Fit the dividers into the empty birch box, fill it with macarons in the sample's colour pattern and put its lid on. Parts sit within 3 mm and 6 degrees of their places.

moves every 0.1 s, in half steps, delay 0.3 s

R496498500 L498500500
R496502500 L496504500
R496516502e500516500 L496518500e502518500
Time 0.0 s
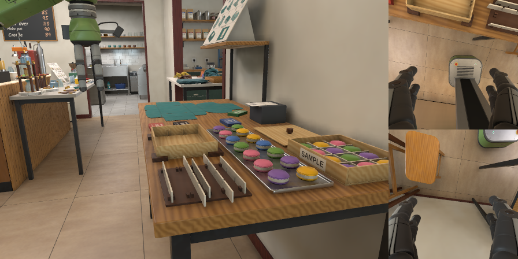C514 R560509276500600500462500592126t518426647i518574647m482574647r482426647e485456293 L436509421500600500538500408126t518574647i518426647m482426647r482574647e366472400

R496534502e500536500 L496534502e502536500
R496550502e500548500 L498550502e502550502
R498552500e500546500 L498556502e502554500
R498550500e500546500 L498554500e502552500
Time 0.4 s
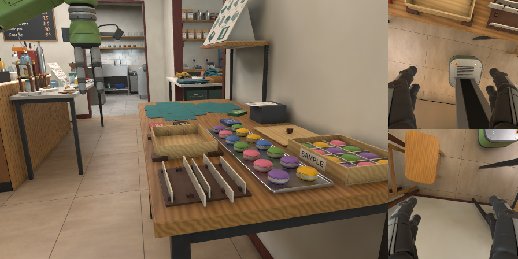C514 R560513277500600500462500592126t518426647i518574647m482574647r482426647e485459293 L435513421500600500538500408126t518574647i518426647m482426647r482574647e366476400

R496546500e500546500 L498548500e502550500
R496538502e500544500 L498540500e502542500
R496524502e502536500 L496526500e502532502
Le502514500
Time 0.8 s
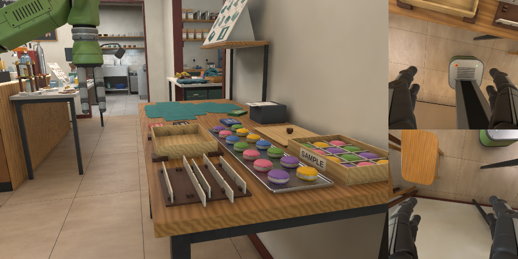C514 R560523276500600500462500592126t518426647i518574647m482574647r482426647e485467293 L436523421500600500538500408126t518574647i518426647m482426647r482574647e366484400

hold
hold
hold
hold
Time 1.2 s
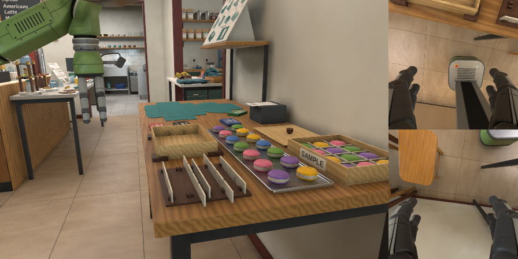C514 R560527276500600500462500592126t518426647i518574647m482574647r482426647e485474293 L436527421500600500538500408126t518574647i518426647m482426647r482574647e366490400

B501502498
B503510492
B508523481
B513536469
B518547459
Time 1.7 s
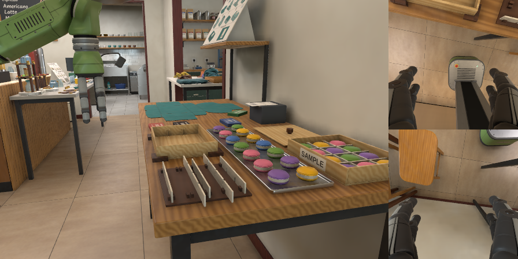C514 R560528276500600500462500592126t518426647i518574647m482574647r482426647e485474293 L436527421500600500538500408126t518574647i518426647m482426647r482574647e366490400

B521556453
B523560450
L500500500 B523561449
B523558450
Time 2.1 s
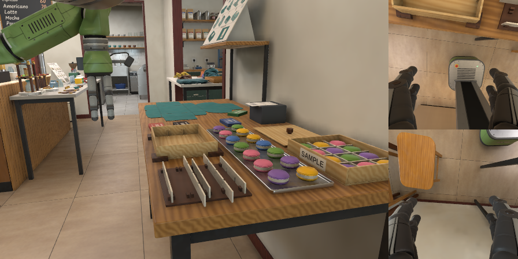C514 R553528275500600500469500595126t518426647i518574647m482574647r482426647e480474298 L440527429500600500531500405126t518574647i518426647m482426647r482574647e370490414

B520552455
B516542463
B511531473
B507518484
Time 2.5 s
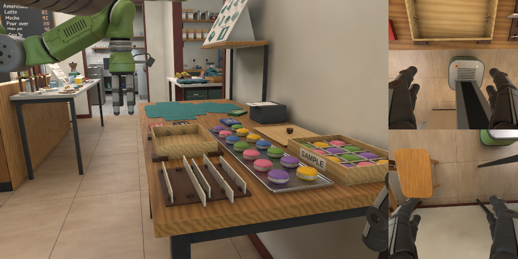C514 R541527278500600500483500599126t518426647i518574647m482574647r482426647e472474310 L452528445500600500517500401126t518574647i518426647m482426647r482574647e379490440

hold
hold
hold
hold
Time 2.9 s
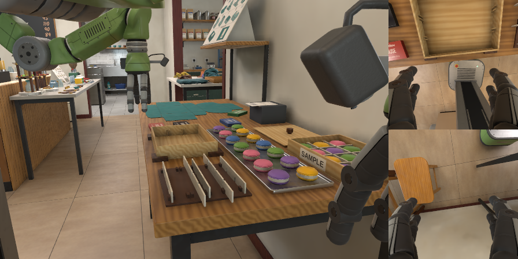C514 R534527279500600500492500600126t518426647i518574647m482574647r482426647e467474316 L460528454500600500508500400126t518574647i518426647m482426647r482574647e387490454

hold
hold
hold
hold
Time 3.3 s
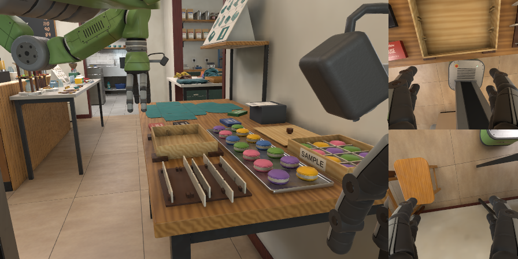C514 R534528277500600501492499600126t518426647i518574647m482574647r482426647e467474316 L459527452500600500508500400126t518574647i518426647m482426647r482574647e386490453

hold
R492502521500490500500t500502500i500498500m500498500r500502500 L516498504500496500500
R488504543500480500500t500508500i500492500m500492500r500508500 L541500512500490500500
R486510568500470500500t500512500i500488500m500488500r500512500 L570500522500484500500
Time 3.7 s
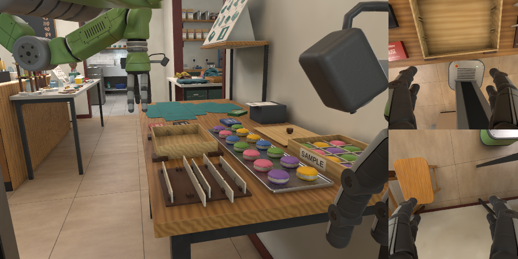C514 R534528278500600500492500600126t518426647i518574647m482574647r482426647e468474316 L459528453500600500508500400126t518574647i518426647m482426647r482574647e387490454

R486510582500464500500t500511500i500489500m500489500r500511500 L591500528500480498500
R480514588500460500500t500508500i500490500m500490500r500511500 L604500534500476498500
R480512588500460500500t500506500i500489500m500489500r500511500 L606500542500474498500
R480512586500460502500t500505500i500489500m500489500r500511500 L598498555500474498500
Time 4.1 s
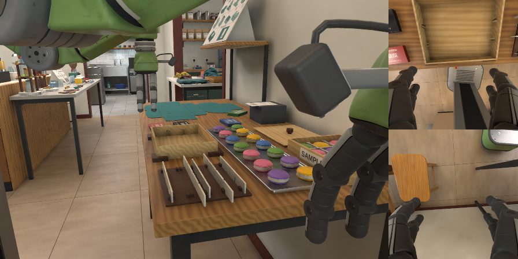C514 R532529287500600500476500597111t518436647i518563647m482563647r482437647e465485323 L470528455499600500516500401126t518574647i518426647m482426647r482574647e400490454

R480512586500460502500t500505500i500489500m500489500r500511500 L587498568500474496500
R478512588502460500500t500507500i500489500m500489500r500511500 L563498589502474496500
R478514588502460500500t500508500i500489500m500489500r500511500e488522525 L534498605502474498500e540476536
R478512588500460502500t500509500i500489500m500489500r500511500 L500500612502476498500
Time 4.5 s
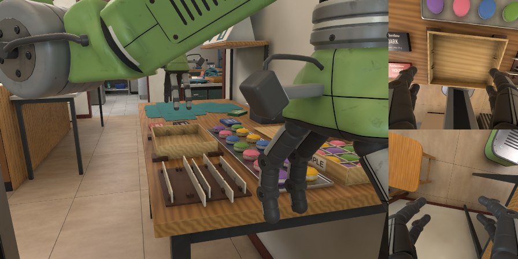C514 R529532304500600499450501587090t518445647i518550647m482550647r482450647e460496333 L491528464498600500534500406126t518574647i518426647m482426647r482574647e421489457

R478510588500460500500t500509500i500488500m500488500r500512500 L476498613500474496500
R476512589500460500500t500509500i500488500m500488500r500512500 L460502612500474498500
R480512584502460500500t500509500i500487500m500487500r500513500 L454500611502474498500
R480514584500460502500t500512499i500487499m500487499r500513499 L450500605502476500500
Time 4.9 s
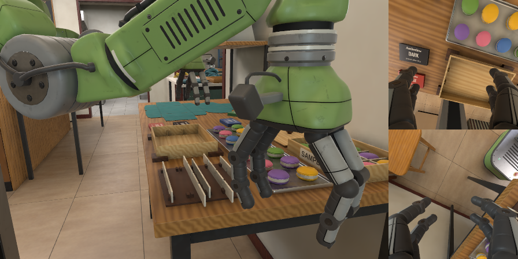C514 R526535320500600500430500572069t518453647i518539647m482539647r482461647e456500339 L497528482499600500548500412126t518574647i518426647m482426647r482574647e426485463

R482514584500460502500t500512499i500488499m500488499r500512499 L443500602502474500500
R482514584500460500500t500512500i500494500m500494500r500506500 L437500596502474500500
R480514586502460500500t500512500i500496500m500496500r500504500 L428500593502474500500
R478512586502460500500t500505500i500499500m500499500r500501500 L419500582502476500500
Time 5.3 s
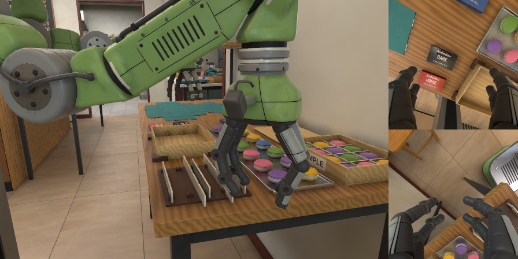C514 R522538338500600500413501549042t518466647i518524647m482524647r482476647e450503348 L489528505500600499563499422126t518574647i518426647m482426647r482574647e423486470

R480512584502460500500t500506498i500487496m500487496r500513496 L410500571502476502500
R482514582502460500500t500502500i500499500m500499500r500501500 L401498557500476502500
R482514582500460500500t500504499i500494498m500494498r500506498 L394498548500474500500
R482512582500460500500t500514495i500484492m500484492r500516492 L391500536502474500500
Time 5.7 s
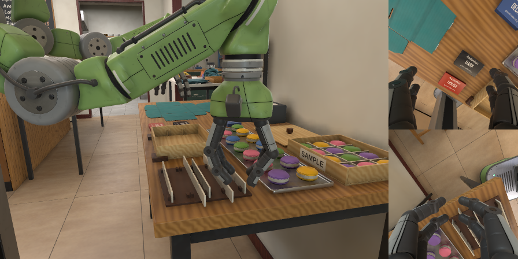C514 R518541356500600500402500522021t518480646i518517647m482517647r482483647e446506355 L475528524501600500576499435126t518574647i518426647m482426647r482574647e418486476

R481512580502462500500t500500501i500502501m500502501r500497501 L388500529502474502500
R484512566502470500500t500497502i500509503m500509503r500491503 L389500520500476502500e460512486
R488508547502480500500 L397500514500478502500
R492504525i500506502 L420500507500482502500
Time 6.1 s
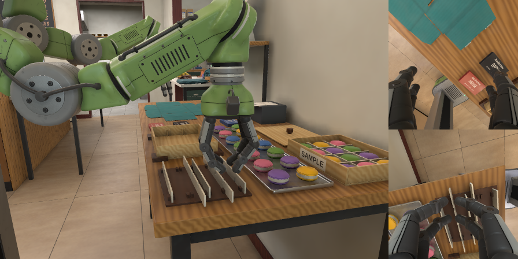C514 R515544373500600499400500493004t518487644i518507643m482507643r482493643e443508362 L454529535501600500587499450126t518574647i518426647m482426647r482574647e408487475

R497498506500498500500 L446498505500488502500
R498498498500500500500 L472498501
L488498499
hold
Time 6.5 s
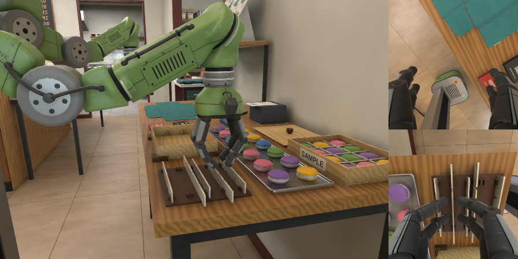C514 R512546384500600500402500478015t518484646i518515646m482515646r482485646e442509366 L434529538501600500593499464126t518574647i518426647m482426647r482574647e401489472

hold
hold
hold
R498498496
L498496496
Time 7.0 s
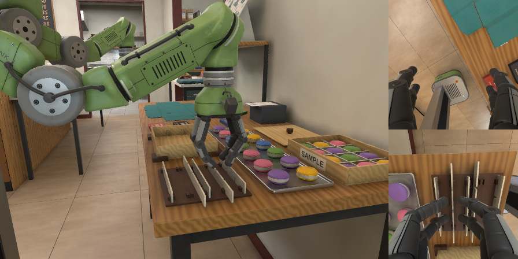C514 R512546384500600500402500478016t518484646i518516647m482516646r482484646e442509366 L430529539500600500594500466126t518574647i518426647m482426647r482574647e400489471

hold
hold
hold
R499516494
R501534492
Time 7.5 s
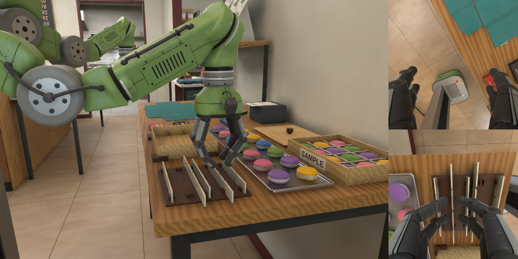C514 R512546384500600500402500478016t518484646i518516647m482516646r482484646e442509366 L430529539500600500594500466126t518574647i518426647m482426647r482574647e400488471

R501544492
R502540496
R498524498
R498508500
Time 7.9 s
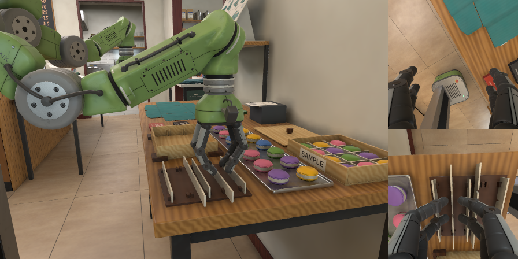C514 R513551383500600500402500478016t518484646i518516647m482516646r482484646e441511365 L430529539500600500594500466126t518574647i518426647m482426647r482574647e400488471

hold
hold
hold
Rt500502500i500497500m500498500r500502500
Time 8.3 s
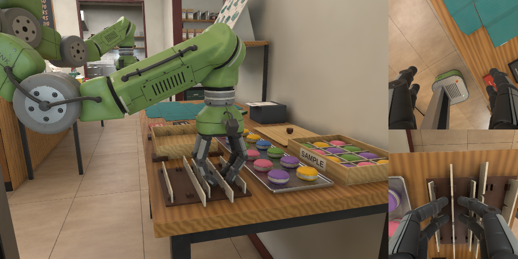C514 R513555383500600500402500478016t518484646i518516647m482516646r482484646e440512365 L430528539500600500594500466126t518574647i518426647m482426647r482574647e400488471

Rt500504500i500495500m500496500r500504500
Rt500504500i500495500
Rt500504500i500495500m500496500r500504500
Rt500504500i500495500m500496500r500504500
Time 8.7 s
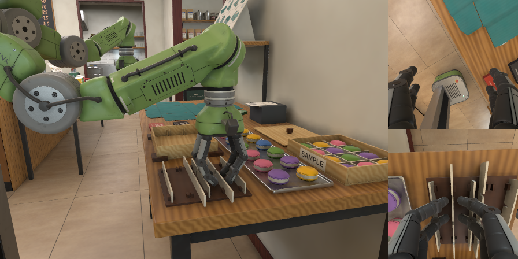C514 R513555383500600500402500478014t518485646i518515647m482515646r482485646e440512365 L430529539500600500594500466126t518574647i518426647m482426647r482574647e400488471

Rt500504500i500495499m500496500r500504500
Rt500504500i500494499m500496500r500504500
Rt500500501i500499500m500496500r500504500
Rt500499500m500496500r500499500
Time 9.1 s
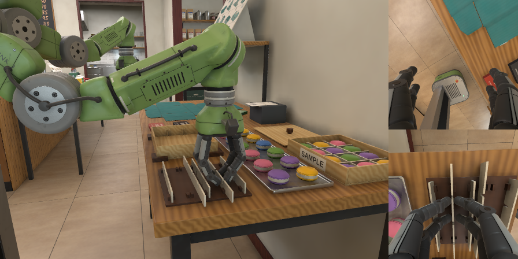C514 R513555383500600500402500478002t518491646i518508647m482510646r482490646e440512365 L430528539500600500594500466126t518574647i518426647m482426647r482574647e400488471

Rt500504498i500494497m500496498r500505498
Rt500511495i500485493m500488494r500514494
Rt500517492i500477488m500480489r500523488
R498498498t500517491i500476487m500478488r500524487
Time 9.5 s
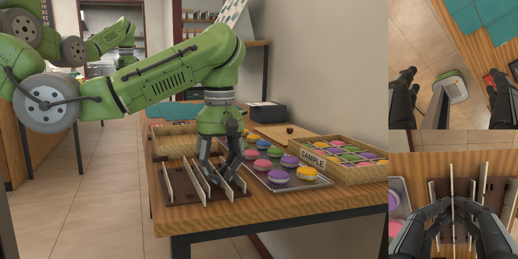C514 R513555383500600500402500478001t518490647i518508647m482508647r482491647e440512365 L430528539500600500594500466126t518574647i518426647m482426647r482574647e400488471

R498490498
R498480498m500478488
R498466498
R498456500
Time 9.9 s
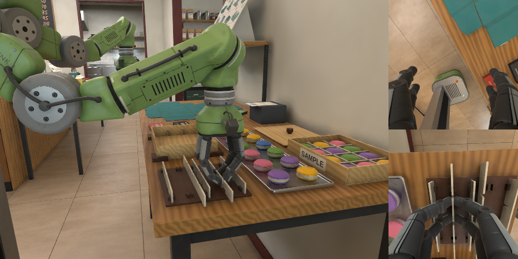C514 R513555383500600500402500478000t518493646i518506646m482506646r482493646e440512365 L430529539500600500594500466126t518574647i518426647m482426647r482574647e400488471

R495448514
R489448535498500500500
R482460568
R475478597498500500500
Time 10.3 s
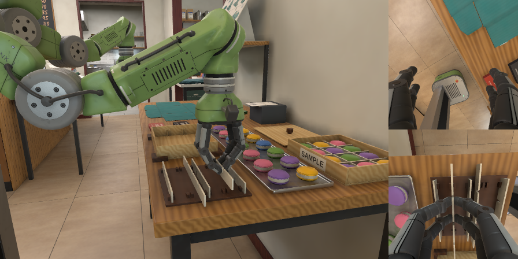C514 R512546384500600500402500478000t518493646i518506646m482506646r482493646e442509366 L430528538500600500594500466126t518574647i518426647m482426647r482574647e400488471

R470490611498500500500
R468496613498500500500
R468498613498500500500
R470498613498500500500
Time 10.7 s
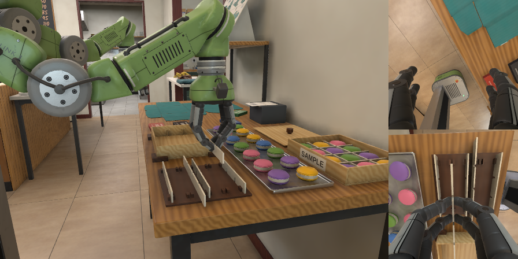C514 R509541399501600498402500478000t518493646i518506646m482506646r482493646e442506371 L430528538500600500594500466126t518574647i518426647m482426647r482574647e400488471

R470498611
R468498611500500498500
R470500609500500498500
R473500601500500498500
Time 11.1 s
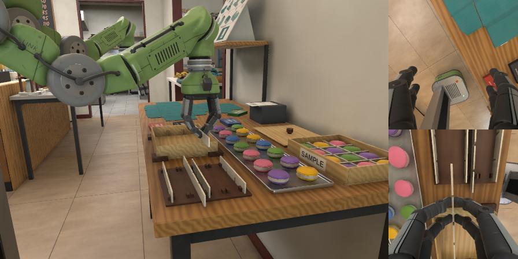C514 R502541425500600496402499478000t518493646i518506646m482506646r482493646e443503385 L430529539500600500594500466126t518574647i518426647m482426647r482574647e400488471

R479506574500500500500
R486510545
R494508519
hold
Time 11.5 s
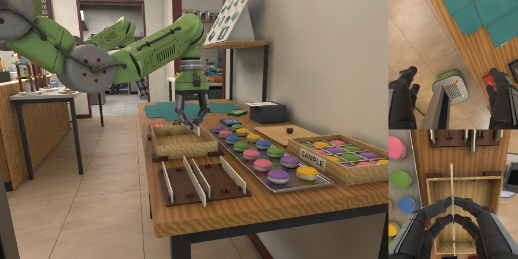C514 R498541444501600494402500478000t518493646i518506646m482506646r482493646e443500395 L430529539500600500594500466126t518574647i518426647m482426647r482574647e400488471

R498498496
hold
hold
R500500496504500500500
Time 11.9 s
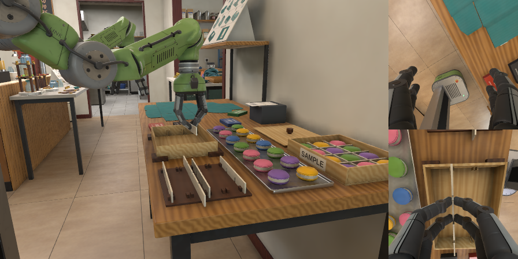C514 R497543448501600495402500478000t518493646i518506646m482506646r482493646e443498398 L430528538500600500594500466126t518574647i518426647m482426647r482574647e400488471

R500502496508500501500
R500506496508500501500
R498510498
R496516500
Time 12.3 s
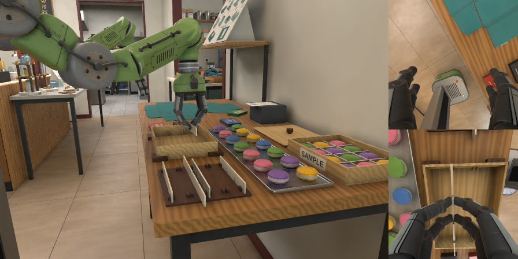C514 R497543448501600496402500478000t518493646i518506646m482506646r482493646e443498398 L430529539500600500594500466126t518574647i518426647m482426647r482574647e400488471

R496520502502500500500
R498520498506500501500
R499518494510500503500
R499518492510500501500
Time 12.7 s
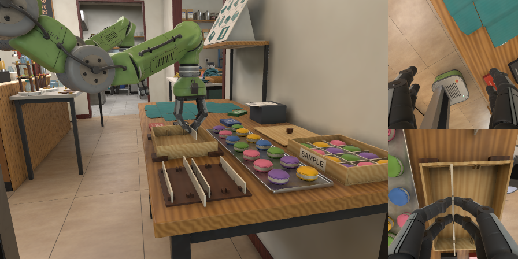C514 R497546448500600499402500478000t518493646i518506646m482506646r482493646e443500396 L430528539500600500594500466126t518574647i518426647m482426647r482574647e400488471

R499520494
R500522496
R498520498500500500500
R498518498
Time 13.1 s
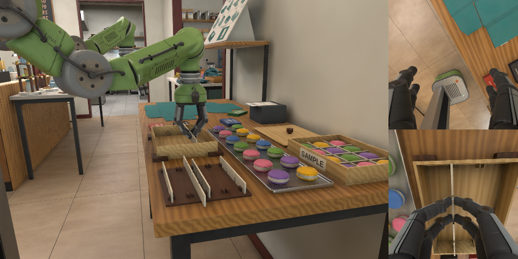C514 R497550448499600505402500478000t518493646i518506646m482506646r482493646e442502394 L430529539500600500594500466126t518574647i518426647m482426647r482574647e400488471

R498514498
R500508498
hold
hold
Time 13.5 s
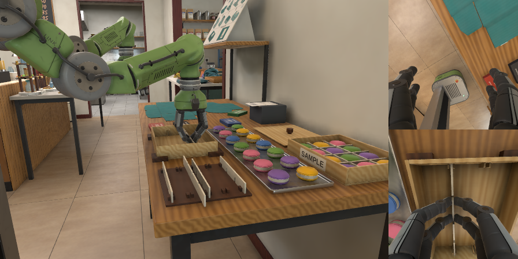C514 R497555448499600504402500478000t518493646i518506646m482506646r482493646e441503393 L430529539500600500594500466126t518574647i518426647m482426647r482574647e400488471

hold
R498500498t500512494i500482491m500483491r500517491
R498498498t500504498i500494497m500494497r500506497
Rt500499500i500501500m500501500r500499500
Rt500499500i500501500m500501500r500499500
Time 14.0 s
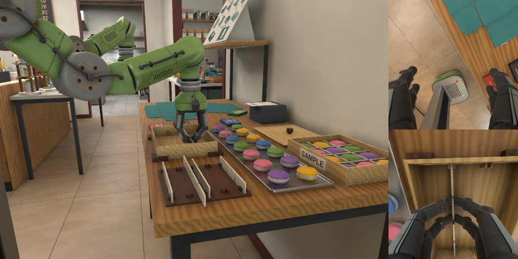C514 R497555448499600505402500478000t518493646i518506646m482507646r482493646e441503393 L430529539500600500594500466126t518574647i518426647m482426647r482574647e400488471

Rt500498500i500501500m500501500r500499500
Rt500498500i500502500m500502500r500498500
Rt500494500i500506500m500506500r500494500
R498496498i500507500m500507500r500493500
R498484498t500496500r500495500
R498468498
R498454498t500499500
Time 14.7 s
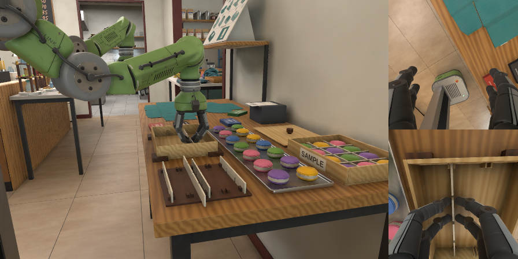C514 R497555448499600505402500478011t518486646i518513647m482513646r482487646e441503393 L430529539500600500594500466126t518574647i518426647m482426647r482574647e400488471

R499448492
R503458466
R504476433498500500500
R505492407
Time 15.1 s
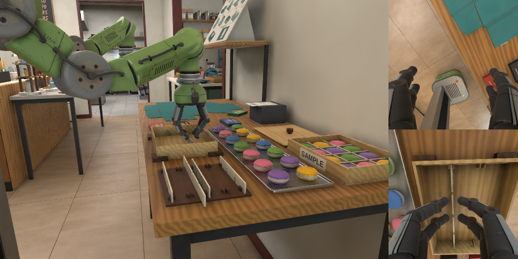C514 R497548448499600505402500478015t518484646i518516647m482516646r482484646e442503393 L430529539500600500594500466126t518574647i518426647m482426647r482574647e400488471

R508496393498500500500
R509500385
R509500385496500500500
R509500387
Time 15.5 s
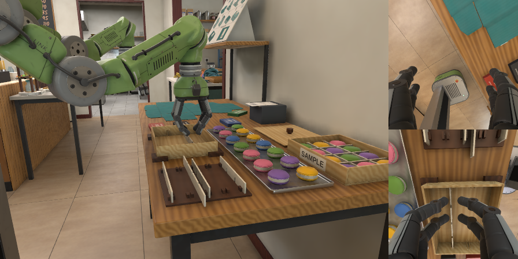C514 R498544431500600504402501478016t518484646i518516647m482516646r482484646e440507385 L430529539500600500594500466126t518574647i518426647m482426647r482574647e400488471

R509500387
R509500387
R507500387496500500500
R507500385
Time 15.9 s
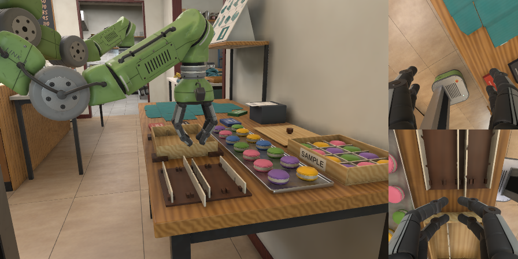C514 R500544411500600503402501478016t518484646i518516647m482516646r482484646e438509376 L430529539500600500594500466126t518574647i518426647m482426647r482574647e400488471

R507500387
R509500387
R510500389496500498500
R508504393
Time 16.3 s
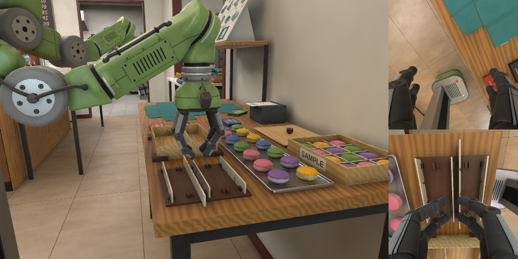C514 R502544388500600502402500478016t518484646i518516647m482516646r482484646e434509367 L430528539500600500594500466126t518574647i518426647m482426647r482574647e400488471

R507512405
R504520433
R502524462
R501518486
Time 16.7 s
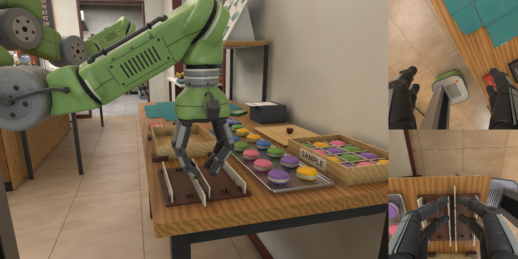C514 R504544366500600501402500478016t518484646i518516647m482516646r482484646e432509359 L430528539500600500594500466126t518574647i518426647m482426647r482574647e400488471

R500506496
hold
hold
R498512500
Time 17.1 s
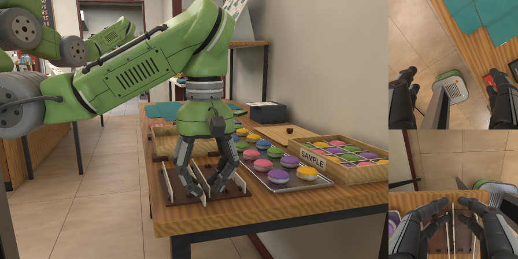C514 R505548359500600501402500478016t518484646i518516647m482516646r482484646e432511356 L430528538500600500594500466126t518574647i518426647m482426647r482574647e400488471

R498526500
R498532500
R500528500
R498516500
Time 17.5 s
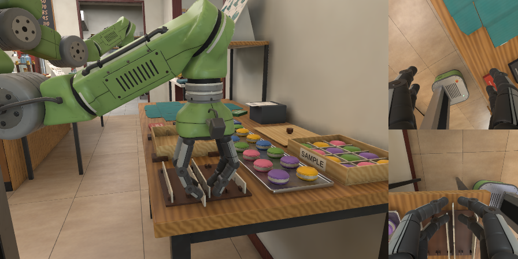C514 R505550359500600500402500478016t518484646i518516647m482516646r482484646e432512356 L430528538500600500594500466126t518574647i518426647m482426647r482574647e400488471

hold
hold
hold
Rt500502500i500497500m500498500r500502500
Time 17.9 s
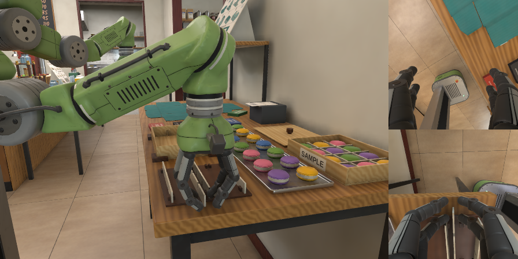C514 R505555359500600500402500478016t518484646i518516647m482516646r482484646e431514356 L430528538500600500594500466126t518574647i518426647m482426647r482574647e400488471

R500500498t500505500i500495500m500496500r500504500
Ri500495500m500496500r500504500
Rt500505500i500495500m500496500r500505500
Rt500504500i500495500m500496500r500505500
Rt500504500i500495500m500496500r500505500
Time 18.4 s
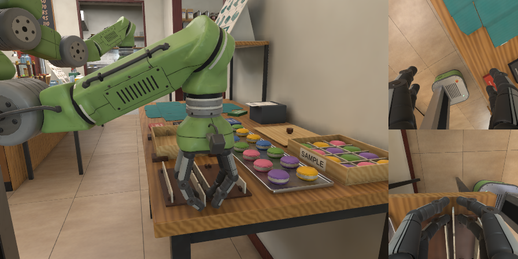C514 R505555359500600500402500478009t518487646i518513647m482514646r482487646e431514356 L430528538500600500594500466126t518574647i518426647m482426647r482574647e400488471

Rt500504500i500495500m500496500r500505500
Rt500504500m500495500r500505500
Rt500502499i500495498m500496498r500504498
R498494498t500503498i500493496m500494497r500506497
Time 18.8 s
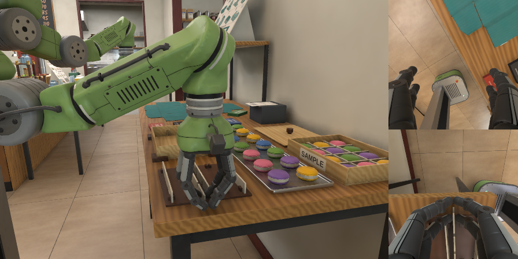C514 R505555359500600500402500478000t518492646i518507647m482509647r482492647e431514356 L430528538500600500594500466126t518574647i518426647m482426647r482574647e400488471

R498488498t500502498i500494497m500496497r500505497
R498480498m500496498r500504498
R498478500i500496498r500504498
R498484500
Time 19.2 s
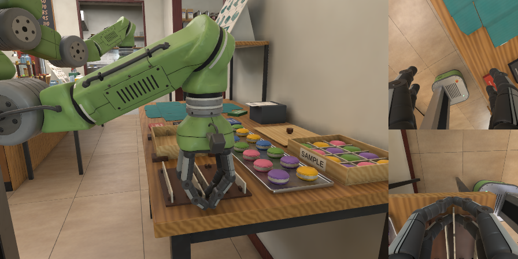C514 R505554359500600500402500478000t518493646i518506646m482508646r482493647e431514356 L430528538500600500594500466126t518574647i518426647m482426647r482574647e400488471

hold
hold
hold
R502504484
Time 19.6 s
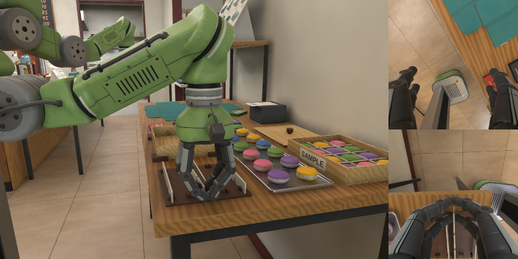C514 R505551360500600500402500478000t518493646i518506646m482509646r482493646e431512356 L430528538500600500594500466126t518574647i518426647m482426647r482574647e400488471

R505510467
R509516451
R509518445
R509512451t500502499
R506508461
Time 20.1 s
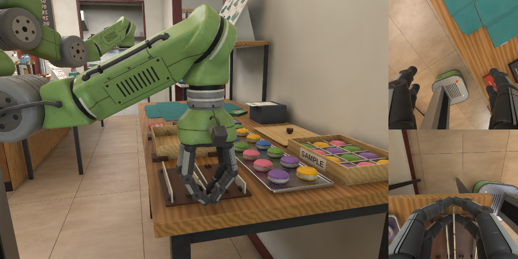C514 R506552355500600500402500478000t518493646i518506646m482509646r482493646e432513355 L430528539500600500594500466126t518574647i518426647m482426647r482574647e400488471

R504502478
hold
hold
hold
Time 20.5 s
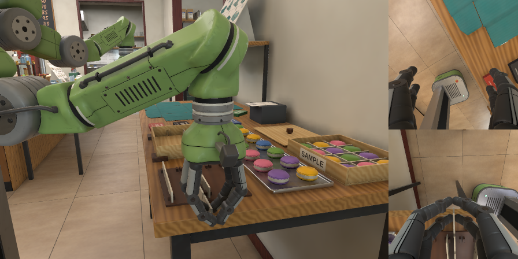C514 R508555347500600501402500478000t518493646i518506646m482509646r482493646e433513352 L430528538500600500594500466126t518574647i518426647m482426647r482574647e400488471

Ri500497498
hold
Rt500499499i500500499m500498499r500501499
Rt500494500i500506500m500503500r500495500
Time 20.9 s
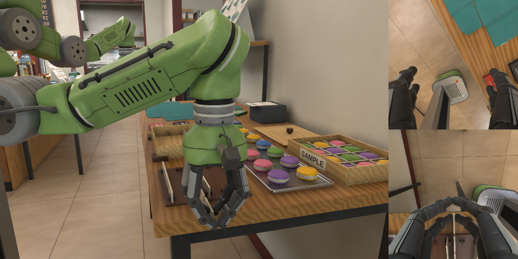C514 R508555346500600500402500478000t518493646i518506646m482509646r482493646e434513352 L430528538500600500594500466126t518574647i518426647m482426647r482574647e400488471

Rt500491501i500510501m500507501r500492501
Rm500507500r500492500
Rm500505500r500495500
Rt500499500m500502500
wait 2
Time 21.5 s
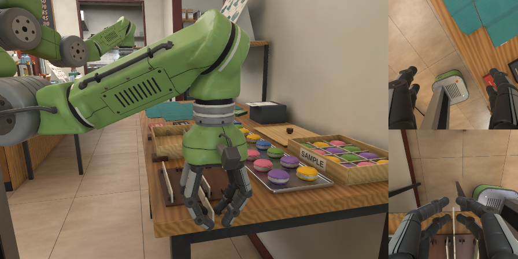C514 R508555346500600500402500478015t518484647i518515647m482515646r482485646e434513352 L430528538500600500594500466126t518574647i518426647m482426647r482574647e400488471

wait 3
R498498500
R495498514
R491498531
R486498545
R485498552
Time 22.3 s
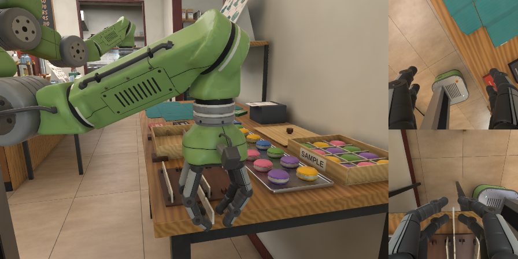C514 R508555347500600500402500478016t518484647i518516647m482516647r482484646e433513352 L430528538500600500594500466126t518574647i518426647m482426647r482574647e400488471

R486500547
R491498537
R494498519500500500500
hold
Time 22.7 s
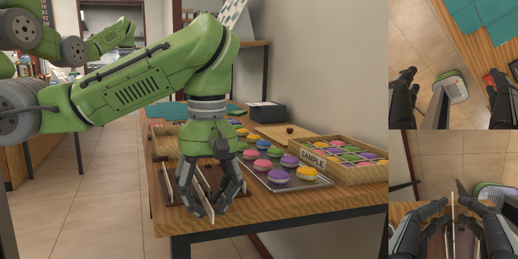C514 R505555356500600500402500478016t518484647i518516647m482516647r482484646e431514355 L430528538500600500594500466126t518574647i518426647m482426647r482574647e400488471

hold
hold
Rt500505500i500494500m500495500r500505500
hold
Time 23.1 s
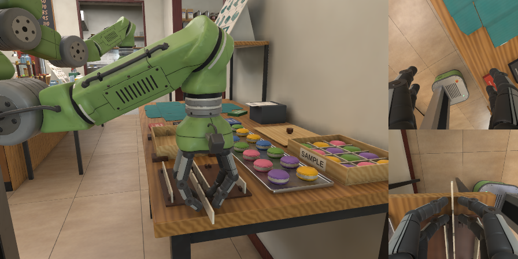C514 R504555359500600500402500478016t518484647i518516647m482516647r482484646e430514356 L430528539500600500594500466126t518574647i518426647m482426647r482574647e400488471

Rt500505500i500494500m500495500r500505500
Rt500505500i500494500m500495500r500505500
Rt500505500i500494500m500495500r500505500
Rt500505500i500495500m500495500r500505500
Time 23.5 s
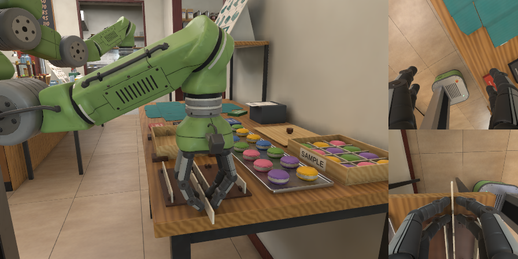C514 R504555359500600500402500478007t518488647i518511647m482512647r482488647e430514356 L430528538500600500594500466126t518574647i518426647m482426647r482574647e400488471

Rt500501500i500497499m500499500r500501500
Rt500507496i500488494m500490495r500510495
R498494500t500513493i500479488m500481490r500518490
R500486500t500517490i500475485m500476486r500524486
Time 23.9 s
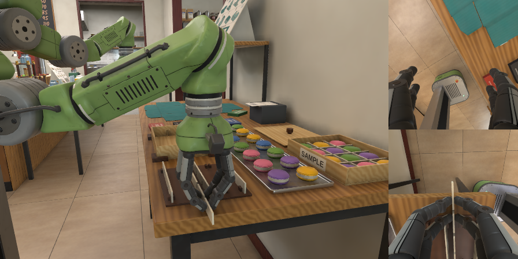C514 R504555359500600500402500478000t518492647i518508648m482508647r482492647e430514356 L430528538500600500594500466126t518574647i518426647m482426647r482574647e400488471

R500474500m500477487r500522487
R498464498m500478488r500522488
R496452504t500516492
R494446517
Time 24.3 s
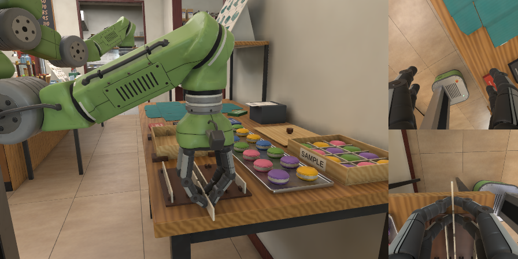C514 R505553359500600500402500478000t518493646i518506646m482507646r482493646e431513356 L430528538500600500594500466126t518574647i518426647m482426647r482574647e400488471

R488452541498500500500
R480466570
R477482593
R473492603498500500500
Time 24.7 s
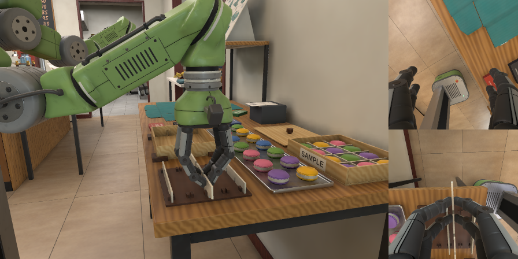C514 R504543362501600500402501478000t518493646i518506646m482507646r482493646e432509357 L430528538500600500594500466126t518574647i518426647m482426647r482574647e400488471

R473498603
R473500603
R473500603500500500500
R471498603
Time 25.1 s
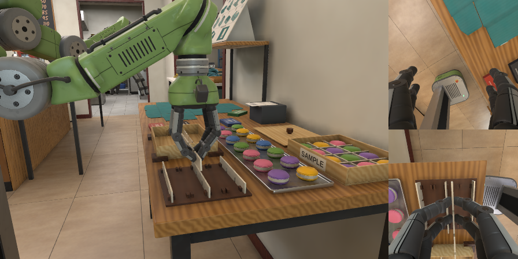C514 R499540383501600497402500478000t518493646i518506646m482507646r482493646e430505364 L430529539500600500594500466126t518574647i518426647m482426647r482574647e400488471

R471498603500500500500
R473498601500500500500
R473498601
R473500601500498500500
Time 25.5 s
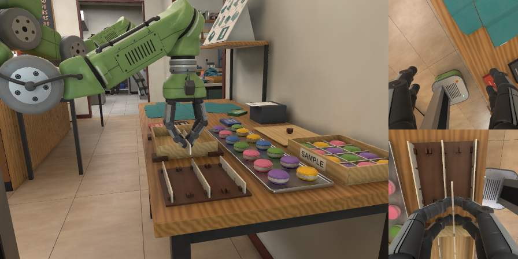C514 R494540402501600496402500478000t518493646i518506646m482507646r482493646e430505370 L430528539500600500594500466126t518574647i518426647m482426647r482574647e400488471

R473500599
R475500593500500498500
R479502576
R485508550500500500500
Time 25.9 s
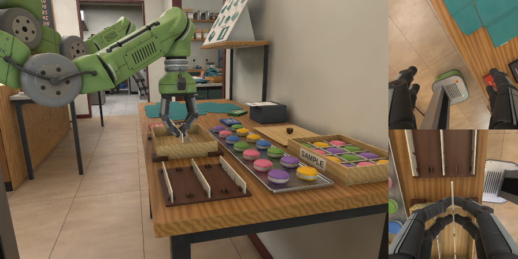C514 R488540426501600495403499477000t518493646i518506646m482507646r482493646e432504382 L430529539500600500594500466126t518574647i518426647m482426647r482574647e400488471

R490510525
hold
hold
hold
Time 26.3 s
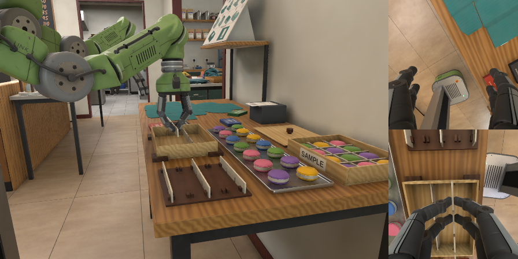C514 R485542438501600494403499478000t518493646i518506646m482507646r482493646e433503389 L430529539500600500594500466126t518574647i518426647m482426647r482574647e400488471

hold
R500502498500502498500
R500506498
R498510500500502500500
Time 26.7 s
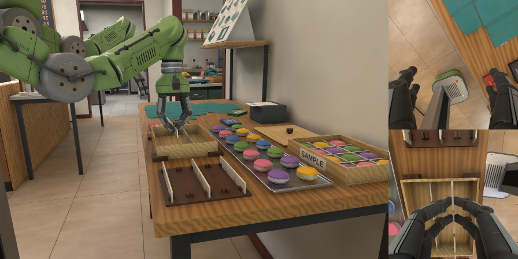C514 R485542438501600494403500478000t518493646i518506646m482507646r482493646e433504389 L430528538500600500594500466126t518574647i518426647m482426647r482574647e400488471

R498510500
R498516502
R498520502
R498522498506500501500
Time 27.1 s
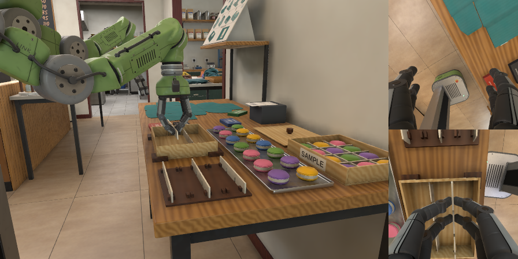C514 R485544438501600494402500479000t518493646i518506646m482507646r482493646e433504389 L430529539500600500594500466126t518574647i518426647m482426647r482574647e400488471

R497520494510500501500
R499520492508500501500
R499522494
R500522496502500500500
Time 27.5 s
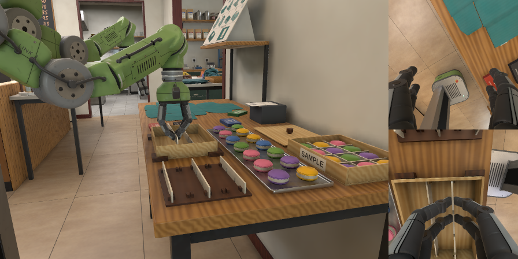C514 R485548439500600496402500479000t518493646i518506646m482507646r482493646e433506389 L430529539500600500594500466126t518574647i518426647m482426647r482574647e400488471

R498520498
R498516498
R498514498
R498508498
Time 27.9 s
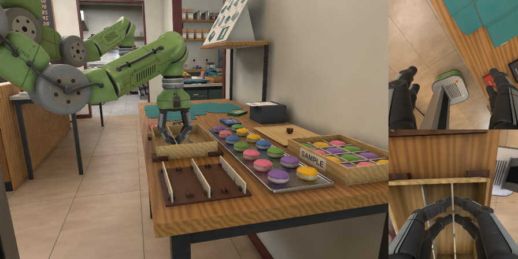C514 R485553438500600499402500479000t518493646i518506646m482507646r482493646e432509387 L430529539500600500594500466126t518574647i518426647m482426647r482574647e400488471

hold
hold
Rt500508496i500487494m500488495r500511495
R500498498t500501500i500499500m500499500r500501500
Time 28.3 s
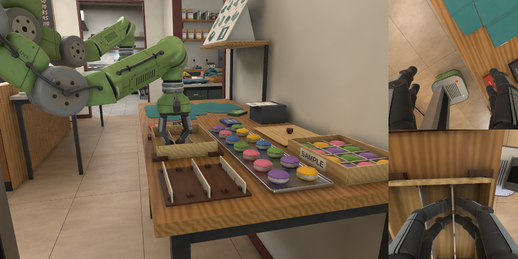C514 R485555438500600499402500479000t518493646i518506646m482507646r482493646e432510386 L430528539500600500594500466126t518574647i518426647m482426647r482574647e400488471

Rt500499500i500501500m500501500r500499500
Rt500499500i500501500m500501500r500499500
R498500498t500498499i500501499m500502499r500498499
Rt500498499i500502499m500502499r500498499
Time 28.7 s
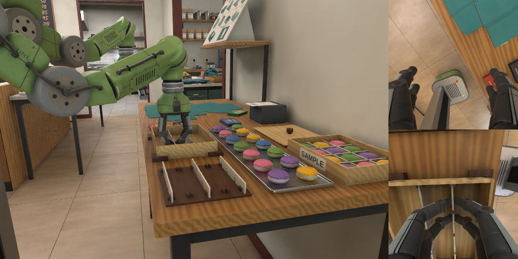C514 R485555438500600499402500479000t518492647i518507647m482508646r482492646e432510386 L430529539500600500594500466126t518574647i518426647m482426647r482574647e400488471

Rt500493500i500509500m500507500r500493500
R498496498t500494501i500508501
R498484498
R498468498i500501500
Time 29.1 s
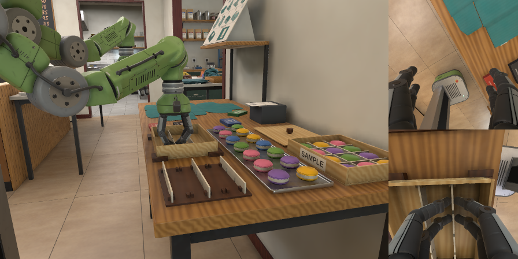C514 R485555438500600499402500479004t518489646i518509646m482510646r482490645e432510386 L430529539500600500594500466126t518574647i518426647m482426647r482574647e400488471

R500454498
R499448494
R499460468
R500476440
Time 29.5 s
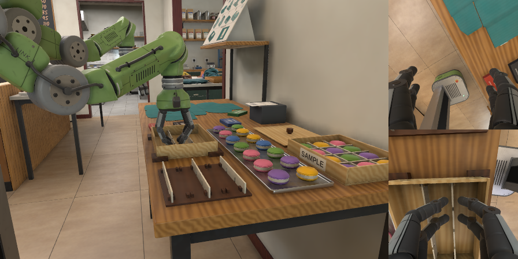C514 R485550438500600499402500479016t518484647i518516647m482516646r482484646e432508387 L430529539500600500594500466126t518574647i518426647m482426647r482574647e400488471

R500490412
R500494398
R500498394
R502500393
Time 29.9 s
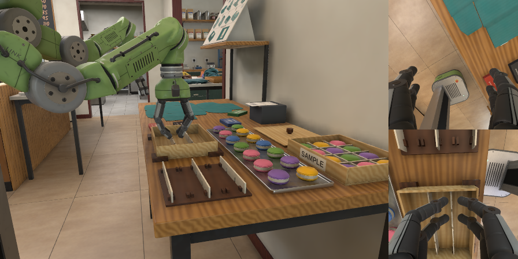C514 R486544428500600500402500479016t518484647i518516647m482516646r482484646e430508381 L430529539500600500594500466126t518574647i518426647m482426647r482574647e400488471

R502502393
R502500391500498500500
R502500391
R502502393
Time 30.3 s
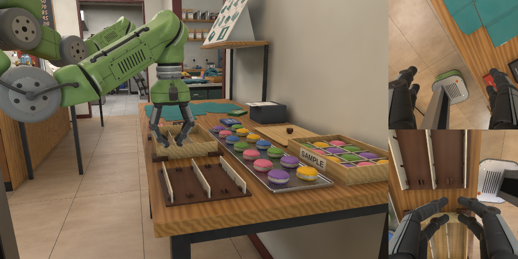C514 R486544409500600500402500479016t518484647i518516647m482516646r482484646e426509372 L430528538500600500594500466126t518574647i518426647m482426647r482574647e400488471

R501506400
R500512412
R500518438
R499524466
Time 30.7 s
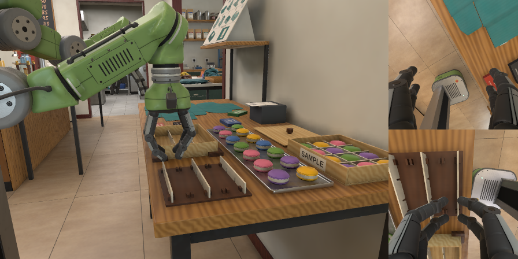C514 R487544388500600501402500478016t518484647i518516647m482516646r482484646e420509363 L430528539500600500594500466126t518574647i518426647m482426647r482574647e400488471

R499516486
Re488458497
Re490456499
Re490454499
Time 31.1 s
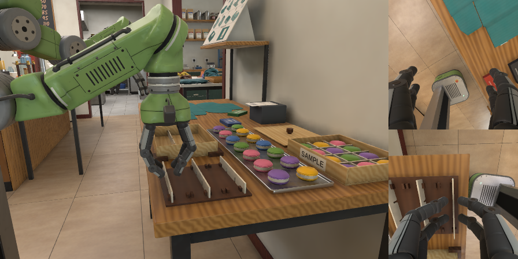C514 R487548377500600500402500478016t518484647i518516647m482516646r482484646e416512359 L430528538500600500594500466126t518574647i518426647m482426647r482574647e400488471

hold
hold
R500512498
R500526498e498508498
R498532498e494508499
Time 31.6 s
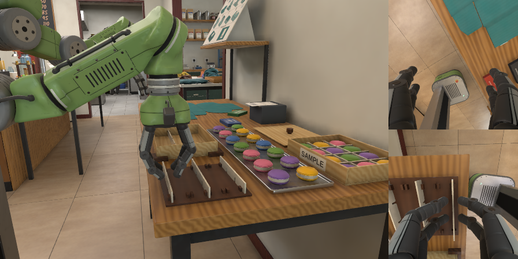C514 R487548377500600500402500478016t518484647i518516647m482516646r482484646e416512359 L430528539500600500594500466126t518574647i518426647m482426647r482574647e400488471

R498528498
R498518498
hold
hold
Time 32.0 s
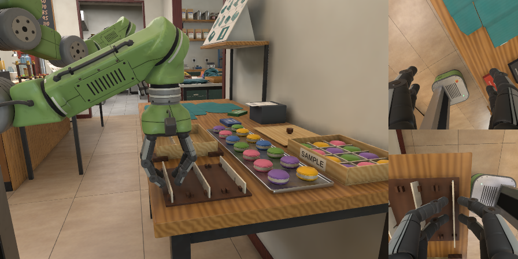C514 R487553377500600500402500478016t518484647i518516647m482516646r482484646e416513359 L430528539500600500594500466126t518574647i518426647m482426647r482574647e400488471

R498498500
hold
hold
Rt500505500i500495500m500496501r500504501
hold
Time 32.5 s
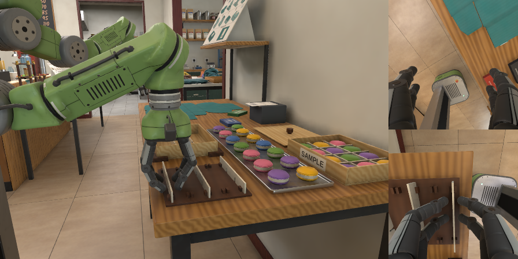C514 R487555377500600500402500478016t518484647i518516647m482516646r482484646e415514359 L430528539500600500594500466126t518574647i518426647m482426647r482574647e400488471

Rt500506500i500495500m500495500r500504500
Rt500505500i500494500m500494500r500506500
Rt500505500i500495500m500494500r500506500
Rt500505500i500494500m500494500r500506500
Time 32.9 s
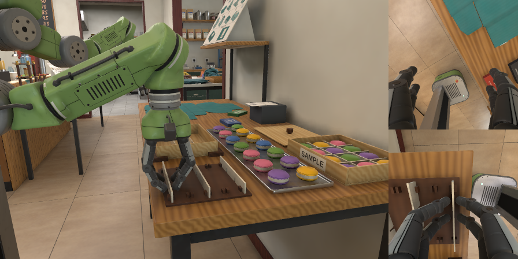C514 R487555377500600500402500478007t518488647i518512647m482513647r482487647e415514359 L430528539500600500594500466126t518574647i518426647m482426647r482574647e400488471

R498494498t500502499i500497499m500497499r500502499
R498486498t500508496i500488494m500489494r500510495
R498476498t500514492i500479488m500480488r500519489
R498464498t500518490i500475485m500476486r500524486
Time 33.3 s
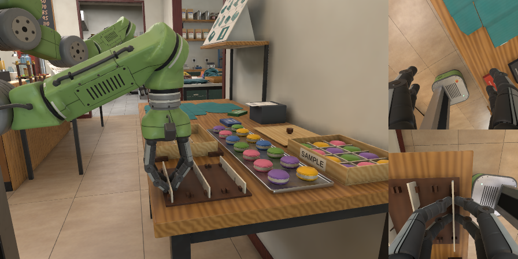C514 R487555377500600500402500478000t518492648i518508648m482508648r482492647e415514359 L430528539500600500594500466126t518574647i518426647m482426647r482574647e400488471

R498454504500506500500t500517491i500476486r500523487
R499450514500516500500m500478488
R497454530498528500500r500522488
R495468549498534500500
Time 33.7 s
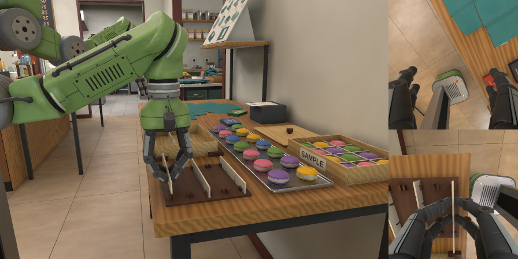C514 R487549377500600500402500478000t518494646i518507646m482506646r482493646e415512359 L430528539500600500594500466126t518574647i518426647m482426647r482574647e400488471

R494482561498538500500
R496492565500540500500
R494496565500540500500
R494498567500538500500
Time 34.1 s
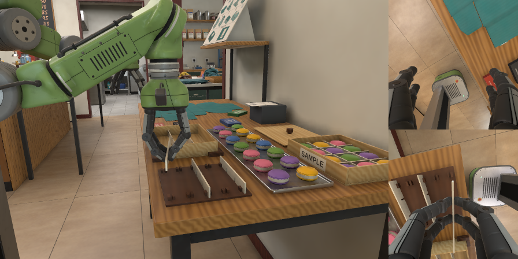C514 R486541384500600499400500498000t518494646i518507646m482506646r482493646e418507361 L430528538500600500594500466126t518574647i518426647m482426647r482574647e400488471

R494498567498538502500
R494498565498540502500
R494498565500540500500
R494500565500540500500
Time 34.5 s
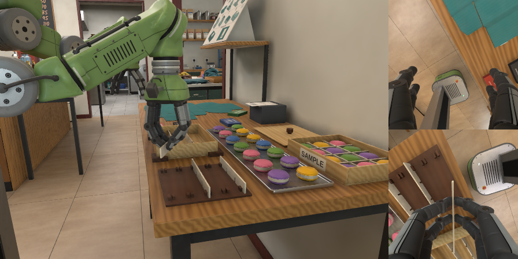C514 R485541398500600497403500525000t518494646i518507646m482506646r482493646e421505366 L430528539500600500594500466126t518574647i518426647m482426647r482574647e400488471

R494498567500538500500
R494498565500538500500
R494498565500540500500
R494498565500540502500
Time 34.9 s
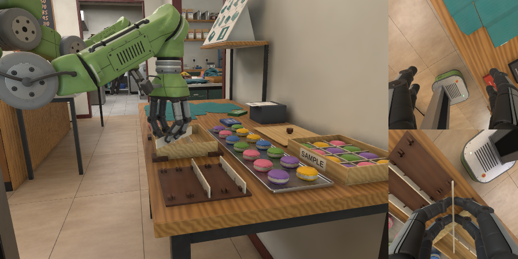C514 R485541412498600496414500552000t518494646i518507646m482506646r482493646e425503372 L430529539500600500594500466126t518574647i518426647m482426647r482574647e400488471

R494498565500540502500
R494498565500540500500
R494498565500538500500
R494498565502538500500
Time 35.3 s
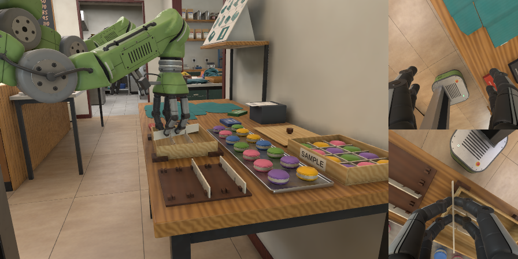C514 R484541426496600496432500573000t518494646i518507646m482506646r482493646e430502380 L430529539500600500594500466126t518574647i518426647m482426647r482574647e400488471

R494498565502540502500
R494500565500540502500
R495504557500536502500
R496508543502528500500
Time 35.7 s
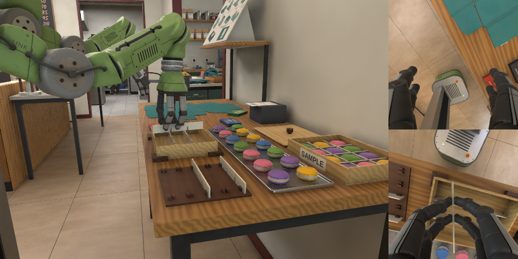C514 R483541440494600497454500589000t518494646i518507646m482506646r482493646e434501389 L430529539500600500594500466126t518574647i518426647m482426647r482574647e400488471

R496508524502518500500
hold
hold
hold
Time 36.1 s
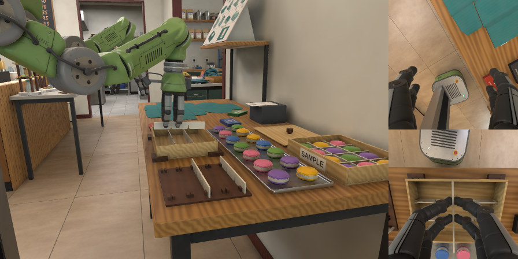C514 R482542451492600498477500597000t518494646i518507646m482506646r482493646e438501397 L430529539500600500594500466126t518574647i518426647m482426647r482574647e400488471

R500498498
Re493472495
hold
R498500498
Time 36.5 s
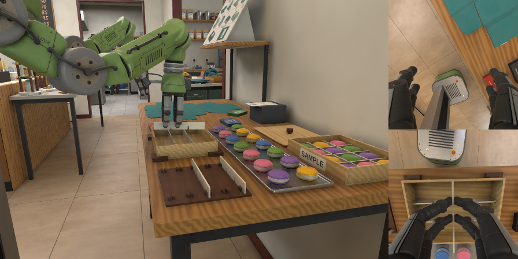C514 R482543451492600498478500597000t518494646i518507646m482506646r482493646e438501397 L430528538500600500594500466126t518574647i518426647m482426647r482574647e400488471

R500504500500498502500
R500508500
R502510500
R502512498
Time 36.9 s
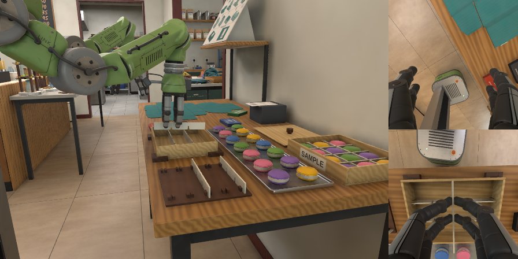C514 R482543452492600498478500597000t518494646i518507646m482506646r482493646e438501397 L430529539500600500594500466126t518574647i518426647m482426647r482574647e400488471

R502516500
R500520498502500496500
R496520496503500488500
R491520495503500486500
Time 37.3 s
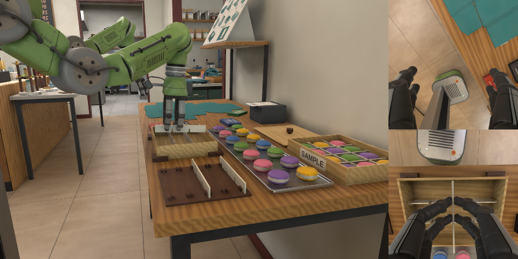C514 R483546452491600498477500597000t518494646i518507646m482506646r482493646e438501397 L430529539500600500594500466126t518574647i518426647m482426647r482574647e400488471

R494520497
R496522498
R498522498
R498520498
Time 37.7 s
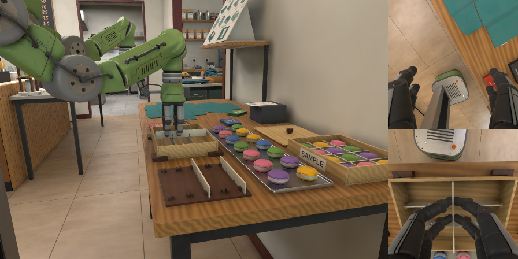C514 R482550452498600499477500597000t518494646i518507646m482506646r482493646e435505395 L430528539500600500594500466126t518574647i518426647m482426647r482574647e400488471

R498516498
R500510498
hold
hold
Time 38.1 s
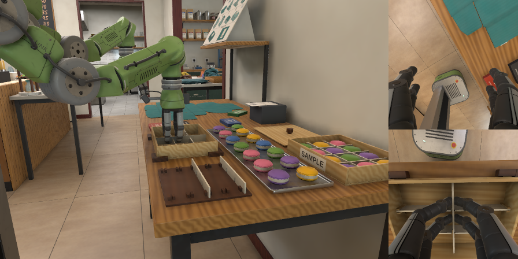C514 R482555452498600499477500597000t518494646i518507646m482506646r482493646e434506395 L430529539500600500594500466126t518574647i518426647m482426647r482574647e400488471

hold
Rt500513493i500481490m500484492r500516492
Rt500505498i500493497m500494498r500506498
R498498498t500499500i500501500m500501500r500499500
Rt500499500i500501500m500501500r500499500
Rt500498500i500501500m500501500r500498500
Rt500498500i500502500m500502500r500498500
Rt500494500i500506500m500506500r500495500
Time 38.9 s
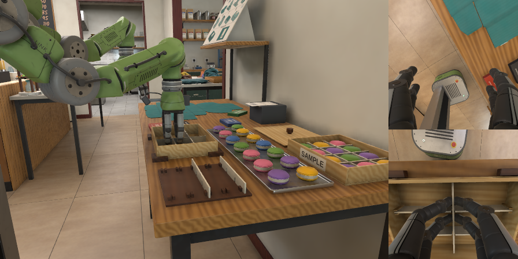C514 R483555452498600499477500597000t518492647i518508647m482508647r482492646e434506395 L430529539500600500594500466126t518574647i518426647m482426647r482574647e400488471

R498496496t500494500i500507500m500507500r500493500
R498484498r500495500
R498470498t500498500
R500454498
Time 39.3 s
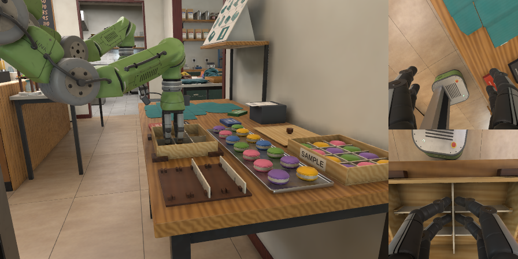C514 R483555452498600499477500597009t518487647i518512647m482512646r482488646e434506395 L430529539500600500594500466126t518574647i518426647m482426647r482574647e400488471

R499448494500498500500
R512456477500486500500
R522476458500472500500
R531490443500464500500
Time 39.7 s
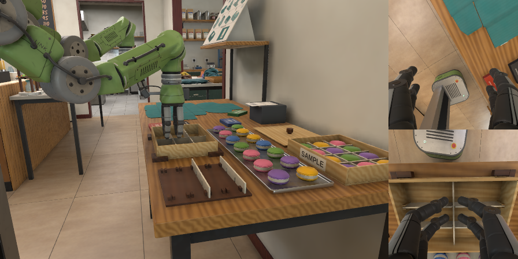C514 R483549452498600500477500597016t518484647i518516647m482516647r482484646e435505395 L430529539500600500594500466126t518574647i518426647m482426647r482574647e400488471

R532494439500462500500
R532498439500460498500
R533500441500460498500
R533500441500462500500
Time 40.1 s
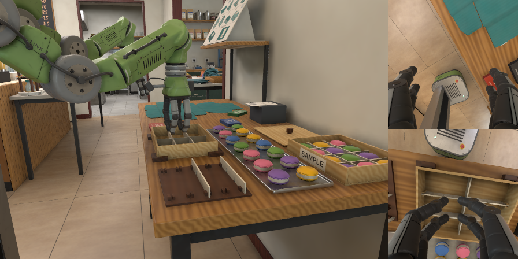C514 R488544443499600500458500591016t518484647i518516647m482516647r482484646e436504392 L430529539500600500594500466126t518574647i518426647m482426647r482574647e400488471

R533498441500462500500
R533498441500462498500
R532498439498462498500
R532498439498462500500
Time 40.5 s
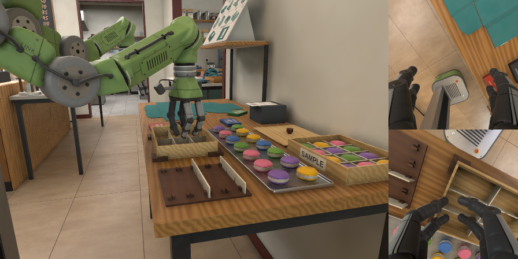C514 R494544432499600500435499576016t518484647i518516647m482516647r482484646e438505386 L430529539500600500594500466126t518574647i518426647m482426647r482574647e400488471

R533498441500462500500
R533500441500460500500
R533500441500462498500
R533498441500462498500
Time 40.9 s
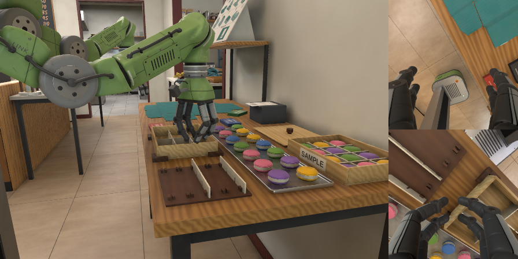C514 R502544418499600499415500553016t518484647i518516647m482516647r482484646e440504380 L430528539500600500594500466126t518574647i518426647m482426647r482574647e400488471

R532498439500462500500
R532498439500462500500
R533498441500462500500
R533500441500462498500
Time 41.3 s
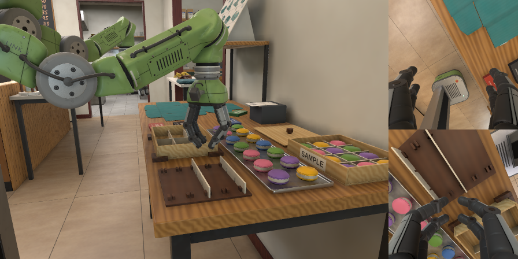C514 R509544407500600499405500531016t518484647i518516647m482516647r482484646e442504376 L430529539500600500594500466126t518574647i518426647m482426647r482574647e400488471

R531500441500462498500
R531504441500462498500
R531508443500462500500
R524516456500470500500
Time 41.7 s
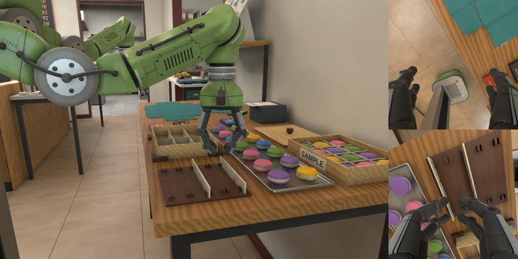C514 R517544394500600500400500501016t518484647i518516647m482516647r482484646e446502370 L430529539500600500594500466126t518574647i518426647m482426647r482574647e400488471

R514522473500480500500
R505518487500490498500
R499506494500496498500
hold
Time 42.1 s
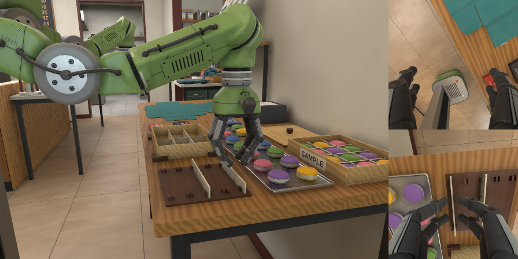C514 R521547386499600500402499481016t518484647i518516647m482516647r482484646e449501367 L430528539500600500594500466126t518574647i518426647m482426647r482574647e400488471

hold
R498510500
R498524500
R498530498
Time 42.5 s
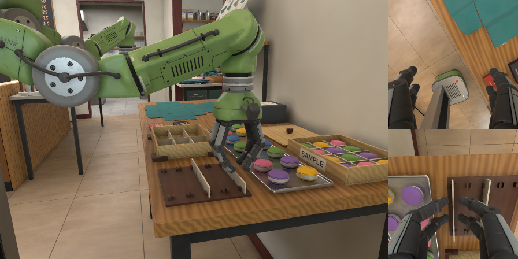C514 R522548385500600500403500478016t518484647i518516647m482516647r482484646e448501367 L430528539500600500594500466126t518574647i518426647m482426647r482574647e400488471

R498528498
R498516498
hold
hold
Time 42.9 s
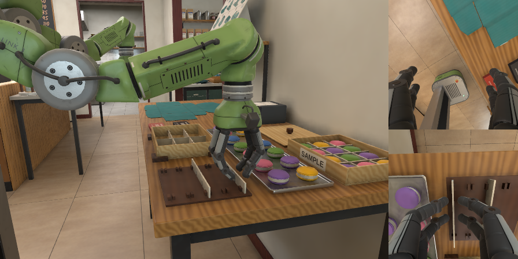C514 R522553385500600500403500478016t518484647i518516647m482516647r482484646e448503367 L430529539500600500594500466126t518574647i518426647m482426647r482574647e400488471

hold
Rt500505500i500494500m500495500r500505500
R498500498
Rt500505500i500494500m500495500
Rt500505500i500494500m500495500r500505500
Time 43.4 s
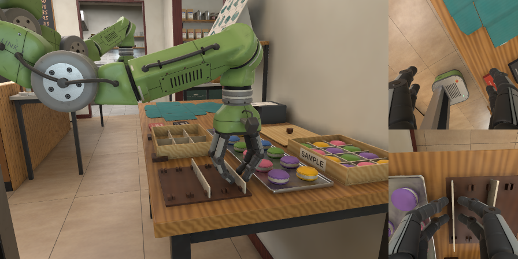C514 R522555385500600500403500478014t518485647i518515647m482515647r482485646e448504367 L430529539500600500594500466126t518574647i518426647m482426647r482574647e400488471

R498498498t500505500i500494500m500495500r500505500
Rt500505500i500495500m500495500r500505500
R498494498t500501500i500497499m500497500r500503500
R498486498t500507496i500488494m500490495r500509495
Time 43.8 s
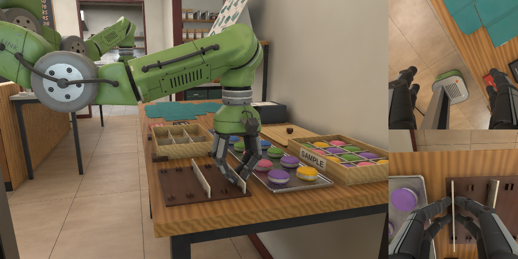C514 R522555385500600500403500478001t518491647i518509647m482510647r482490647e447504367 L430529539500600500594500466126t518574647i518426647m482426647r482574647e400488471

R500474498t500514492i500479488m500481489r500518490
R500462498t500518490i500474485m500476486r500524486
R496454502500506500500i500475486r500523487
R491450509500516500500m500478488
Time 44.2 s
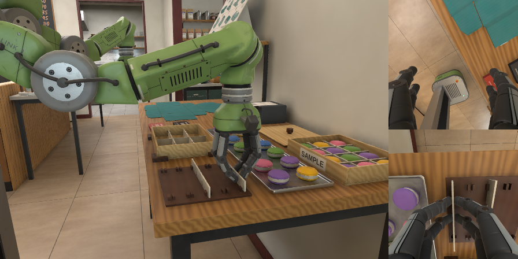C514 R522553385500600500403500478000t518493647i518507647m482507647r482493646e447503367 L430529539500600500594500466126t518574647i518426647m482426647r482574647e400488471

R484456520500526500500
R475468532498534500500r500522488
R470480543498538500500
R466490547498540502500
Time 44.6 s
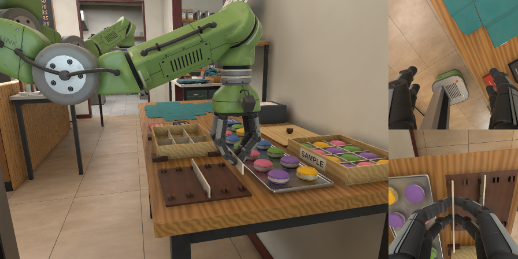C514 R521544386501600500401500485000t518493646i518507647m482506646r482493646e448501367 L430528539500600500594500466126t518574647i518426647m482426647r482574647e400488471

R464494548498540502500
R466496545498540500500
R466498545500538500500
R466500545500538502500
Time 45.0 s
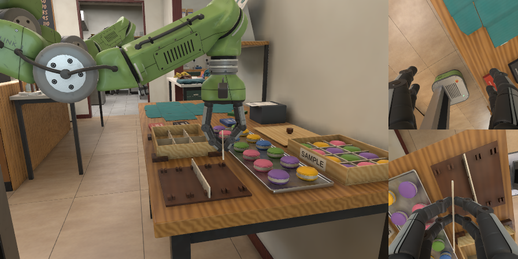C514 R515541395500600498401500512000t518493646i518507647m482506646r482493646e446500371 L430529539500600500594500466126t518574647i518426647m482426647r482574647e400488471

R466500547498538502500
R466500547498540502500
R466498547500540502500
R466498545500538500500
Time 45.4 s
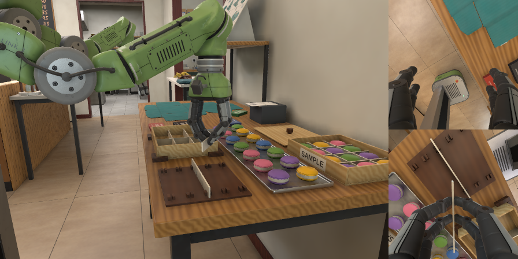C514 R508540405499600497408500538000t518493646i518507647m482506646r482493646e443502374 L430528539500600500594500466126t518574647i518426647m482426647r482574647e400488471

R466498545498538500500
R464498546498538502500
R466498547500538502500
R466500545500540502500
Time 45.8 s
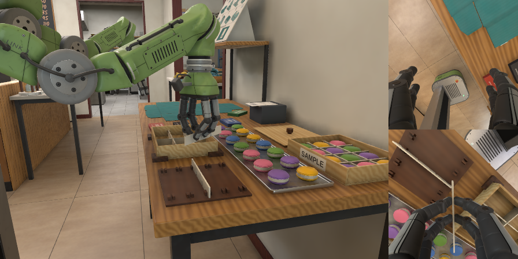C514 R501540415498600496422500562000t518493646i518507647m482506646r482493646e441502379 L430529539500600500594500466126t518574647i518426647m482426647r482574647e400488471

R466498545500540502500
R464498548500538502500
R466500547500538502500
R466502545500540502500
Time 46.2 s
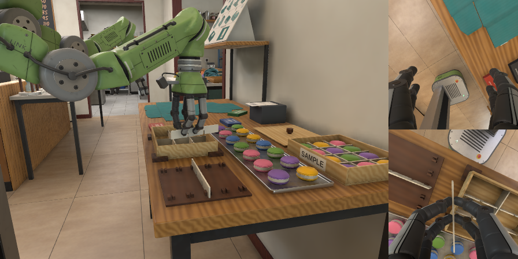C514 R494540426495600496445500584000t518493646i518507647m482506646r482493646e438502384 L430529539500600500594500466126t518574647i518426647m482426647r482574647e400488471

R470504541500536502500
R475508532500528502500
R484510520502520502500
hold
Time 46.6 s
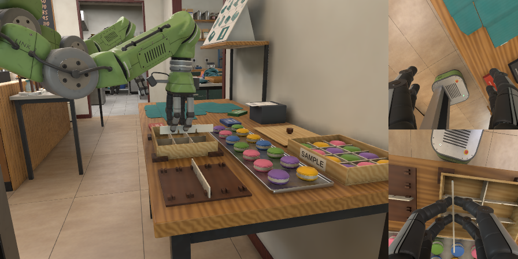C514 R488541435493600497467500594000t518493646i518507647m482506646r482493646e437501387 L430529539500600500594500466126t518574647i518426647m482426647r482574647e400488471

hold
hold
hold
R498502498498498500500
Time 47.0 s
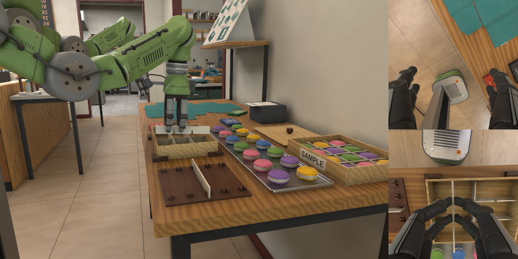C514 R485542439492600499478500598000t518493646i518507647m482506646r482493646e437503389 L430529539500600500594500466126t518574647i518426647m482426647r482574647e400488471

R500506500
R500508500
R502510498
R502516498
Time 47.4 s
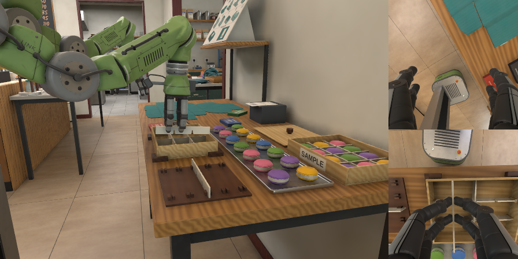C514 R485543439492600498477500597000t518493646i518507647m482506646r482493646e437503389 L430528539500600500594500466126t518574647i518426647m482426647r482574647e400488471

R502520498
R498520498503500492500
R494518497505500486500
R492520497503500488500
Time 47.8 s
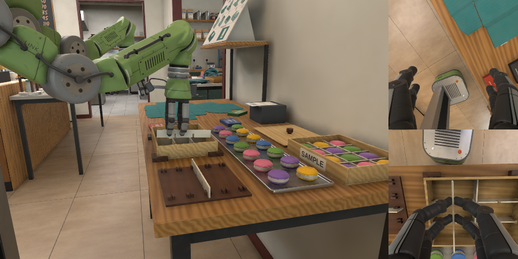C514 R486546439492600498477500597000t518493646i518507647m482506646r482493646e437504389 L430529539500600500594500466126t518574647i518426647m482426647r482574647e400488471

R494522497
R498520498
R498520498
R500518498
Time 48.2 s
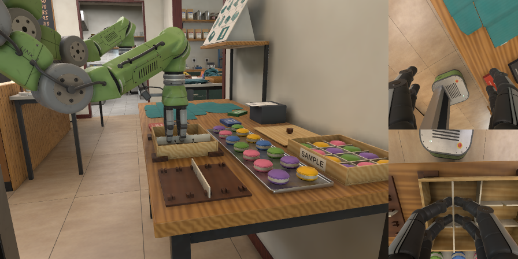C514 R486551439499600500477500597000t518493646i518507647m482506646r482493646e433509387 L430528539500600500594500466126t518574647i518426647m482426647r482574647e400488471

R498516498
R498508498
hold
hold
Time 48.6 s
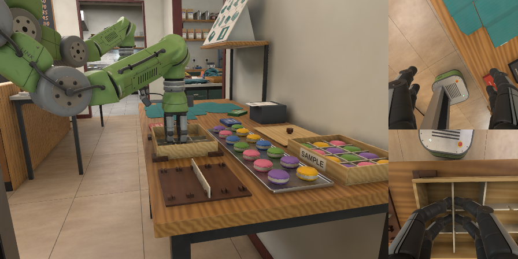C514 R486555439499600500477500597000t518493646i518507647m482506646r482493646e433510387 L430529539500600500594500466126t518574647i518426647m482426647r482574647e400488471

Rt500509496i500487494m500488495r500512495
R498496498t500499500i500499500m500499500r500501500
Ri500501500m500501500r500499500
Rt500499500i500501500m500501500r500499500
Rt500499499i500502499m500502499r500498499
Rt500498499i500502499m500502499r500498499
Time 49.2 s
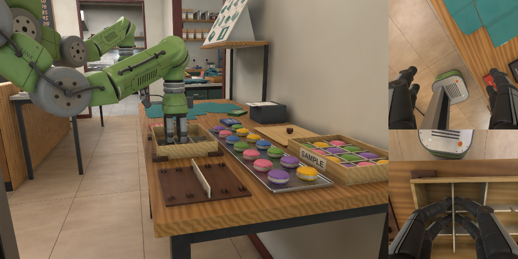C514 R486555439499600500477500597000t518492647i518507647m482507647r482492646e433510386 L430529539500600500594500466126t518574647i518426647m482426647r482574647e400488471

Rt500493500i500508500m500507500r500493500
R500496498i500507500
R500484498i500505500r500496501
R500470498
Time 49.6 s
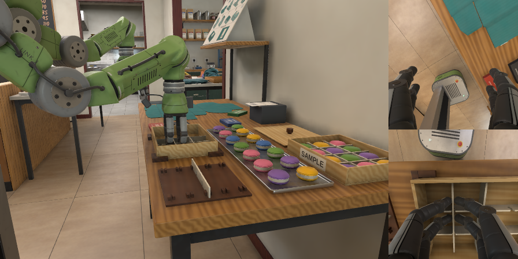C514 R486555439499600500477500597004t518490646i518510646m482510646r482490646e433510386 L430529539500600500594500466126t518574647i518426647m482426647r482574647e400488471

R498454498
R500448496500498500500
R504460480500484500500
R510478461500470500500
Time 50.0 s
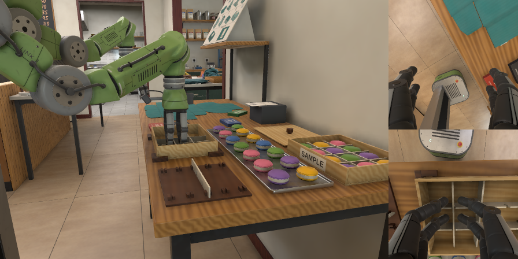C514 R486550439499600500477500597016t518484647i518516647m482516647r482484647e433509387 L430529539500600500594500466126t518574647i518426647m482426647r482574647e400488471

R513490449500464500500
R515494446500462500500
R515498446500462500500
R513500451500462500500
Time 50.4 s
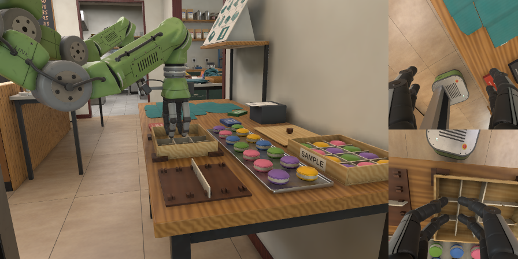C514 R487544434499600500464500593016t518484647i518516647m482516647r482484647e434507386 L430529539500600500594500466126t518574647i518426647m482426647r482574647e400488471

R513500451500462500500
R513498449500462500500
R515498446500462498500
R515500446498462498500
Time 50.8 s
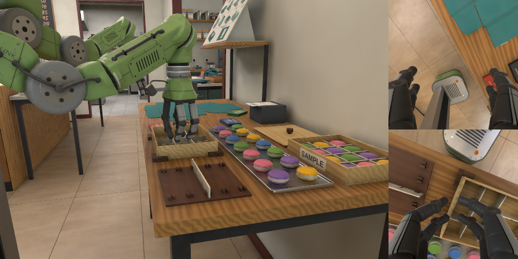C514 R490544424499600500441499580016t518484647i518516647m482516647r482484647e433507380 L430528539500600500594500466126t518574647i518426647m482426647r482574647e400488471

R515500448498462500500
R513500449500462500500
R513500449500462500500
R513498449500462498500
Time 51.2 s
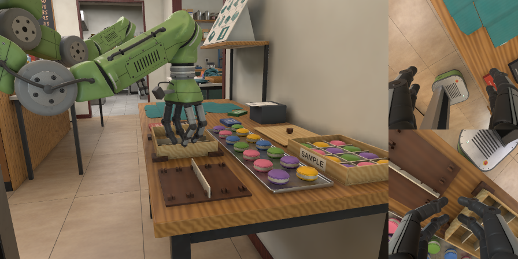C514 R494544413500600499421500561016t518484647i518516647m482516647r482484647e432507375 L430528539500600500594500466126t518574647i518426647m482426647r482574647e400488471

R515498448500462498500
R515500448500462500500
R515500448500462500500
R513500449500462500500
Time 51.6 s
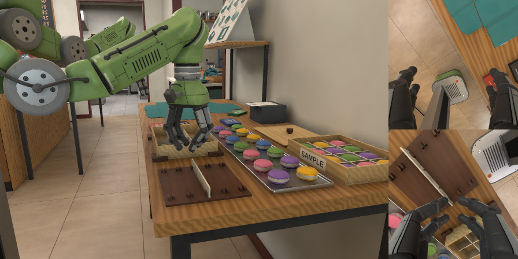C514 R497544402500600500406500535016t518484647i518516647m482516647r482484647e431506370 L430529539500600500594500466126t518574647i518426647m482426647r482574647e400488471

R513500449500462500500
R513502449500462500500
R515504448500462498500
R513508451500464498500
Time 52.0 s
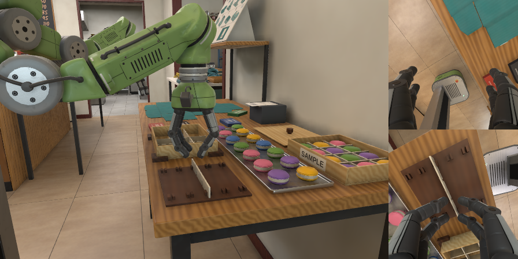C514 R501544391500600500400500508016t518484647i518516647m482516647r482484647e432504366 L430529539500600500594500466126t518574647i518426647m482426647r482574647e400488471

R509518463500470500500
R506524475500478500500
R503518488500488500500
hold
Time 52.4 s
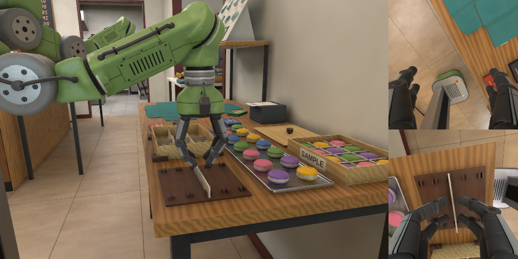C514 R503546383500600500401500486016t518484647i518516647m482516647r482484647e432504364 L430528539500600500594500466126t518574647i518426647m482426647r482574647e400488471

hold
hold
R498512498
R498524498
R500530498
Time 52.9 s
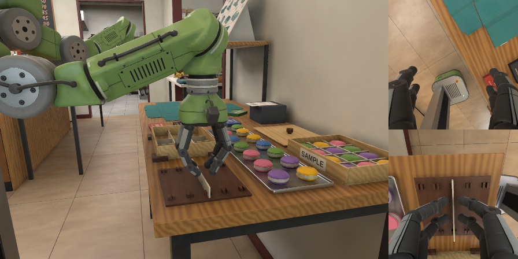C514 R504549381500600500402500478016t518484647i518516647m482516647r482484647e432505363 L430528539500600500594500466126t518574647i518426647m482426647r482574647e400488471

R500524500500498498500
R498514498
hold
R498500498
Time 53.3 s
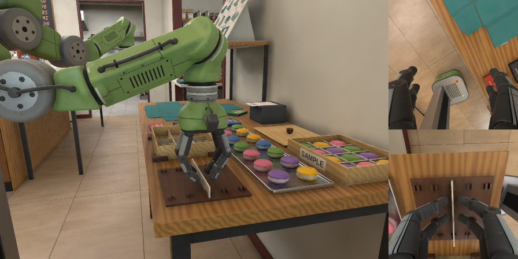C514 R504553381499600500402500478016t518484647i518516647m482516647r482484647e431507363 L430528539500600500594500466126t518574647i518426647m482426647r482574647e400488471

hold
Rt500503500i500497500m500497500r500503500
Rt500505500i500495500m500495500r500505500
Rt500505500i500495500m500495500r500505500
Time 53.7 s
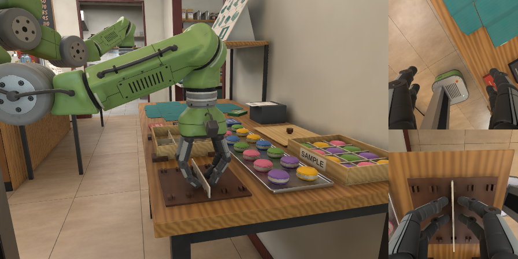C514 R504555381500600500403500477016t518484647i518516647m482516647r482484647e431508363 L430528539500600500594500466126t518574647i518426647m482426647r482574647e400488471

Rt500505500i500495500m500495500r500505500
Rt500505500i500495500m500495500r500505500
Rt500505500i500495500m500495500r500505500
R498498498t500505500i500495500m500495500r500505500
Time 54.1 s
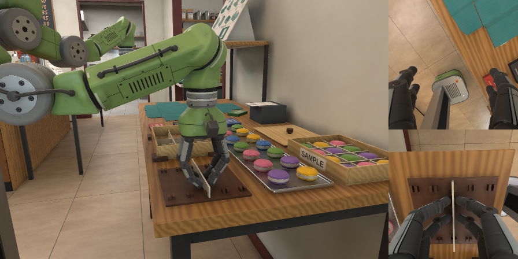C514 R504555381500600500403500477007t518489647i518512647m482511647r482489647e431508363 L430529539500600500594500466126t518574647i518426647m482426647r482574647e400488471

R498490498t500504498i500494497m500494497r500506497
R498482498t500510494i500485492m500485492r500515492
R500468498t500516490i500477486m500477486r500523486
R498458500t500516491i500477487m500476486r500524486
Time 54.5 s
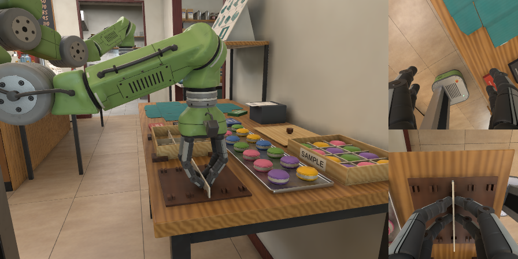C514 R504554381500600500403500477000t518493648i518508647m482508648r482492648e431508363 L430529539500600500594500466126t518574647i518426647m482426647r482574647e400488471

R497448510500490500500m500477487r500523487
R494448527498478500500
R492460547498468500500
R490474565498464500500
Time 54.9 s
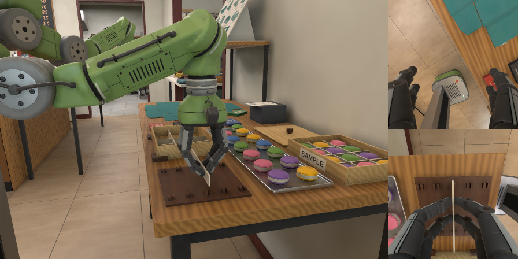C514 R504548381500600500403500477000t518494646i518507646m482507646r482494646e431505363 L430528539500600500594500466126t518574647i518426647m482426647r482574647e400488471

R489488575498462500500
R487494578500460498500
R487498578500460498500
R487498578500460498500
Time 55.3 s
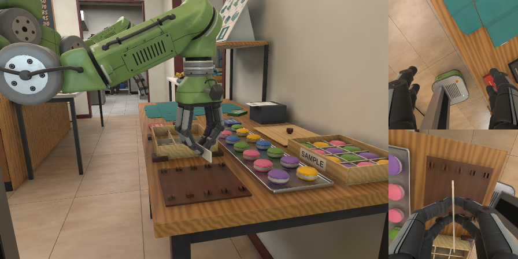C514 R503541392500600499410500456000t518494646i518507646m482507646r482494646e433500366 L430528539500600500594500466126t518574647i518426647m482426647r482574647e400488471

R487500576500460500500
R487500576500462500500
R489498575500462498500
R487498576500462498500
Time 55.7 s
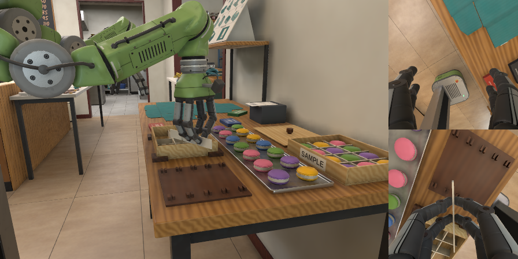C514 R500541410502600498429500429000t518494646i518507646m482507646r482494646e434498374 L430529539500600500594500466126t518574647i518426647m482426647r482574647e400488471

R487498576502460498500
R487498576502460498500
R487498578502460498500
R489498575500462498500
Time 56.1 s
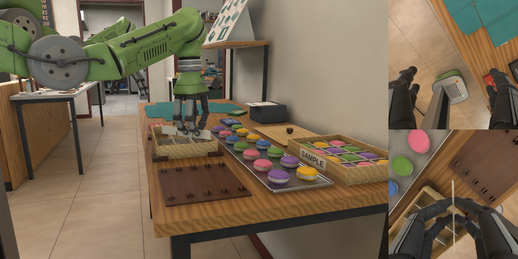C514 R498541424503600497448499415000t518494646i518507646m482507646r482494646e436496380 L430529539500600500594500466126t518574647i518426647m482426647r482574647e400488471

R489498575500462498500
R489496575502460496500
R487498576502460496500
R487498576502460498500
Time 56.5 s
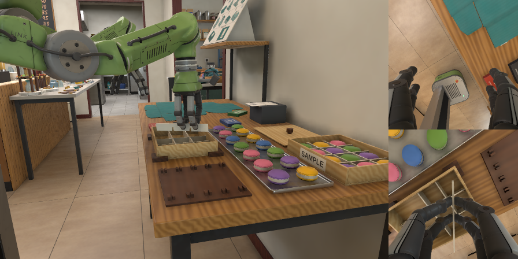C514 R496541442505600498477499403000t518494646i518507646m482507646r482494646e438492391 L430529539500600500594500466126t518574647i518426647m482426647r482574647e400488471

R487498576502462498500
R489500573502462498500
R489506557502470498500
R492510539502478498500
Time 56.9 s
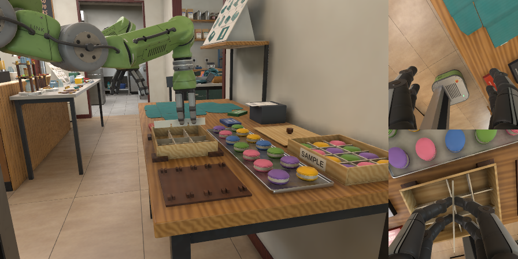C514 R494541456506600499502499400000t518494646i518507646m482507646r482494646e439489398 L430529539500600500594500466126t518574647i518426647m482426647r482574647e400488471

R496508516
hold
R500498496502500500500
hold
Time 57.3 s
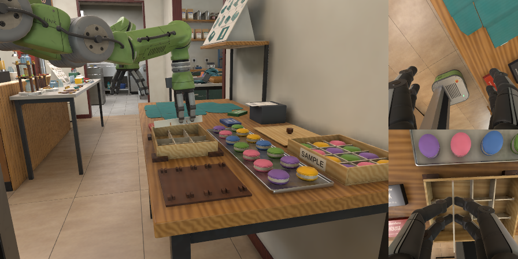C514 R493542468507600501522499402000t518494646i518507646m482507646r482494646e440485406 L430529539500600500594500466126t518574647i518426647m482426647r482574647e400488471

R498500498
R496506498
R494514499500498498500
R494520497
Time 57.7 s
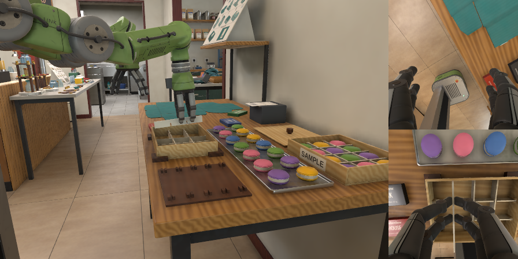C514 R493543468507600501522500402000t518494646i518507646m482507646r482494646e440485406 L430528539500600500594500466126t518574647i518426647m482426647r482574647e400488471

R494522497
R500522498499500508500
R504520500497500514500
R506518499499502512500
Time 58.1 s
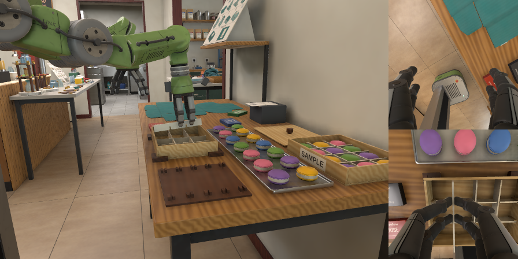C514 R492546468508600501523499403000t518494646i518507646m482507646r482494646e440486406 L430529539500600500594500466126t518574647i518426647m482426647r482574647e400488471

R502522498
R498520496
R498518496
R498516498
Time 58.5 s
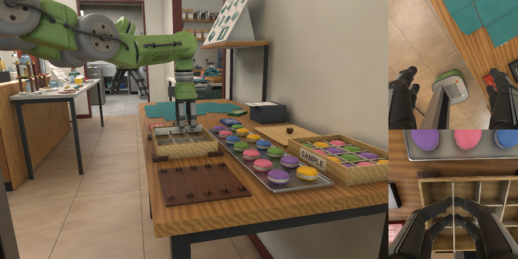C514 R493551468501600500522500403000t518494646i518507646m482507646r482494646e443484408 L430529539500600500594500466126t518574647i518426647m482426647r482574647e400488471

R498514498
R498508498
hold
hold
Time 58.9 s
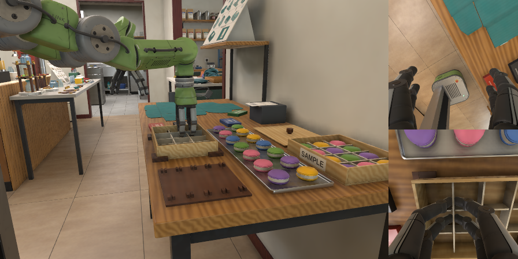C514 R493555468501600500522500402000t518494646i518507646m482507646r482494646e443485408 L430528539500600500594500466126t518574647i518426647m482426647r482574647e400488471

hold
Rt500508496i500488494m500488494r500512494
R498496498t500499500i500499500m500499500r500501500
Ri500501500m500501500r500499500
Rt500499500i500501500m500501500r500499500
Rt500499499i500502499m500502499r500499499
Rt500498500i500502500m500502500r500498500
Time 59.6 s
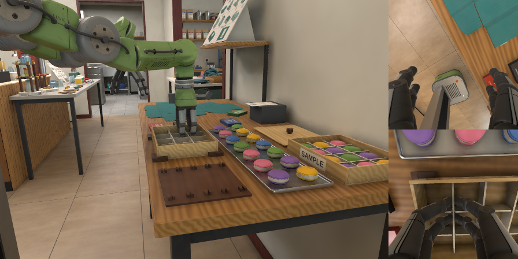C514 R493555468501600500522500402000t518492646i518508646m482508647r482492647e443485408 L430529539500600500594500466126t518574647i518426647m482426647r482574647e400488471

Rt500491500i500509500m500509500r500490500
R498496496t500486500i500513500m500513500r500486500
R498484496t500486500i500514500m500514500r500485500
R498470498
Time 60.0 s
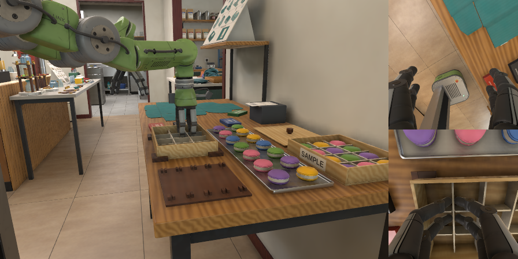C514 R492555468501600500522500402004t518490646i518511646m482510646r482490646e443485408 L430529539500600500594500466126t518574647i518426647m482426647r482574647e400488471

R498454498r500495500
R497448494500502500500
R498458476500514500500
R498474456498528500500
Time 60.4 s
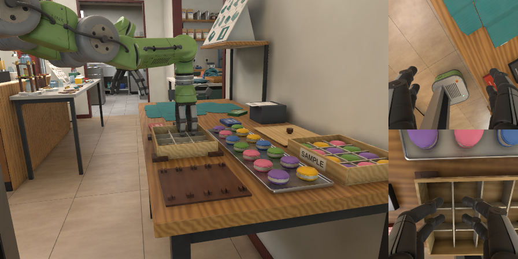C514 R492550468501600500522500402035t518475646i518525646m482525646r482474646e443484407 L430529539500600500594500466126t518574647i518426647m482426647r482574647e400488471

R499486442498536502500
R500490440500538502500
R500494440500536500500
R498496440498536500500
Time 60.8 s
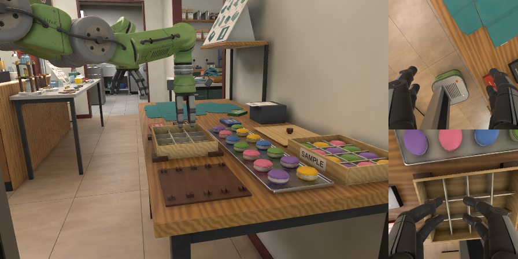C514 R492543461501600500506500400035t518474646i518526646m482526646r482474646e441487402 L430529539500600500594500466126t518574647i518426647m482426647r482574647e400488471

R499496442498538502500
R499496442500538502500
R499494442500536500500
R498496440500536500500
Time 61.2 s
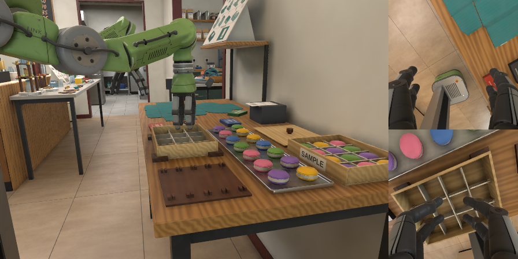C514 R493543450501600500483500401035t518474646i518526646m482526646r482474646e439491396 L430528539500600500594500466126t518574647i518426647m482426647r482574647e400488471

R500494440498536500500
R499496442498536502500
R499496450500532502500
R500498458500526500500
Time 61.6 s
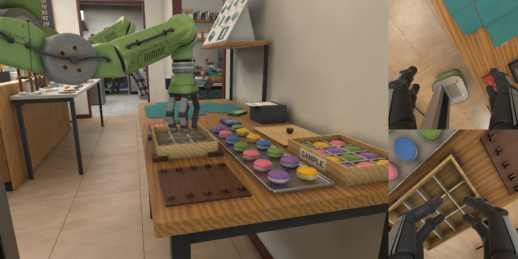C514 R493542437501600501455501411035t518474646i518526646m482526646r482474646e436496387 L430528539500600500594500466126t518574647i518426647m482426647r482574647e400488471

R500498474498516500500
hold
hold
R498498500
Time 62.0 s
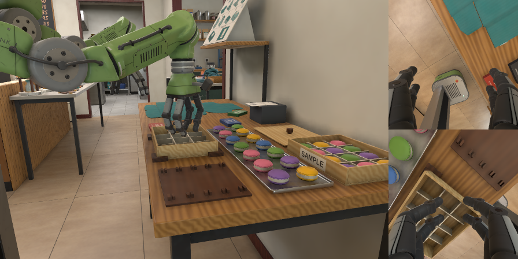C514 R493541429500600501440501420035t518474646i518526646m482526646r482474646e434497382 L430529539500600500594500466126t518574647i518426647m482426647r482574647e400488471

hold
hold
B501502499
B504509497
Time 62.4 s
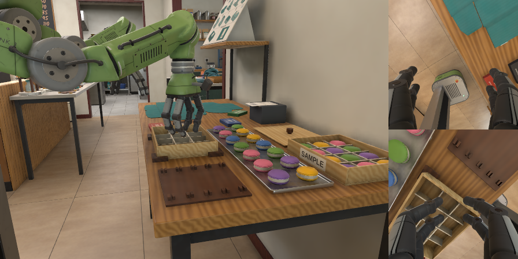C514 R493541429500600500439500421035t518474646i518526646m482526646r482474646e434497382 L430529539500600500594500466126t518574647i518426647m482426647r482574647e400488471

B508518494
B512529491
R501502506500500500500 B516537488
B519545485
R500500504 B523552482
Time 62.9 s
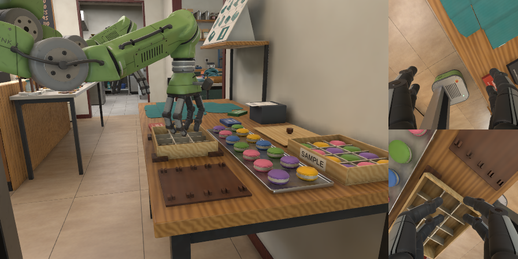C514 R494541431500600500438500421035t518474646i518526646m482526646r482474646e436497388 L433528542500600501594500465126t518574647i518426647m482426647r482574647e403488477

B525557481
B526559480
B526560480
B526560479
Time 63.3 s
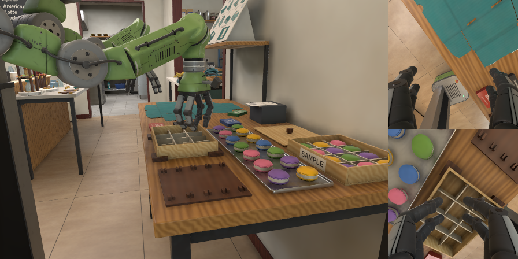C514 R501541444500600500435500424035t518474646i518526646m482526646r482474646e441497401 L444528557500600500592500462126t518574647i518426647m482426647r482574647e411489491

B526559480
B524555481
L498498496 B522549484
B519542486
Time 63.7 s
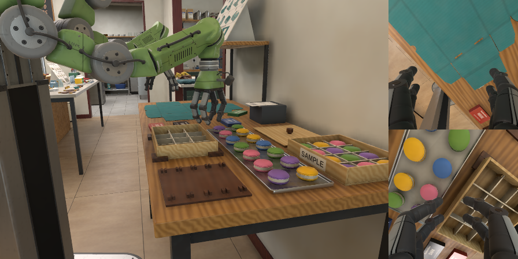C514 R513541463500600500431500428035t518474646i518526646m482526646r482474646e449497422 L462529579500600500590500456126t518574647i518426647m482426647r482574647e425488515

B515535488
B511526491
B507516494
hold
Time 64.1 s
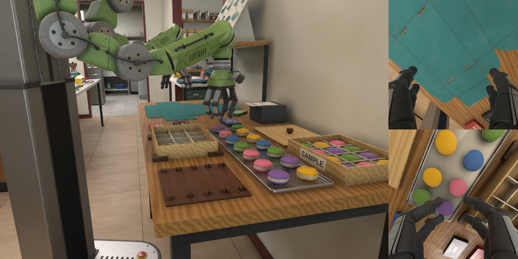C514 R524541479500600500427500431035t518474646i518526646m482526646r482474646e459497443 L480529597500600500588500452126t518574647i518426647m482426647r482574647e440488536

hold
hold
hold
hold
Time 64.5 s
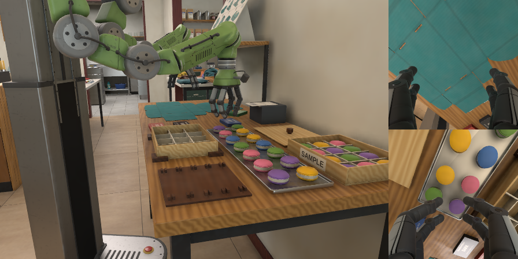C514 R527541483500600500426500432035t518474646i518526646m482526646r482474646e461497446 L484529602500600500587500450126t518574647i518426647m482426647r482574647e442488540

hold
hold
hold
hold
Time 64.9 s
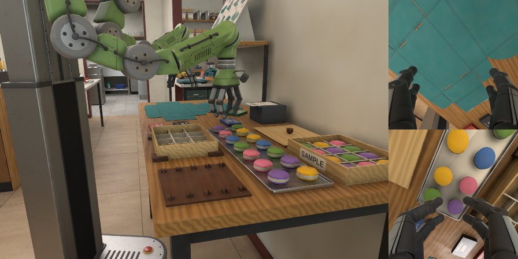C514 R527541482500600500426500432035t518474646i518526646m482526646r482474646e461497446 L484529601500600500587500451126t518574647i518426647m482426647r482574647e443489540

hold
R500500500
R513506509
R526514518
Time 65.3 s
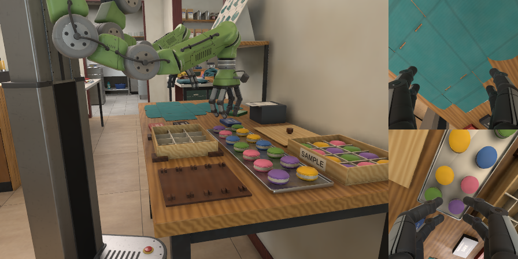C514 R527541482500600500426500432035t518474646i518526646m482526646r482474646e461497446 L484529601500600500587500451126t518574647i518426647m482426647r482574647e443488540

R543522526
R549530530
R540530524
R523526514
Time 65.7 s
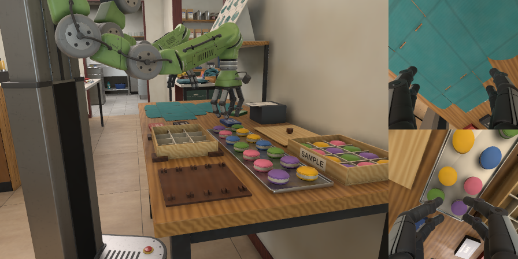C514 R531543485500600500426500432035t518474646i518526646m482526646r482474646e466496449 L484529601500600500587500451126t518574647i518426647m482426647r482574647e443489540

R509514505
hold
R498498498
hold
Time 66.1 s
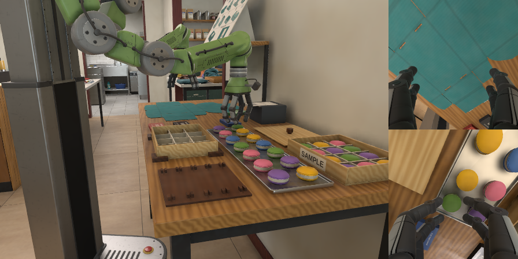C514 R538549489499600500426499432035t518474646i518526646m482526646r482474646e471495452 L484529601500600500587500450126t518574647i518426647m482426647r482574647e443489540

R498502498t500502500i500498500m500498500r500502500
R498512498t500507500i500492500m500492500r500508500
R498522498t500501500i500498500m500498500r500502500
R498518498t500504499i500492498m500492498r500508498
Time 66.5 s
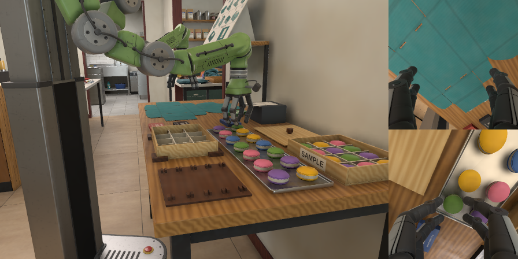C514 R538550489500600500426500432035t518474646i518526646m482526646r482474646e471495452 L484529601500600500587500451126t518574647i518426647m482426647r482574647e443488540

Rt500503500i500497500m500497500r500503500
Ri500496501m500496501r500504501
Rt500503501i500497501r500503501
Rt500501500i500499500m500499500r500501500
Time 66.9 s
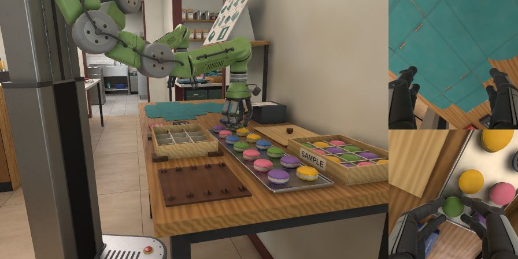C514 R538553489500600500426500432024t518479646i518519646m482519646r482481646e471496452 L484529601500600500587500451126t518574647i518426647m482426647r482574647e443488540

R498500498t500504498i500493497m500493497r500507497
R498498498t500506498i500490496m500490496r500510496
hold
R498494498
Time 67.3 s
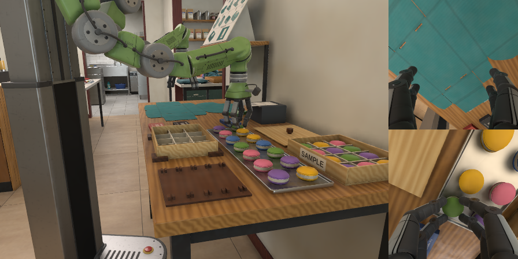C514 R538553489500600500426500432019t518482646i518518647m482517646r482482647e471496452 L484529601500600500587500451126t518574647i518426647m482426647r482574647e443489540

R498490498
R496474498
R490456497
R465444487
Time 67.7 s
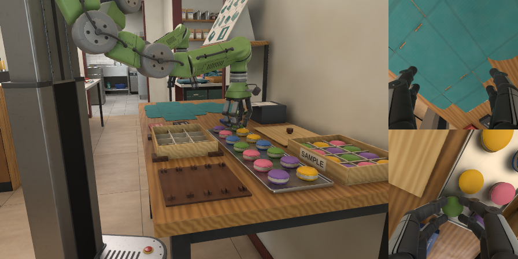C514 R538552489500600500426500432018t519483646i518517646m482516646r482482647e471496452 L484529601500600500587500451126t518574647i518426647m482426647r482574647e443489540

R434444478
R407462471
R392482466
R386496464
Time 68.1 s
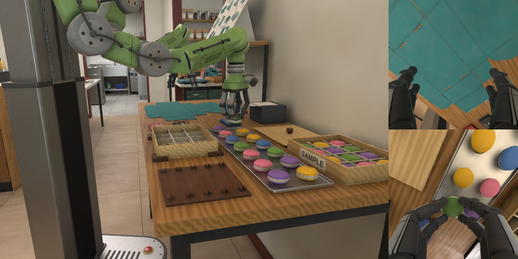C514 R532543487501600500426501432018t519483646i518517646m482516646r482482647e465496450 L484529601500600500587500451126t518574647i518426647m482426647r482574647e443488540

R384500465
R386502464
R388502466
R399502469
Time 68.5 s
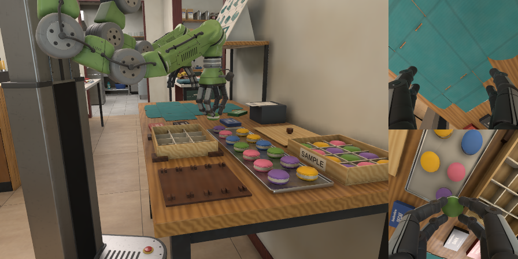C514 R510540481501600501426501432018t519483646i518517646m482516646r482482647e447501441 L484529601500600500587500451126t518574647i518426647m482426647r482574647e443488540

R413502474
R432502478496512504500
R448502483495526507500
R457502486495536509500
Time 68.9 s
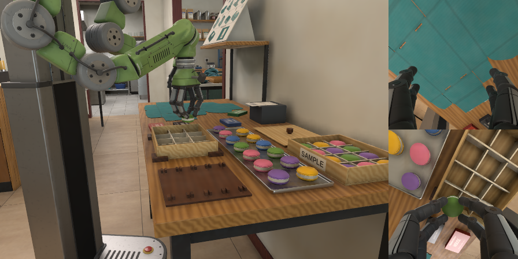C514 R491540475501600501426501432018t519483646i518517646m482516646r482482647e434503433 L484529601500600500587500451126t518574647i518426647m482426647r482574647e443488540

R459504488495538511500
R458508486495540511500
R460512486497540508500
R469520489497538508500
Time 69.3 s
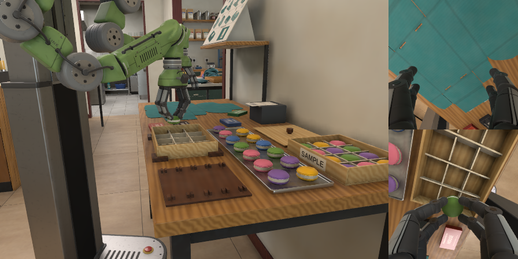C514 R481540472497600498415497447018t519483646i518517646m482516646r482482647e426502428 L484529601500600500587500451126t518574647i518426647m482426647r482574647e443489540

R477528492497532508500
R487536495499520506500
R496536498
R498524498
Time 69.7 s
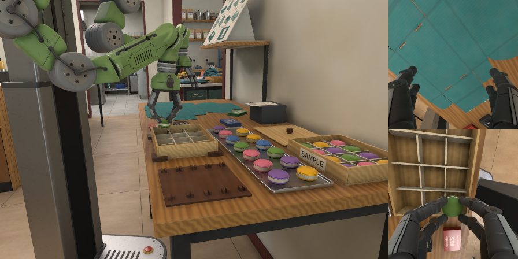C514 R474544470490599497404490472018t519483646i518517646m482516646r482482647e423502425 L484529601500600500587500451126t518574647i518426647m482426647r482574647e443489540

R498510498
hold
hold
R500502498
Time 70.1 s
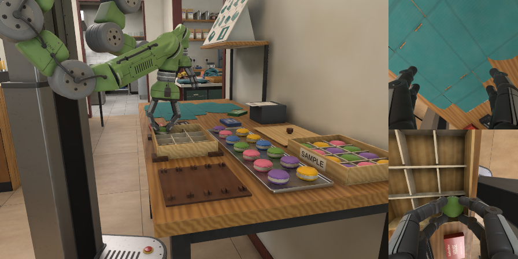C514 R473550470488599497403488478018t519483646i518517646m482516646r482482647e422507425 L484529601500600500587500451126t518574647i518426647m482426647r482574647e443489540

R500506498t500503499i500494498m500495498r500507498
R500506498t500499500i500499500m500500499r500502499
Rt500497500i500502500m500503500r500499500
Rt499497501i500503500m500504501r500498500
R498496498t499496501e498488498 Le500502500
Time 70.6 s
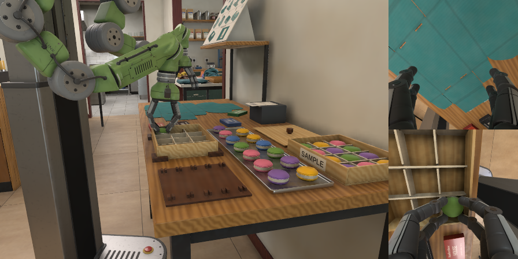C514 R473551470488599497403488478018t519483646i518517646m482516646r482482647e422508425 L484529601500600500587500451126t518574647i518426647m482426647r482574647e443489540

R498486498
R498478498
R498482498t501500500
Rt500501500
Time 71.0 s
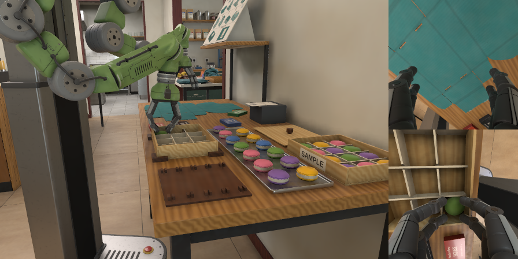C514 R473550470488599497403488478023t518481646i518520646m482520646r482480647e422507424 L484529601500600500587500451126t518574647i518426647m482426647r482574647e443489540

Rt500501500
hold
R498496498t500503500i500498500m500497500r500503500
R495484494494500501500t500505500i500496500m500495500r500505500
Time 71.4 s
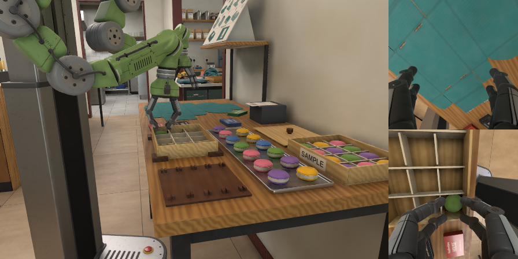C514 R473547470488599497403488478024t518480647i518520646m482520647r482480647e422504424 L484529601500600500587500451126t518574647i518426647m482426647r482574647e443489540

R489474485488500501500i500496500
R475480466478502504500t500502499m500497499r500503499
R463496453471502507500t500505498i500492497m500492497r500508497
R468512459472502505500t500501500i500499500m500499500r500501500
R482524476482500502500t500503500i500496499m500495499r500504499
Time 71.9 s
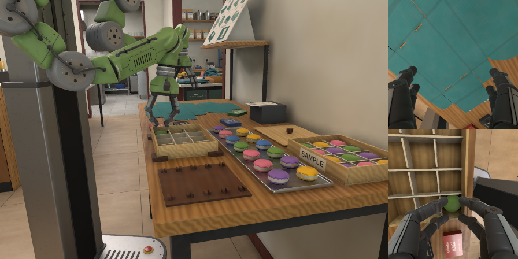C514 R472545468488599494403487478017t518484647i518517646m482516647r482484647e422501424 L484529601500600500587500451126t518574647i518426647m482426647r482574647e443489540

R493530489492500501500t500498501i500502501m500503501r500497501
R498526496i500502501m500503501r500497501
R500516500i500502501
R500508500500500500500
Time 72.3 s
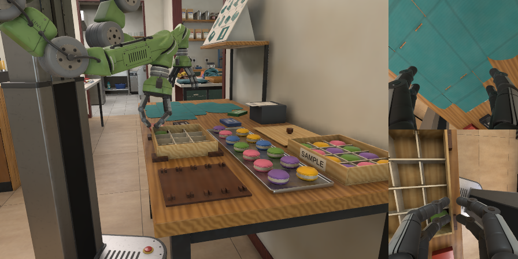C514 R466546460485596477404481482010t518487646i518513645m482512646r482488645e420494422 L484529601500600500587500451126t518574647i518426647m482426647r482574647e443489540

R500502500
R500502500
R502500500
Rr500499501
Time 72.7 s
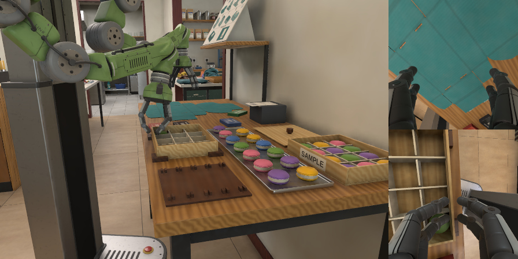C514 R466550460484596476404480482013t518485646i518515646m482515646r482486646e420497423 L484529601500600500587500451126t518574647i518426647m482426647r482574647e443489540

hold
hold
hold
R498488498
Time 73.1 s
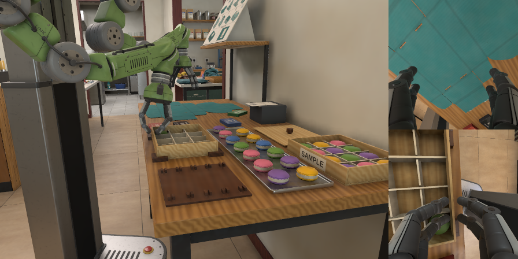C514 R467550460484596476404480482013t518485646i518515646m482515646r482486646e420497423 L484529601500600500587500451126t518574647i518426647m482426647r482574647e443489540

R500478500r500498500
R503474510508500495500r500499500
R508480519515498491500
R513490527523496486500r500501500e489526489
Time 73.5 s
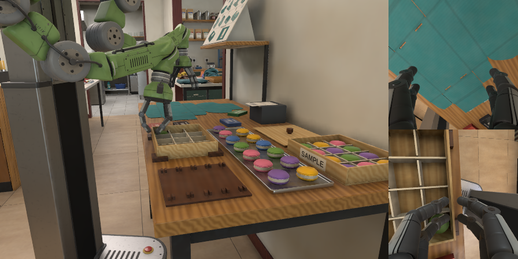C514 R467549460484596476404480482013t518485646i518515646m482515646r482485647e420496423 L484529601500600500587500451126t518574647i518426647m482426647r482574647e443489540

R517498531527498483500
R515502529527498483500
R512500525523500486500
R507502513513500491500
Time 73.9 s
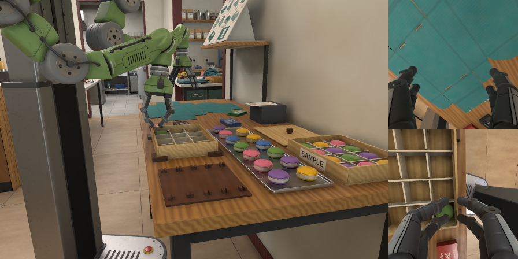C514 R469546465492599487403489479013t518485646i518515646m482515646r482485647e419497422 L484529601500600500587500451126t518574647i518426647m482426647r482574647e443489540

hold
R498500500502500500500
hold
hold
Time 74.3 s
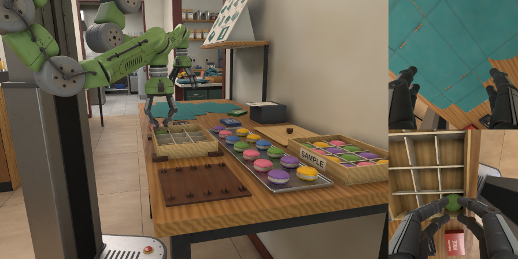C514 R472546470500600500402500478013t518485646i518515646m482515646r482485647e417505420 L484529601500600500587500451126t518574647i518426647m482426647r482574647e443489540

R500498498
hold
R500494498t500494500i500506500m500506500r500494500
R498484498t500489500i500511500m500511500r500489500
R512480497t500490500
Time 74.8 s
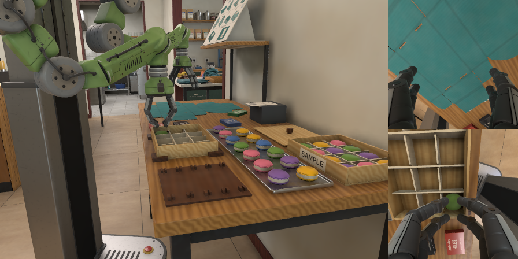C514 R472546470500600500402500478013t518485646i518515646m482515646r482485647e417505420 L484529601500600500587500451126t518574647i518426647m482426647r482574647e443489540

R534488497
R564498498
R590500498
R608500496
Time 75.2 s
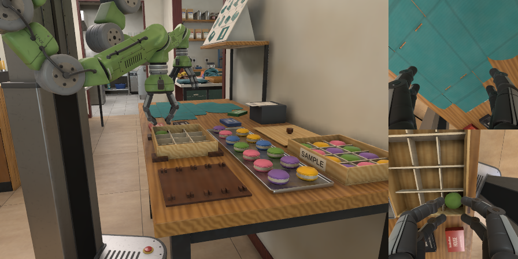C514 R472544470500600500402500478031t518476646i518523646m482523647r482477647e417503421 L484529601500600500587500451126t518574647i518426647m482426647r482574647e443489540

R614500495
R616502495e582488541
R614500495
R612504496
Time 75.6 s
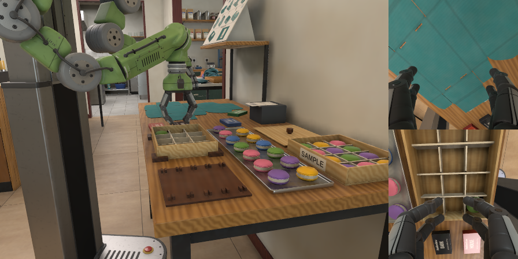C514 R489543469499600500402499478036t518474646i518526646m482526647r482474647e428502429 L484529601500600500587500451126t518574647i518426647m482426647r482574647e443489540

R606510496
R584518498
R550528497
R522526498
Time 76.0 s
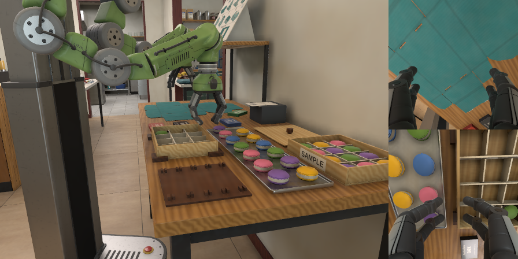C514 R516545469499600500402499478036t518474646i518526646m482526647r482474647e450499438 L484529601500600500587500451126t518574647i518426647m482426647r482574647e443489540

hold
hold
hold
R498500500
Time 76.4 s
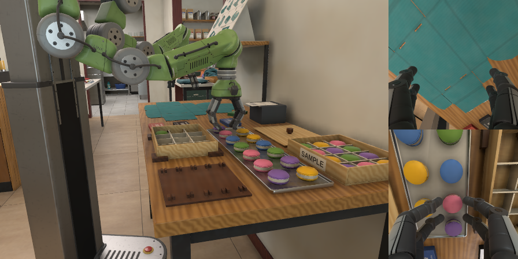C514 R525549468499600500402499478036t518474646i518526646m482526647r482474647e456500439 L484529601500600500587500450126t518574647i518426647m482426647r482574647e443489540

R498508500t500505500i500495500m500495500r500505500
R498520500t500510500i500490500
R496522498t500505500i500496500m500495500r500505500
R496512498t500505500i500495500m500495500r500505500
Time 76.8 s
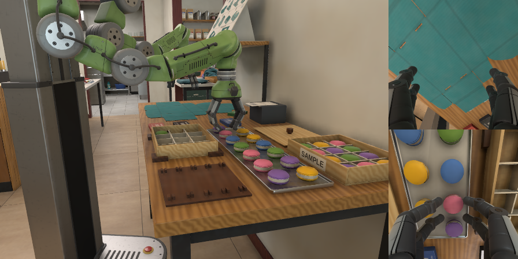C514 R525550469500600500402500478035t518474646i518526646m482526647r482474647e455500439 L484529601500600500587500451126t518574647i518426647m482426647r482574647e443489540

R498502498i500497500m500495500r500505500
Rm500498499r500503499
Rt500505498i500492497m500493497r500508497
hold
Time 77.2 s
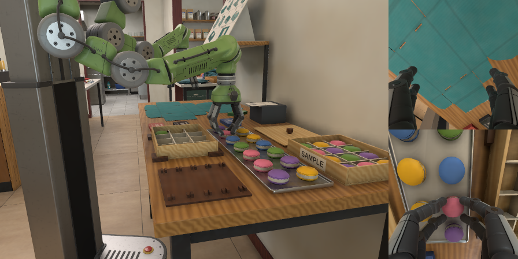C514 R525553469500600500402500478022t518482646i518519646m482520647r482480647e455502439 L484529601500600500587500451126t518574647i518426647m482426647r482574647e443489540

Rm500494498
R498498498r500507498
R498496498i500493498
R498494498
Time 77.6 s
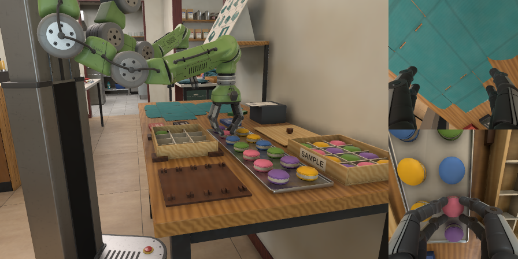C514 R525553469500600500402500478018t518484646i518518646m482518646r482482646e455502439 L484529601500600500587500451126t518574647i518426647m482426647r482574647e443489540

R498484498
R498468498500500498500
R486452495502500496500
R465440491501500492500
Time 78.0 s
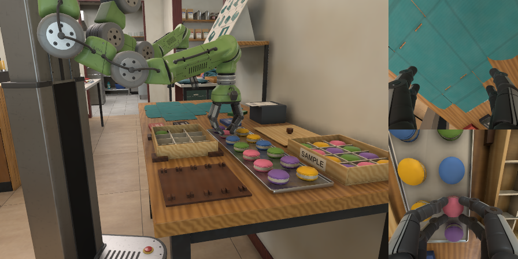C514 R525553469500600500402500478017t518484646i518518646m482517646r482482646e455502439 L484529601500600500587500451126t518574647i518426647m482426647r482574647e443489540

R439448488503500490500
R413470490503500488500t500505498i500492497m500493498r500508497
R400492505503500490500i500491497m500492498r500509497
R400500529501500492500t500506498i500490496
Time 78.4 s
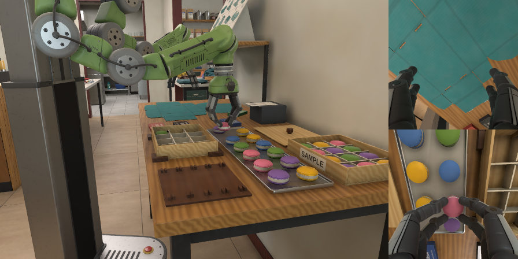C514 R521542468504600501403504478017t518484646i518517646m482517646r482482646e448500436 L484529601500600500587500451126t518574647i518426647m482426647r482574647e443489540

R420512542i500490497
R445534537m500492497
R468546525
R485544511t500503499i500493498m500495498r500506498
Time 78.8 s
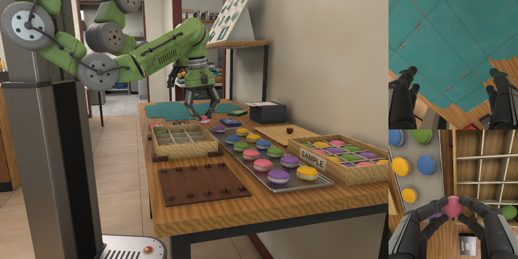C514 R504540470512599503403512478017t519485646i518517646m482517646r482482646e434503432 L484528601500600500587500451126t518574647i518426647m482426647r482574647e443489540

R494532501502500500500
hold
R498502498
hold
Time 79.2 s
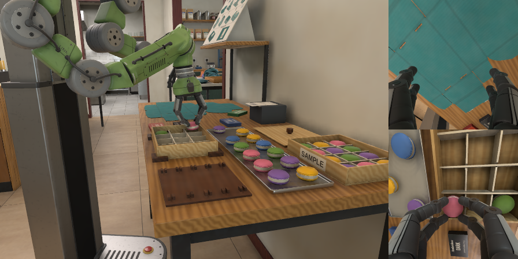C514 R497549475512599502403512478016t519485646i518517647m482517646r482482646e429508430 L484529601500600500587500451126t518574647i518426647m482426647r482574647e443489540

hold
R498504498t499502499i500494498m500496499
R498508498t499499500i500498499m500499500r500503499
Rt500497501i500502500m500502501r500499500
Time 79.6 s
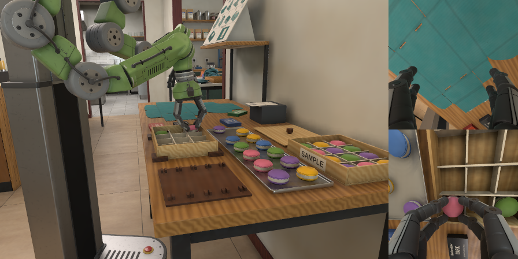C514 R497550475512599503403512478016t519485646i518517647m482517646r482482646e429508430 L484529601500600500587500451126t518574647i518426647m482426647r482574647e443489540

Rt500496501i500503500m500503501r500498500
Ri500503500r500497500
R498496500m500502500r500498500
R498484498m500502500
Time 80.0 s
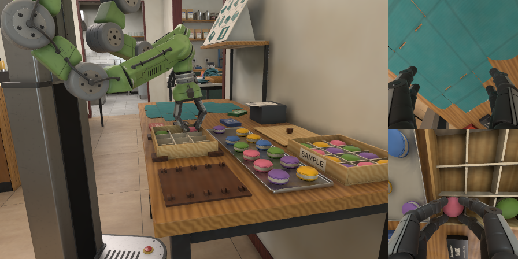C514 R497551475512599503403512478018t518483646i518517646m482517646r482482646e429509430 L484529601500600500587500451126t518574647i518426647m482426647r482574647e443489540

R498476498
R498480498
hold
hold
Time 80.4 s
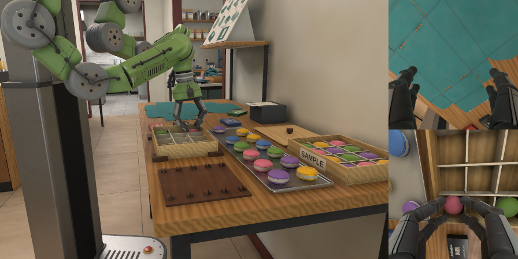C514 R497550475512599503403512478024t519480647i518520647m482520647r482480646e429508430 L484529601500600500587500451126t518574647i518426647m482426647r482574647e443489540

hold
R500488498t500494500i500505500m500505500r500495500
R501476494i500506500m500506500r500494500
R510476477
R520486454498500502500
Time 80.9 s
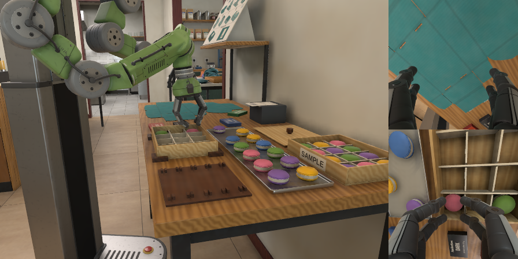C514 R497547475512599503403512478024t519480647i518520647m482520647r482480646e429507430 L484529601500600500587500451126t518574647i518426647m482426647r482574647e443489540

R535494428
R548496407498500504500
R553498397
R554498394498500504500
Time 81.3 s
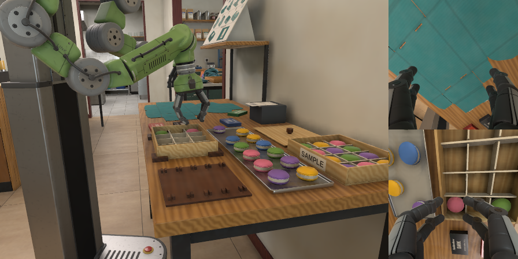C514 R499544471511599503403512478035t519474647i518526647m482526647r482474646e430505430 L484529601500600500587500451126t518574647i518426647m482426647r482574647e443489540

R554500394
R554498394498500502500
R554498394498500502500
R554498394498500502500
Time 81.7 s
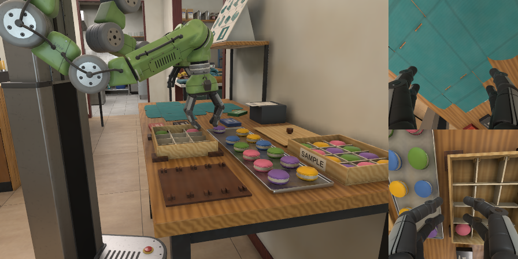C514 R509543452508600502403509478036t519474647i518526647m482526647r482474646e434503429 L484529601500600500587500451126t518574647i518426647m482426647r482574647e443489540

R554500394498500502500
R554500392496500502500
R554498392496500502500
R554498394496500502500
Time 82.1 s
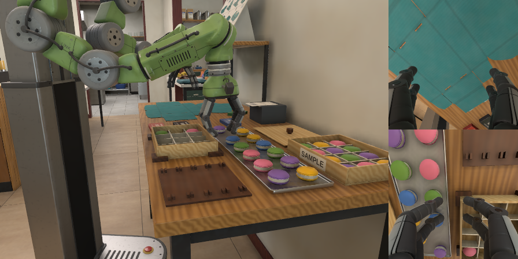C514 R521543430506600502403506478036t519474647i518526647m482526647r482474646e443501426 L484529601500600500587500451126t518574647i518426647m482426647r482574647e443489540

R554498394498500502500
R555500396498500502500
R553506401498500502500
R546516409
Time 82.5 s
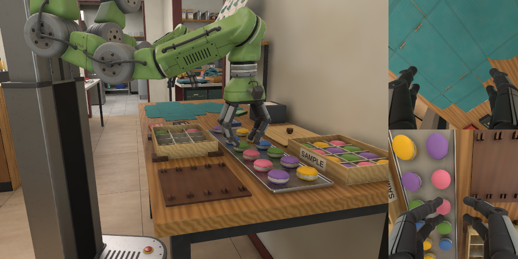C514 R532543409503600501403503478036t519474647i518526647m482526647r482474646e456497420 L484529601500600500587500451126t518574647i518426647m482426647r482574647e443489540

R530526439498500500500
R515532468
R505522491
R500508500498500498500
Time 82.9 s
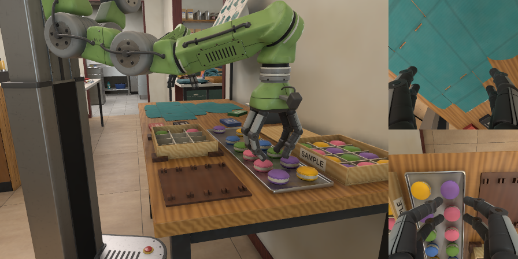C514 R542545389500600501403500478036t519474647i518526647m482526647r482474646e469492411 L484529601500600500587500451126t518574647i518426647m482426647r482574647e443489540

hold
hold
hold
hold
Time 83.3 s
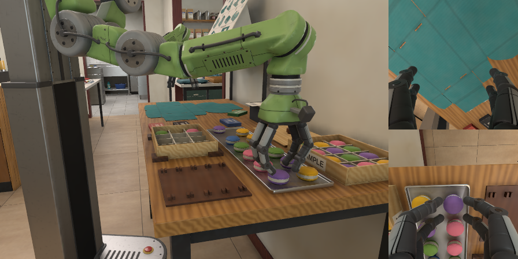C514 R545550384500600500403500478036t519474647i518526647m482526647r482474646e472492409 L484528601500600500587500451126t518574647i518426647m482426647r482574647e443489540

R500500500
hold
hold
hold
R498512500t500506500i500494500m500495500r500505500
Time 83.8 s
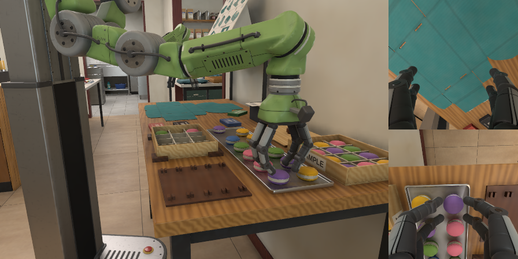C514 R545550385500600500402500478036t519474647i518526647m482526647r482474646e471492409 L484529601500600500587500451126t518574647i518426647m482426647r482574647e443489540

R498522500i500490500r500510500
R498518500t500506500i500495500m500495500r500504500
Rt500505500i500495500m500495500r500505500
Ri500497500m500495500r500503500
Rt500503499i500495499m500495499r500505499
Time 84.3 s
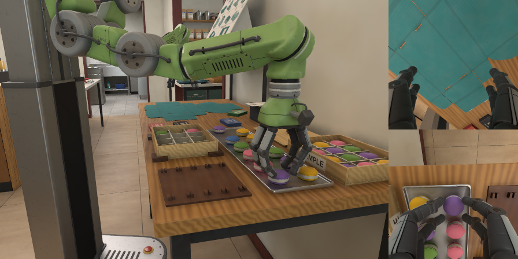C514 R545552385500600500403500478027t519479647i518522647m482523647r482478646e472493409 L484529601500600500587500451126t518574647i518426647m482426647r482574647e443489540

Rt500505498i500491497m500492497r500508497
hold
hold
R498498498
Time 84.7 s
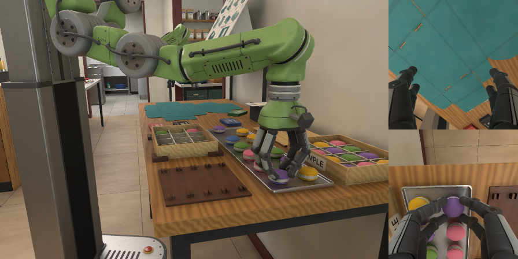C514 R545553385500600500403500478019t519483647i518518647m482519647r482481647e472493409 L484529601500600500587500451126t518574647i518426647m482426647r482574647e443489540

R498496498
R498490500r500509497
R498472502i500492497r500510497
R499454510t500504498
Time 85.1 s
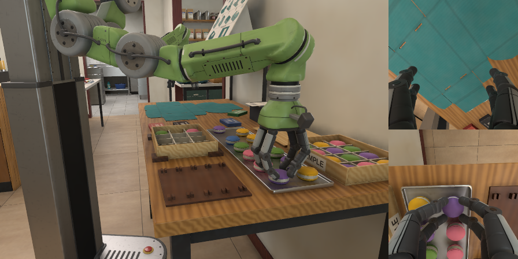C514 R545553385500600500403500478017t519484646i518517647m482518646r482481647e471493409 L484529601500600500587500451126t518574647i518426647m482426647r482574647e443489540

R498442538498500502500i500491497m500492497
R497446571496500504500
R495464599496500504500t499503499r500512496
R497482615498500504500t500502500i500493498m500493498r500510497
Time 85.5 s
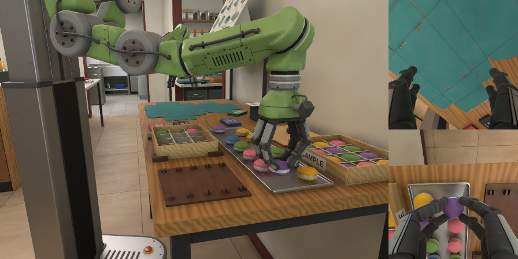C514 R545547386500600500402500478016t519485646i518517646m482518646r482480647e471492409 L484528601500600500587500451126t518574647i518426647m482426647r482574647e443489540

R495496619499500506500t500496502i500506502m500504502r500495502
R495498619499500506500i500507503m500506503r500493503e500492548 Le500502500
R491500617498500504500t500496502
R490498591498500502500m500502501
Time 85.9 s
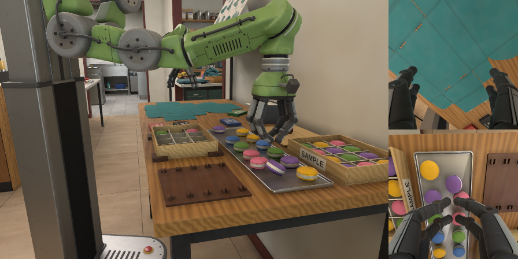C514 R544540407497600497403497478003t519489644i518508644m482510644r482491644e470490417 L484529601500600500587500451126t518574647i518426647m482426647r482574647e443489540

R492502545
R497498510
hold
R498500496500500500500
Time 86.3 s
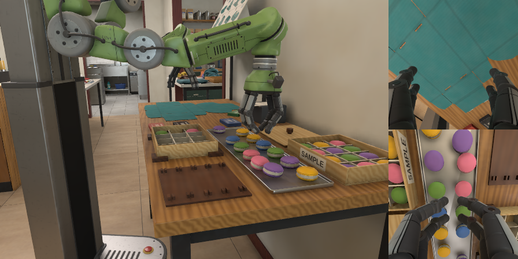C514 R543540428495600495403494478015t519484647i518515647m482516646r482484646e470489427 L484529601500600500587500450126t518574647i518426647m482426647r482574647e443489540

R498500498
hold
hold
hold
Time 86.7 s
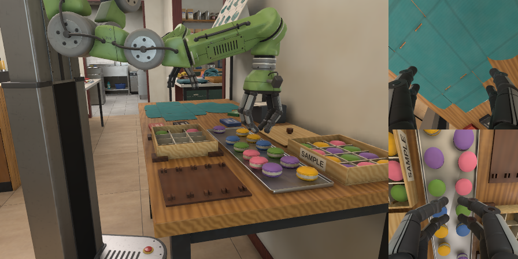C514 R543540428495600495403494478015t519484647i518515647m482516646r482484647e470490427 L484529601500600500587500451126t518574647i518426647m482426647r482574647e443489540

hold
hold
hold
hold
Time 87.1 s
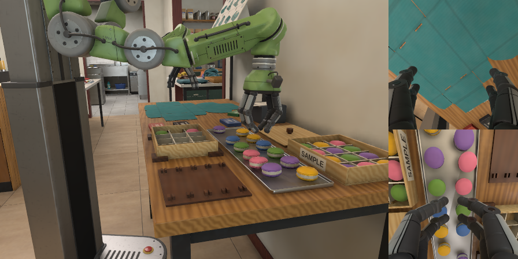C514 R543540428495600495403494478015t519484647i518515647m482516646r482484647e470489428 L484529601500600500587500451126t518574647i518426647m482426647r482574647e443489540

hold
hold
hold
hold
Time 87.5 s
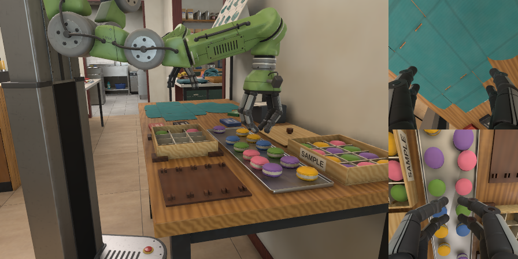C514 R543540428495600495403494478015t519484647i518515647m482516646r482484647e470489427 L484529601500600500587500451126t518574647i518426647m482426647r482574647e443489540

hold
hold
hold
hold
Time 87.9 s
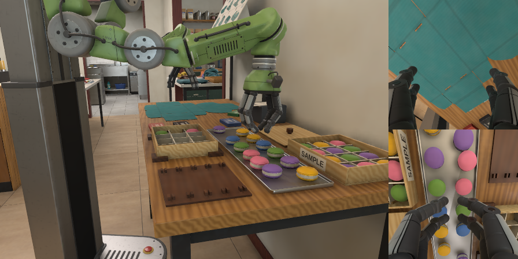C514 R543540428495600495403494478015t519484647i518515647m482516646r482484647e470490427 L484529601500600500587500451126t518574647i518426647m482426647r482574647e443489540

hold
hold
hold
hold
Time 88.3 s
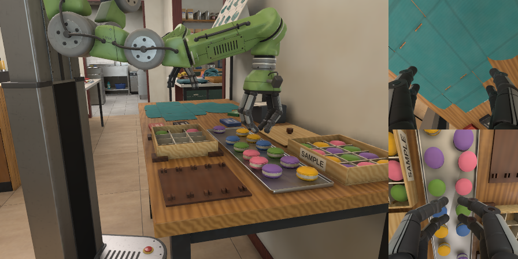C514 R543540428495600495403494478015t519484647i518515647m482516646r482484647e470490427 L484529601500600500587500451126t518574647i518426647m482426647r482574647e443489540

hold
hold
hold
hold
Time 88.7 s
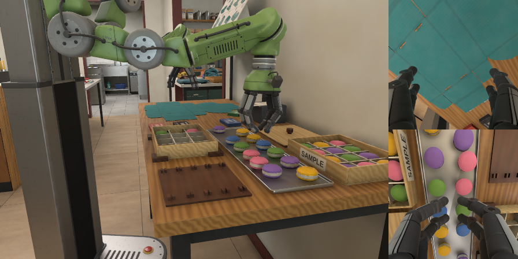C514 R543540428495600495403494478015t519484647i518515647m482516646r482484647e470489427 L484529601500600500587500451126t518574647i518426647m482426647r482574647e443489540

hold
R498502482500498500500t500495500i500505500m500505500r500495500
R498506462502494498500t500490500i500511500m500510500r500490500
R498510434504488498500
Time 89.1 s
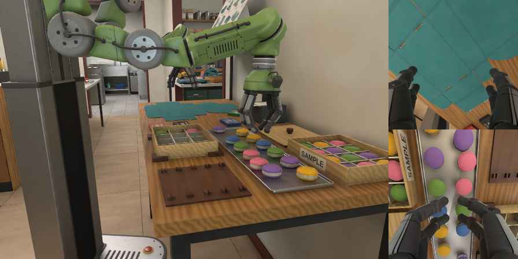C514 R543540428495600495403494478015t519484647i518515647m482516646r482484647e470490427 L484529601500600500587500451126t518574647i518426647m482426647r482574647e443489540

R498512416504484496500i500506500r500494500
R499514402504480496500
R498518398504478496500
R499520402504478496500
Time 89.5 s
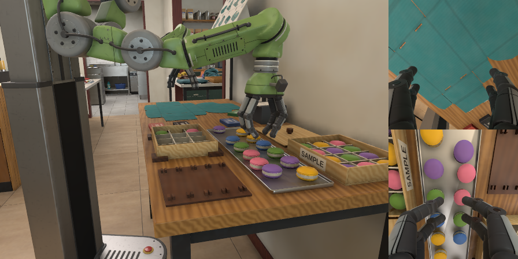C514 R543542416496600497404496471035t519475647i518525647m482525646r482475647e469491423 L484529601500600500587500451126t518574647i518426647m482426647r482574647e443489540

R498520412504482496500
R498522438504486498500
R499522464502492498500
R499514486
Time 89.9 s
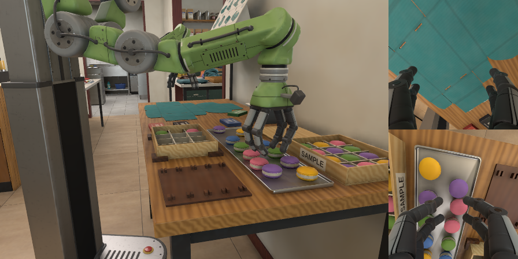C514 R543546399499600499409499458035t519474647i518526647m482526646r482474647e469491416 L484529601500600500587500451126t518574647i518426647m482426647r482574647e443489540

hold
hold
hold
R498512502t500503500i500497500m500498500r500503500
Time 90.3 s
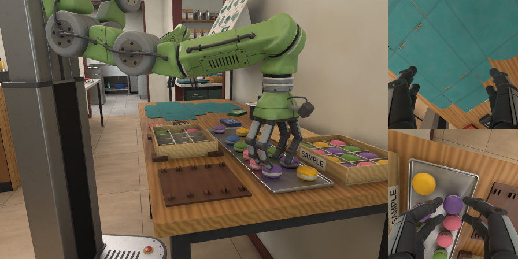C514 R543550392500600500411500454035t519474647i518526647m482526646r482474647e469492412 L484529601500600500587500451126t518574647i518426647m482426647r482574647e443489540

R498524502t500505500i500495500m500492500r500505500
R498520502500498500500t500505500i500495500m500495500r500505500
R498506500t500505500i500495500m500495500r500505500
Rt500505500i500495500m500495500r500505500
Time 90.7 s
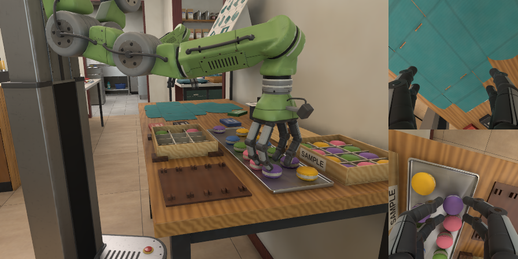C514 R543551392500600500411500454032t519476647i518524647m482525646r482476647e469493413 L484529601500600500587500451126t518574647i518426647m482426647r482574647e443489540

Rt500501500i500498500m500499500r500501500
Rt500505498i500492498m500493498r500507498
Rt500507498i500490497m500490497r500510497
R498498500t500507498
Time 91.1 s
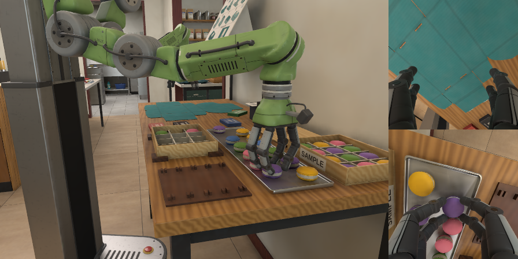C514 R543553392500600500412500453022t519481647i518519647m482519647r482481647e469494413 L484529601500600500587500451126t518574647i518426647m482426647r482574647e443489540

Ri500490497m500490497r500510497
R498496500i500491497m500492497r500509497
R498490498t499504499i500493498m500493498r500508498
R498474500
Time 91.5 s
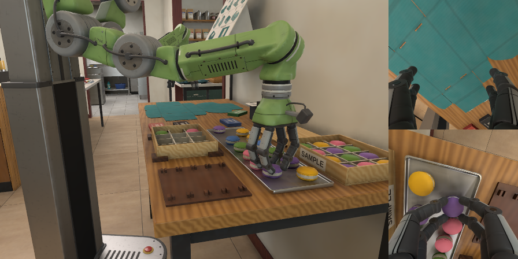C514 R543553393500600500412500453018t519484646i518518647m482517646r482482647e469494413 L484529601500600500587500451126t518574647i518426647m482426647r482574647e443489540

R492458505
R478446526i500493497
R462444550
R447460573t500505498i500491497m500492497r500509497
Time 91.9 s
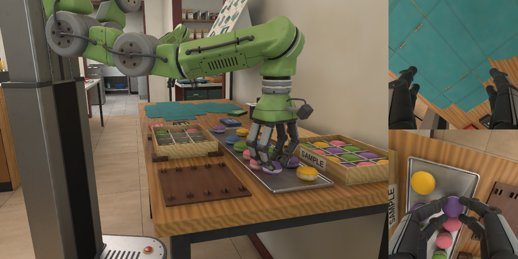C514 R543548393500600500412500453018t519484647i518518647m482517647r482482647e468492413 L484529601500600500587500451126t518574647i518426647m482426647r482574647e443489540

R436480586t500506498i500490497m500491497r500510496
R426494589i500489496m500490496
R421498584r500511496
R415500574
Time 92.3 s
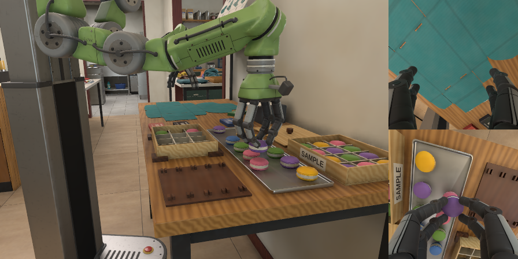C514 R533540406501600500412501453018t519484646i518518647m482517647r482482647e458493419 L484529601500600500587500451126t518574647i518426647m482426647r482574647e443489540

R408502565
R399502554
R396500544500502502500
R399500532499510506500
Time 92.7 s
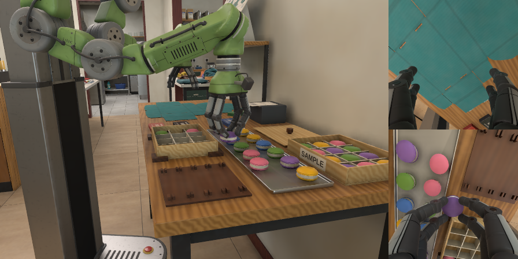C514 R517540422501600500412501453018t519484647i518518647m482517646r482482647e441496425 L484529601500600500587500451126t518574647i518426647m482426647r482574647e443489540

R406502523495518509500
R413502516491526511500
R417504514489530513500
R433520510491528513500
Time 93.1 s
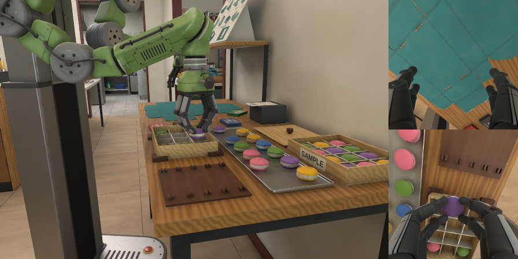C514 R497540429499600498409498459018t519484647i518518647m482517646r482482647e423497425 L484529601500600500587500451126t518574647i518426647m482426647r482574647e443489540

R448538507495522511500
R470546503497512506500t499505498i500491497m500492497r500509497
R488540501t499504499i500493498m500494498r500507498
R498526500
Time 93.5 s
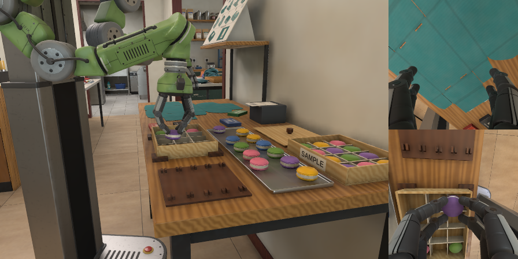C514 R484542431491599493404490475018t519484647i518518647m482517646r482482647e415496424 L484529601500600500587500451126t518574647i518426647m482426647r482574647e443489540

Rt499504498r500507497
hold
hold
hold
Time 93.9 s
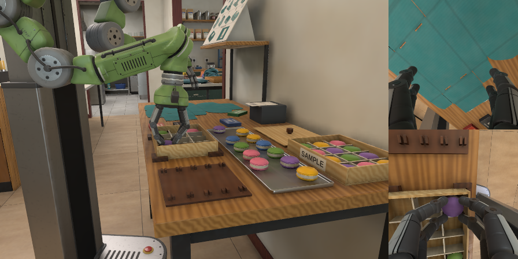C514 R481549431489599492403488478018t519484647i518518647m482517646r482482647e413500424 L484529601500600500587500451126t518574647i518426647m482426647r482574647e443489540

hold
R498504498t500503499i500494498m500495498
R498508500t500501500i500497499m500498499r500503499
R500508500t499498500i500501500m500502500r500499500
Rt499497500i500502500m500503500r500498500
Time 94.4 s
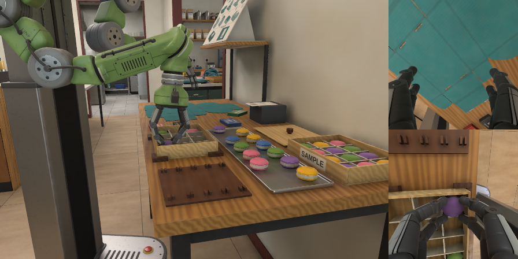C514 R481549431489599492403488478018t519484646i518518647m482517646r482482647e413500424 L484529601500600500587500451126t518574647i518426647m482426647r482574647e443489540

R500498498t499496501i500503500m500504501
R498494498t500498500i500502500m500502500r500499500
R498486498
R498476498
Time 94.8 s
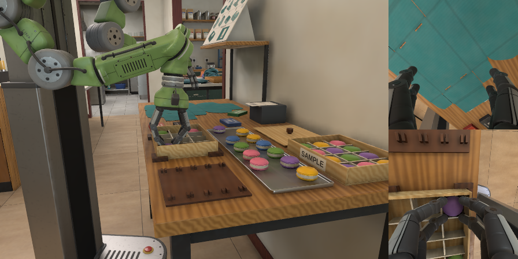C514 R481551432489599492403488478020t518482646i518518647m482518646r482481647e413500424 L484529601500600500587500451126t518574647i518426647m482426647r482574647e443489540

R498482498
R498492500
hold
hold
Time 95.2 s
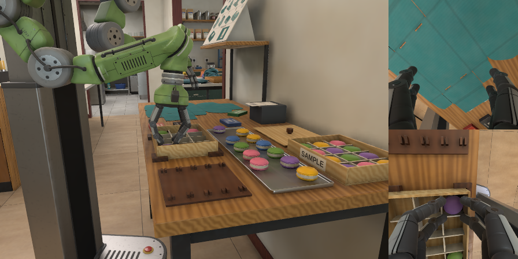C514 R481547431489599492403488478024t518480646i518520647m482520646r482480647e413498424 L484529601500600500587500451126t518574647i518426647m482426647r482574647e443489540

R500488498t500497500i500503500m500503500r500497500
R502478496t500494500i500506500m500506500r500494500
R519478488
R542486476502500498500
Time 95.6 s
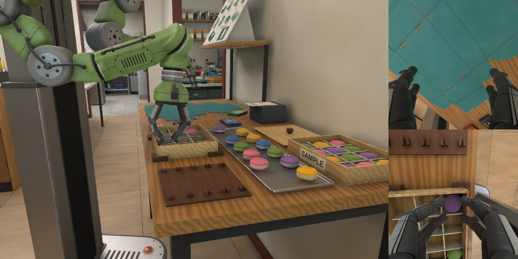C514 R481546431489599492403488478025t518479646i518521647m482520646r482479647e413498424 L484529601500600500587500451126t518574647i518426647m482426647r482574647e443489540

R571492461
R590498449504500496500
R601498444
R603498442503500494500
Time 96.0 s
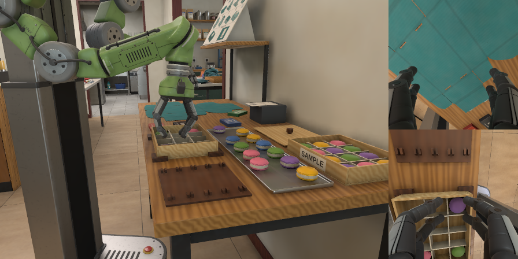C514 R487543428490599493403489478036t518474646i518526647m482525646r482474647e417496425 L484529601500600500587500451126t518574647i518426647m482426647r482574647e443489540

R603498442
R603498442501500494500
R603498442501500494500
R603498444503500494500
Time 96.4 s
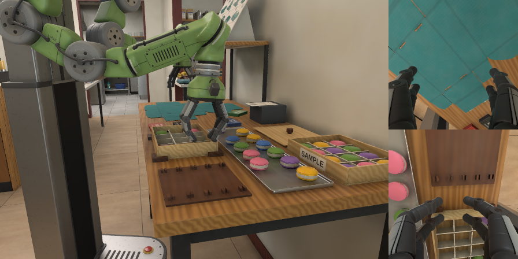C514 R508543417492600495403491478036t518474646i518526647m482526646r482474647e435496425 L484529601500600500587500451126t518574647i518426647m482426647r482574647e443489540

R603498444503500492500
R603498442
R603500442501500492500
R603500444
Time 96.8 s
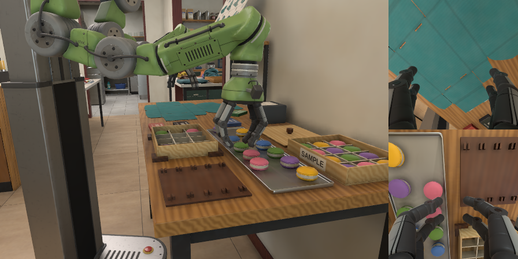C514 R532543404494600498403494478036t518474646i518526647m482526646r482474647e460493419 L484529601500600500587500451126t518574647i518426647m482426647r482574647e443489540

R597508447503500494500
R586518454503500494500
R559530468501500492500
R531534485
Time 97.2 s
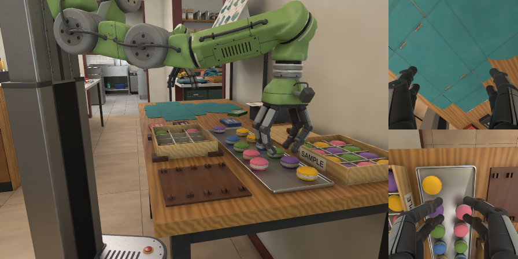C514 R550543394496600499403496478036t518474646i518526647m482526646r482474647e475488413 L484529601500600500587500451126t518574647i518426647m482426647r482574647e443489540

R508524495
R500508500
R498500500500500498500
hold
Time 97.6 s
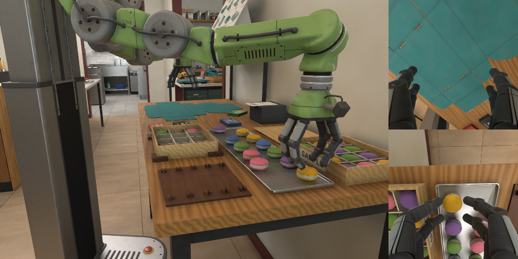C514 R561550388499600500403499478036t518474646i518526647m482526646r482474647e487483408 L484529601500600500587500451126t518574647i518426647m482426647r482574647e443489540

hold
R498514500t500502500i500497500m500498500r500503500
R498524500t500508500i500494500m500492500r500505500
R496518502t500510500m500491500r500505500
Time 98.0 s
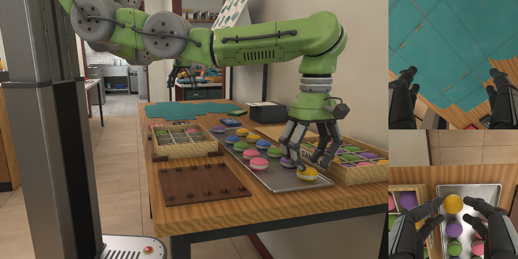C514 R561550388500600500402500478036t518474646i518526647m482526646r482474647e487483408 L484529601500600500587500451126t518574647i518426647m482426647r482574647e443489540

R498504500t500504500i500494500m500496500r500505500
Rt500503500i500494500m500496500r500505500
Rt500501500i500498500m500499500r500501500
Rt500505499i500494498m500493498r500506498
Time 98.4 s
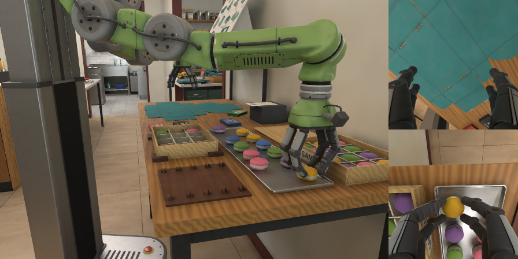C514 R562553388500600500403500478024t518481647i518521647m482520647r482479647e487484408 L484529601500600500587500451126t518574647i518426647m482426647r482574647e443489540

R498500500t500508497i500489496m500488496r500510496
R498498500
Rr500510497
R498496500
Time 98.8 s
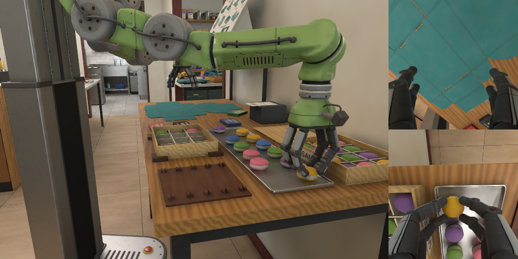C514 R561553388500600500403500478018t518483646i518518647m482518646r482481646e487484408 L484529601500600500587500451126t518574647i518426647m482426647r482574647e443489540

R498490500
R496472500
R493454507500500498500
R481442534500500496500
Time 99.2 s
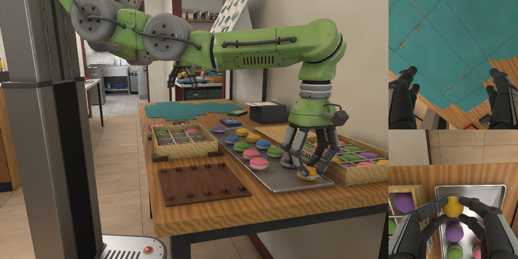C514 R562553389500600500403500478017t519484646i518518647m482517646r482482646e487484408 L484529601500600500587500451126t518574647i518426647m482426647r482574647e443489540

R466444563500500496500
R450462589499500494500
R443482600499500494500
R433496603500500496500
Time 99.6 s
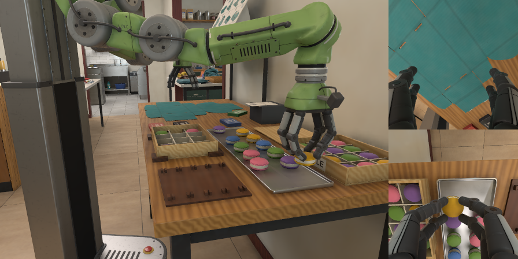C514 R559544393502600500403502478017t519484646i518517647m482517646r482482646e484485410 L484528601500600500587500451126t518574647i518426647m482426647r482574647e443489540

R429500597500500496500
R418502588500500496500
R409502579500500496500
R400500568500500496500
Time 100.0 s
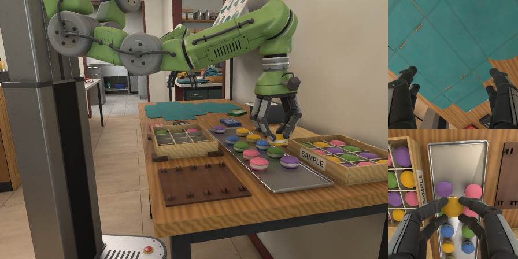C514 R546540415507600498403507478017t519484646i518517647m482517646r482482646e466495422 L484529601500600500587500451126t518574647i518426647m482426647r482574647e443489540

R393502558502500496500
R388502547502500496500e392516506
R387504541500500498500e392512500
R402518531e407512495
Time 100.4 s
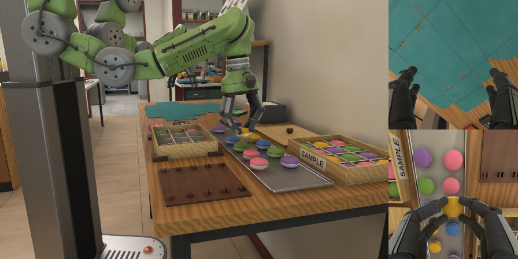C514 R529540428511599498403510478017t519484646i518517647m482517646r482482646e452500426 L484529601500600500587500451126t518574647i518426647m482426647r482574647e443489540

R424536523e427516493
R457546512
R482544506
R498526500
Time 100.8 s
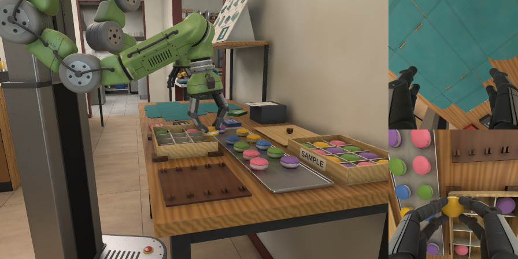C514 R507543436513599497403512478017t519484646i518517647m482517646r482482646e427504426 L484529601500600500587500451126t518574647i518426647m482426647r482574647e443489540

R500510500
hold
hold
hold
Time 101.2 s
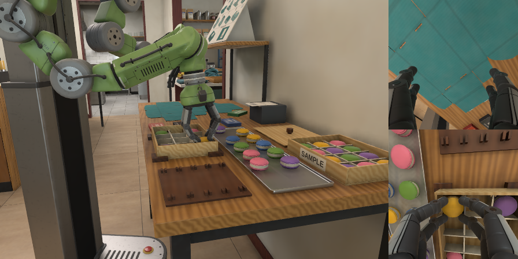C514 R505549437513599497403512478017t519484646i518517647m482517646r482482646e424506426 L484529601500600500587500450126t518574647i518426647m482426647r482574647e443489540

hold
R498504498t500505498i500492497m500491497r500508497
R498508496t500502499i500496498m500496498r500504498
Rt500497501i500501500m500501500r500500499
Rt499496500i500503500m500503500r500498500
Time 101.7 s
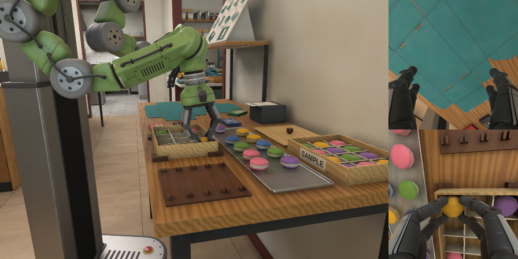C514 R505549437512599498403512478017t519484646i518517647m482517646r482482646e424506426 L484529601500600500587500451126t518574647i518426647m482426647r482574647e443489540

R498498500500498498500t499496501
R498496500
R498486498
R498478498
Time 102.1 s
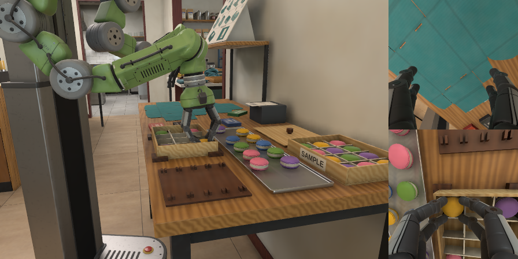C514 R505550437512599498403512478020t519482646i518518646m482518646r482481646e424507426 L484529601500600500587500451126t518574647i518426647m482426647r482574647e443489540

R498482498
R498492498
hold
hold
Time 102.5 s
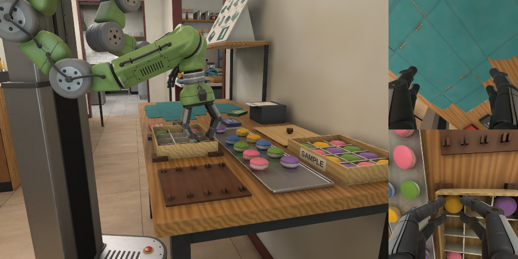C514 R505548437513599498403512477025t518480647i518520646m482520646r482480646e424506426 L484529601500600500587500451126t518574647i518426647m482426647r482574647e443489540

R500488500t500498499i500503500m500503500r500497500
R502478502t500494499i500506500m500506500r500494500
R514478517502500502500t500495500
R529488533502502504500
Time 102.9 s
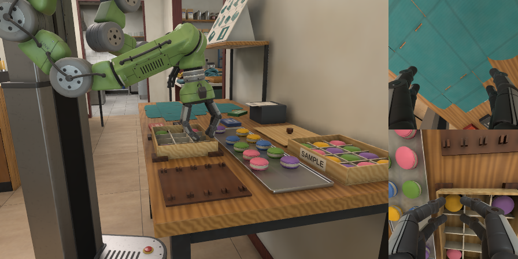C514 R505547437513599498403512477025t518480647i518520646m482520646r482480646e424505426 L484529601500600500587500451126t518574647i518426647m482426647r482574647e443489540

R551494553501502506500
R567496570501500506500
R576496579501500506500
R576498581503500508500
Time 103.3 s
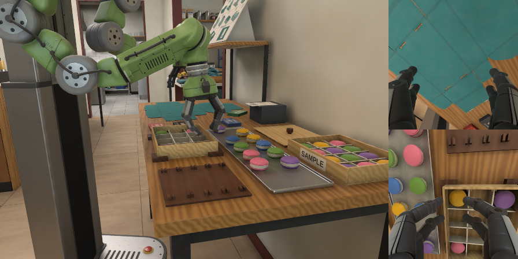C514 R510543441511599498403511478036t518474647i518526647m482525646r482474646e433503428 L484528601500600500587500451126t518574647i518426647m482426647r482574647e443489540

R576498581503500508500
R574500581505500506500
R572508578504500504500
R563518568502500504500
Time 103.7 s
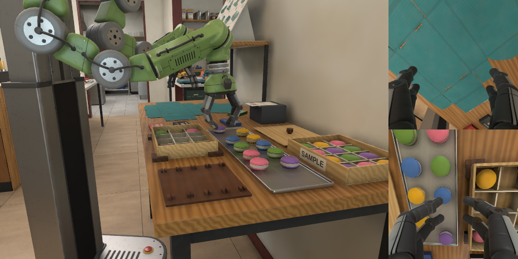C514 R523543455506600498403505478036t518474647i518526647m482526646r482474646e448501434 L484529601500600500587500451126t518574647i518426647m482426647r482574647e443489540

R542526544502500504500
R520530522
R504522504
R500508498
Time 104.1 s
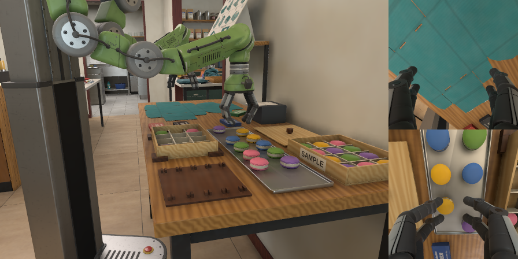C514 R539546473500600499402500478036t518474647i518526647m482526646r482474646e469494445 L484529601500600500587500451126t518574647i518426647m482426647r482574647e443489540

hold
R498500498
R498502500t500503500i500497500m500498500r500502500
R498514498t500505500i500492500m500492500r500508500
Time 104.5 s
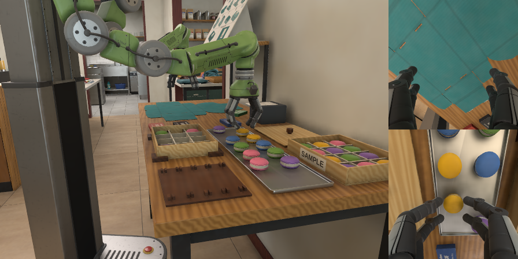C514 R541549474500600500402500478036t518474647i518526647m482526646r482474646e470495445 L484529601500600500587500451126t518574647i518426647m482426647r482574647e443489540

R498522498t500505500i500494500m500490500r500510500
R498518496t500505500i500495500m500496500r500504500
Rt500505500i500495500m500496500r500504500
Rt500503499i500496499m500496499r500503499
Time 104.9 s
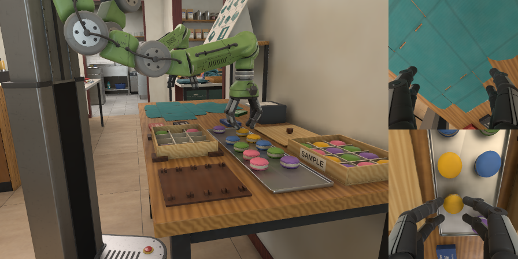C514 R541551475500600500402500478030t518477647i518523647m482523646r482476646e469495445 L484529601500600500587500451126t518574647i518426647m482426647r482574647e443489540

Rt500505498i500492498m500492498r500508498
hold
Rt500504499
R498498498t500504499i500492497m500491497r500509497
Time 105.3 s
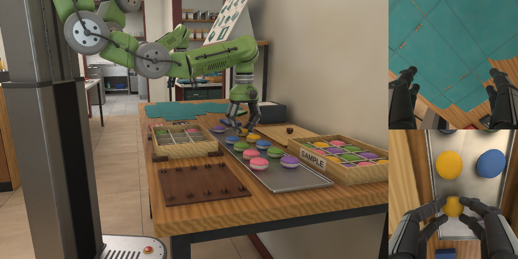C514 R541553474500600500402500478020t518482646i518518647m482518646r482482647e469496445 L484529601500600500587500451126t518574647i518426647m482426647r482574647e443489540

Rt500505499i500491497m500490497r500510497
R498496498t500504499i500492497m500492497r500509497
R498490498t500503499i500494498m500493498r500508498
R498474498
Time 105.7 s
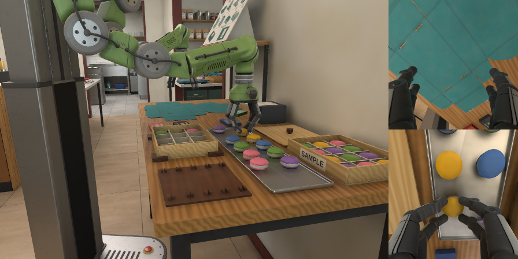C514 R540553474500600500402500478018t518483646i518517647m482517646r482482647e469496445 L484529601500600500587500451126t518574647i518426647m482426647r482574647e443489540

R492458497
R469446491r500508497
R442444481
R415460474t500504498i500492497m500492497r500509496
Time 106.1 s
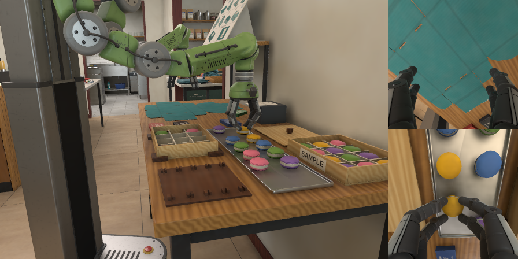C514 R540548474500600500402500478018t519483646i518517647m482516647r482482647e469495445 L484529601500600500587500451126t518574647i518426647m482426647r482574647e443489540

R399480471t500505498i500491497m500491497r500510496
R389494476m500491496r500511496
R388498486
R389500498
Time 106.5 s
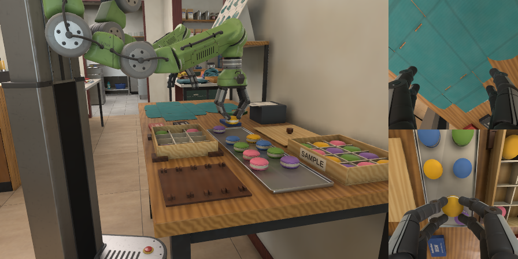C514 R528541471501600501402501478018t519483646i518517647m482516646r482482647e461496441 L484529601500600500587500451126t518574647i518426647m482426647r482574647e443489540

R388502508
R389502516e423498469 Le500502500
R393506520e431494468 Le500504500
R417524518
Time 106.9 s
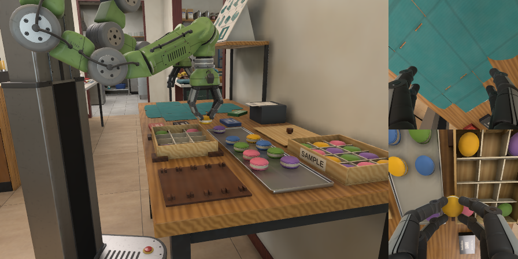C514 R503540469501600500402501478018t519483646i518517647m482516646r482482647e437500433 L484529601500600500587500451126t518574647i518426647m482426647r482574647e443489540

R443546511
R472552505t499504499i500492497m500492497r500509497
R490542501t499503499i500494498m500494498r500508498
R498524500
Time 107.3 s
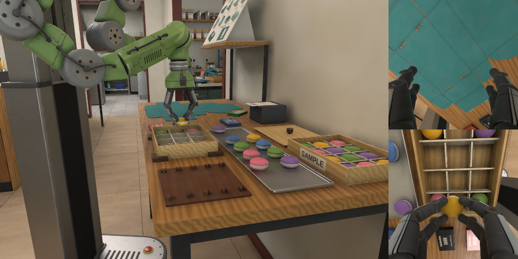C514 R487543473501600500402501478018t519483646i518517647m482516646r482482647e428500429 L484529601500600500587500451126t518574647i518426647m482426647r482574647e443490540

hold
R498500498t500503499
hold
hold
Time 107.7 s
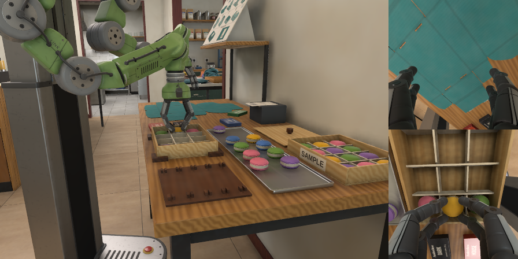C514 R485550473500600500402500478018t519483646i518517646m482516646r482482647e425505427 L484529601500600500587500451126t518574647i518426647m482426647r482574647e443490540

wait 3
R498500496
hold
hold
R500498498
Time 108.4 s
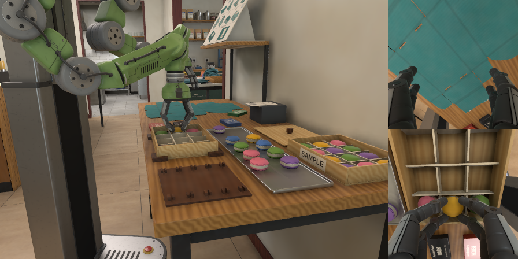C514 R485551473500600500402500478018t519483646i518517646m482516646r482482647e425505427 L484529601500600500587500451126t518574647i518426647m482426647r482574647e443490540

R500500498t500502499m500495498r500507497e502510502
R498506498t499500500i500498499m500498499r500503498e502512500
R496508498t500498500i500501500m500502500r500499499
R498504498t500497501i500503500m500504501r500498500
R498500498
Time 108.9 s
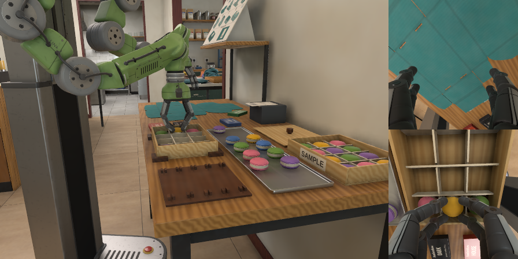C514 R485551473500600500402500478018t519483646i518517646m482516646r482482647e425506427 L484529601500600500587500451126t518574647i518426647m482426647r482574647e443490540

hold
R498492498m500503500r500498500
R498480498m500503500r500499500
R498476498
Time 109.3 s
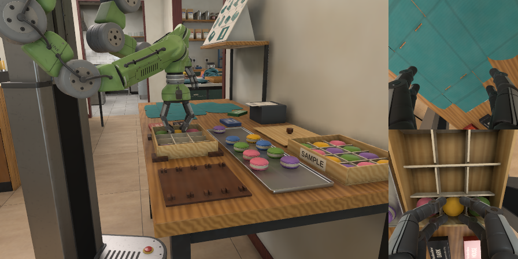C514 R485552473500600500402500478023t519480647i518519646m482518646r482481646e425507427 L484529601500600500587500451126t518574647i518426647m482426647r482574647e443490540

Rm500501500
Rm500499500
Rm500499500
hold
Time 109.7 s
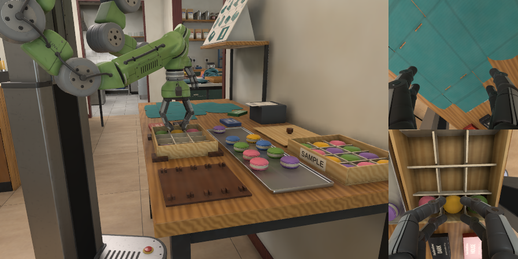C514 R485549473500600500402500478024t519480647i518520647m482521646r482480646e425505427 L484529601500600500587500451126t518574647i518426647m482426647r482574647e443490540

R500492500t500495499i500505500m500505500r500495500
R500482500t500494499i500506500m500506500r500494500
R505478489t500495500
R517482470
R537488448
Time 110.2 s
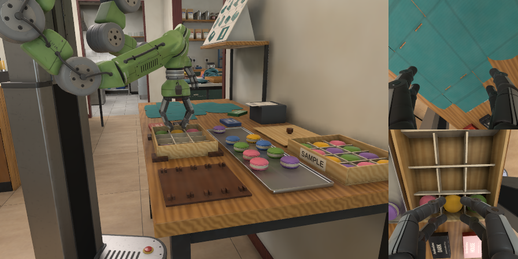C514 R485547473500600500402500478029t519477647i518523647m482522646r482478647e425504427 L484529601500600500587500451126t518574647i518426647m482426647r482574647e443490540

R554494429
R564498416
R568498409
R570498407
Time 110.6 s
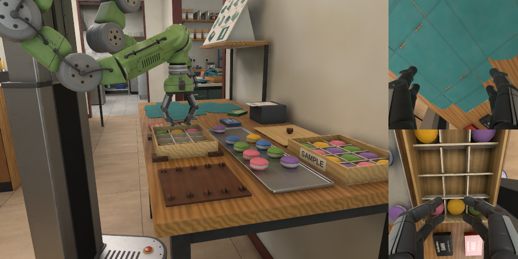C514 R489544468500600500402500478036t519474647i518526647m482526646r482474647e426503427 L484529601500600500587500451126t518574647i518426647m482426647r482574647e443490540

R570500407
R570498407
R570498407
R570498407
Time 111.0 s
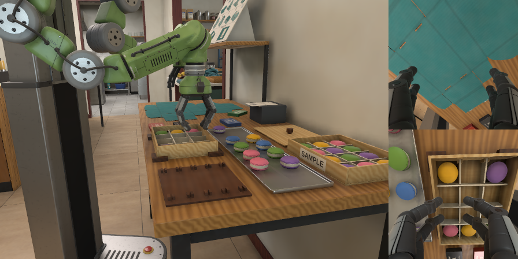C514 R502544450500600501402500478036t519474647i518526647m482526646r482474647e431501428 L484529601500600500587500451126t518574647i518426647m482426647r482574647e443490540

R570500409
R570500407
R568498407
R568502409
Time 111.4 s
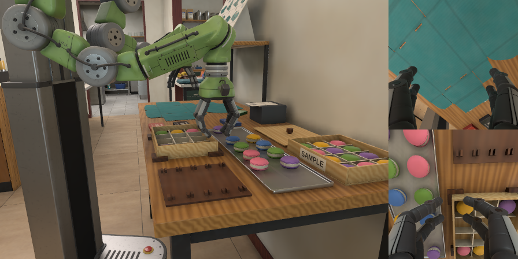C514 R517544431499600501402500478036t519474647i518526647m482526646r482474647e442499426 L484529601500600500587500451126t518574647i518426647m482426647r482574647e443490540

R564510416
R550520433
R530528459
R512524483
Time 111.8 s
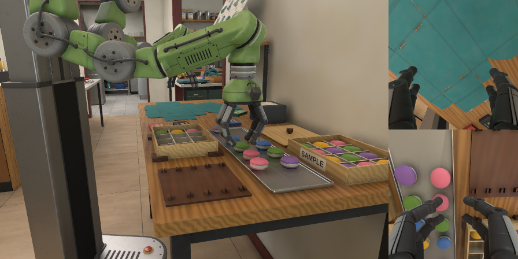C514 R532545410499600501402500478036t519474647i518526647m482526646r482474647e459495420 L484529601500600500587500451126t518574647i518426647m482426647r482574647e443490540

R504512496
hold
hold
hold
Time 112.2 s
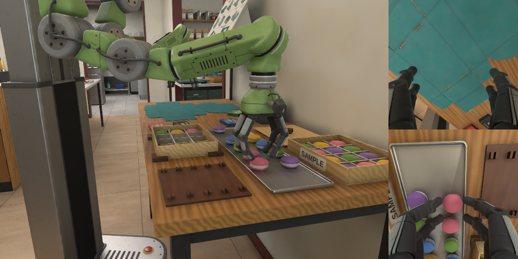C514 R538550403499600501402499478036t519474647i518526647m482526646r482474647e463496417 L484529601500600500587500451126t518574647i518426647m482426647r482574647e443490540

hold
R498512500t500503500i500497500m500497500r500503500
R498522500t500505500i500492500m500492500r500508500
R498518500t500505500i500495500m500495500r500505500
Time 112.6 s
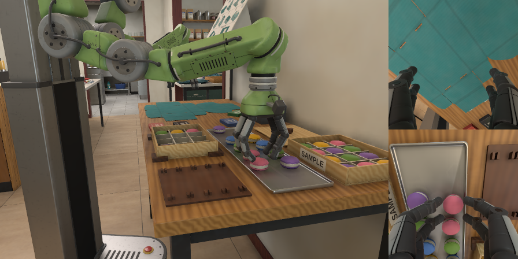C514 R538550403500600500402500478036t519474647i518526647m482526646r482474647e463496417 L484529601500600500587500451126t518574647i518426647m482426647r482574647e443490540

Rt500505500i500495500m500495500r500505500
Rt500505500i500495500m500495500r500505500
Rt500502499i500496499m500497499r500503499
Rt500504498i500492497m500492497r500508497
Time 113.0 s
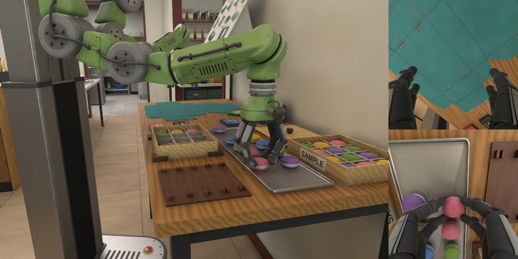C514 R539553403500600500402500478025t519480647i518520647m482520647r482480647e463497418 L484529601500600500587500451126t518574647i518426647m482426647r482574647e443490540

R498500500t500507498i500490497m500490497r500510497
Rt500507498i500490497m500490497r500511497
R498498500t500503499i500493498m500493498r500508498
R498496498
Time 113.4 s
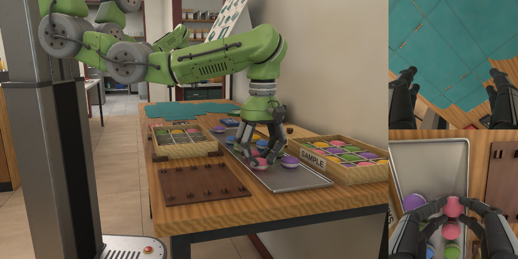C514 R539553403500600500402500478018t519483646i518517646m482517646r482482646e463497418 L484529601500600500587500451126t518574647i518426647m482426647r482574647e443490540

R498490498
R498476500r500508497
R494460505
R480446522t499503499i500493498m500493498
R462444542
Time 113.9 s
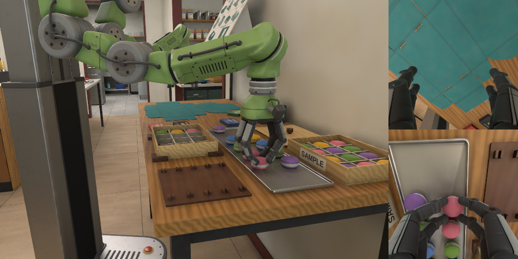C514 R539552403500600500402500478016t519484646i518517646m482516646r482482647e463497418 L484529601500600500587500451126t518574647i518426647m482426647r482574647e443490540

R444460564t500504499i500492497r500509497
R431478575i500491497m500492497r500510497
R421494576t500505499m500491497
R414498570
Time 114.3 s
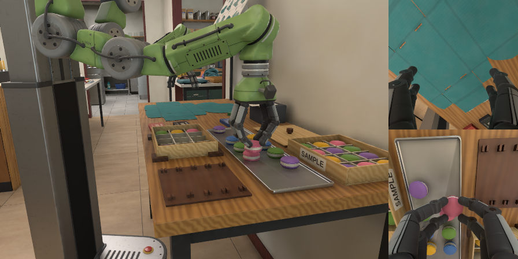C514 R532541411501600500402501478016t519484646i518517646m482516646r482483646e457495421 L484529601500600500587500451126t518574647i518426647m482426647r482574647e443490540

R407502559t499505498r500510496
R402502549
R397502542
R399504536
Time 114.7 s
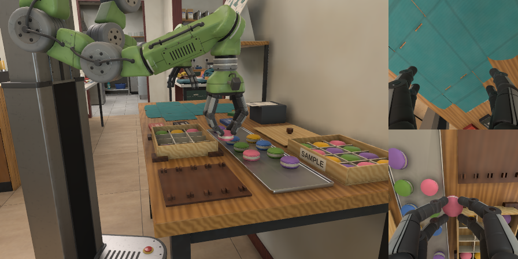C514 R518540424501600500402501478016t519484646i518516646m482515646r482483647e445497425 L484529601500600500587500451126t518574647i518426647m482426647r482574647e443490540

R422524525
R449546517
R475554508
R490544501
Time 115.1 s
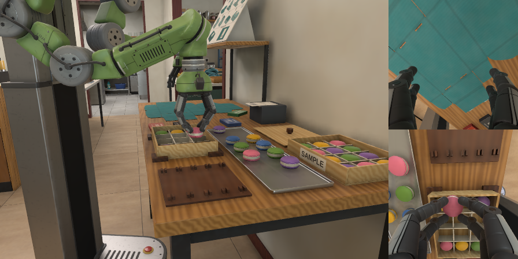C514 R498541432501600500402501478016t519484646i518516647m482516646r482483647e426499426 L484529601500600500587500451126t518574647i518426647m482426647r482574647e443490540

R498524498
hold
hold
hold
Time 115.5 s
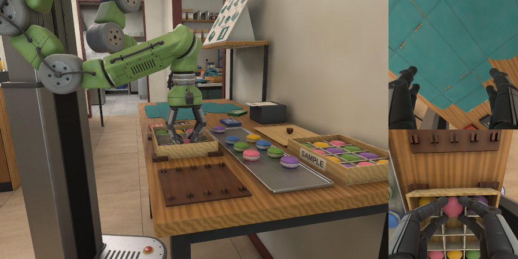C514 R494550434500600500402500478016t519484646i518516647m482516646r482483647e419504425 L484529601500600500587500451126t518574647i518426647m482426647r482574647e443490540

R498506500t499504498i500492497m500493497r500509497
R498510500t499501499i500496498m500497498r500504498
Rt499497501i500502500m500502500r500499500
Rt500496501i500504500m500504501r500497500
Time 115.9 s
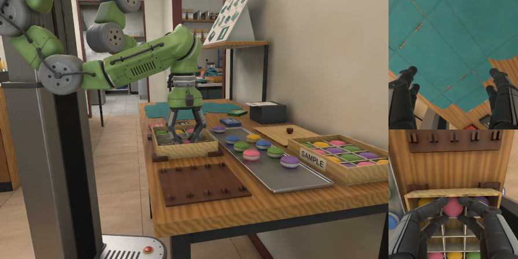C514 R494550434500600500402500478016t519484646i518516647m482516646r482483647e419504425 L484529601500600500587500451126t518574647i518426647m482426647r482574647e443490540

Rt500496501m500505501r500497500
R498496498i500504500
R500486498t500497501i500503501m500501500
R500478498t500497501
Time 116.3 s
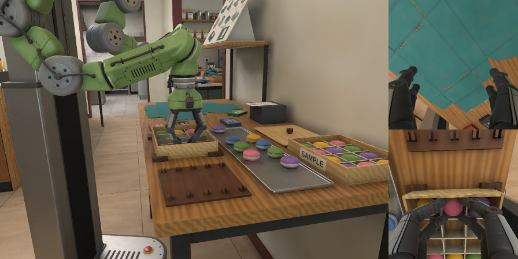C514 R493552434500600500402500478020t518482646i518518646m482518646r482482646e418504425 L484529601500600500587500451126t518574647i518426647m482426647r482574647e443490540

R500482500t500499500i500500501
R498492500t500501500i500499500
hold
hold
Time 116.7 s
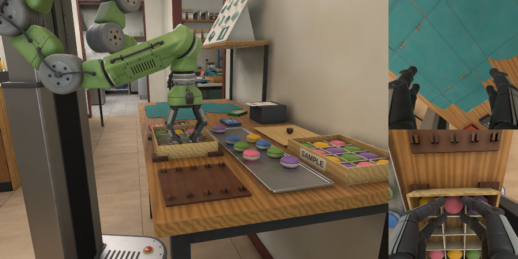C514 R494549434500600500402500478026t518479647i518521647m482520647r482480646e419503425 L484529601500600500587500451126t518574647i518426647m482426647r482574647e443490540

R498488498t500498500i500502500m500502500r500497500
R502478498t500494500i500505500m500506500r500494500
R517478492500506500500
R537486485500514500500
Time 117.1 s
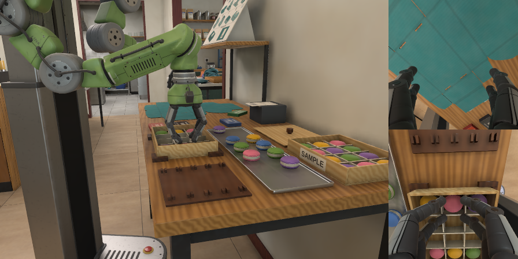C514 R494548434500600500402500478024t518480647i518521647m482520647r482480646e419503425 L484529601500600500587500451126t518574647i518426647m482426647r482574647e443490540

R562490476500522500500
R580494470500526500500
R591498465500530500500
R595500463500532500500
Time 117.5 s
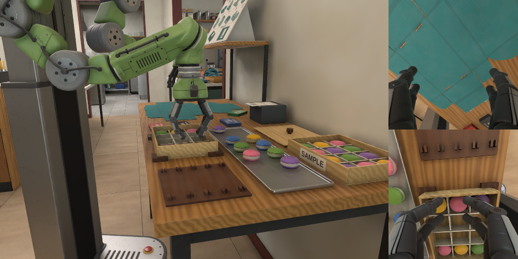C514 R499545432500600500401500484035t518474647i518525647m482526647r482474646e423501425 L484529601500600500587500451126t518574647i518426647m482426647r482574647e443490540

R595500463500532498500
R595500463500532498500
R589506466500532498500
R578514471500528498500
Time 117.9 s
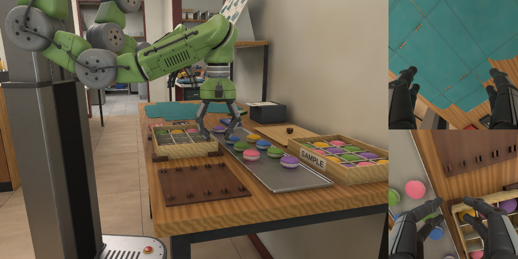C514 R518544425499600500400499505035t518474647i518525647m482526647r482474646e441501426 L484529601500600500587500451126t518574647i518426647m482426647r482574647e443490540

R550524481500520498500
R525528490500512498500
R506520495
R498506498500502496500
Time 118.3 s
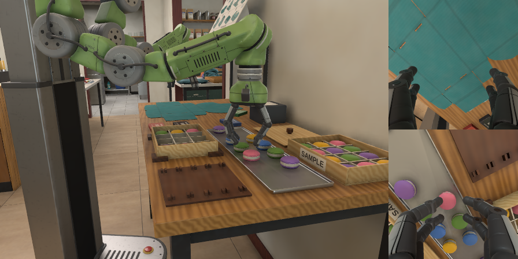C514 R535546419499600501403499526035t518474647i518525647m482526647r482474646e459499423 L484529601500600500587500451126t518574647i518426647m482426647r482574647e443490540

R496500500
hold
R500502500t500504500i500496500m500497500r500502500
R500512498t500506500i500494500m500495500r500508500
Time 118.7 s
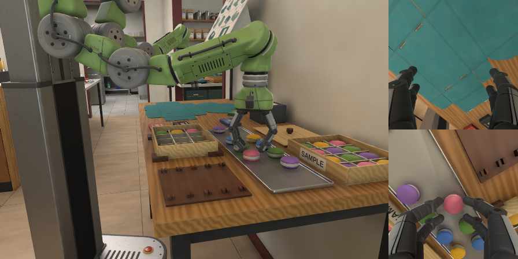C514 R537550418500600500404500529035t518474647i518525647m482526647r482474646e461500423 L484529601500600500587500451126t518574647i518426647m482426647r482574647e443490540

R498522498t500506500i500494500m500495500r500510500
R496518500t500506500i500494500m500495500r500505500
Rm500495500r500504500
Rt500502499i500498499m500499500r500501500
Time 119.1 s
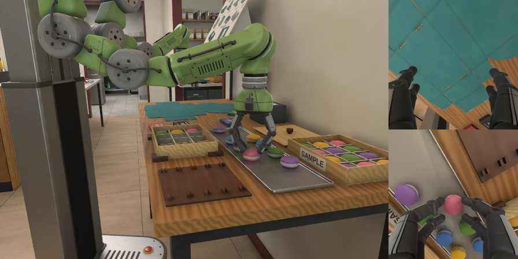C514 R537552418500600500404500529027t518479647i518521647m482523647r482478647e461501423 L484529601500600500587500451126t518574647i518426647m482426647r482574647e443490540

Rt500506498i500492497m500494498r500507498
R498500498t500509497i500487496m500490497r500512496
hold
Rt500505498i500490497m500492497r500510497
R498498498i500491497m500494498r500509497
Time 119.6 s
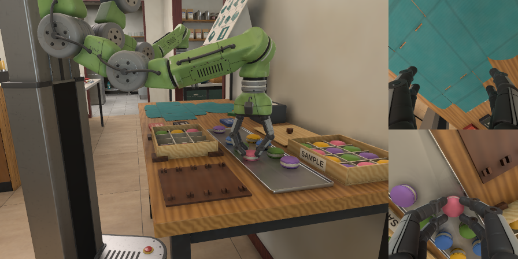C514 R537553418500600500404500529018t518484646i518518647m482518646r482482647e461502423 L484529601500600500587500451126t518574647i518426647m482426647r482574647e443490540

R498496498i500490497m500493498r500510497
R498490500t500503499i500492497m500495498r500508497
R498476500500504500500
R492460503500510500500
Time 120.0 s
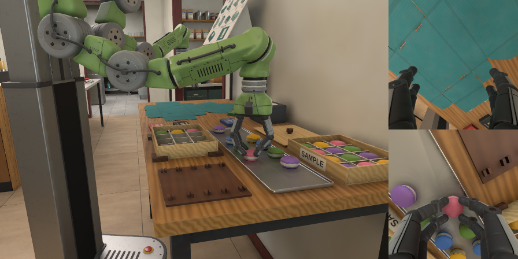C514 R537553418500600500404500529016t519485646i518517647m482517646r482483647e461502423 L484529601500600500587500451126t518574647i518426647m482426647r482574647e443490540

R473448515500520500500
R452444529500530500500
R432460543500536502500t499504499i500491497m500494498r500509497
R418478548500538502500t499505498i500490496m500493497r500510496
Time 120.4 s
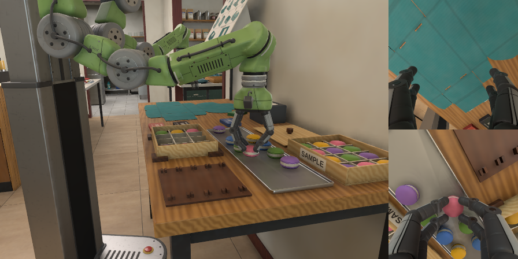C514 R536549419500600500405500532016t519485646i518517647m482517646r482483647e460501423 L484529601500600500587500451126t518574647i518426647m482426647r482574647e443490540

R412494552500538502500i500489496m500492497r500511496
R412498552500540502500
R412500552500540502500
R412502552502538502500
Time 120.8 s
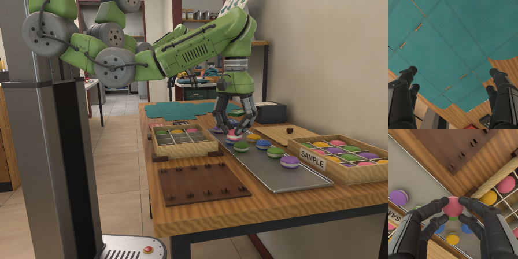C514 R522540427501600500417501556015t519485646i518517647m482517646r482483647e446501426 L484529601500600500587500451126t518574647i518426647m482426647r482574647e443490540

R412502552502538502500
R412502552500540502500
R412500552500540502500
R411502553502538502500
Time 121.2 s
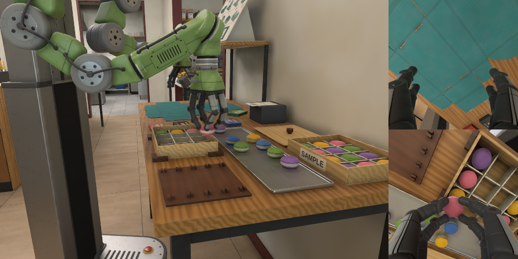C514 R505540438501600500435500576015t519485646i518517647m482517646r482483647e431505427 L484529601500600500587500451126t518574647i518426647m482426647r482574647e443490540

R411502553502538502500
R416506550500538502500
R431526541500530502500
R452546529502522502500
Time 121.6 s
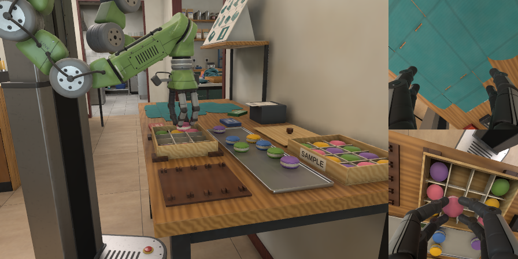C514 R489540448501600500456501590015t519485646i518517647m482517646r482483647e421506425 L484529601500600500587500451126t518574647i518426647m482426647r482574647e443490540

R475552514502512502500
R490542505i500490497m500493498r500510497
R498524498t500503499i500492498m500495499r500508498
hold
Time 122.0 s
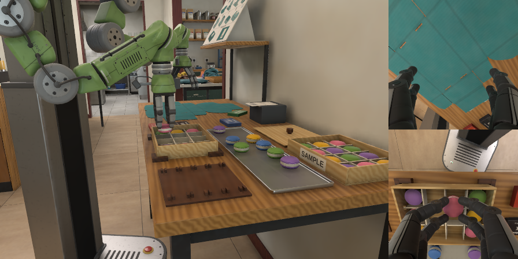C514 R476545456501600500476501597015t519485646i518517647m482517646r482483647e414510420 L484529601500600500587500451126t518574647i518426647m482426647r482574647e443490540

R498500498i500493497m500495498r500507497
R498500500t499502499i500494497m500496498r500506497
Ri500495498m500497499r500505498
hold
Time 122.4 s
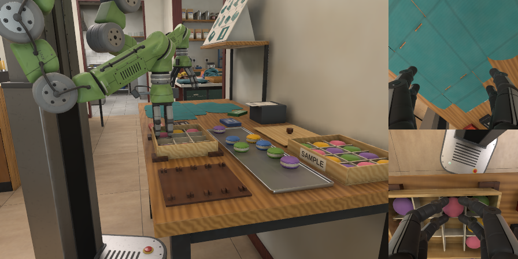C514 R475550457500600500478500598015t519485646i518517647m482517646r482483647e413514419 L484529601500600500587500451126t518574647i518426647m482426647r482574647e443490540

R498504498t500501500i500497499m500498500r500504499
R498510498t500497500i500500499m500501500r500500499
Rt500495500i500503500m500503500r500497500
hold
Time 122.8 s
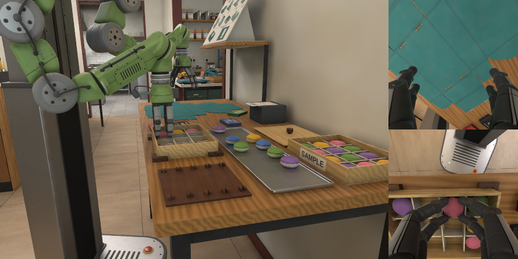C514 R475551457500600500478500597016t519485646i518517647m482517646r482483647e413514419 L484529601500600500587500451126t518574647i518426647m482426647r482574647e443490540

hold
R498496498e498490498 Le500502500
R500486498
R500476498
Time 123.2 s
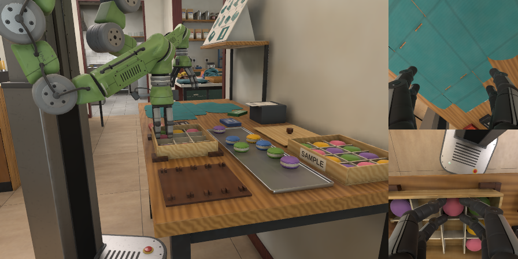C514 R475552457500600500478500597023t519480646i518519646m482520646r482481646e413515419 L484529601500600500587500451126t518574647i518426647m482426647r482574647e443490540

R498482498
hold
hold
hold
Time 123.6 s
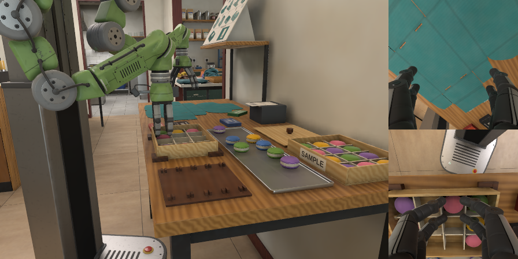C514 R475549457500600500478500597024t519480646i518520647m482520646r482480646e413513419 L484529601500600500587500450126t518574647i518426647m482426647r482574647e443490540

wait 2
R500488498t500494500i500506500m500506500r500494500
R502476498
R519478490i500505500r500495500
R541486482
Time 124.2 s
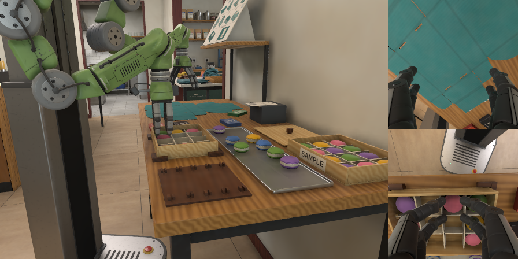C514 R475548457500600500478500597024t519480646i518520647m482520646r482480646e413512419 L484529601500600500587500451126t518574647i518426647m482426647r482574647e443490540

R568492474
R589494466
R601498460
R605498460
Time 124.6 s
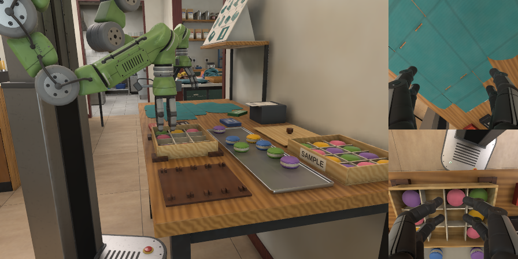C514 R479545455500600500478500598035t519474646i518525647m482526646r482475647e415509421 L484529601500600500587500451126t518574647i518426647m482426647r482574647e443490540

R603498460
R605498458
R605500458
R603500460
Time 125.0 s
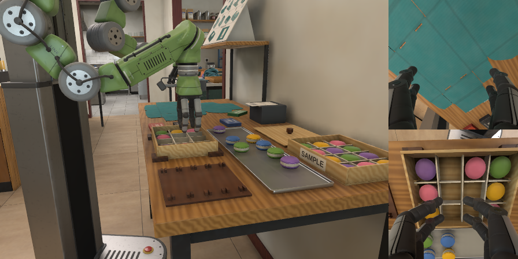C514 R501544447499600500478499597035t519474646i518526647m482526646r482474647e434508428 L484529601500600500587500451126t518574647i518426647m482426647r482574647e443490540

R597506463
R587514466
R560524476
R531528487
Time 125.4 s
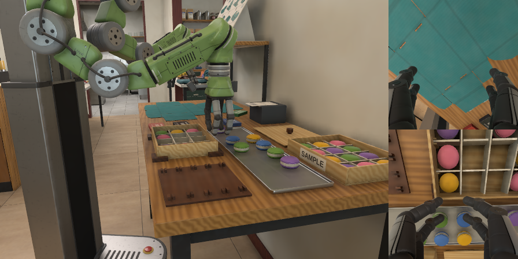C514 R519545440499600500478499598035t519474646i518526647m482526646r482474647e448506429 L484529601500600500587500451126t518574647i518426647m482426647r482574647e443490540

R508520495
hold
hold
hold
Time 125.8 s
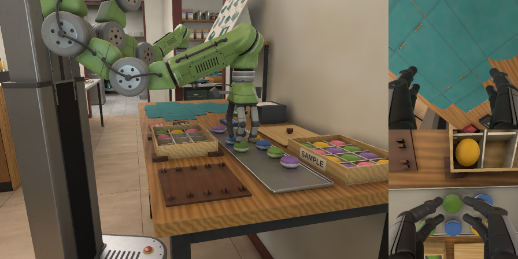C514 R533549435499600500478500597036t519474646i518526647m482526646r482474647e459506429 L484529601500600500587500450126t518574647i518426647m482426647r482574647e443490540

R500512500t500502500i500497500m500498500r500503500
R500522500t500507500i500495500m500492500r500505500
R498520498t500509500i500495500m500490500r500505500
Rt500504500i500495500m500495500r500505500
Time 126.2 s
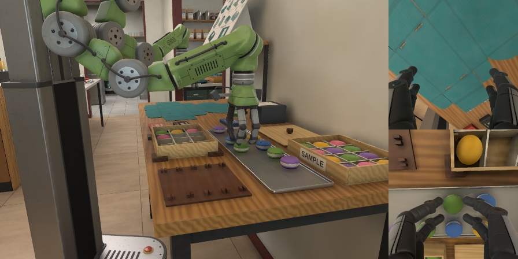C514 R533550435500600500478500597036t519474646i518526647m482526646r482474647e459507428 L484529601500600500587500451126t518574647i518426647m482426647r482574647e443490540

Ri500495500m500496500r500505500
Ri500498499m500498499r500501499
R498498500t500504499i500494498m500493498r500505498
Rt500506498i500492497m500491497r500507497
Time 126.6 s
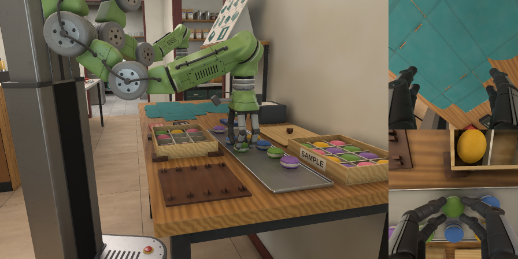C514 R533553435500600500478500597023t519481646i518521647m482519647r482480647e458508428 L484529601500600500587500451126t518574647i518426647m482426647r482574647e443490540

Rr500507498
R498498498t500503499i500496498m500495498r500505498
R498494498
R498490498
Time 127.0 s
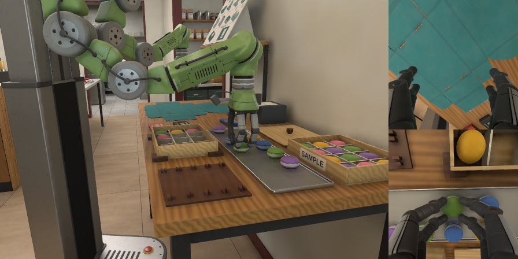C514 R533553435500600500478500597019t519483646i518518646m482516646r482481646e458508429 L484529601500600500587500451126t518574647i518426647m482426647r482574647e443490540

R498476498r500505499
R494460501
R473446509
R448444519
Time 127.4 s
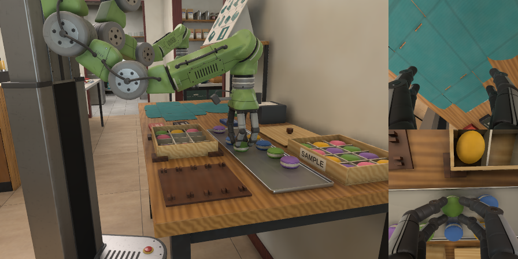C514 R533552435500600500478500597019t519483645i518518645m482516646r482482646e458507428 L484529601500600500587500451126t518574647i518426647m482426647r482574647e443490540

R423460531
R408480543t499504499i500494499m500494498r500507498
R405496557i500493498m500493497r500508497
R416498568t500505498m500492497
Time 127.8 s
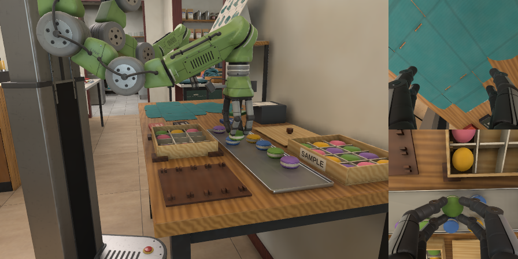C514 R526541438501600500478500598019t519483646i518518645m482516646r482482646e452504429 L484529601500600500587500451126t518574647i518426647m482426647r482574647e443490540

R427500581
R440506584
R456526568
R470546545
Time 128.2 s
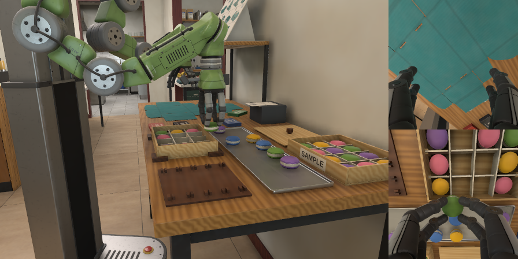C514 R510540448501600500478500597018t519483646i518518646m482516646r482482646e441506430 L484529601500600500587500451126t518574647i518426647m482426647r482574647e443490540

R486550519
R495542507t499502500i500496499m500495499r500505499
R498524500
hold
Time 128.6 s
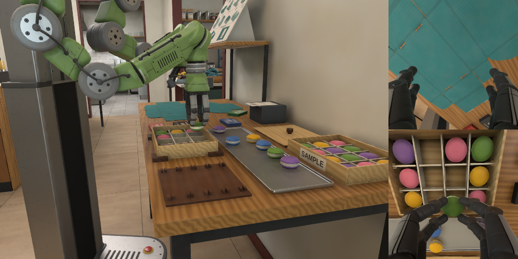C514 R501546463500600499478501597018t519483645i518518646m482516646r482482646e436511432 L484529601500600500587500451126t518574647i518426647m482426647r482574647e443490540

Rr500505498
hold
R498500498
R498504498t500501499i500497499m500498499r500503499
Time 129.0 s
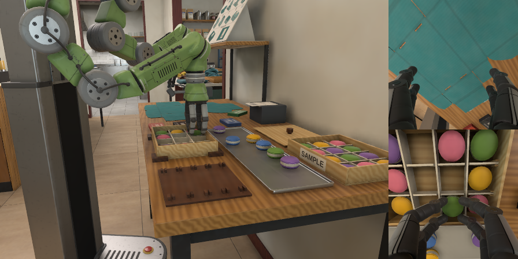C514 R501551463500600500478500598019t519483646i518517646m482516646r482482646e435513431 L484529601500600500587500451126t518574647i518426647m482426647r482574647e443490540

R498508496t500499500i500501500m500501500r500501500
Rt500497500i500502500m500504500r500499500
R498502498i500502501m500505501r500498501
Ri500502501
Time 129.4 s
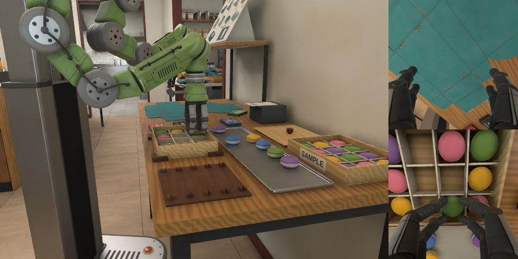C514 R501551463500600500478500597019t519483646i518518646m482516646r482482646e435514431 L484529601500600500587500451126t518574647i518426647m482426647r482574647e443490540

R498496500m500502500r500499500
R498484498
R498476498
R498480498
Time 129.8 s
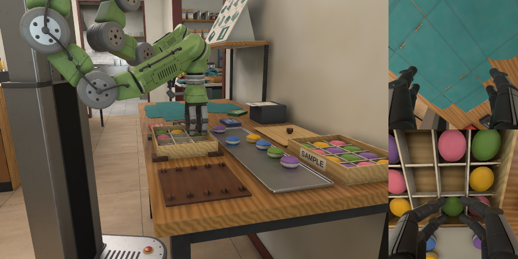C514 R501552463500600500478500597024t519480646i518520647m482520647r482480647e435514431 L484529601500600500587500451126t518574647i518426647m482426647r482574647e443490540

hold
hold
hold
R498488498t500494500i500506499m500506500r500494500
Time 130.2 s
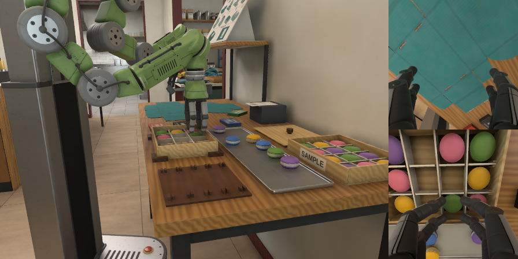C514 R501548463500600500478500598024t519480646i518520647m482520646r482480646e435512431 L484529601500600500587500451126t518574647i518426647m482426647r482574647e443490540

R502478498
R518476494i500505500
R537484492
R565490488
R583496484
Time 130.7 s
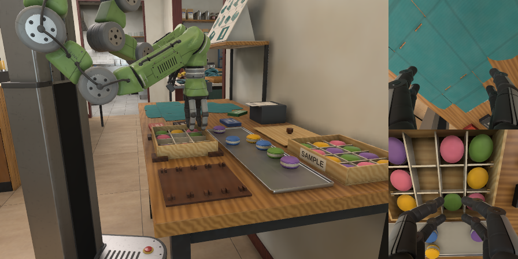C514 R501546463500600500478500597034t519475646i518525646m482525646r482475646e437510432 L484529601500600500587500451126t518574647i518426647m482426647r482574647e443490540

R597498483
R599498483
R601498483
R599500483
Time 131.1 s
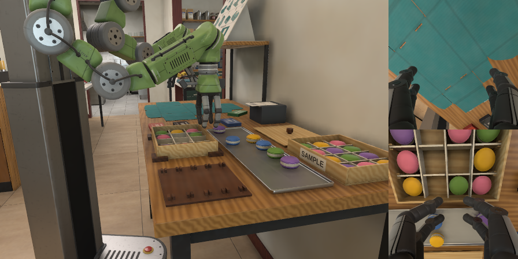C514 R515544461499600500478500597036t519474646i518526647m482526646r482474647e450508435 L484529601500600500587500451126t518574647i518426647m482426647r482574647e443490540

R591506483
R579514485
R553524489
R528526495
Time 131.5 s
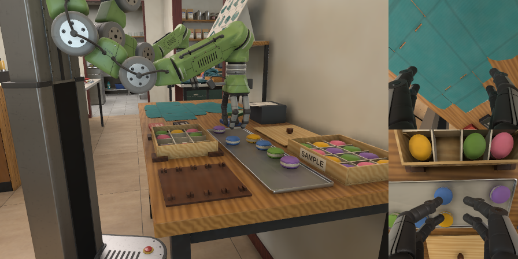C514 R534545458499600500478500597036t519474646i518526647m482526646r482474647e463504437 L484529601500600500587500451126t518574647i518426647m482426647r482574647e443490540

R506518497
hold
hold
Re498470500
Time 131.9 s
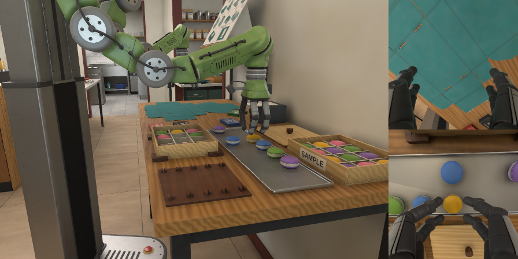C514 R546549456499600500478500597036t519474646i518526647m482526646r482474647e473502438 L484529601500600500587500450126t518574647i518426647m482426647r482574647e443490540

hold
hold
R500512498t500502500i500497500m500498500r500503500
R498524498t500507500i500492500m500492500r500505500
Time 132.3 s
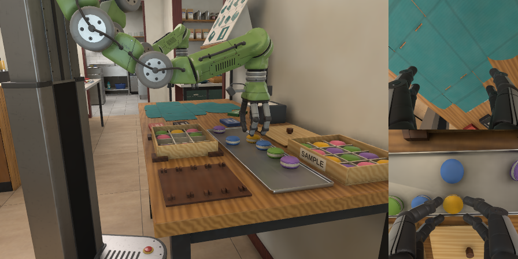C514 R546550456500600500478500597036t519474646i518526647m482526646r482474647e472502438 L484529601500600500587500451126t518574647i518426647m482426647r482574647e443490540

R498520498t500510500i500495500m500490500
Rt500504500i500495500m500495500r500505500
Ri500495500r500505500
Rt500498500m500501500r500505500
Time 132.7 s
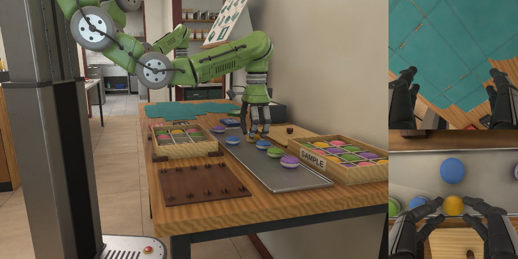C514 R546553456500600500478500598027t519479646i518522647m482522647r482477647e472503437 L484529601500600500587500451126t518574647i518426647m482426647r482574647e443490540

Rt500504499i500496498m500494498r500504498
R498498498t500507498i500493497m500490497r500507497
Ri500493497r500507497
R498498498i500492497m500492497r500508497
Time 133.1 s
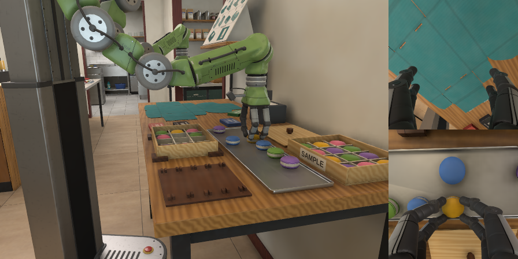C514 R546553456500600500478500597022t519480646i518519647m482520647r482481647e472503437 L484529601500600500587500451126t518574647i518426647m482426647r482574647e443490540

R498494498t499505498m500492497
R498490498
R498474498
R492460499r500508497
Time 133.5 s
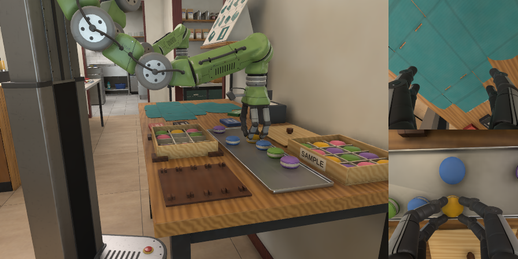C514 R546553456500600500478500597018t519484646i518517646m482516646r482482646e472503437 L484529601500600500587500451126t518574647i518426647m482426647r482574647e443490540

R467446493
R437446488
R410460484
R396480482
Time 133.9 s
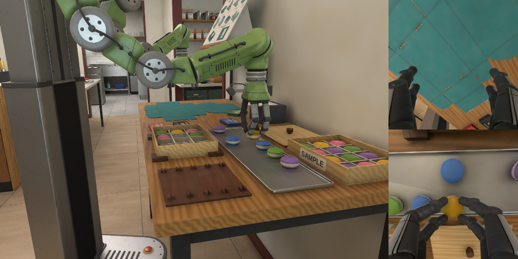C514 R546548456500600500478500597018t519484645i518517646m482516646r482482646e472502437 L484529601500600500587500451126t518574647i518426647m482426647r482574647e443490540

R387494478
R387500478
R386502481
R386502481
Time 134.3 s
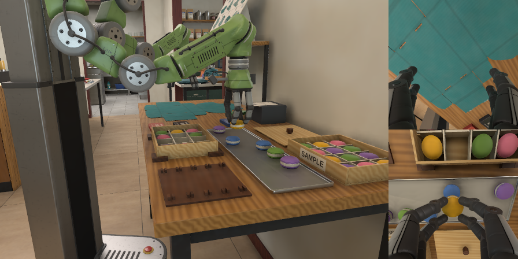C514 R530540453501600500478500598017t519484645i518517646m482516646r482482646e459505435 L484529601500600500587500451126t518574647i518426647m482426647r482574647e443490540

R388500480
R387502478
R387502478
R392506480
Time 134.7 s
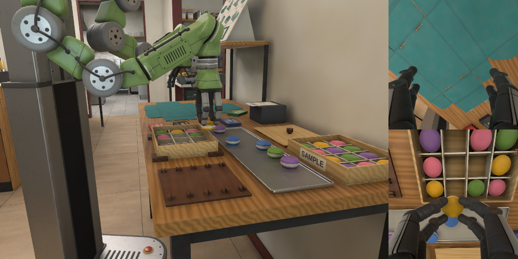C514 R507540449501600500478500597017t519484645i518517646m482516646r482482646e438506430 L484529601500600500587500451126t518574647i518426647m482426647r482574647e443490540

R414526484
R443546489
R469552495
R488546497
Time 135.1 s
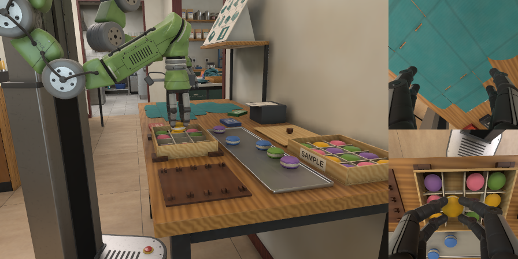C514 R483540445501600500478500598017t519484645i518517646m482516646r482482646e413507422 L484529601500600500587500451126t518574647i518426647m482426647r482574647e443490540

R498528498
hold
hold
hold
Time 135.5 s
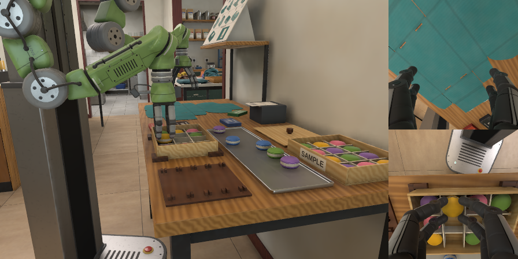C514 R478550444500600500478500597017t519484645i518517646m482516646r482482646e408513421 L484529601500600500587500451126t518574647i518426647m482426647r482574647e443490540

R500504500t499504499i500493498m500493498
R500508500t499501500i500497499m500497499r500504499
Rt499498501i500501500m500502500r500500501
Rt500496501i500503501m500504501r500498501
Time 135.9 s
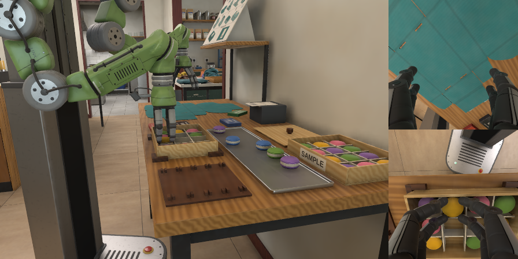C514 R478551444500600500478500597017t519484645i518517646m482516646r482482646e409513421 L484529601500600500587500451126t518574647i518426647m482426647r482574647e443490540

hold
R498496498e498490500 Le500502500
R498486498i500501500
R500478498
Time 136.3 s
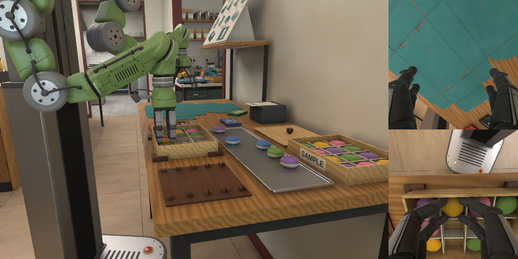C514 R478552444500600500478500597020t518482646i518518646m482518646r482481647e409513421 L484529601500600500587500451126t518574647i518426647m482426647r482574647e443490540

R500482500
hold
hold
hold
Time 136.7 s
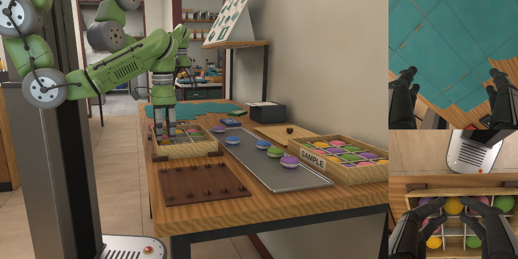C514 R478549444500600500478500597024t519480647i518520647m482520647r482480647e409511421 L484529601500600500587500451126t518574647i518426647m482426647r482574647e443490540

R498488498t500495500i500505500m500506500r500495500
R502478496t500494500i500506500r500494500
R519478488
R542486478
R569492465
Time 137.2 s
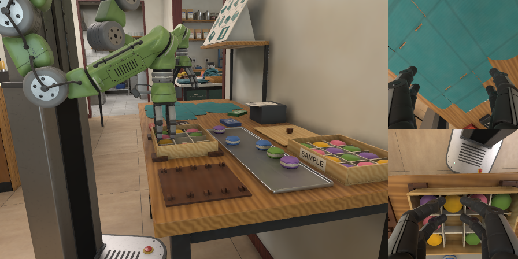C514 R478547444500600500478500598029t519477647i518522647m482523647r482478647e409510421 L484529601500600500587500451126t518574647i518426647m482426647r482574647e443490540

R588496456
R600498450
R602498448
R604498448
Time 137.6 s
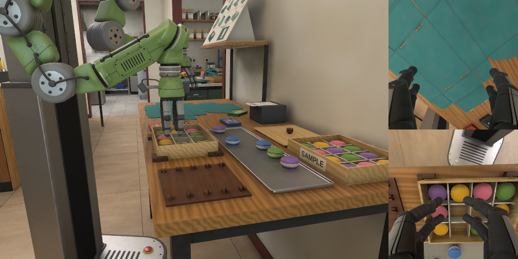C514 R488544439500600500478500597036t519474647i518526647m482526647r482474647e420508425 L484529601500600500587500451126t518574647i518426647m482426647r482574647e443490540

R604498448
R604498448
R602498448
R602498448
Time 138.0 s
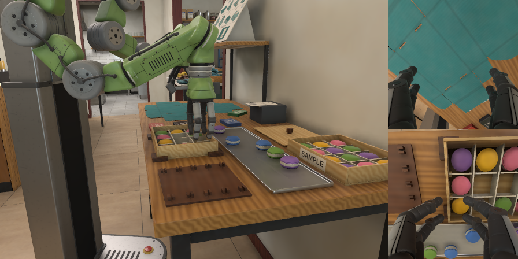C514 R506544430499600501478499598036t519474647i518526647m482526647r482474647e434507426 L484529601500600500587500451126t518574647i518426647m482426647r482574647e443490540

R602498448
R604498448
R602500450
R598504453
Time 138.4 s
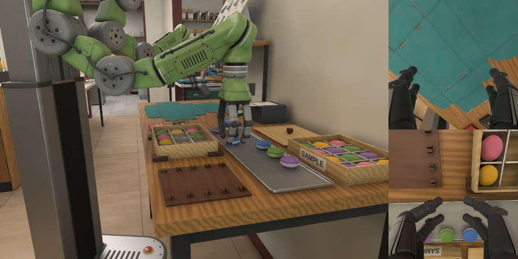C514 R528544420499600501478499597036t519474647i518526647m482526647r482474647e455504424 L484529601500600500587500451126t518574647i518426647m482426647r482574647e443490540

R588512458
R561522470
R531528483
R510520495
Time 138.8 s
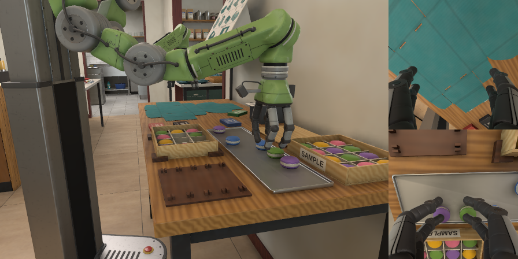C514 R549545409499600500478499597036t519474647i518526647m482526647r482474647e474497419 L484529601500600500587500451126t518574647i518426647m482426647r482574647e443490540

hold
hold
hold
R498500500
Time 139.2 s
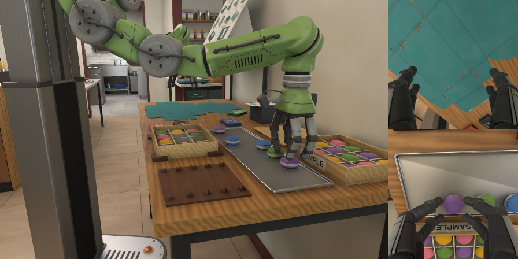C514 R558550405499600500478500597036t519474647i518526647m482526647r482474647e482494416 L484529601500600500587500451126t518574647i518426647m482426647r482574647e443490540

hold
R498506500t500506500i500494500m500495500r500506500e504514500
R500518500t500510500e504514500
R500522498t500505500i500494500m500495500r500506500
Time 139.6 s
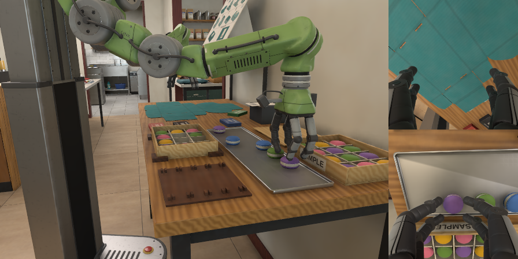C514 R558550405500600500478500597036t519474647i518526647m482526647r482474647e481494417 L484529601500600500587500451126t518574647i518426647m482426647r482574647e443490540

R500512498t500505500i500494500m500495500r500506500
Rt500501500i500498500m500499500r500502500
R496500500t500505499i500493498m500494498r500506498
Rt500507498i500490497m500492497r500508497
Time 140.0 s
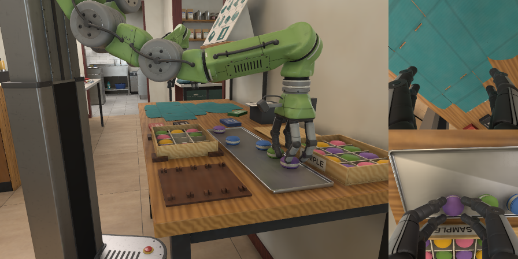C514 R558553405500600500478500597023t519482647i518521647m482521647r482479647e482496417 L484529601500600500587500451126t518574647i518426647m482426647r482574647e443491540

Rt500507498i500490497m500491497r500509497
R498500498t500507497i500489496m500491497r500510496
R498498498
hold
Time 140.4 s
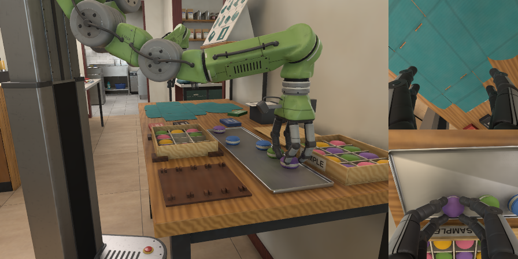C514 R558553405500600500478500598019t519484646i518519647m482518646r482483647e482496417 L484529601500600500587500451126t518574647i518426647m482426647r482574647e443491540

R498494500t499503499i500492497m500494498r500507498
R498484500t499503499
R496466500
R480452500
R452442502
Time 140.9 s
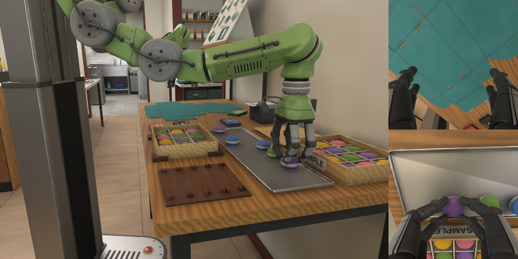C514 R558553405500600500478500598017t519485646i518518647m482518646r482483646e482496417 L484529601500600500587500451126t518574647i518426647m482426647r482574647e443491540

R422452503
R400470505t499505498i500491497m500493498r500508497
R390488510m500492497r500510496
R387496515t499506498i500490496m500491497
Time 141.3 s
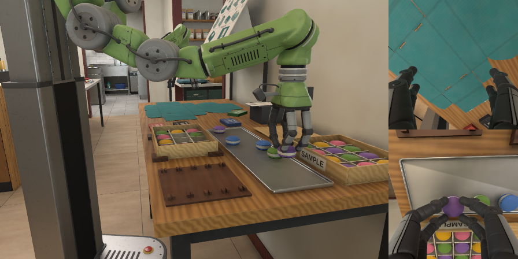C514 R552543406501600500478500597017t519485646i518518647m482517646r482482647e475498417 L484529601500600500587500451126t518574647i518426647m482426647r482574647e443491540

R392500526
R397502542
R409502559
R421500576
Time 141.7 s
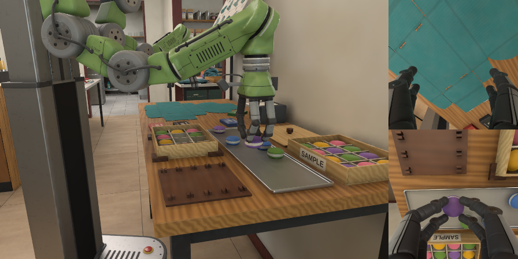C514 R530540408501600500478500598017t519485646i518518646m482517646r482482647e455504420 L484529601500600500587500451126t518574647i518426647m482426647r482574647e443491540

R436500590
R451502601
R464502606
R468502607
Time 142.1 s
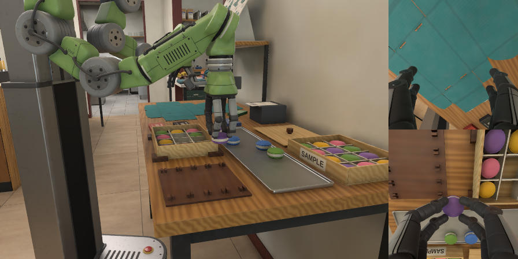C514 R514540419501600500478500597017t519485646i518518646m482517646r482482647e442505424 L484529601500600500587500451126t518574647i518426647m482426647r482574647e443491541

R473514593
R478536568
R488548539
R494548517t499505498i500491497m500493498r500508497
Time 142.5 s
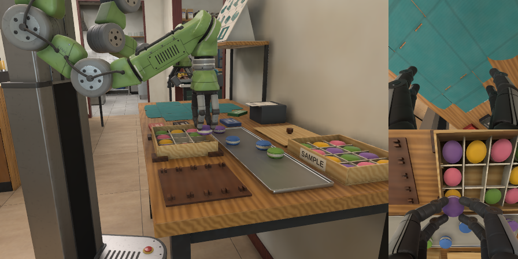C514 R506540440501600499478501598017t519485646i518518646m482517646r482482647e436506428 L484529601500600500587500451126t518574647i518426647m482426647r482574647e443491541

R496534502t499504498i500492497m500494498
R498516498t499504499i500493498r500507498
hold
hold
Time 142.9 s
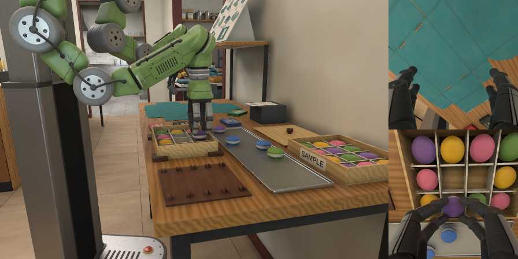C514 R504548450500600500478500597017t519485646i518518646m482517646r482482647e434512429 L484529601500600500587500451126t518574647i518426647m482426647r482574647e443491541

hold
R498504498t499503499i500494498m500495499r500506498
R500508498t499500500i500497499m500498500r500503499
Rt500497500i500501500m500501500r500499500
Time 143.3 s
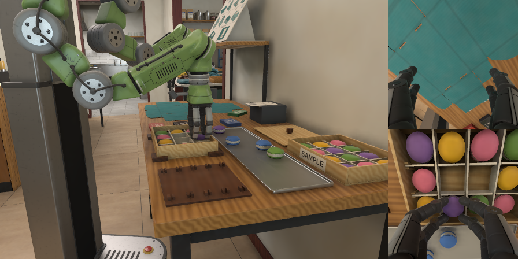C514 R504551450500600500478500597017t519485646i518518647m482517646r482482647e434514429 L484529601500600500587500451126t518574647i518426647m482426647r482574647e443491541

Rt500495500i500502500m500503500r500498500
Rr500497500
R498496498e498490500 Le500502500
R498486498
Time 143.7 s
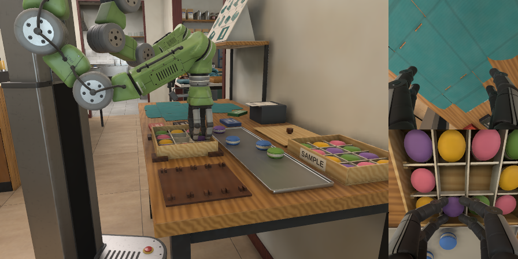C514 R504552450500600500478500597018t518484646i518518647m482517646r482482647e434514429 L484529601500600500587500451126t518574647i518426647m482426647r482574647e443491541

R498476498
R498482498
Rr500501500
R498498500
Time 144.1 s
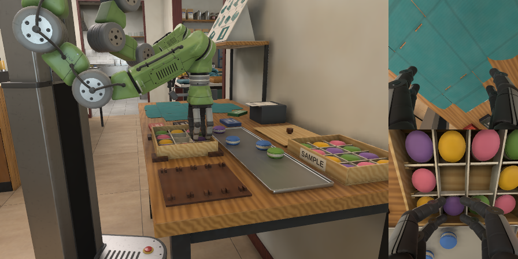C514 R504551450500600500478500598024t519480647i518520647m482520646r482480647e434513429 L484528601500600500587500450126t518574647i518426647m482426647r482574647e443491541

hold
hold
R498498498
R498492498t500494500i500506500m500506500r500494500
R498482498
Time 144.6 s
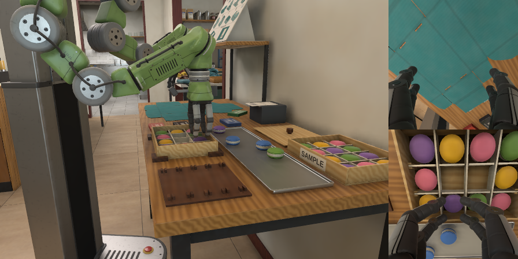C514 R504548450500600500478500597024t519480646i518520647m482520646r482480647e434511429 L484529601500600500587500451126t518574647i518426647m482426647r482574647e443491541

R503478508t500496500
R511482527
R525488552
R537494577
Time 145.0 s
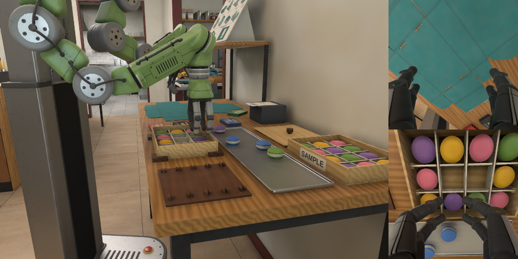C514 R504546451500600500478500597035t519474647i518525647m482525646r482475647e435510429 L484529601500600500587500451126t518574647i518426647m482426647r482574647e443491541

R545496592
R547498598
R545502596
R543508590
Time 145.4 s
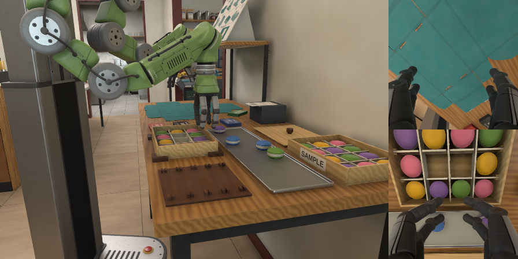C514 R510544462500600500478500597036t519474647i518526647m482526646r482474647e442509433 L484529601500600500587500451126t518574647i518426647m482426647r482574647e443491541

R533518571
R520526542
R508524517
hold
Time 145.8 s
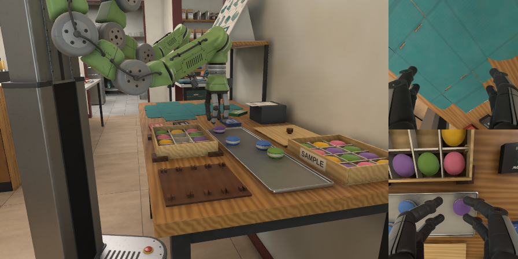C514 R519546482499600499478501597036t519474647i518526647m482526646r482474647e455507444 L484529601500600500587500450126t518574647i518426647m482426647r482574647e443491541

R498502498
hold
hold
R500512498t500505500i500495500m500495500r500506500
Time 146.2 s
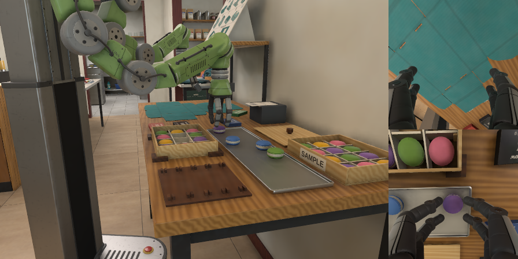C514 R521549486500600500478500597036t519474647i518526647m482526646r482474647e458508447 L484529601500600500587500451126t518574647i518426647m482426647r482574647e443491540

R500522498t500510500m500490500
R498518498t500505500i500495500m500495500r500506500
Rt500505500i500495500m500495500r500506500
R498500498i500495500m500497500
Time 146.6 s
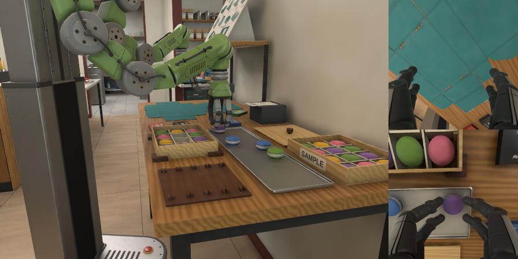C514 R521551485500600500478500597031t519477647i518524647m482524646r482477647e458508447 L484529601500600500587500451126t518574647i518426647m482426647r482574647e443491540

Rt500502499i500497499m500497499r500503499
Rt500506498i500492497m500491497r500509497
R498500498t500508497i500489496m500488496r500512495
R498498498t500506498i500492497m500490497r500510496
Ri500491497
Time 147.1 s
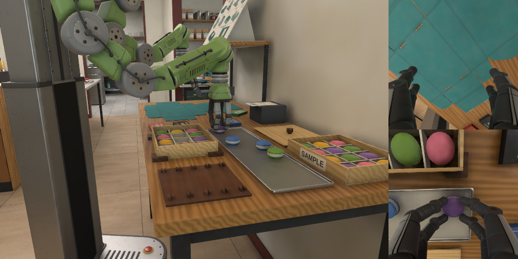C514 R521553485500600500478500597019t519483646i518518646m482518646r482482647e457509446 L484529601500600500587500451126t518574647i518426647m482426647r482574647e443491540

R498494498
R498490498
R498476498m500490497r500511497
R494460497i500490497
R473446490r500511496
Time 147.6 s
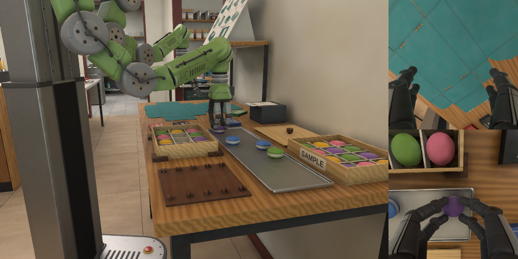C514 R521552485500600500478500597017t519485646i518518646m482517646r482483647e458509446 L484529601500600500587500451126t518574647i518426647m482426647r482574647e443491540

R448442483t499506498
R421460471
R406480461
R403494447
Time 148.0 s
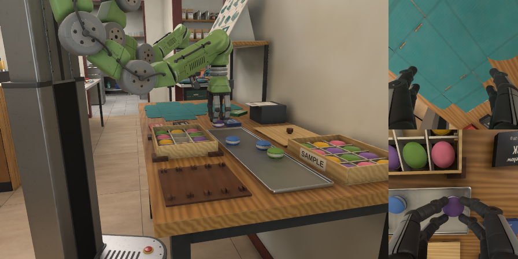C514 R518544484500600500478500597017t519485646i518518646m482517647r482483647e455507445 L484529601500600500587500451126t518574647i518426647m482426647r482574647e443491540

R411498434
R422502421
R434506418
R454526434
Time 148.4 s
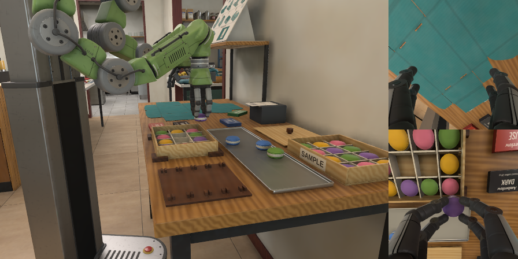C514 R503540477501600501478500597017t519485646i518518647m482517647r482483647e442506438 L484529601500600500587500451126t518574647i518426647m482426647r482574647e443491541

R470546455
R484552477
R493544493
R500526498
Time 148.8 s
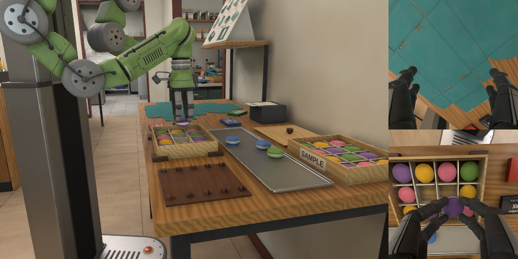C514 R489542463501600501478499597017t519485646i518518647m482517647r482483647e426507427 L484529601500600500587500451126t518574647i518426647m482426647r482574647e443491541

hold
hold
hold
R498504498t499505499i500491497r500510497
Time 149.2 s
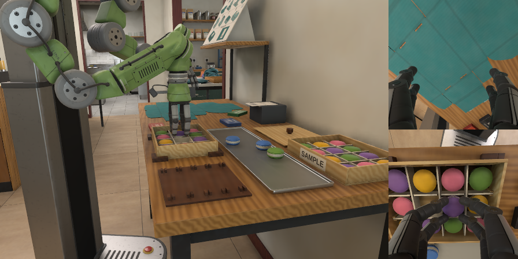C514 R488550460500600500478500597017t519485646i518518647m482517647r482483647e423513426 L484529601500600500587500451126t518574647i518426647m482426647r482574647e443491541

R498510498t499501499i500495498m500495498r500505498
Rt499496500i500500499m500501499r500499499
Rt499495501i500502500m500503500r500497500
Rt500495501
R498496498t500498500r500498500
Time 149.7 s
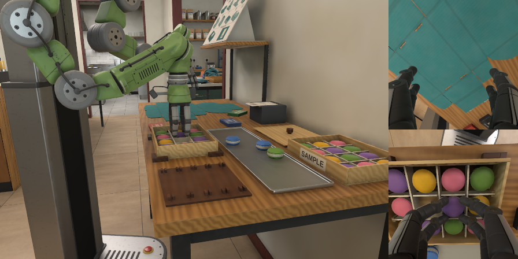C514 R488552460500600500478500597017t519485646i518518647m482517647r482483647e423513426 L484529601500600500587500451126t518574647i518426647m482426647r482574647e443491541

R498486498
R500476498
R500480498
hold
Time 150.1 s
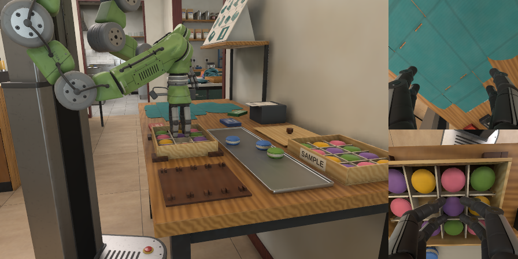C514 R488552460500600500478500597024t518480647i518520646m482520647r482480647e423514426 L484529601500600500587500451126t518574647i518426647m482426647r482574647e443491541

hold
hold
R498488500t500494500i500506500m500506500r500494500
R502478498
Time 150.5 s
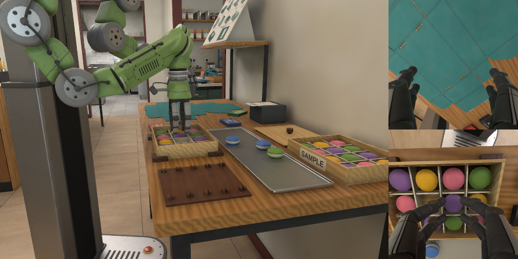C514 R488548460500600500478500597024t518480646i518520646m482520647r482480647e424512426 L484529601500600500587500451126t518574647i518426647m482426647r482574647e443491541

R517478486
R538484474
R565490462
R584496452
R595498443
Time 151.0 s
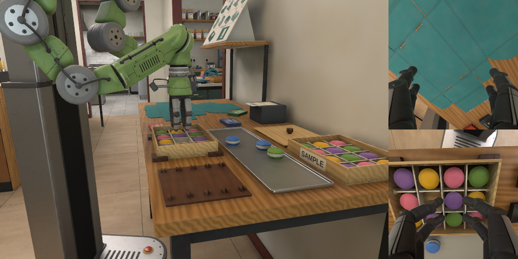C514 R489545459500600500478500598035t518474646i518525647m482525647r482475647e425510426 L484529601500600500587500451126t518574647i518426647m482426647r482574647e443491541

R597498441
R599498441
R597498441
R597498441
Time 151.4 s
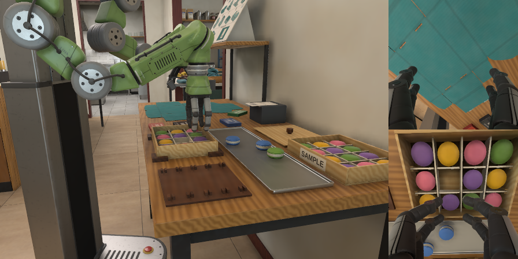C514 R505544450499600500478500597036t518474646i518526647m482526647r482474647e436508429 L484529601500600500587500451126t518574647i518426647m482426647r482574647e443491541

R597498443
R599498443
R597500443
R591506445
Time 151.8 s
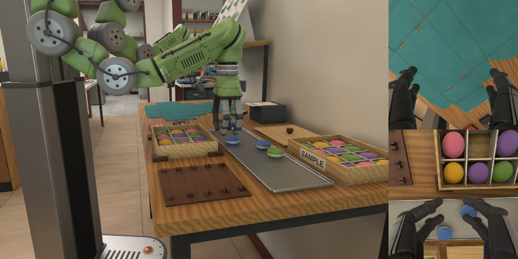C514 R528544437499600500478499597036t518474646i518526647m482526647r482474647e457504428 L484529601500600500587500451126t518574647i518426647m482426647r482574647e443491541

R582514452
R557522467
R530528481
R509520493
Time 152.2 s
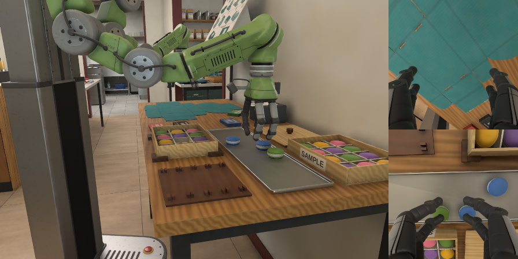C514 R545545427499600500478499597036t518474646i518526647m482526647r482474647e471500426 L484529601500600500587500451126t518574647i518426647m482426647r482574647e443491541

hold
hold
hold
R498500500
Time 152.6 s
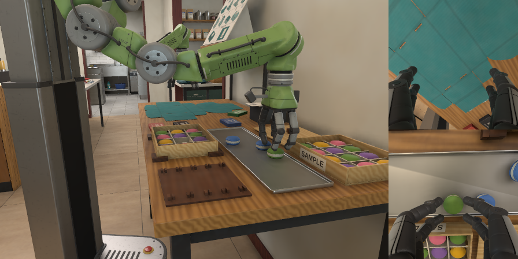C514 R554550422499600500478500597036t518474646i518526647m482526647r482474647e477498424 L484529601500600500587500451126t518574647i518426647m482426647r482574647e443491540

hold
R498506500t500505500i500495500m500495500r500506500
R498518500t500510500i500490500r500510500
R498522500t500504500i500495500m500495500r500505500
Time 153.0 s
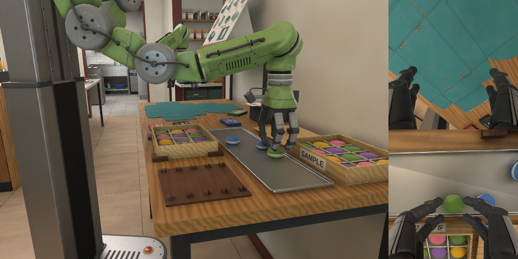C514 R554550422500600500478500597036t518474646i518526647m482526647r482474647e477498424 L484529601500600500587500451126t518574647i518426647m482426647r482574647e443491541

Rt500504500i500495500m500495500r500505500
Rt500503500i500497500m500495500r500503500
Ri500495499m500496499r500505499
R498500498t500506498i500491497m500492497r500509497
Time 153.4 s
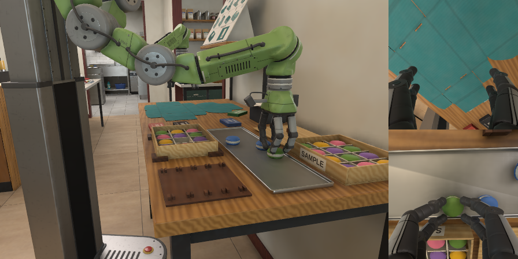C514 R553553422500600500478500597022t518481646i518519647m482521647r482481647e477499424 L484529601500600500587500451126t518574647i518426647m482426647r482574647e443491541

Rt500507497i500489496m500491496r500511496
Ri500488496m500490497r500512496
R498498498t500504499i500490497m500492498r500510497
R498496498t500505498i500489496m500491497r500511496
R498494498
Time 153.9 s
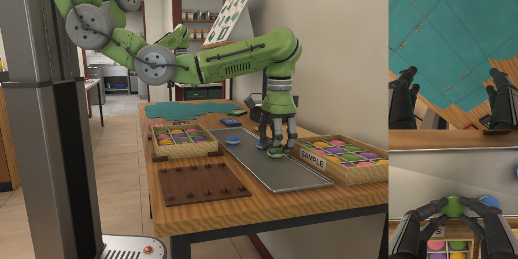C514 R554553422500600500478500597017t518485646i518517647m482518646r482482647e477499424 L484529601500600500587500451126t518574647i518426647m482426647r482574647e443491541

R498484498r500512496
R498468500
R482452506
R457442516
R430450525
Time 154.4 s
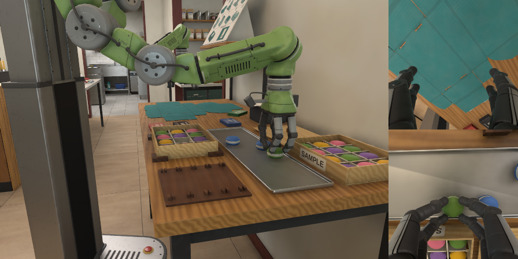C514 R554552422500600500478500597017t519485646i518517647m482517646r482482647e477499424 L484529601500600500587500451126t518574647i518426647m482426647r482574647e443491541

R409470533
R397488538
R393496540
R395500540
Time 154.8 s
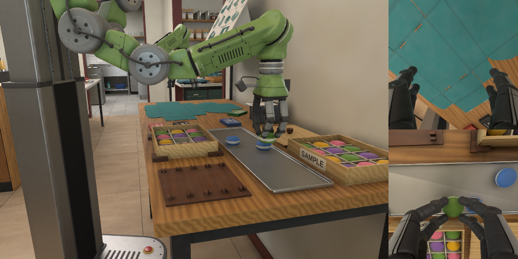C514 R546542425501600500478500597017t519485646i518517647m482517646r482482647e471499425 L484529601500600500587500451126t518574647i518426647m482426647r482574647e443491541

R395502540
R395502540
R395502538
R395502538
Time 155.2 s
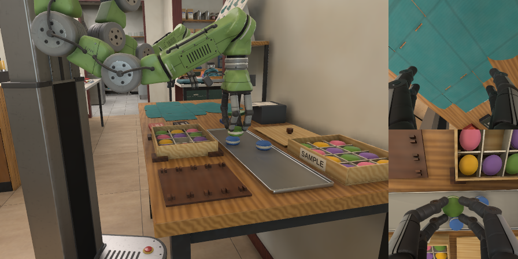C514 R526540433501600500478500598017t519485646i518517647m482517646r482482647e453504428 L484529601500600500587500451126t518574647i518426647m482426647r482574647e443491541

R395500538
R409514533
R434538524
R461552514
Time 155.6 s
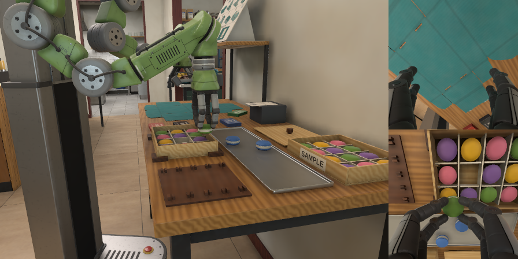C514 R502540442501600500478500597017t519485646i518517647m482517646r482482647e429506427 L484529601500600500587500451126t518574647i518426647m482426647r482574647e443491541

R484550505
R496534500
R498516498
Re488454497
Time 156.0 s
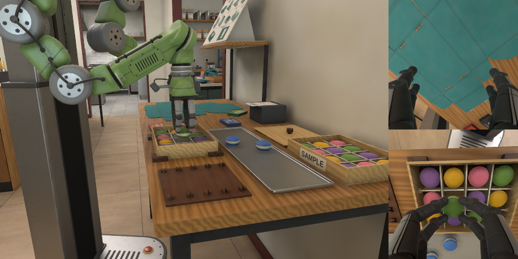C514 R491546447501600500478500597017t519485646i518517647m482517646r482482647e422511425 L484529601500600500587500451126t518574647i518426647m482426647r482574647e443491541

hold
Re490452497
hold
hold
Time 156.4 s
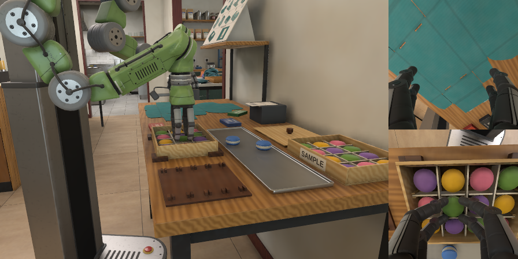C514 R490551447500600500478500597017t519485646i518517647m482517646r482482647e421514425 L484529601500600500587500451126t518574647i518426647m482426647r482574647e443491541

R500504500t500504499i500490497m500492497r500510496
R500508500t500501500i500495498m500496499r500505498
R500508500t500497501i500501500m500501500r500500499
R498502498t499495501i500503500m500503500r500498500
Rr500498500
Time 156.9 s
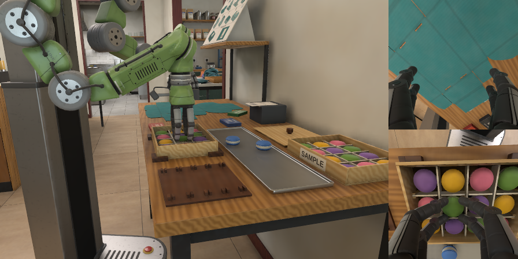C514 R490551447500600500478500597017t519485646i518517647m482517646r482482647e421514425 L484529601500600500587500451126t518574647i518426647m482426647r482574647e443491541

R498496498
R498486498
R498476498
R498480498
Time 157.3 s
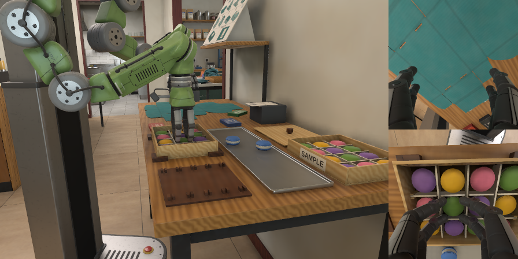C514 R491552447500600500478500597023t518480647i518519647m482519646r482481647e421514425 L484529601500600500587500451126t518574647i518426647m482426647r482574647e443491541

Re498476500
Re498482500
Re498484500
hold
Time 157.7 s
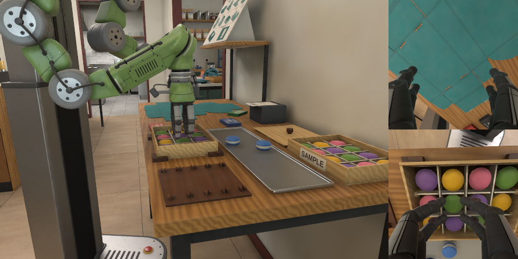C514 R490548447500600500478500597024t518480647i518520647m482520646r482480647e421512425 L484529601500600500587500451126t518574647i518426647m482426647r482574647e443491541

hold
R500488500t500498500i500503500m500503500r500497500
R502476500t500495500i500505500m500505500r500495500
R518476504500500498500
R539482510502500496500
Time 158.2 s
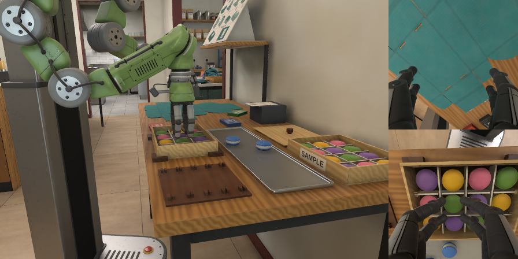C514 R491548447500600500478500597025t518479647i518521647m482520646r482479647e422511425 L484529601500600500587500451126t518574647i518426647m482426647r482574647e443491541

R568490522503500492500
R589494528503500490500
R601498531503500488500
R605498530503500486500
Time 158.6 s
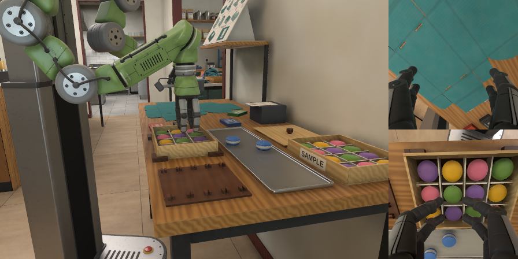C514 R498544449503600501478500597034t518475647i518525647m482525646r482475647e429510427 L484528601500600500587500451126t518574647i518426647m482426647r482574647e443491541

R605498530503500486500
R603496533503500486500
R603498533505500486500
R603498533505500486500
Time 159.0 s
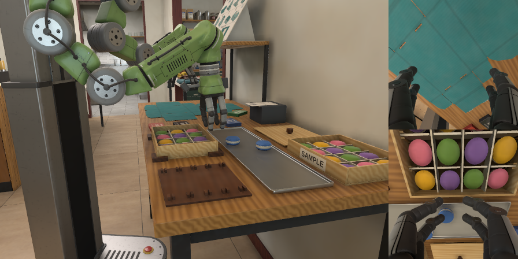C514 R517544455510600502478500597034t518475647i518525647m482525646r482475647e442512431 L484529601500600500587500451126t518574647i518426647m482426647r482574647e443491541

R603498531505500486500
R603498533504500484500
R603498531504500484500
R603498533503500486500
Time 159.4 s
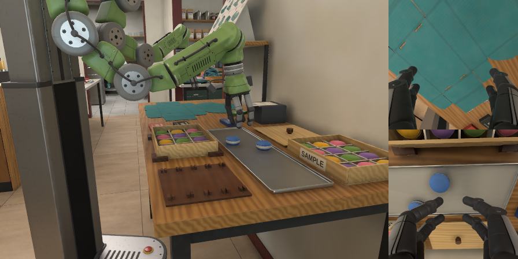C514 R539544462518598504478500597034t518475647i518525647m482525646r482475647e457510436 L484529601500600500587500451126t518574647i518426647m482426647r482574647e443491541

R605498530503500486500
R603500533504500484500
R599502531504500484500
R589506528505500486500
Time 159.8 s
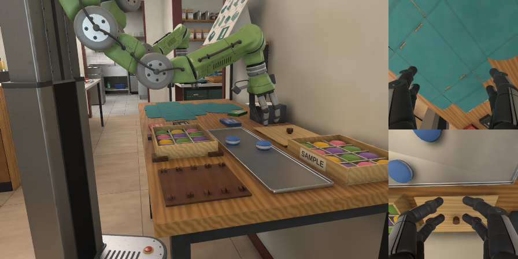C514 R561544469526596506478500597034t518475647i518525647m482525646r482475647e472503441 L484529601500600500587500451126t518574647i518426647m482426647r482574647e443491540

R562512518503500490500
R535518511
R512514503502500496500
R502504500
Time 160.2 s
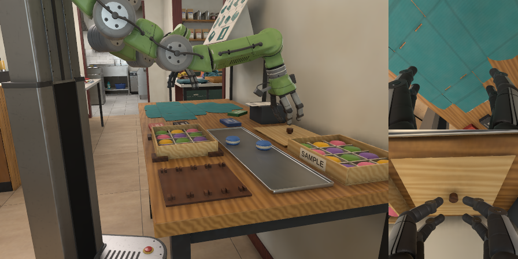C514 R581545475534594508478500597034t518475647i518525647m482525646r482475647e485492445 L484529601500600500587500451126t518574647i518426647m482426647r482574647e443491540

hold
hold
R500510498
R500522498
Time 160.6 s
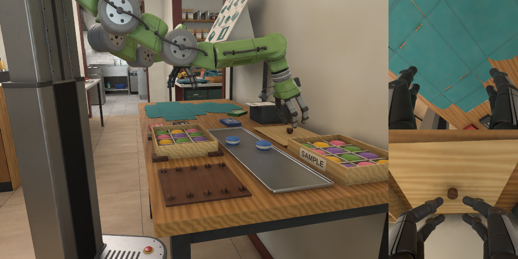C514 R584547476536593508478500598034t518475647i518525647m482525646r482475647e488488446 L484529601500600500587500451126t518574647i518426647m482426647r482574647e443491540

R498526498
R498522498
R498512498
hold
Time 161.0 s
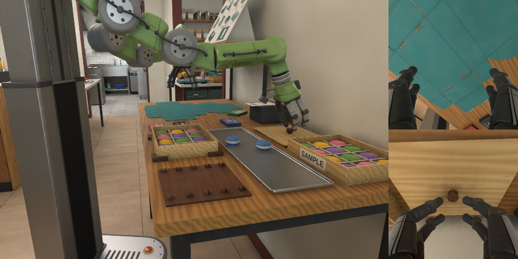C514 R584550476536593508478500598034t518475647i518525647m482525646r482475647e488488446 L484529601500600500587500451126t518574647i518426647m482426647r482574647e443491540

hold
hold
hold
Rt500506500i500495500m500495500r500505500
hold
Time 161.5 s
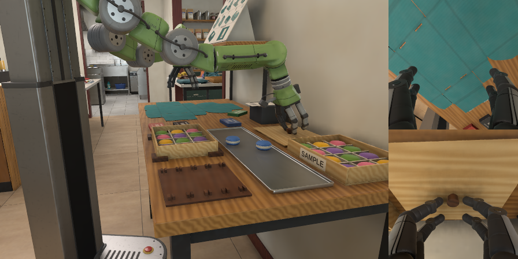C514 R585553476536593508478500598034t518475647i518525647m482525646r482475647e488488447 L484529601500600500587500451126t518574647i518426647m482426647r482574647e443491540

Rt500506500i500495500r500505500
Rt500506500i500495500m500495500r500505500
Rt500505500i500495500m500495500r500505500
Rt500501500i500495500m500495500r500505500
Ri500499499m500495500r500505500
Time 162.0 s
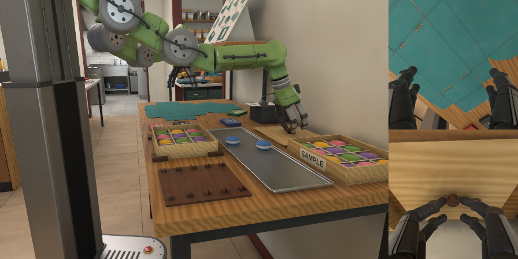C514 R585553476536593508478500598022t518481647i518520647m482520646r482480647e488488447 L484529601500600500587500451126t518574647i518426647m482426647r482574647e443491540

Rm500495500r500505500
Rm500495500r500505500
Rm500495500r500505500
Rm500495500r500506500
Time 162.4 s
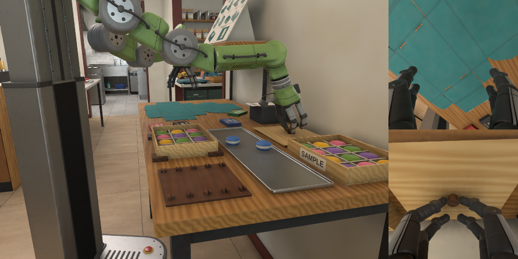C514 R585553476536593508478500598020t518482647i518518647m482514647r482486647e488488447 L484529601500600500587500451126t518574647i518426647m482426647r482574647e443491540

Ri500499500m500495500r500506500
Ri500499500m500495500
Rt500506498i500493498m500494497r500506497
Rt500511496i500487495m500489494r500512493
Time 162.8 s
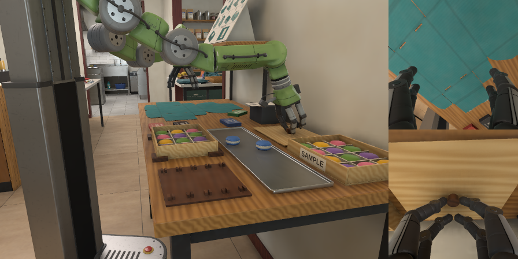C514 R585553476536593508478500598020t518482647i518519647m482508647r482492647e488488447 L484529601500600500587500451126t518574647i518426647m482426647r482574647e443491540

Rt500508497i500491497m500493496r500508495
R498494498i500490497m500492496r500508496
R498486498
R498474498t500507497i500489496m500491496r500509496
R498462498t500508497
R492450497i500488496r500510496
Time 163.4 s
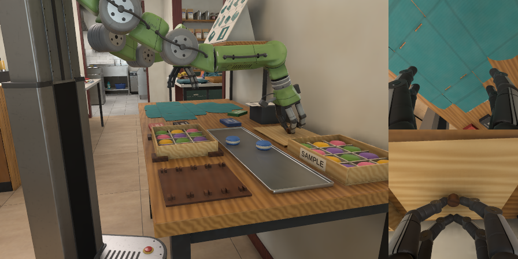C514 R585553476536593508478500598017t518484647i518518646m482506646r482494646e488488447 L484529601500600500587500451126t518574647i518426647m482426647r482574647e443491540

R482440496t500509497i500486495m500489495r500512495
R457448490t500511496i500484494m500487494r500514493
R426460483t500512495i500482493m500485492r500515492
R401478475500500502500t500513494i500481492m500483491r500517491
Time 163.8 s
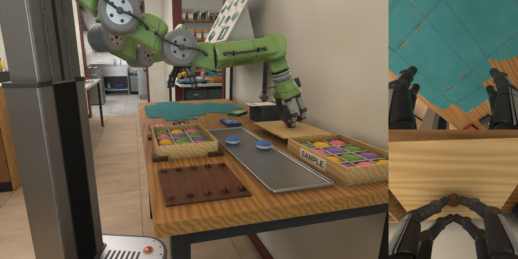C514 R584546475536593508478500598017t518484646i518518646m482506646r482494646e488488446 L484529601500600500587500451126t518574647i518426647m482426647r482574647e443491540

R391488474t500514494i500480491m500482490r500518490
R391496474m500482491
R389500474500500504500
R389500472
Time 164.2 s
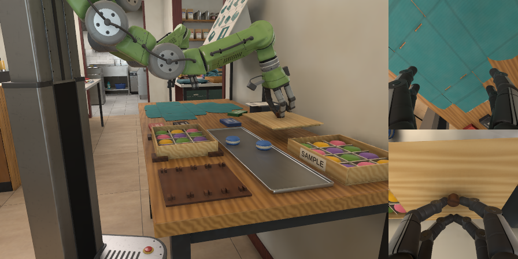C514 R569538472536593509478500598016t518485646i518517646m482506645r482495646e473502442 L484529601500600500587500451126t518574647i518426647m482426647r482574647e443491540

R391500472500500504500
R391500472
R389500474
R389502474500500504500
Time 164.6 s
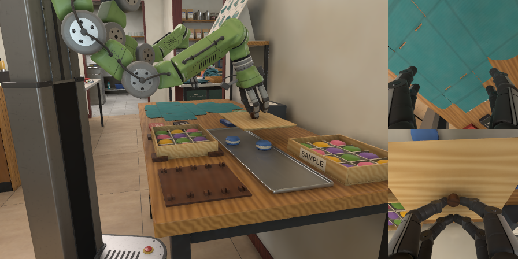C514 R547537467536593509478499597016t518485646i518517646m482506645r482495646e456511437 L484529601500600500587500451126t518574647i518426647m482426647r482574647e443491541

R389502474
R391500472
R391500472
R393502474500500504500
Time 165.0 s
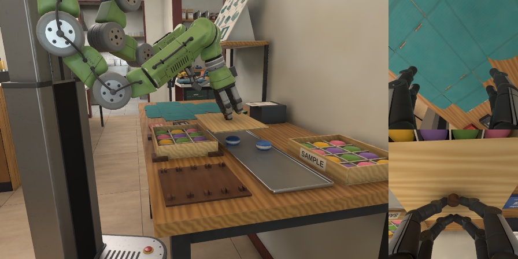C514 R527537463535593510478498597016t518485646i518517646m482506645r482495646e442515433 L484529601500600500587500451126t518574647i518426647m482426647r482574647e443491541

R399504475
R416506480
R440512485
R467512491
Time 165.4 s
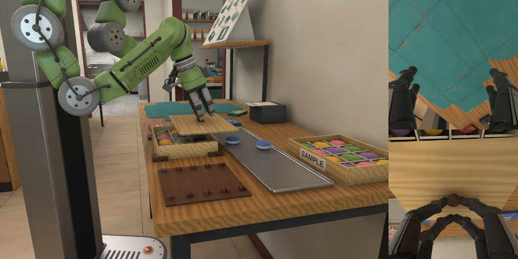C514 R503537457534594510478497597016t518485646i518517646m482506645r482495646e418517424 L484529601500600500587500451126t518574647i518426647m482426647r482574647e443491541

hold
R496502498500500502500
hold
hold
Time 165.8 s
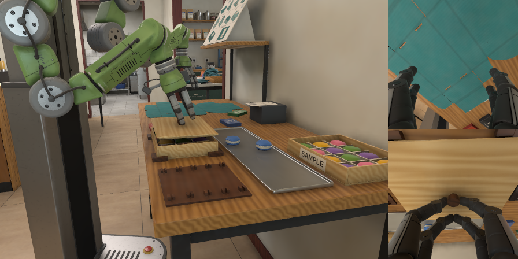C514 R493539454533594510478497597016t518485646i518517646m482506645r482495646e411517420 L484528601500600500587500451126t518574647i518426647m482426647r482574647e443491541

R500504498
R502510498500502502500
R502512496
R500510496
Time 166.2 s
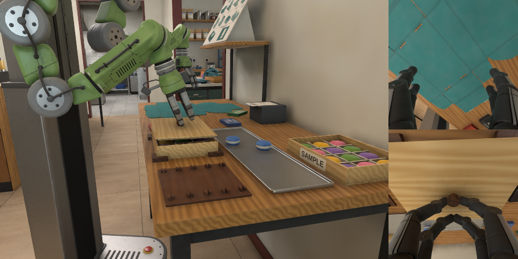C514 R493540454532594510478497597016t518485646i518517646m482506645r482495646e410517420 L484529601500600500587500451126t518574647i518426647m482426647r482574647e443491541

R500508498
R500506498500500498500
R500504498498500496500
R498506498497500494500
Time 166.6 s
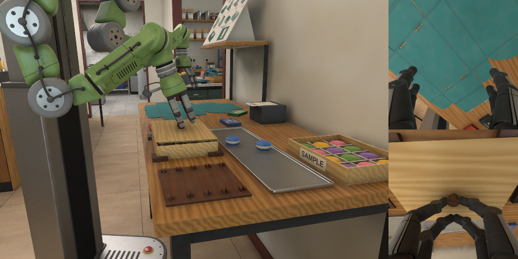C514 R493542454532594510479497598016t518485646i518517646m482506645r482495646e410517420 L484529601500600500587500451126t518574647i518426647m482426647r482574647e443491541

R496506500497500494500
R494506501
R496504500500500498500
R498502498
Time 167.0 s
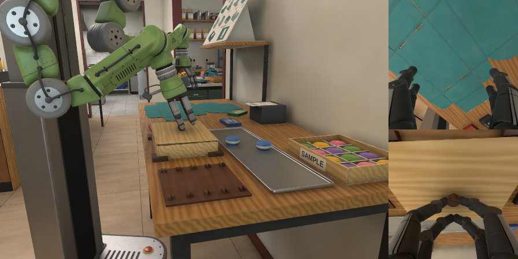C514 R494543454534594509479499598016t518485646i518517646m482506645r482495646e409517419 L484529601500600500587500451126t518574647i518426647m482426647r482574647e443491541

hold
hold
Rt500507498i500489497m500491496r500509496
Rt500501500i500499500m500499500r500501500
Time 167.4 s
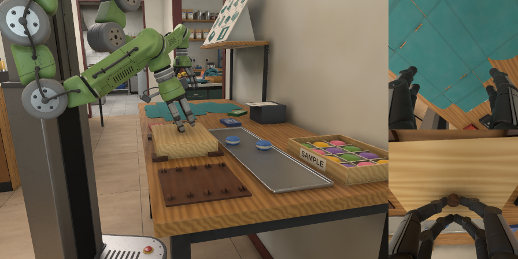C514 R493544454536593508479500598016t518485646i518517646m482506645r482495646e408517418 L484529601500600500587500451126t518574647i518426647m482426647r482574647e443491541

Rt500499500i500501500m500501500r500499500
Rt500499500i500501500m500501500r500499500
Rt500498499i500502499m500502499r500498499
Rt500497499i500502499m500502499r500498499
Rt500492500i500509500m500513500r500487500
Rt500487500i500514500m500520501r500479501
Rt500484500i500517501m500523501r500476501
Rt500486500i500515500m500519500r500480500
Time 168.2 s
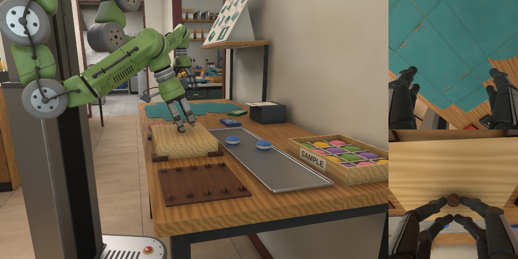C514 R493544454535593508479500598024t518481646i518520646m482509645r482492646e408517418 L484529601500600500587500451126t518574647i518426647m482426647r482574647e443491541

Rt500492500i500509500m500512500
Rt500498500i500502500r500494500
Ri500498500
Ri500498500
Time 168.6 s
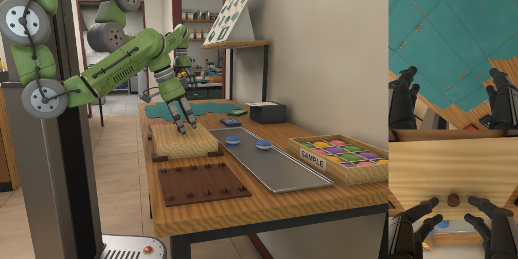C514 R493544454535593508479500598056t518464646i518537647m482532646r482468647e408517418 L484529601500600500587500451126t518574647i518426647m482426647r482574647e443491541

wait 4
R498492498
R498480498
R500464498
R500448498
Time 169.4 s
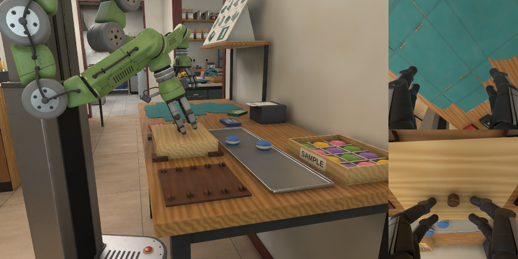C514 R493544454535593508479500598060t518462646i518538646m482537646r482462647e408517418 L484529601500600500587500451126t518574647i518426647m482426647r482574647e443491541

R500436500
R500426500
R498428500
R498442498
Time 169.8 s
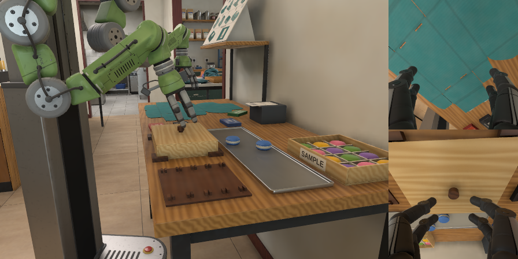C514 R493536454536593508479500598060t518462646i518538646m482537646r482462647e412516420 L484529601500600500587500451126t518574647i518426647m482426647r482574647e443491541

R498464498
R500482498
hold
hold
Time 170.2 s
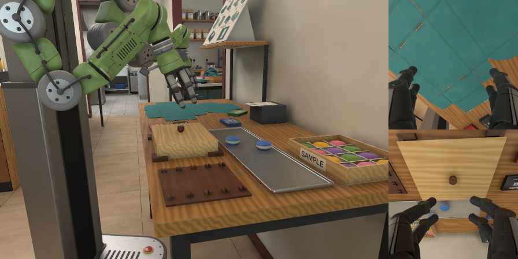C514 R493524454536593508479500598060t518462646i518538646m482537646r482462647e416512422 L484529601500600500587500451126t518574647i518426647m482426647r482574647e443491541

hold
hold
hold
hold
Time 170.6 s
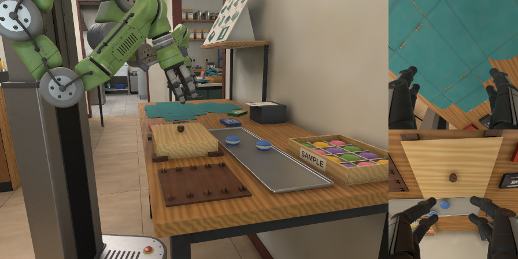C514 R493522454535593508479500598060t518462646i518538646m482537646r482462647e417511422 L484529601500600500587500451126t518574647i518426647m482426647r482574647e443491541

hold
hold
hold
hold
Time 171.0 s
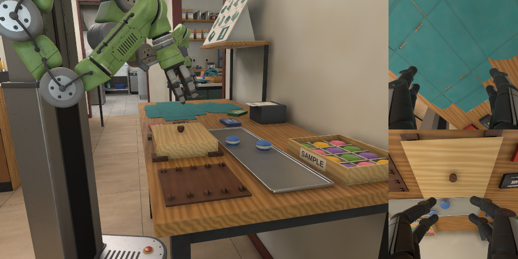C514 R493522454535593508479500598060t518462646i518538646m482537646r482462647e417511422 L484529601500600500587500451126t518574647i518426647m482426647r482574647e443491541

hold
hold
hold
hold
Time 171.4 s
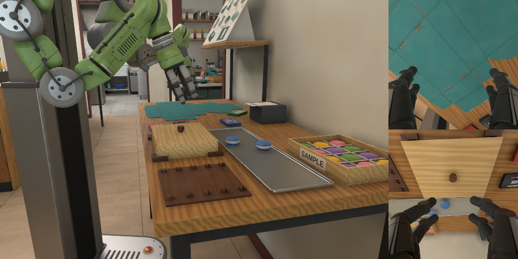C514 R493522454535593508479500598060t518462646i518538646m482537646r482462647e417511422 L484529601500600500587500451126t518574647i518426647m482426647r482574647e443491541

done
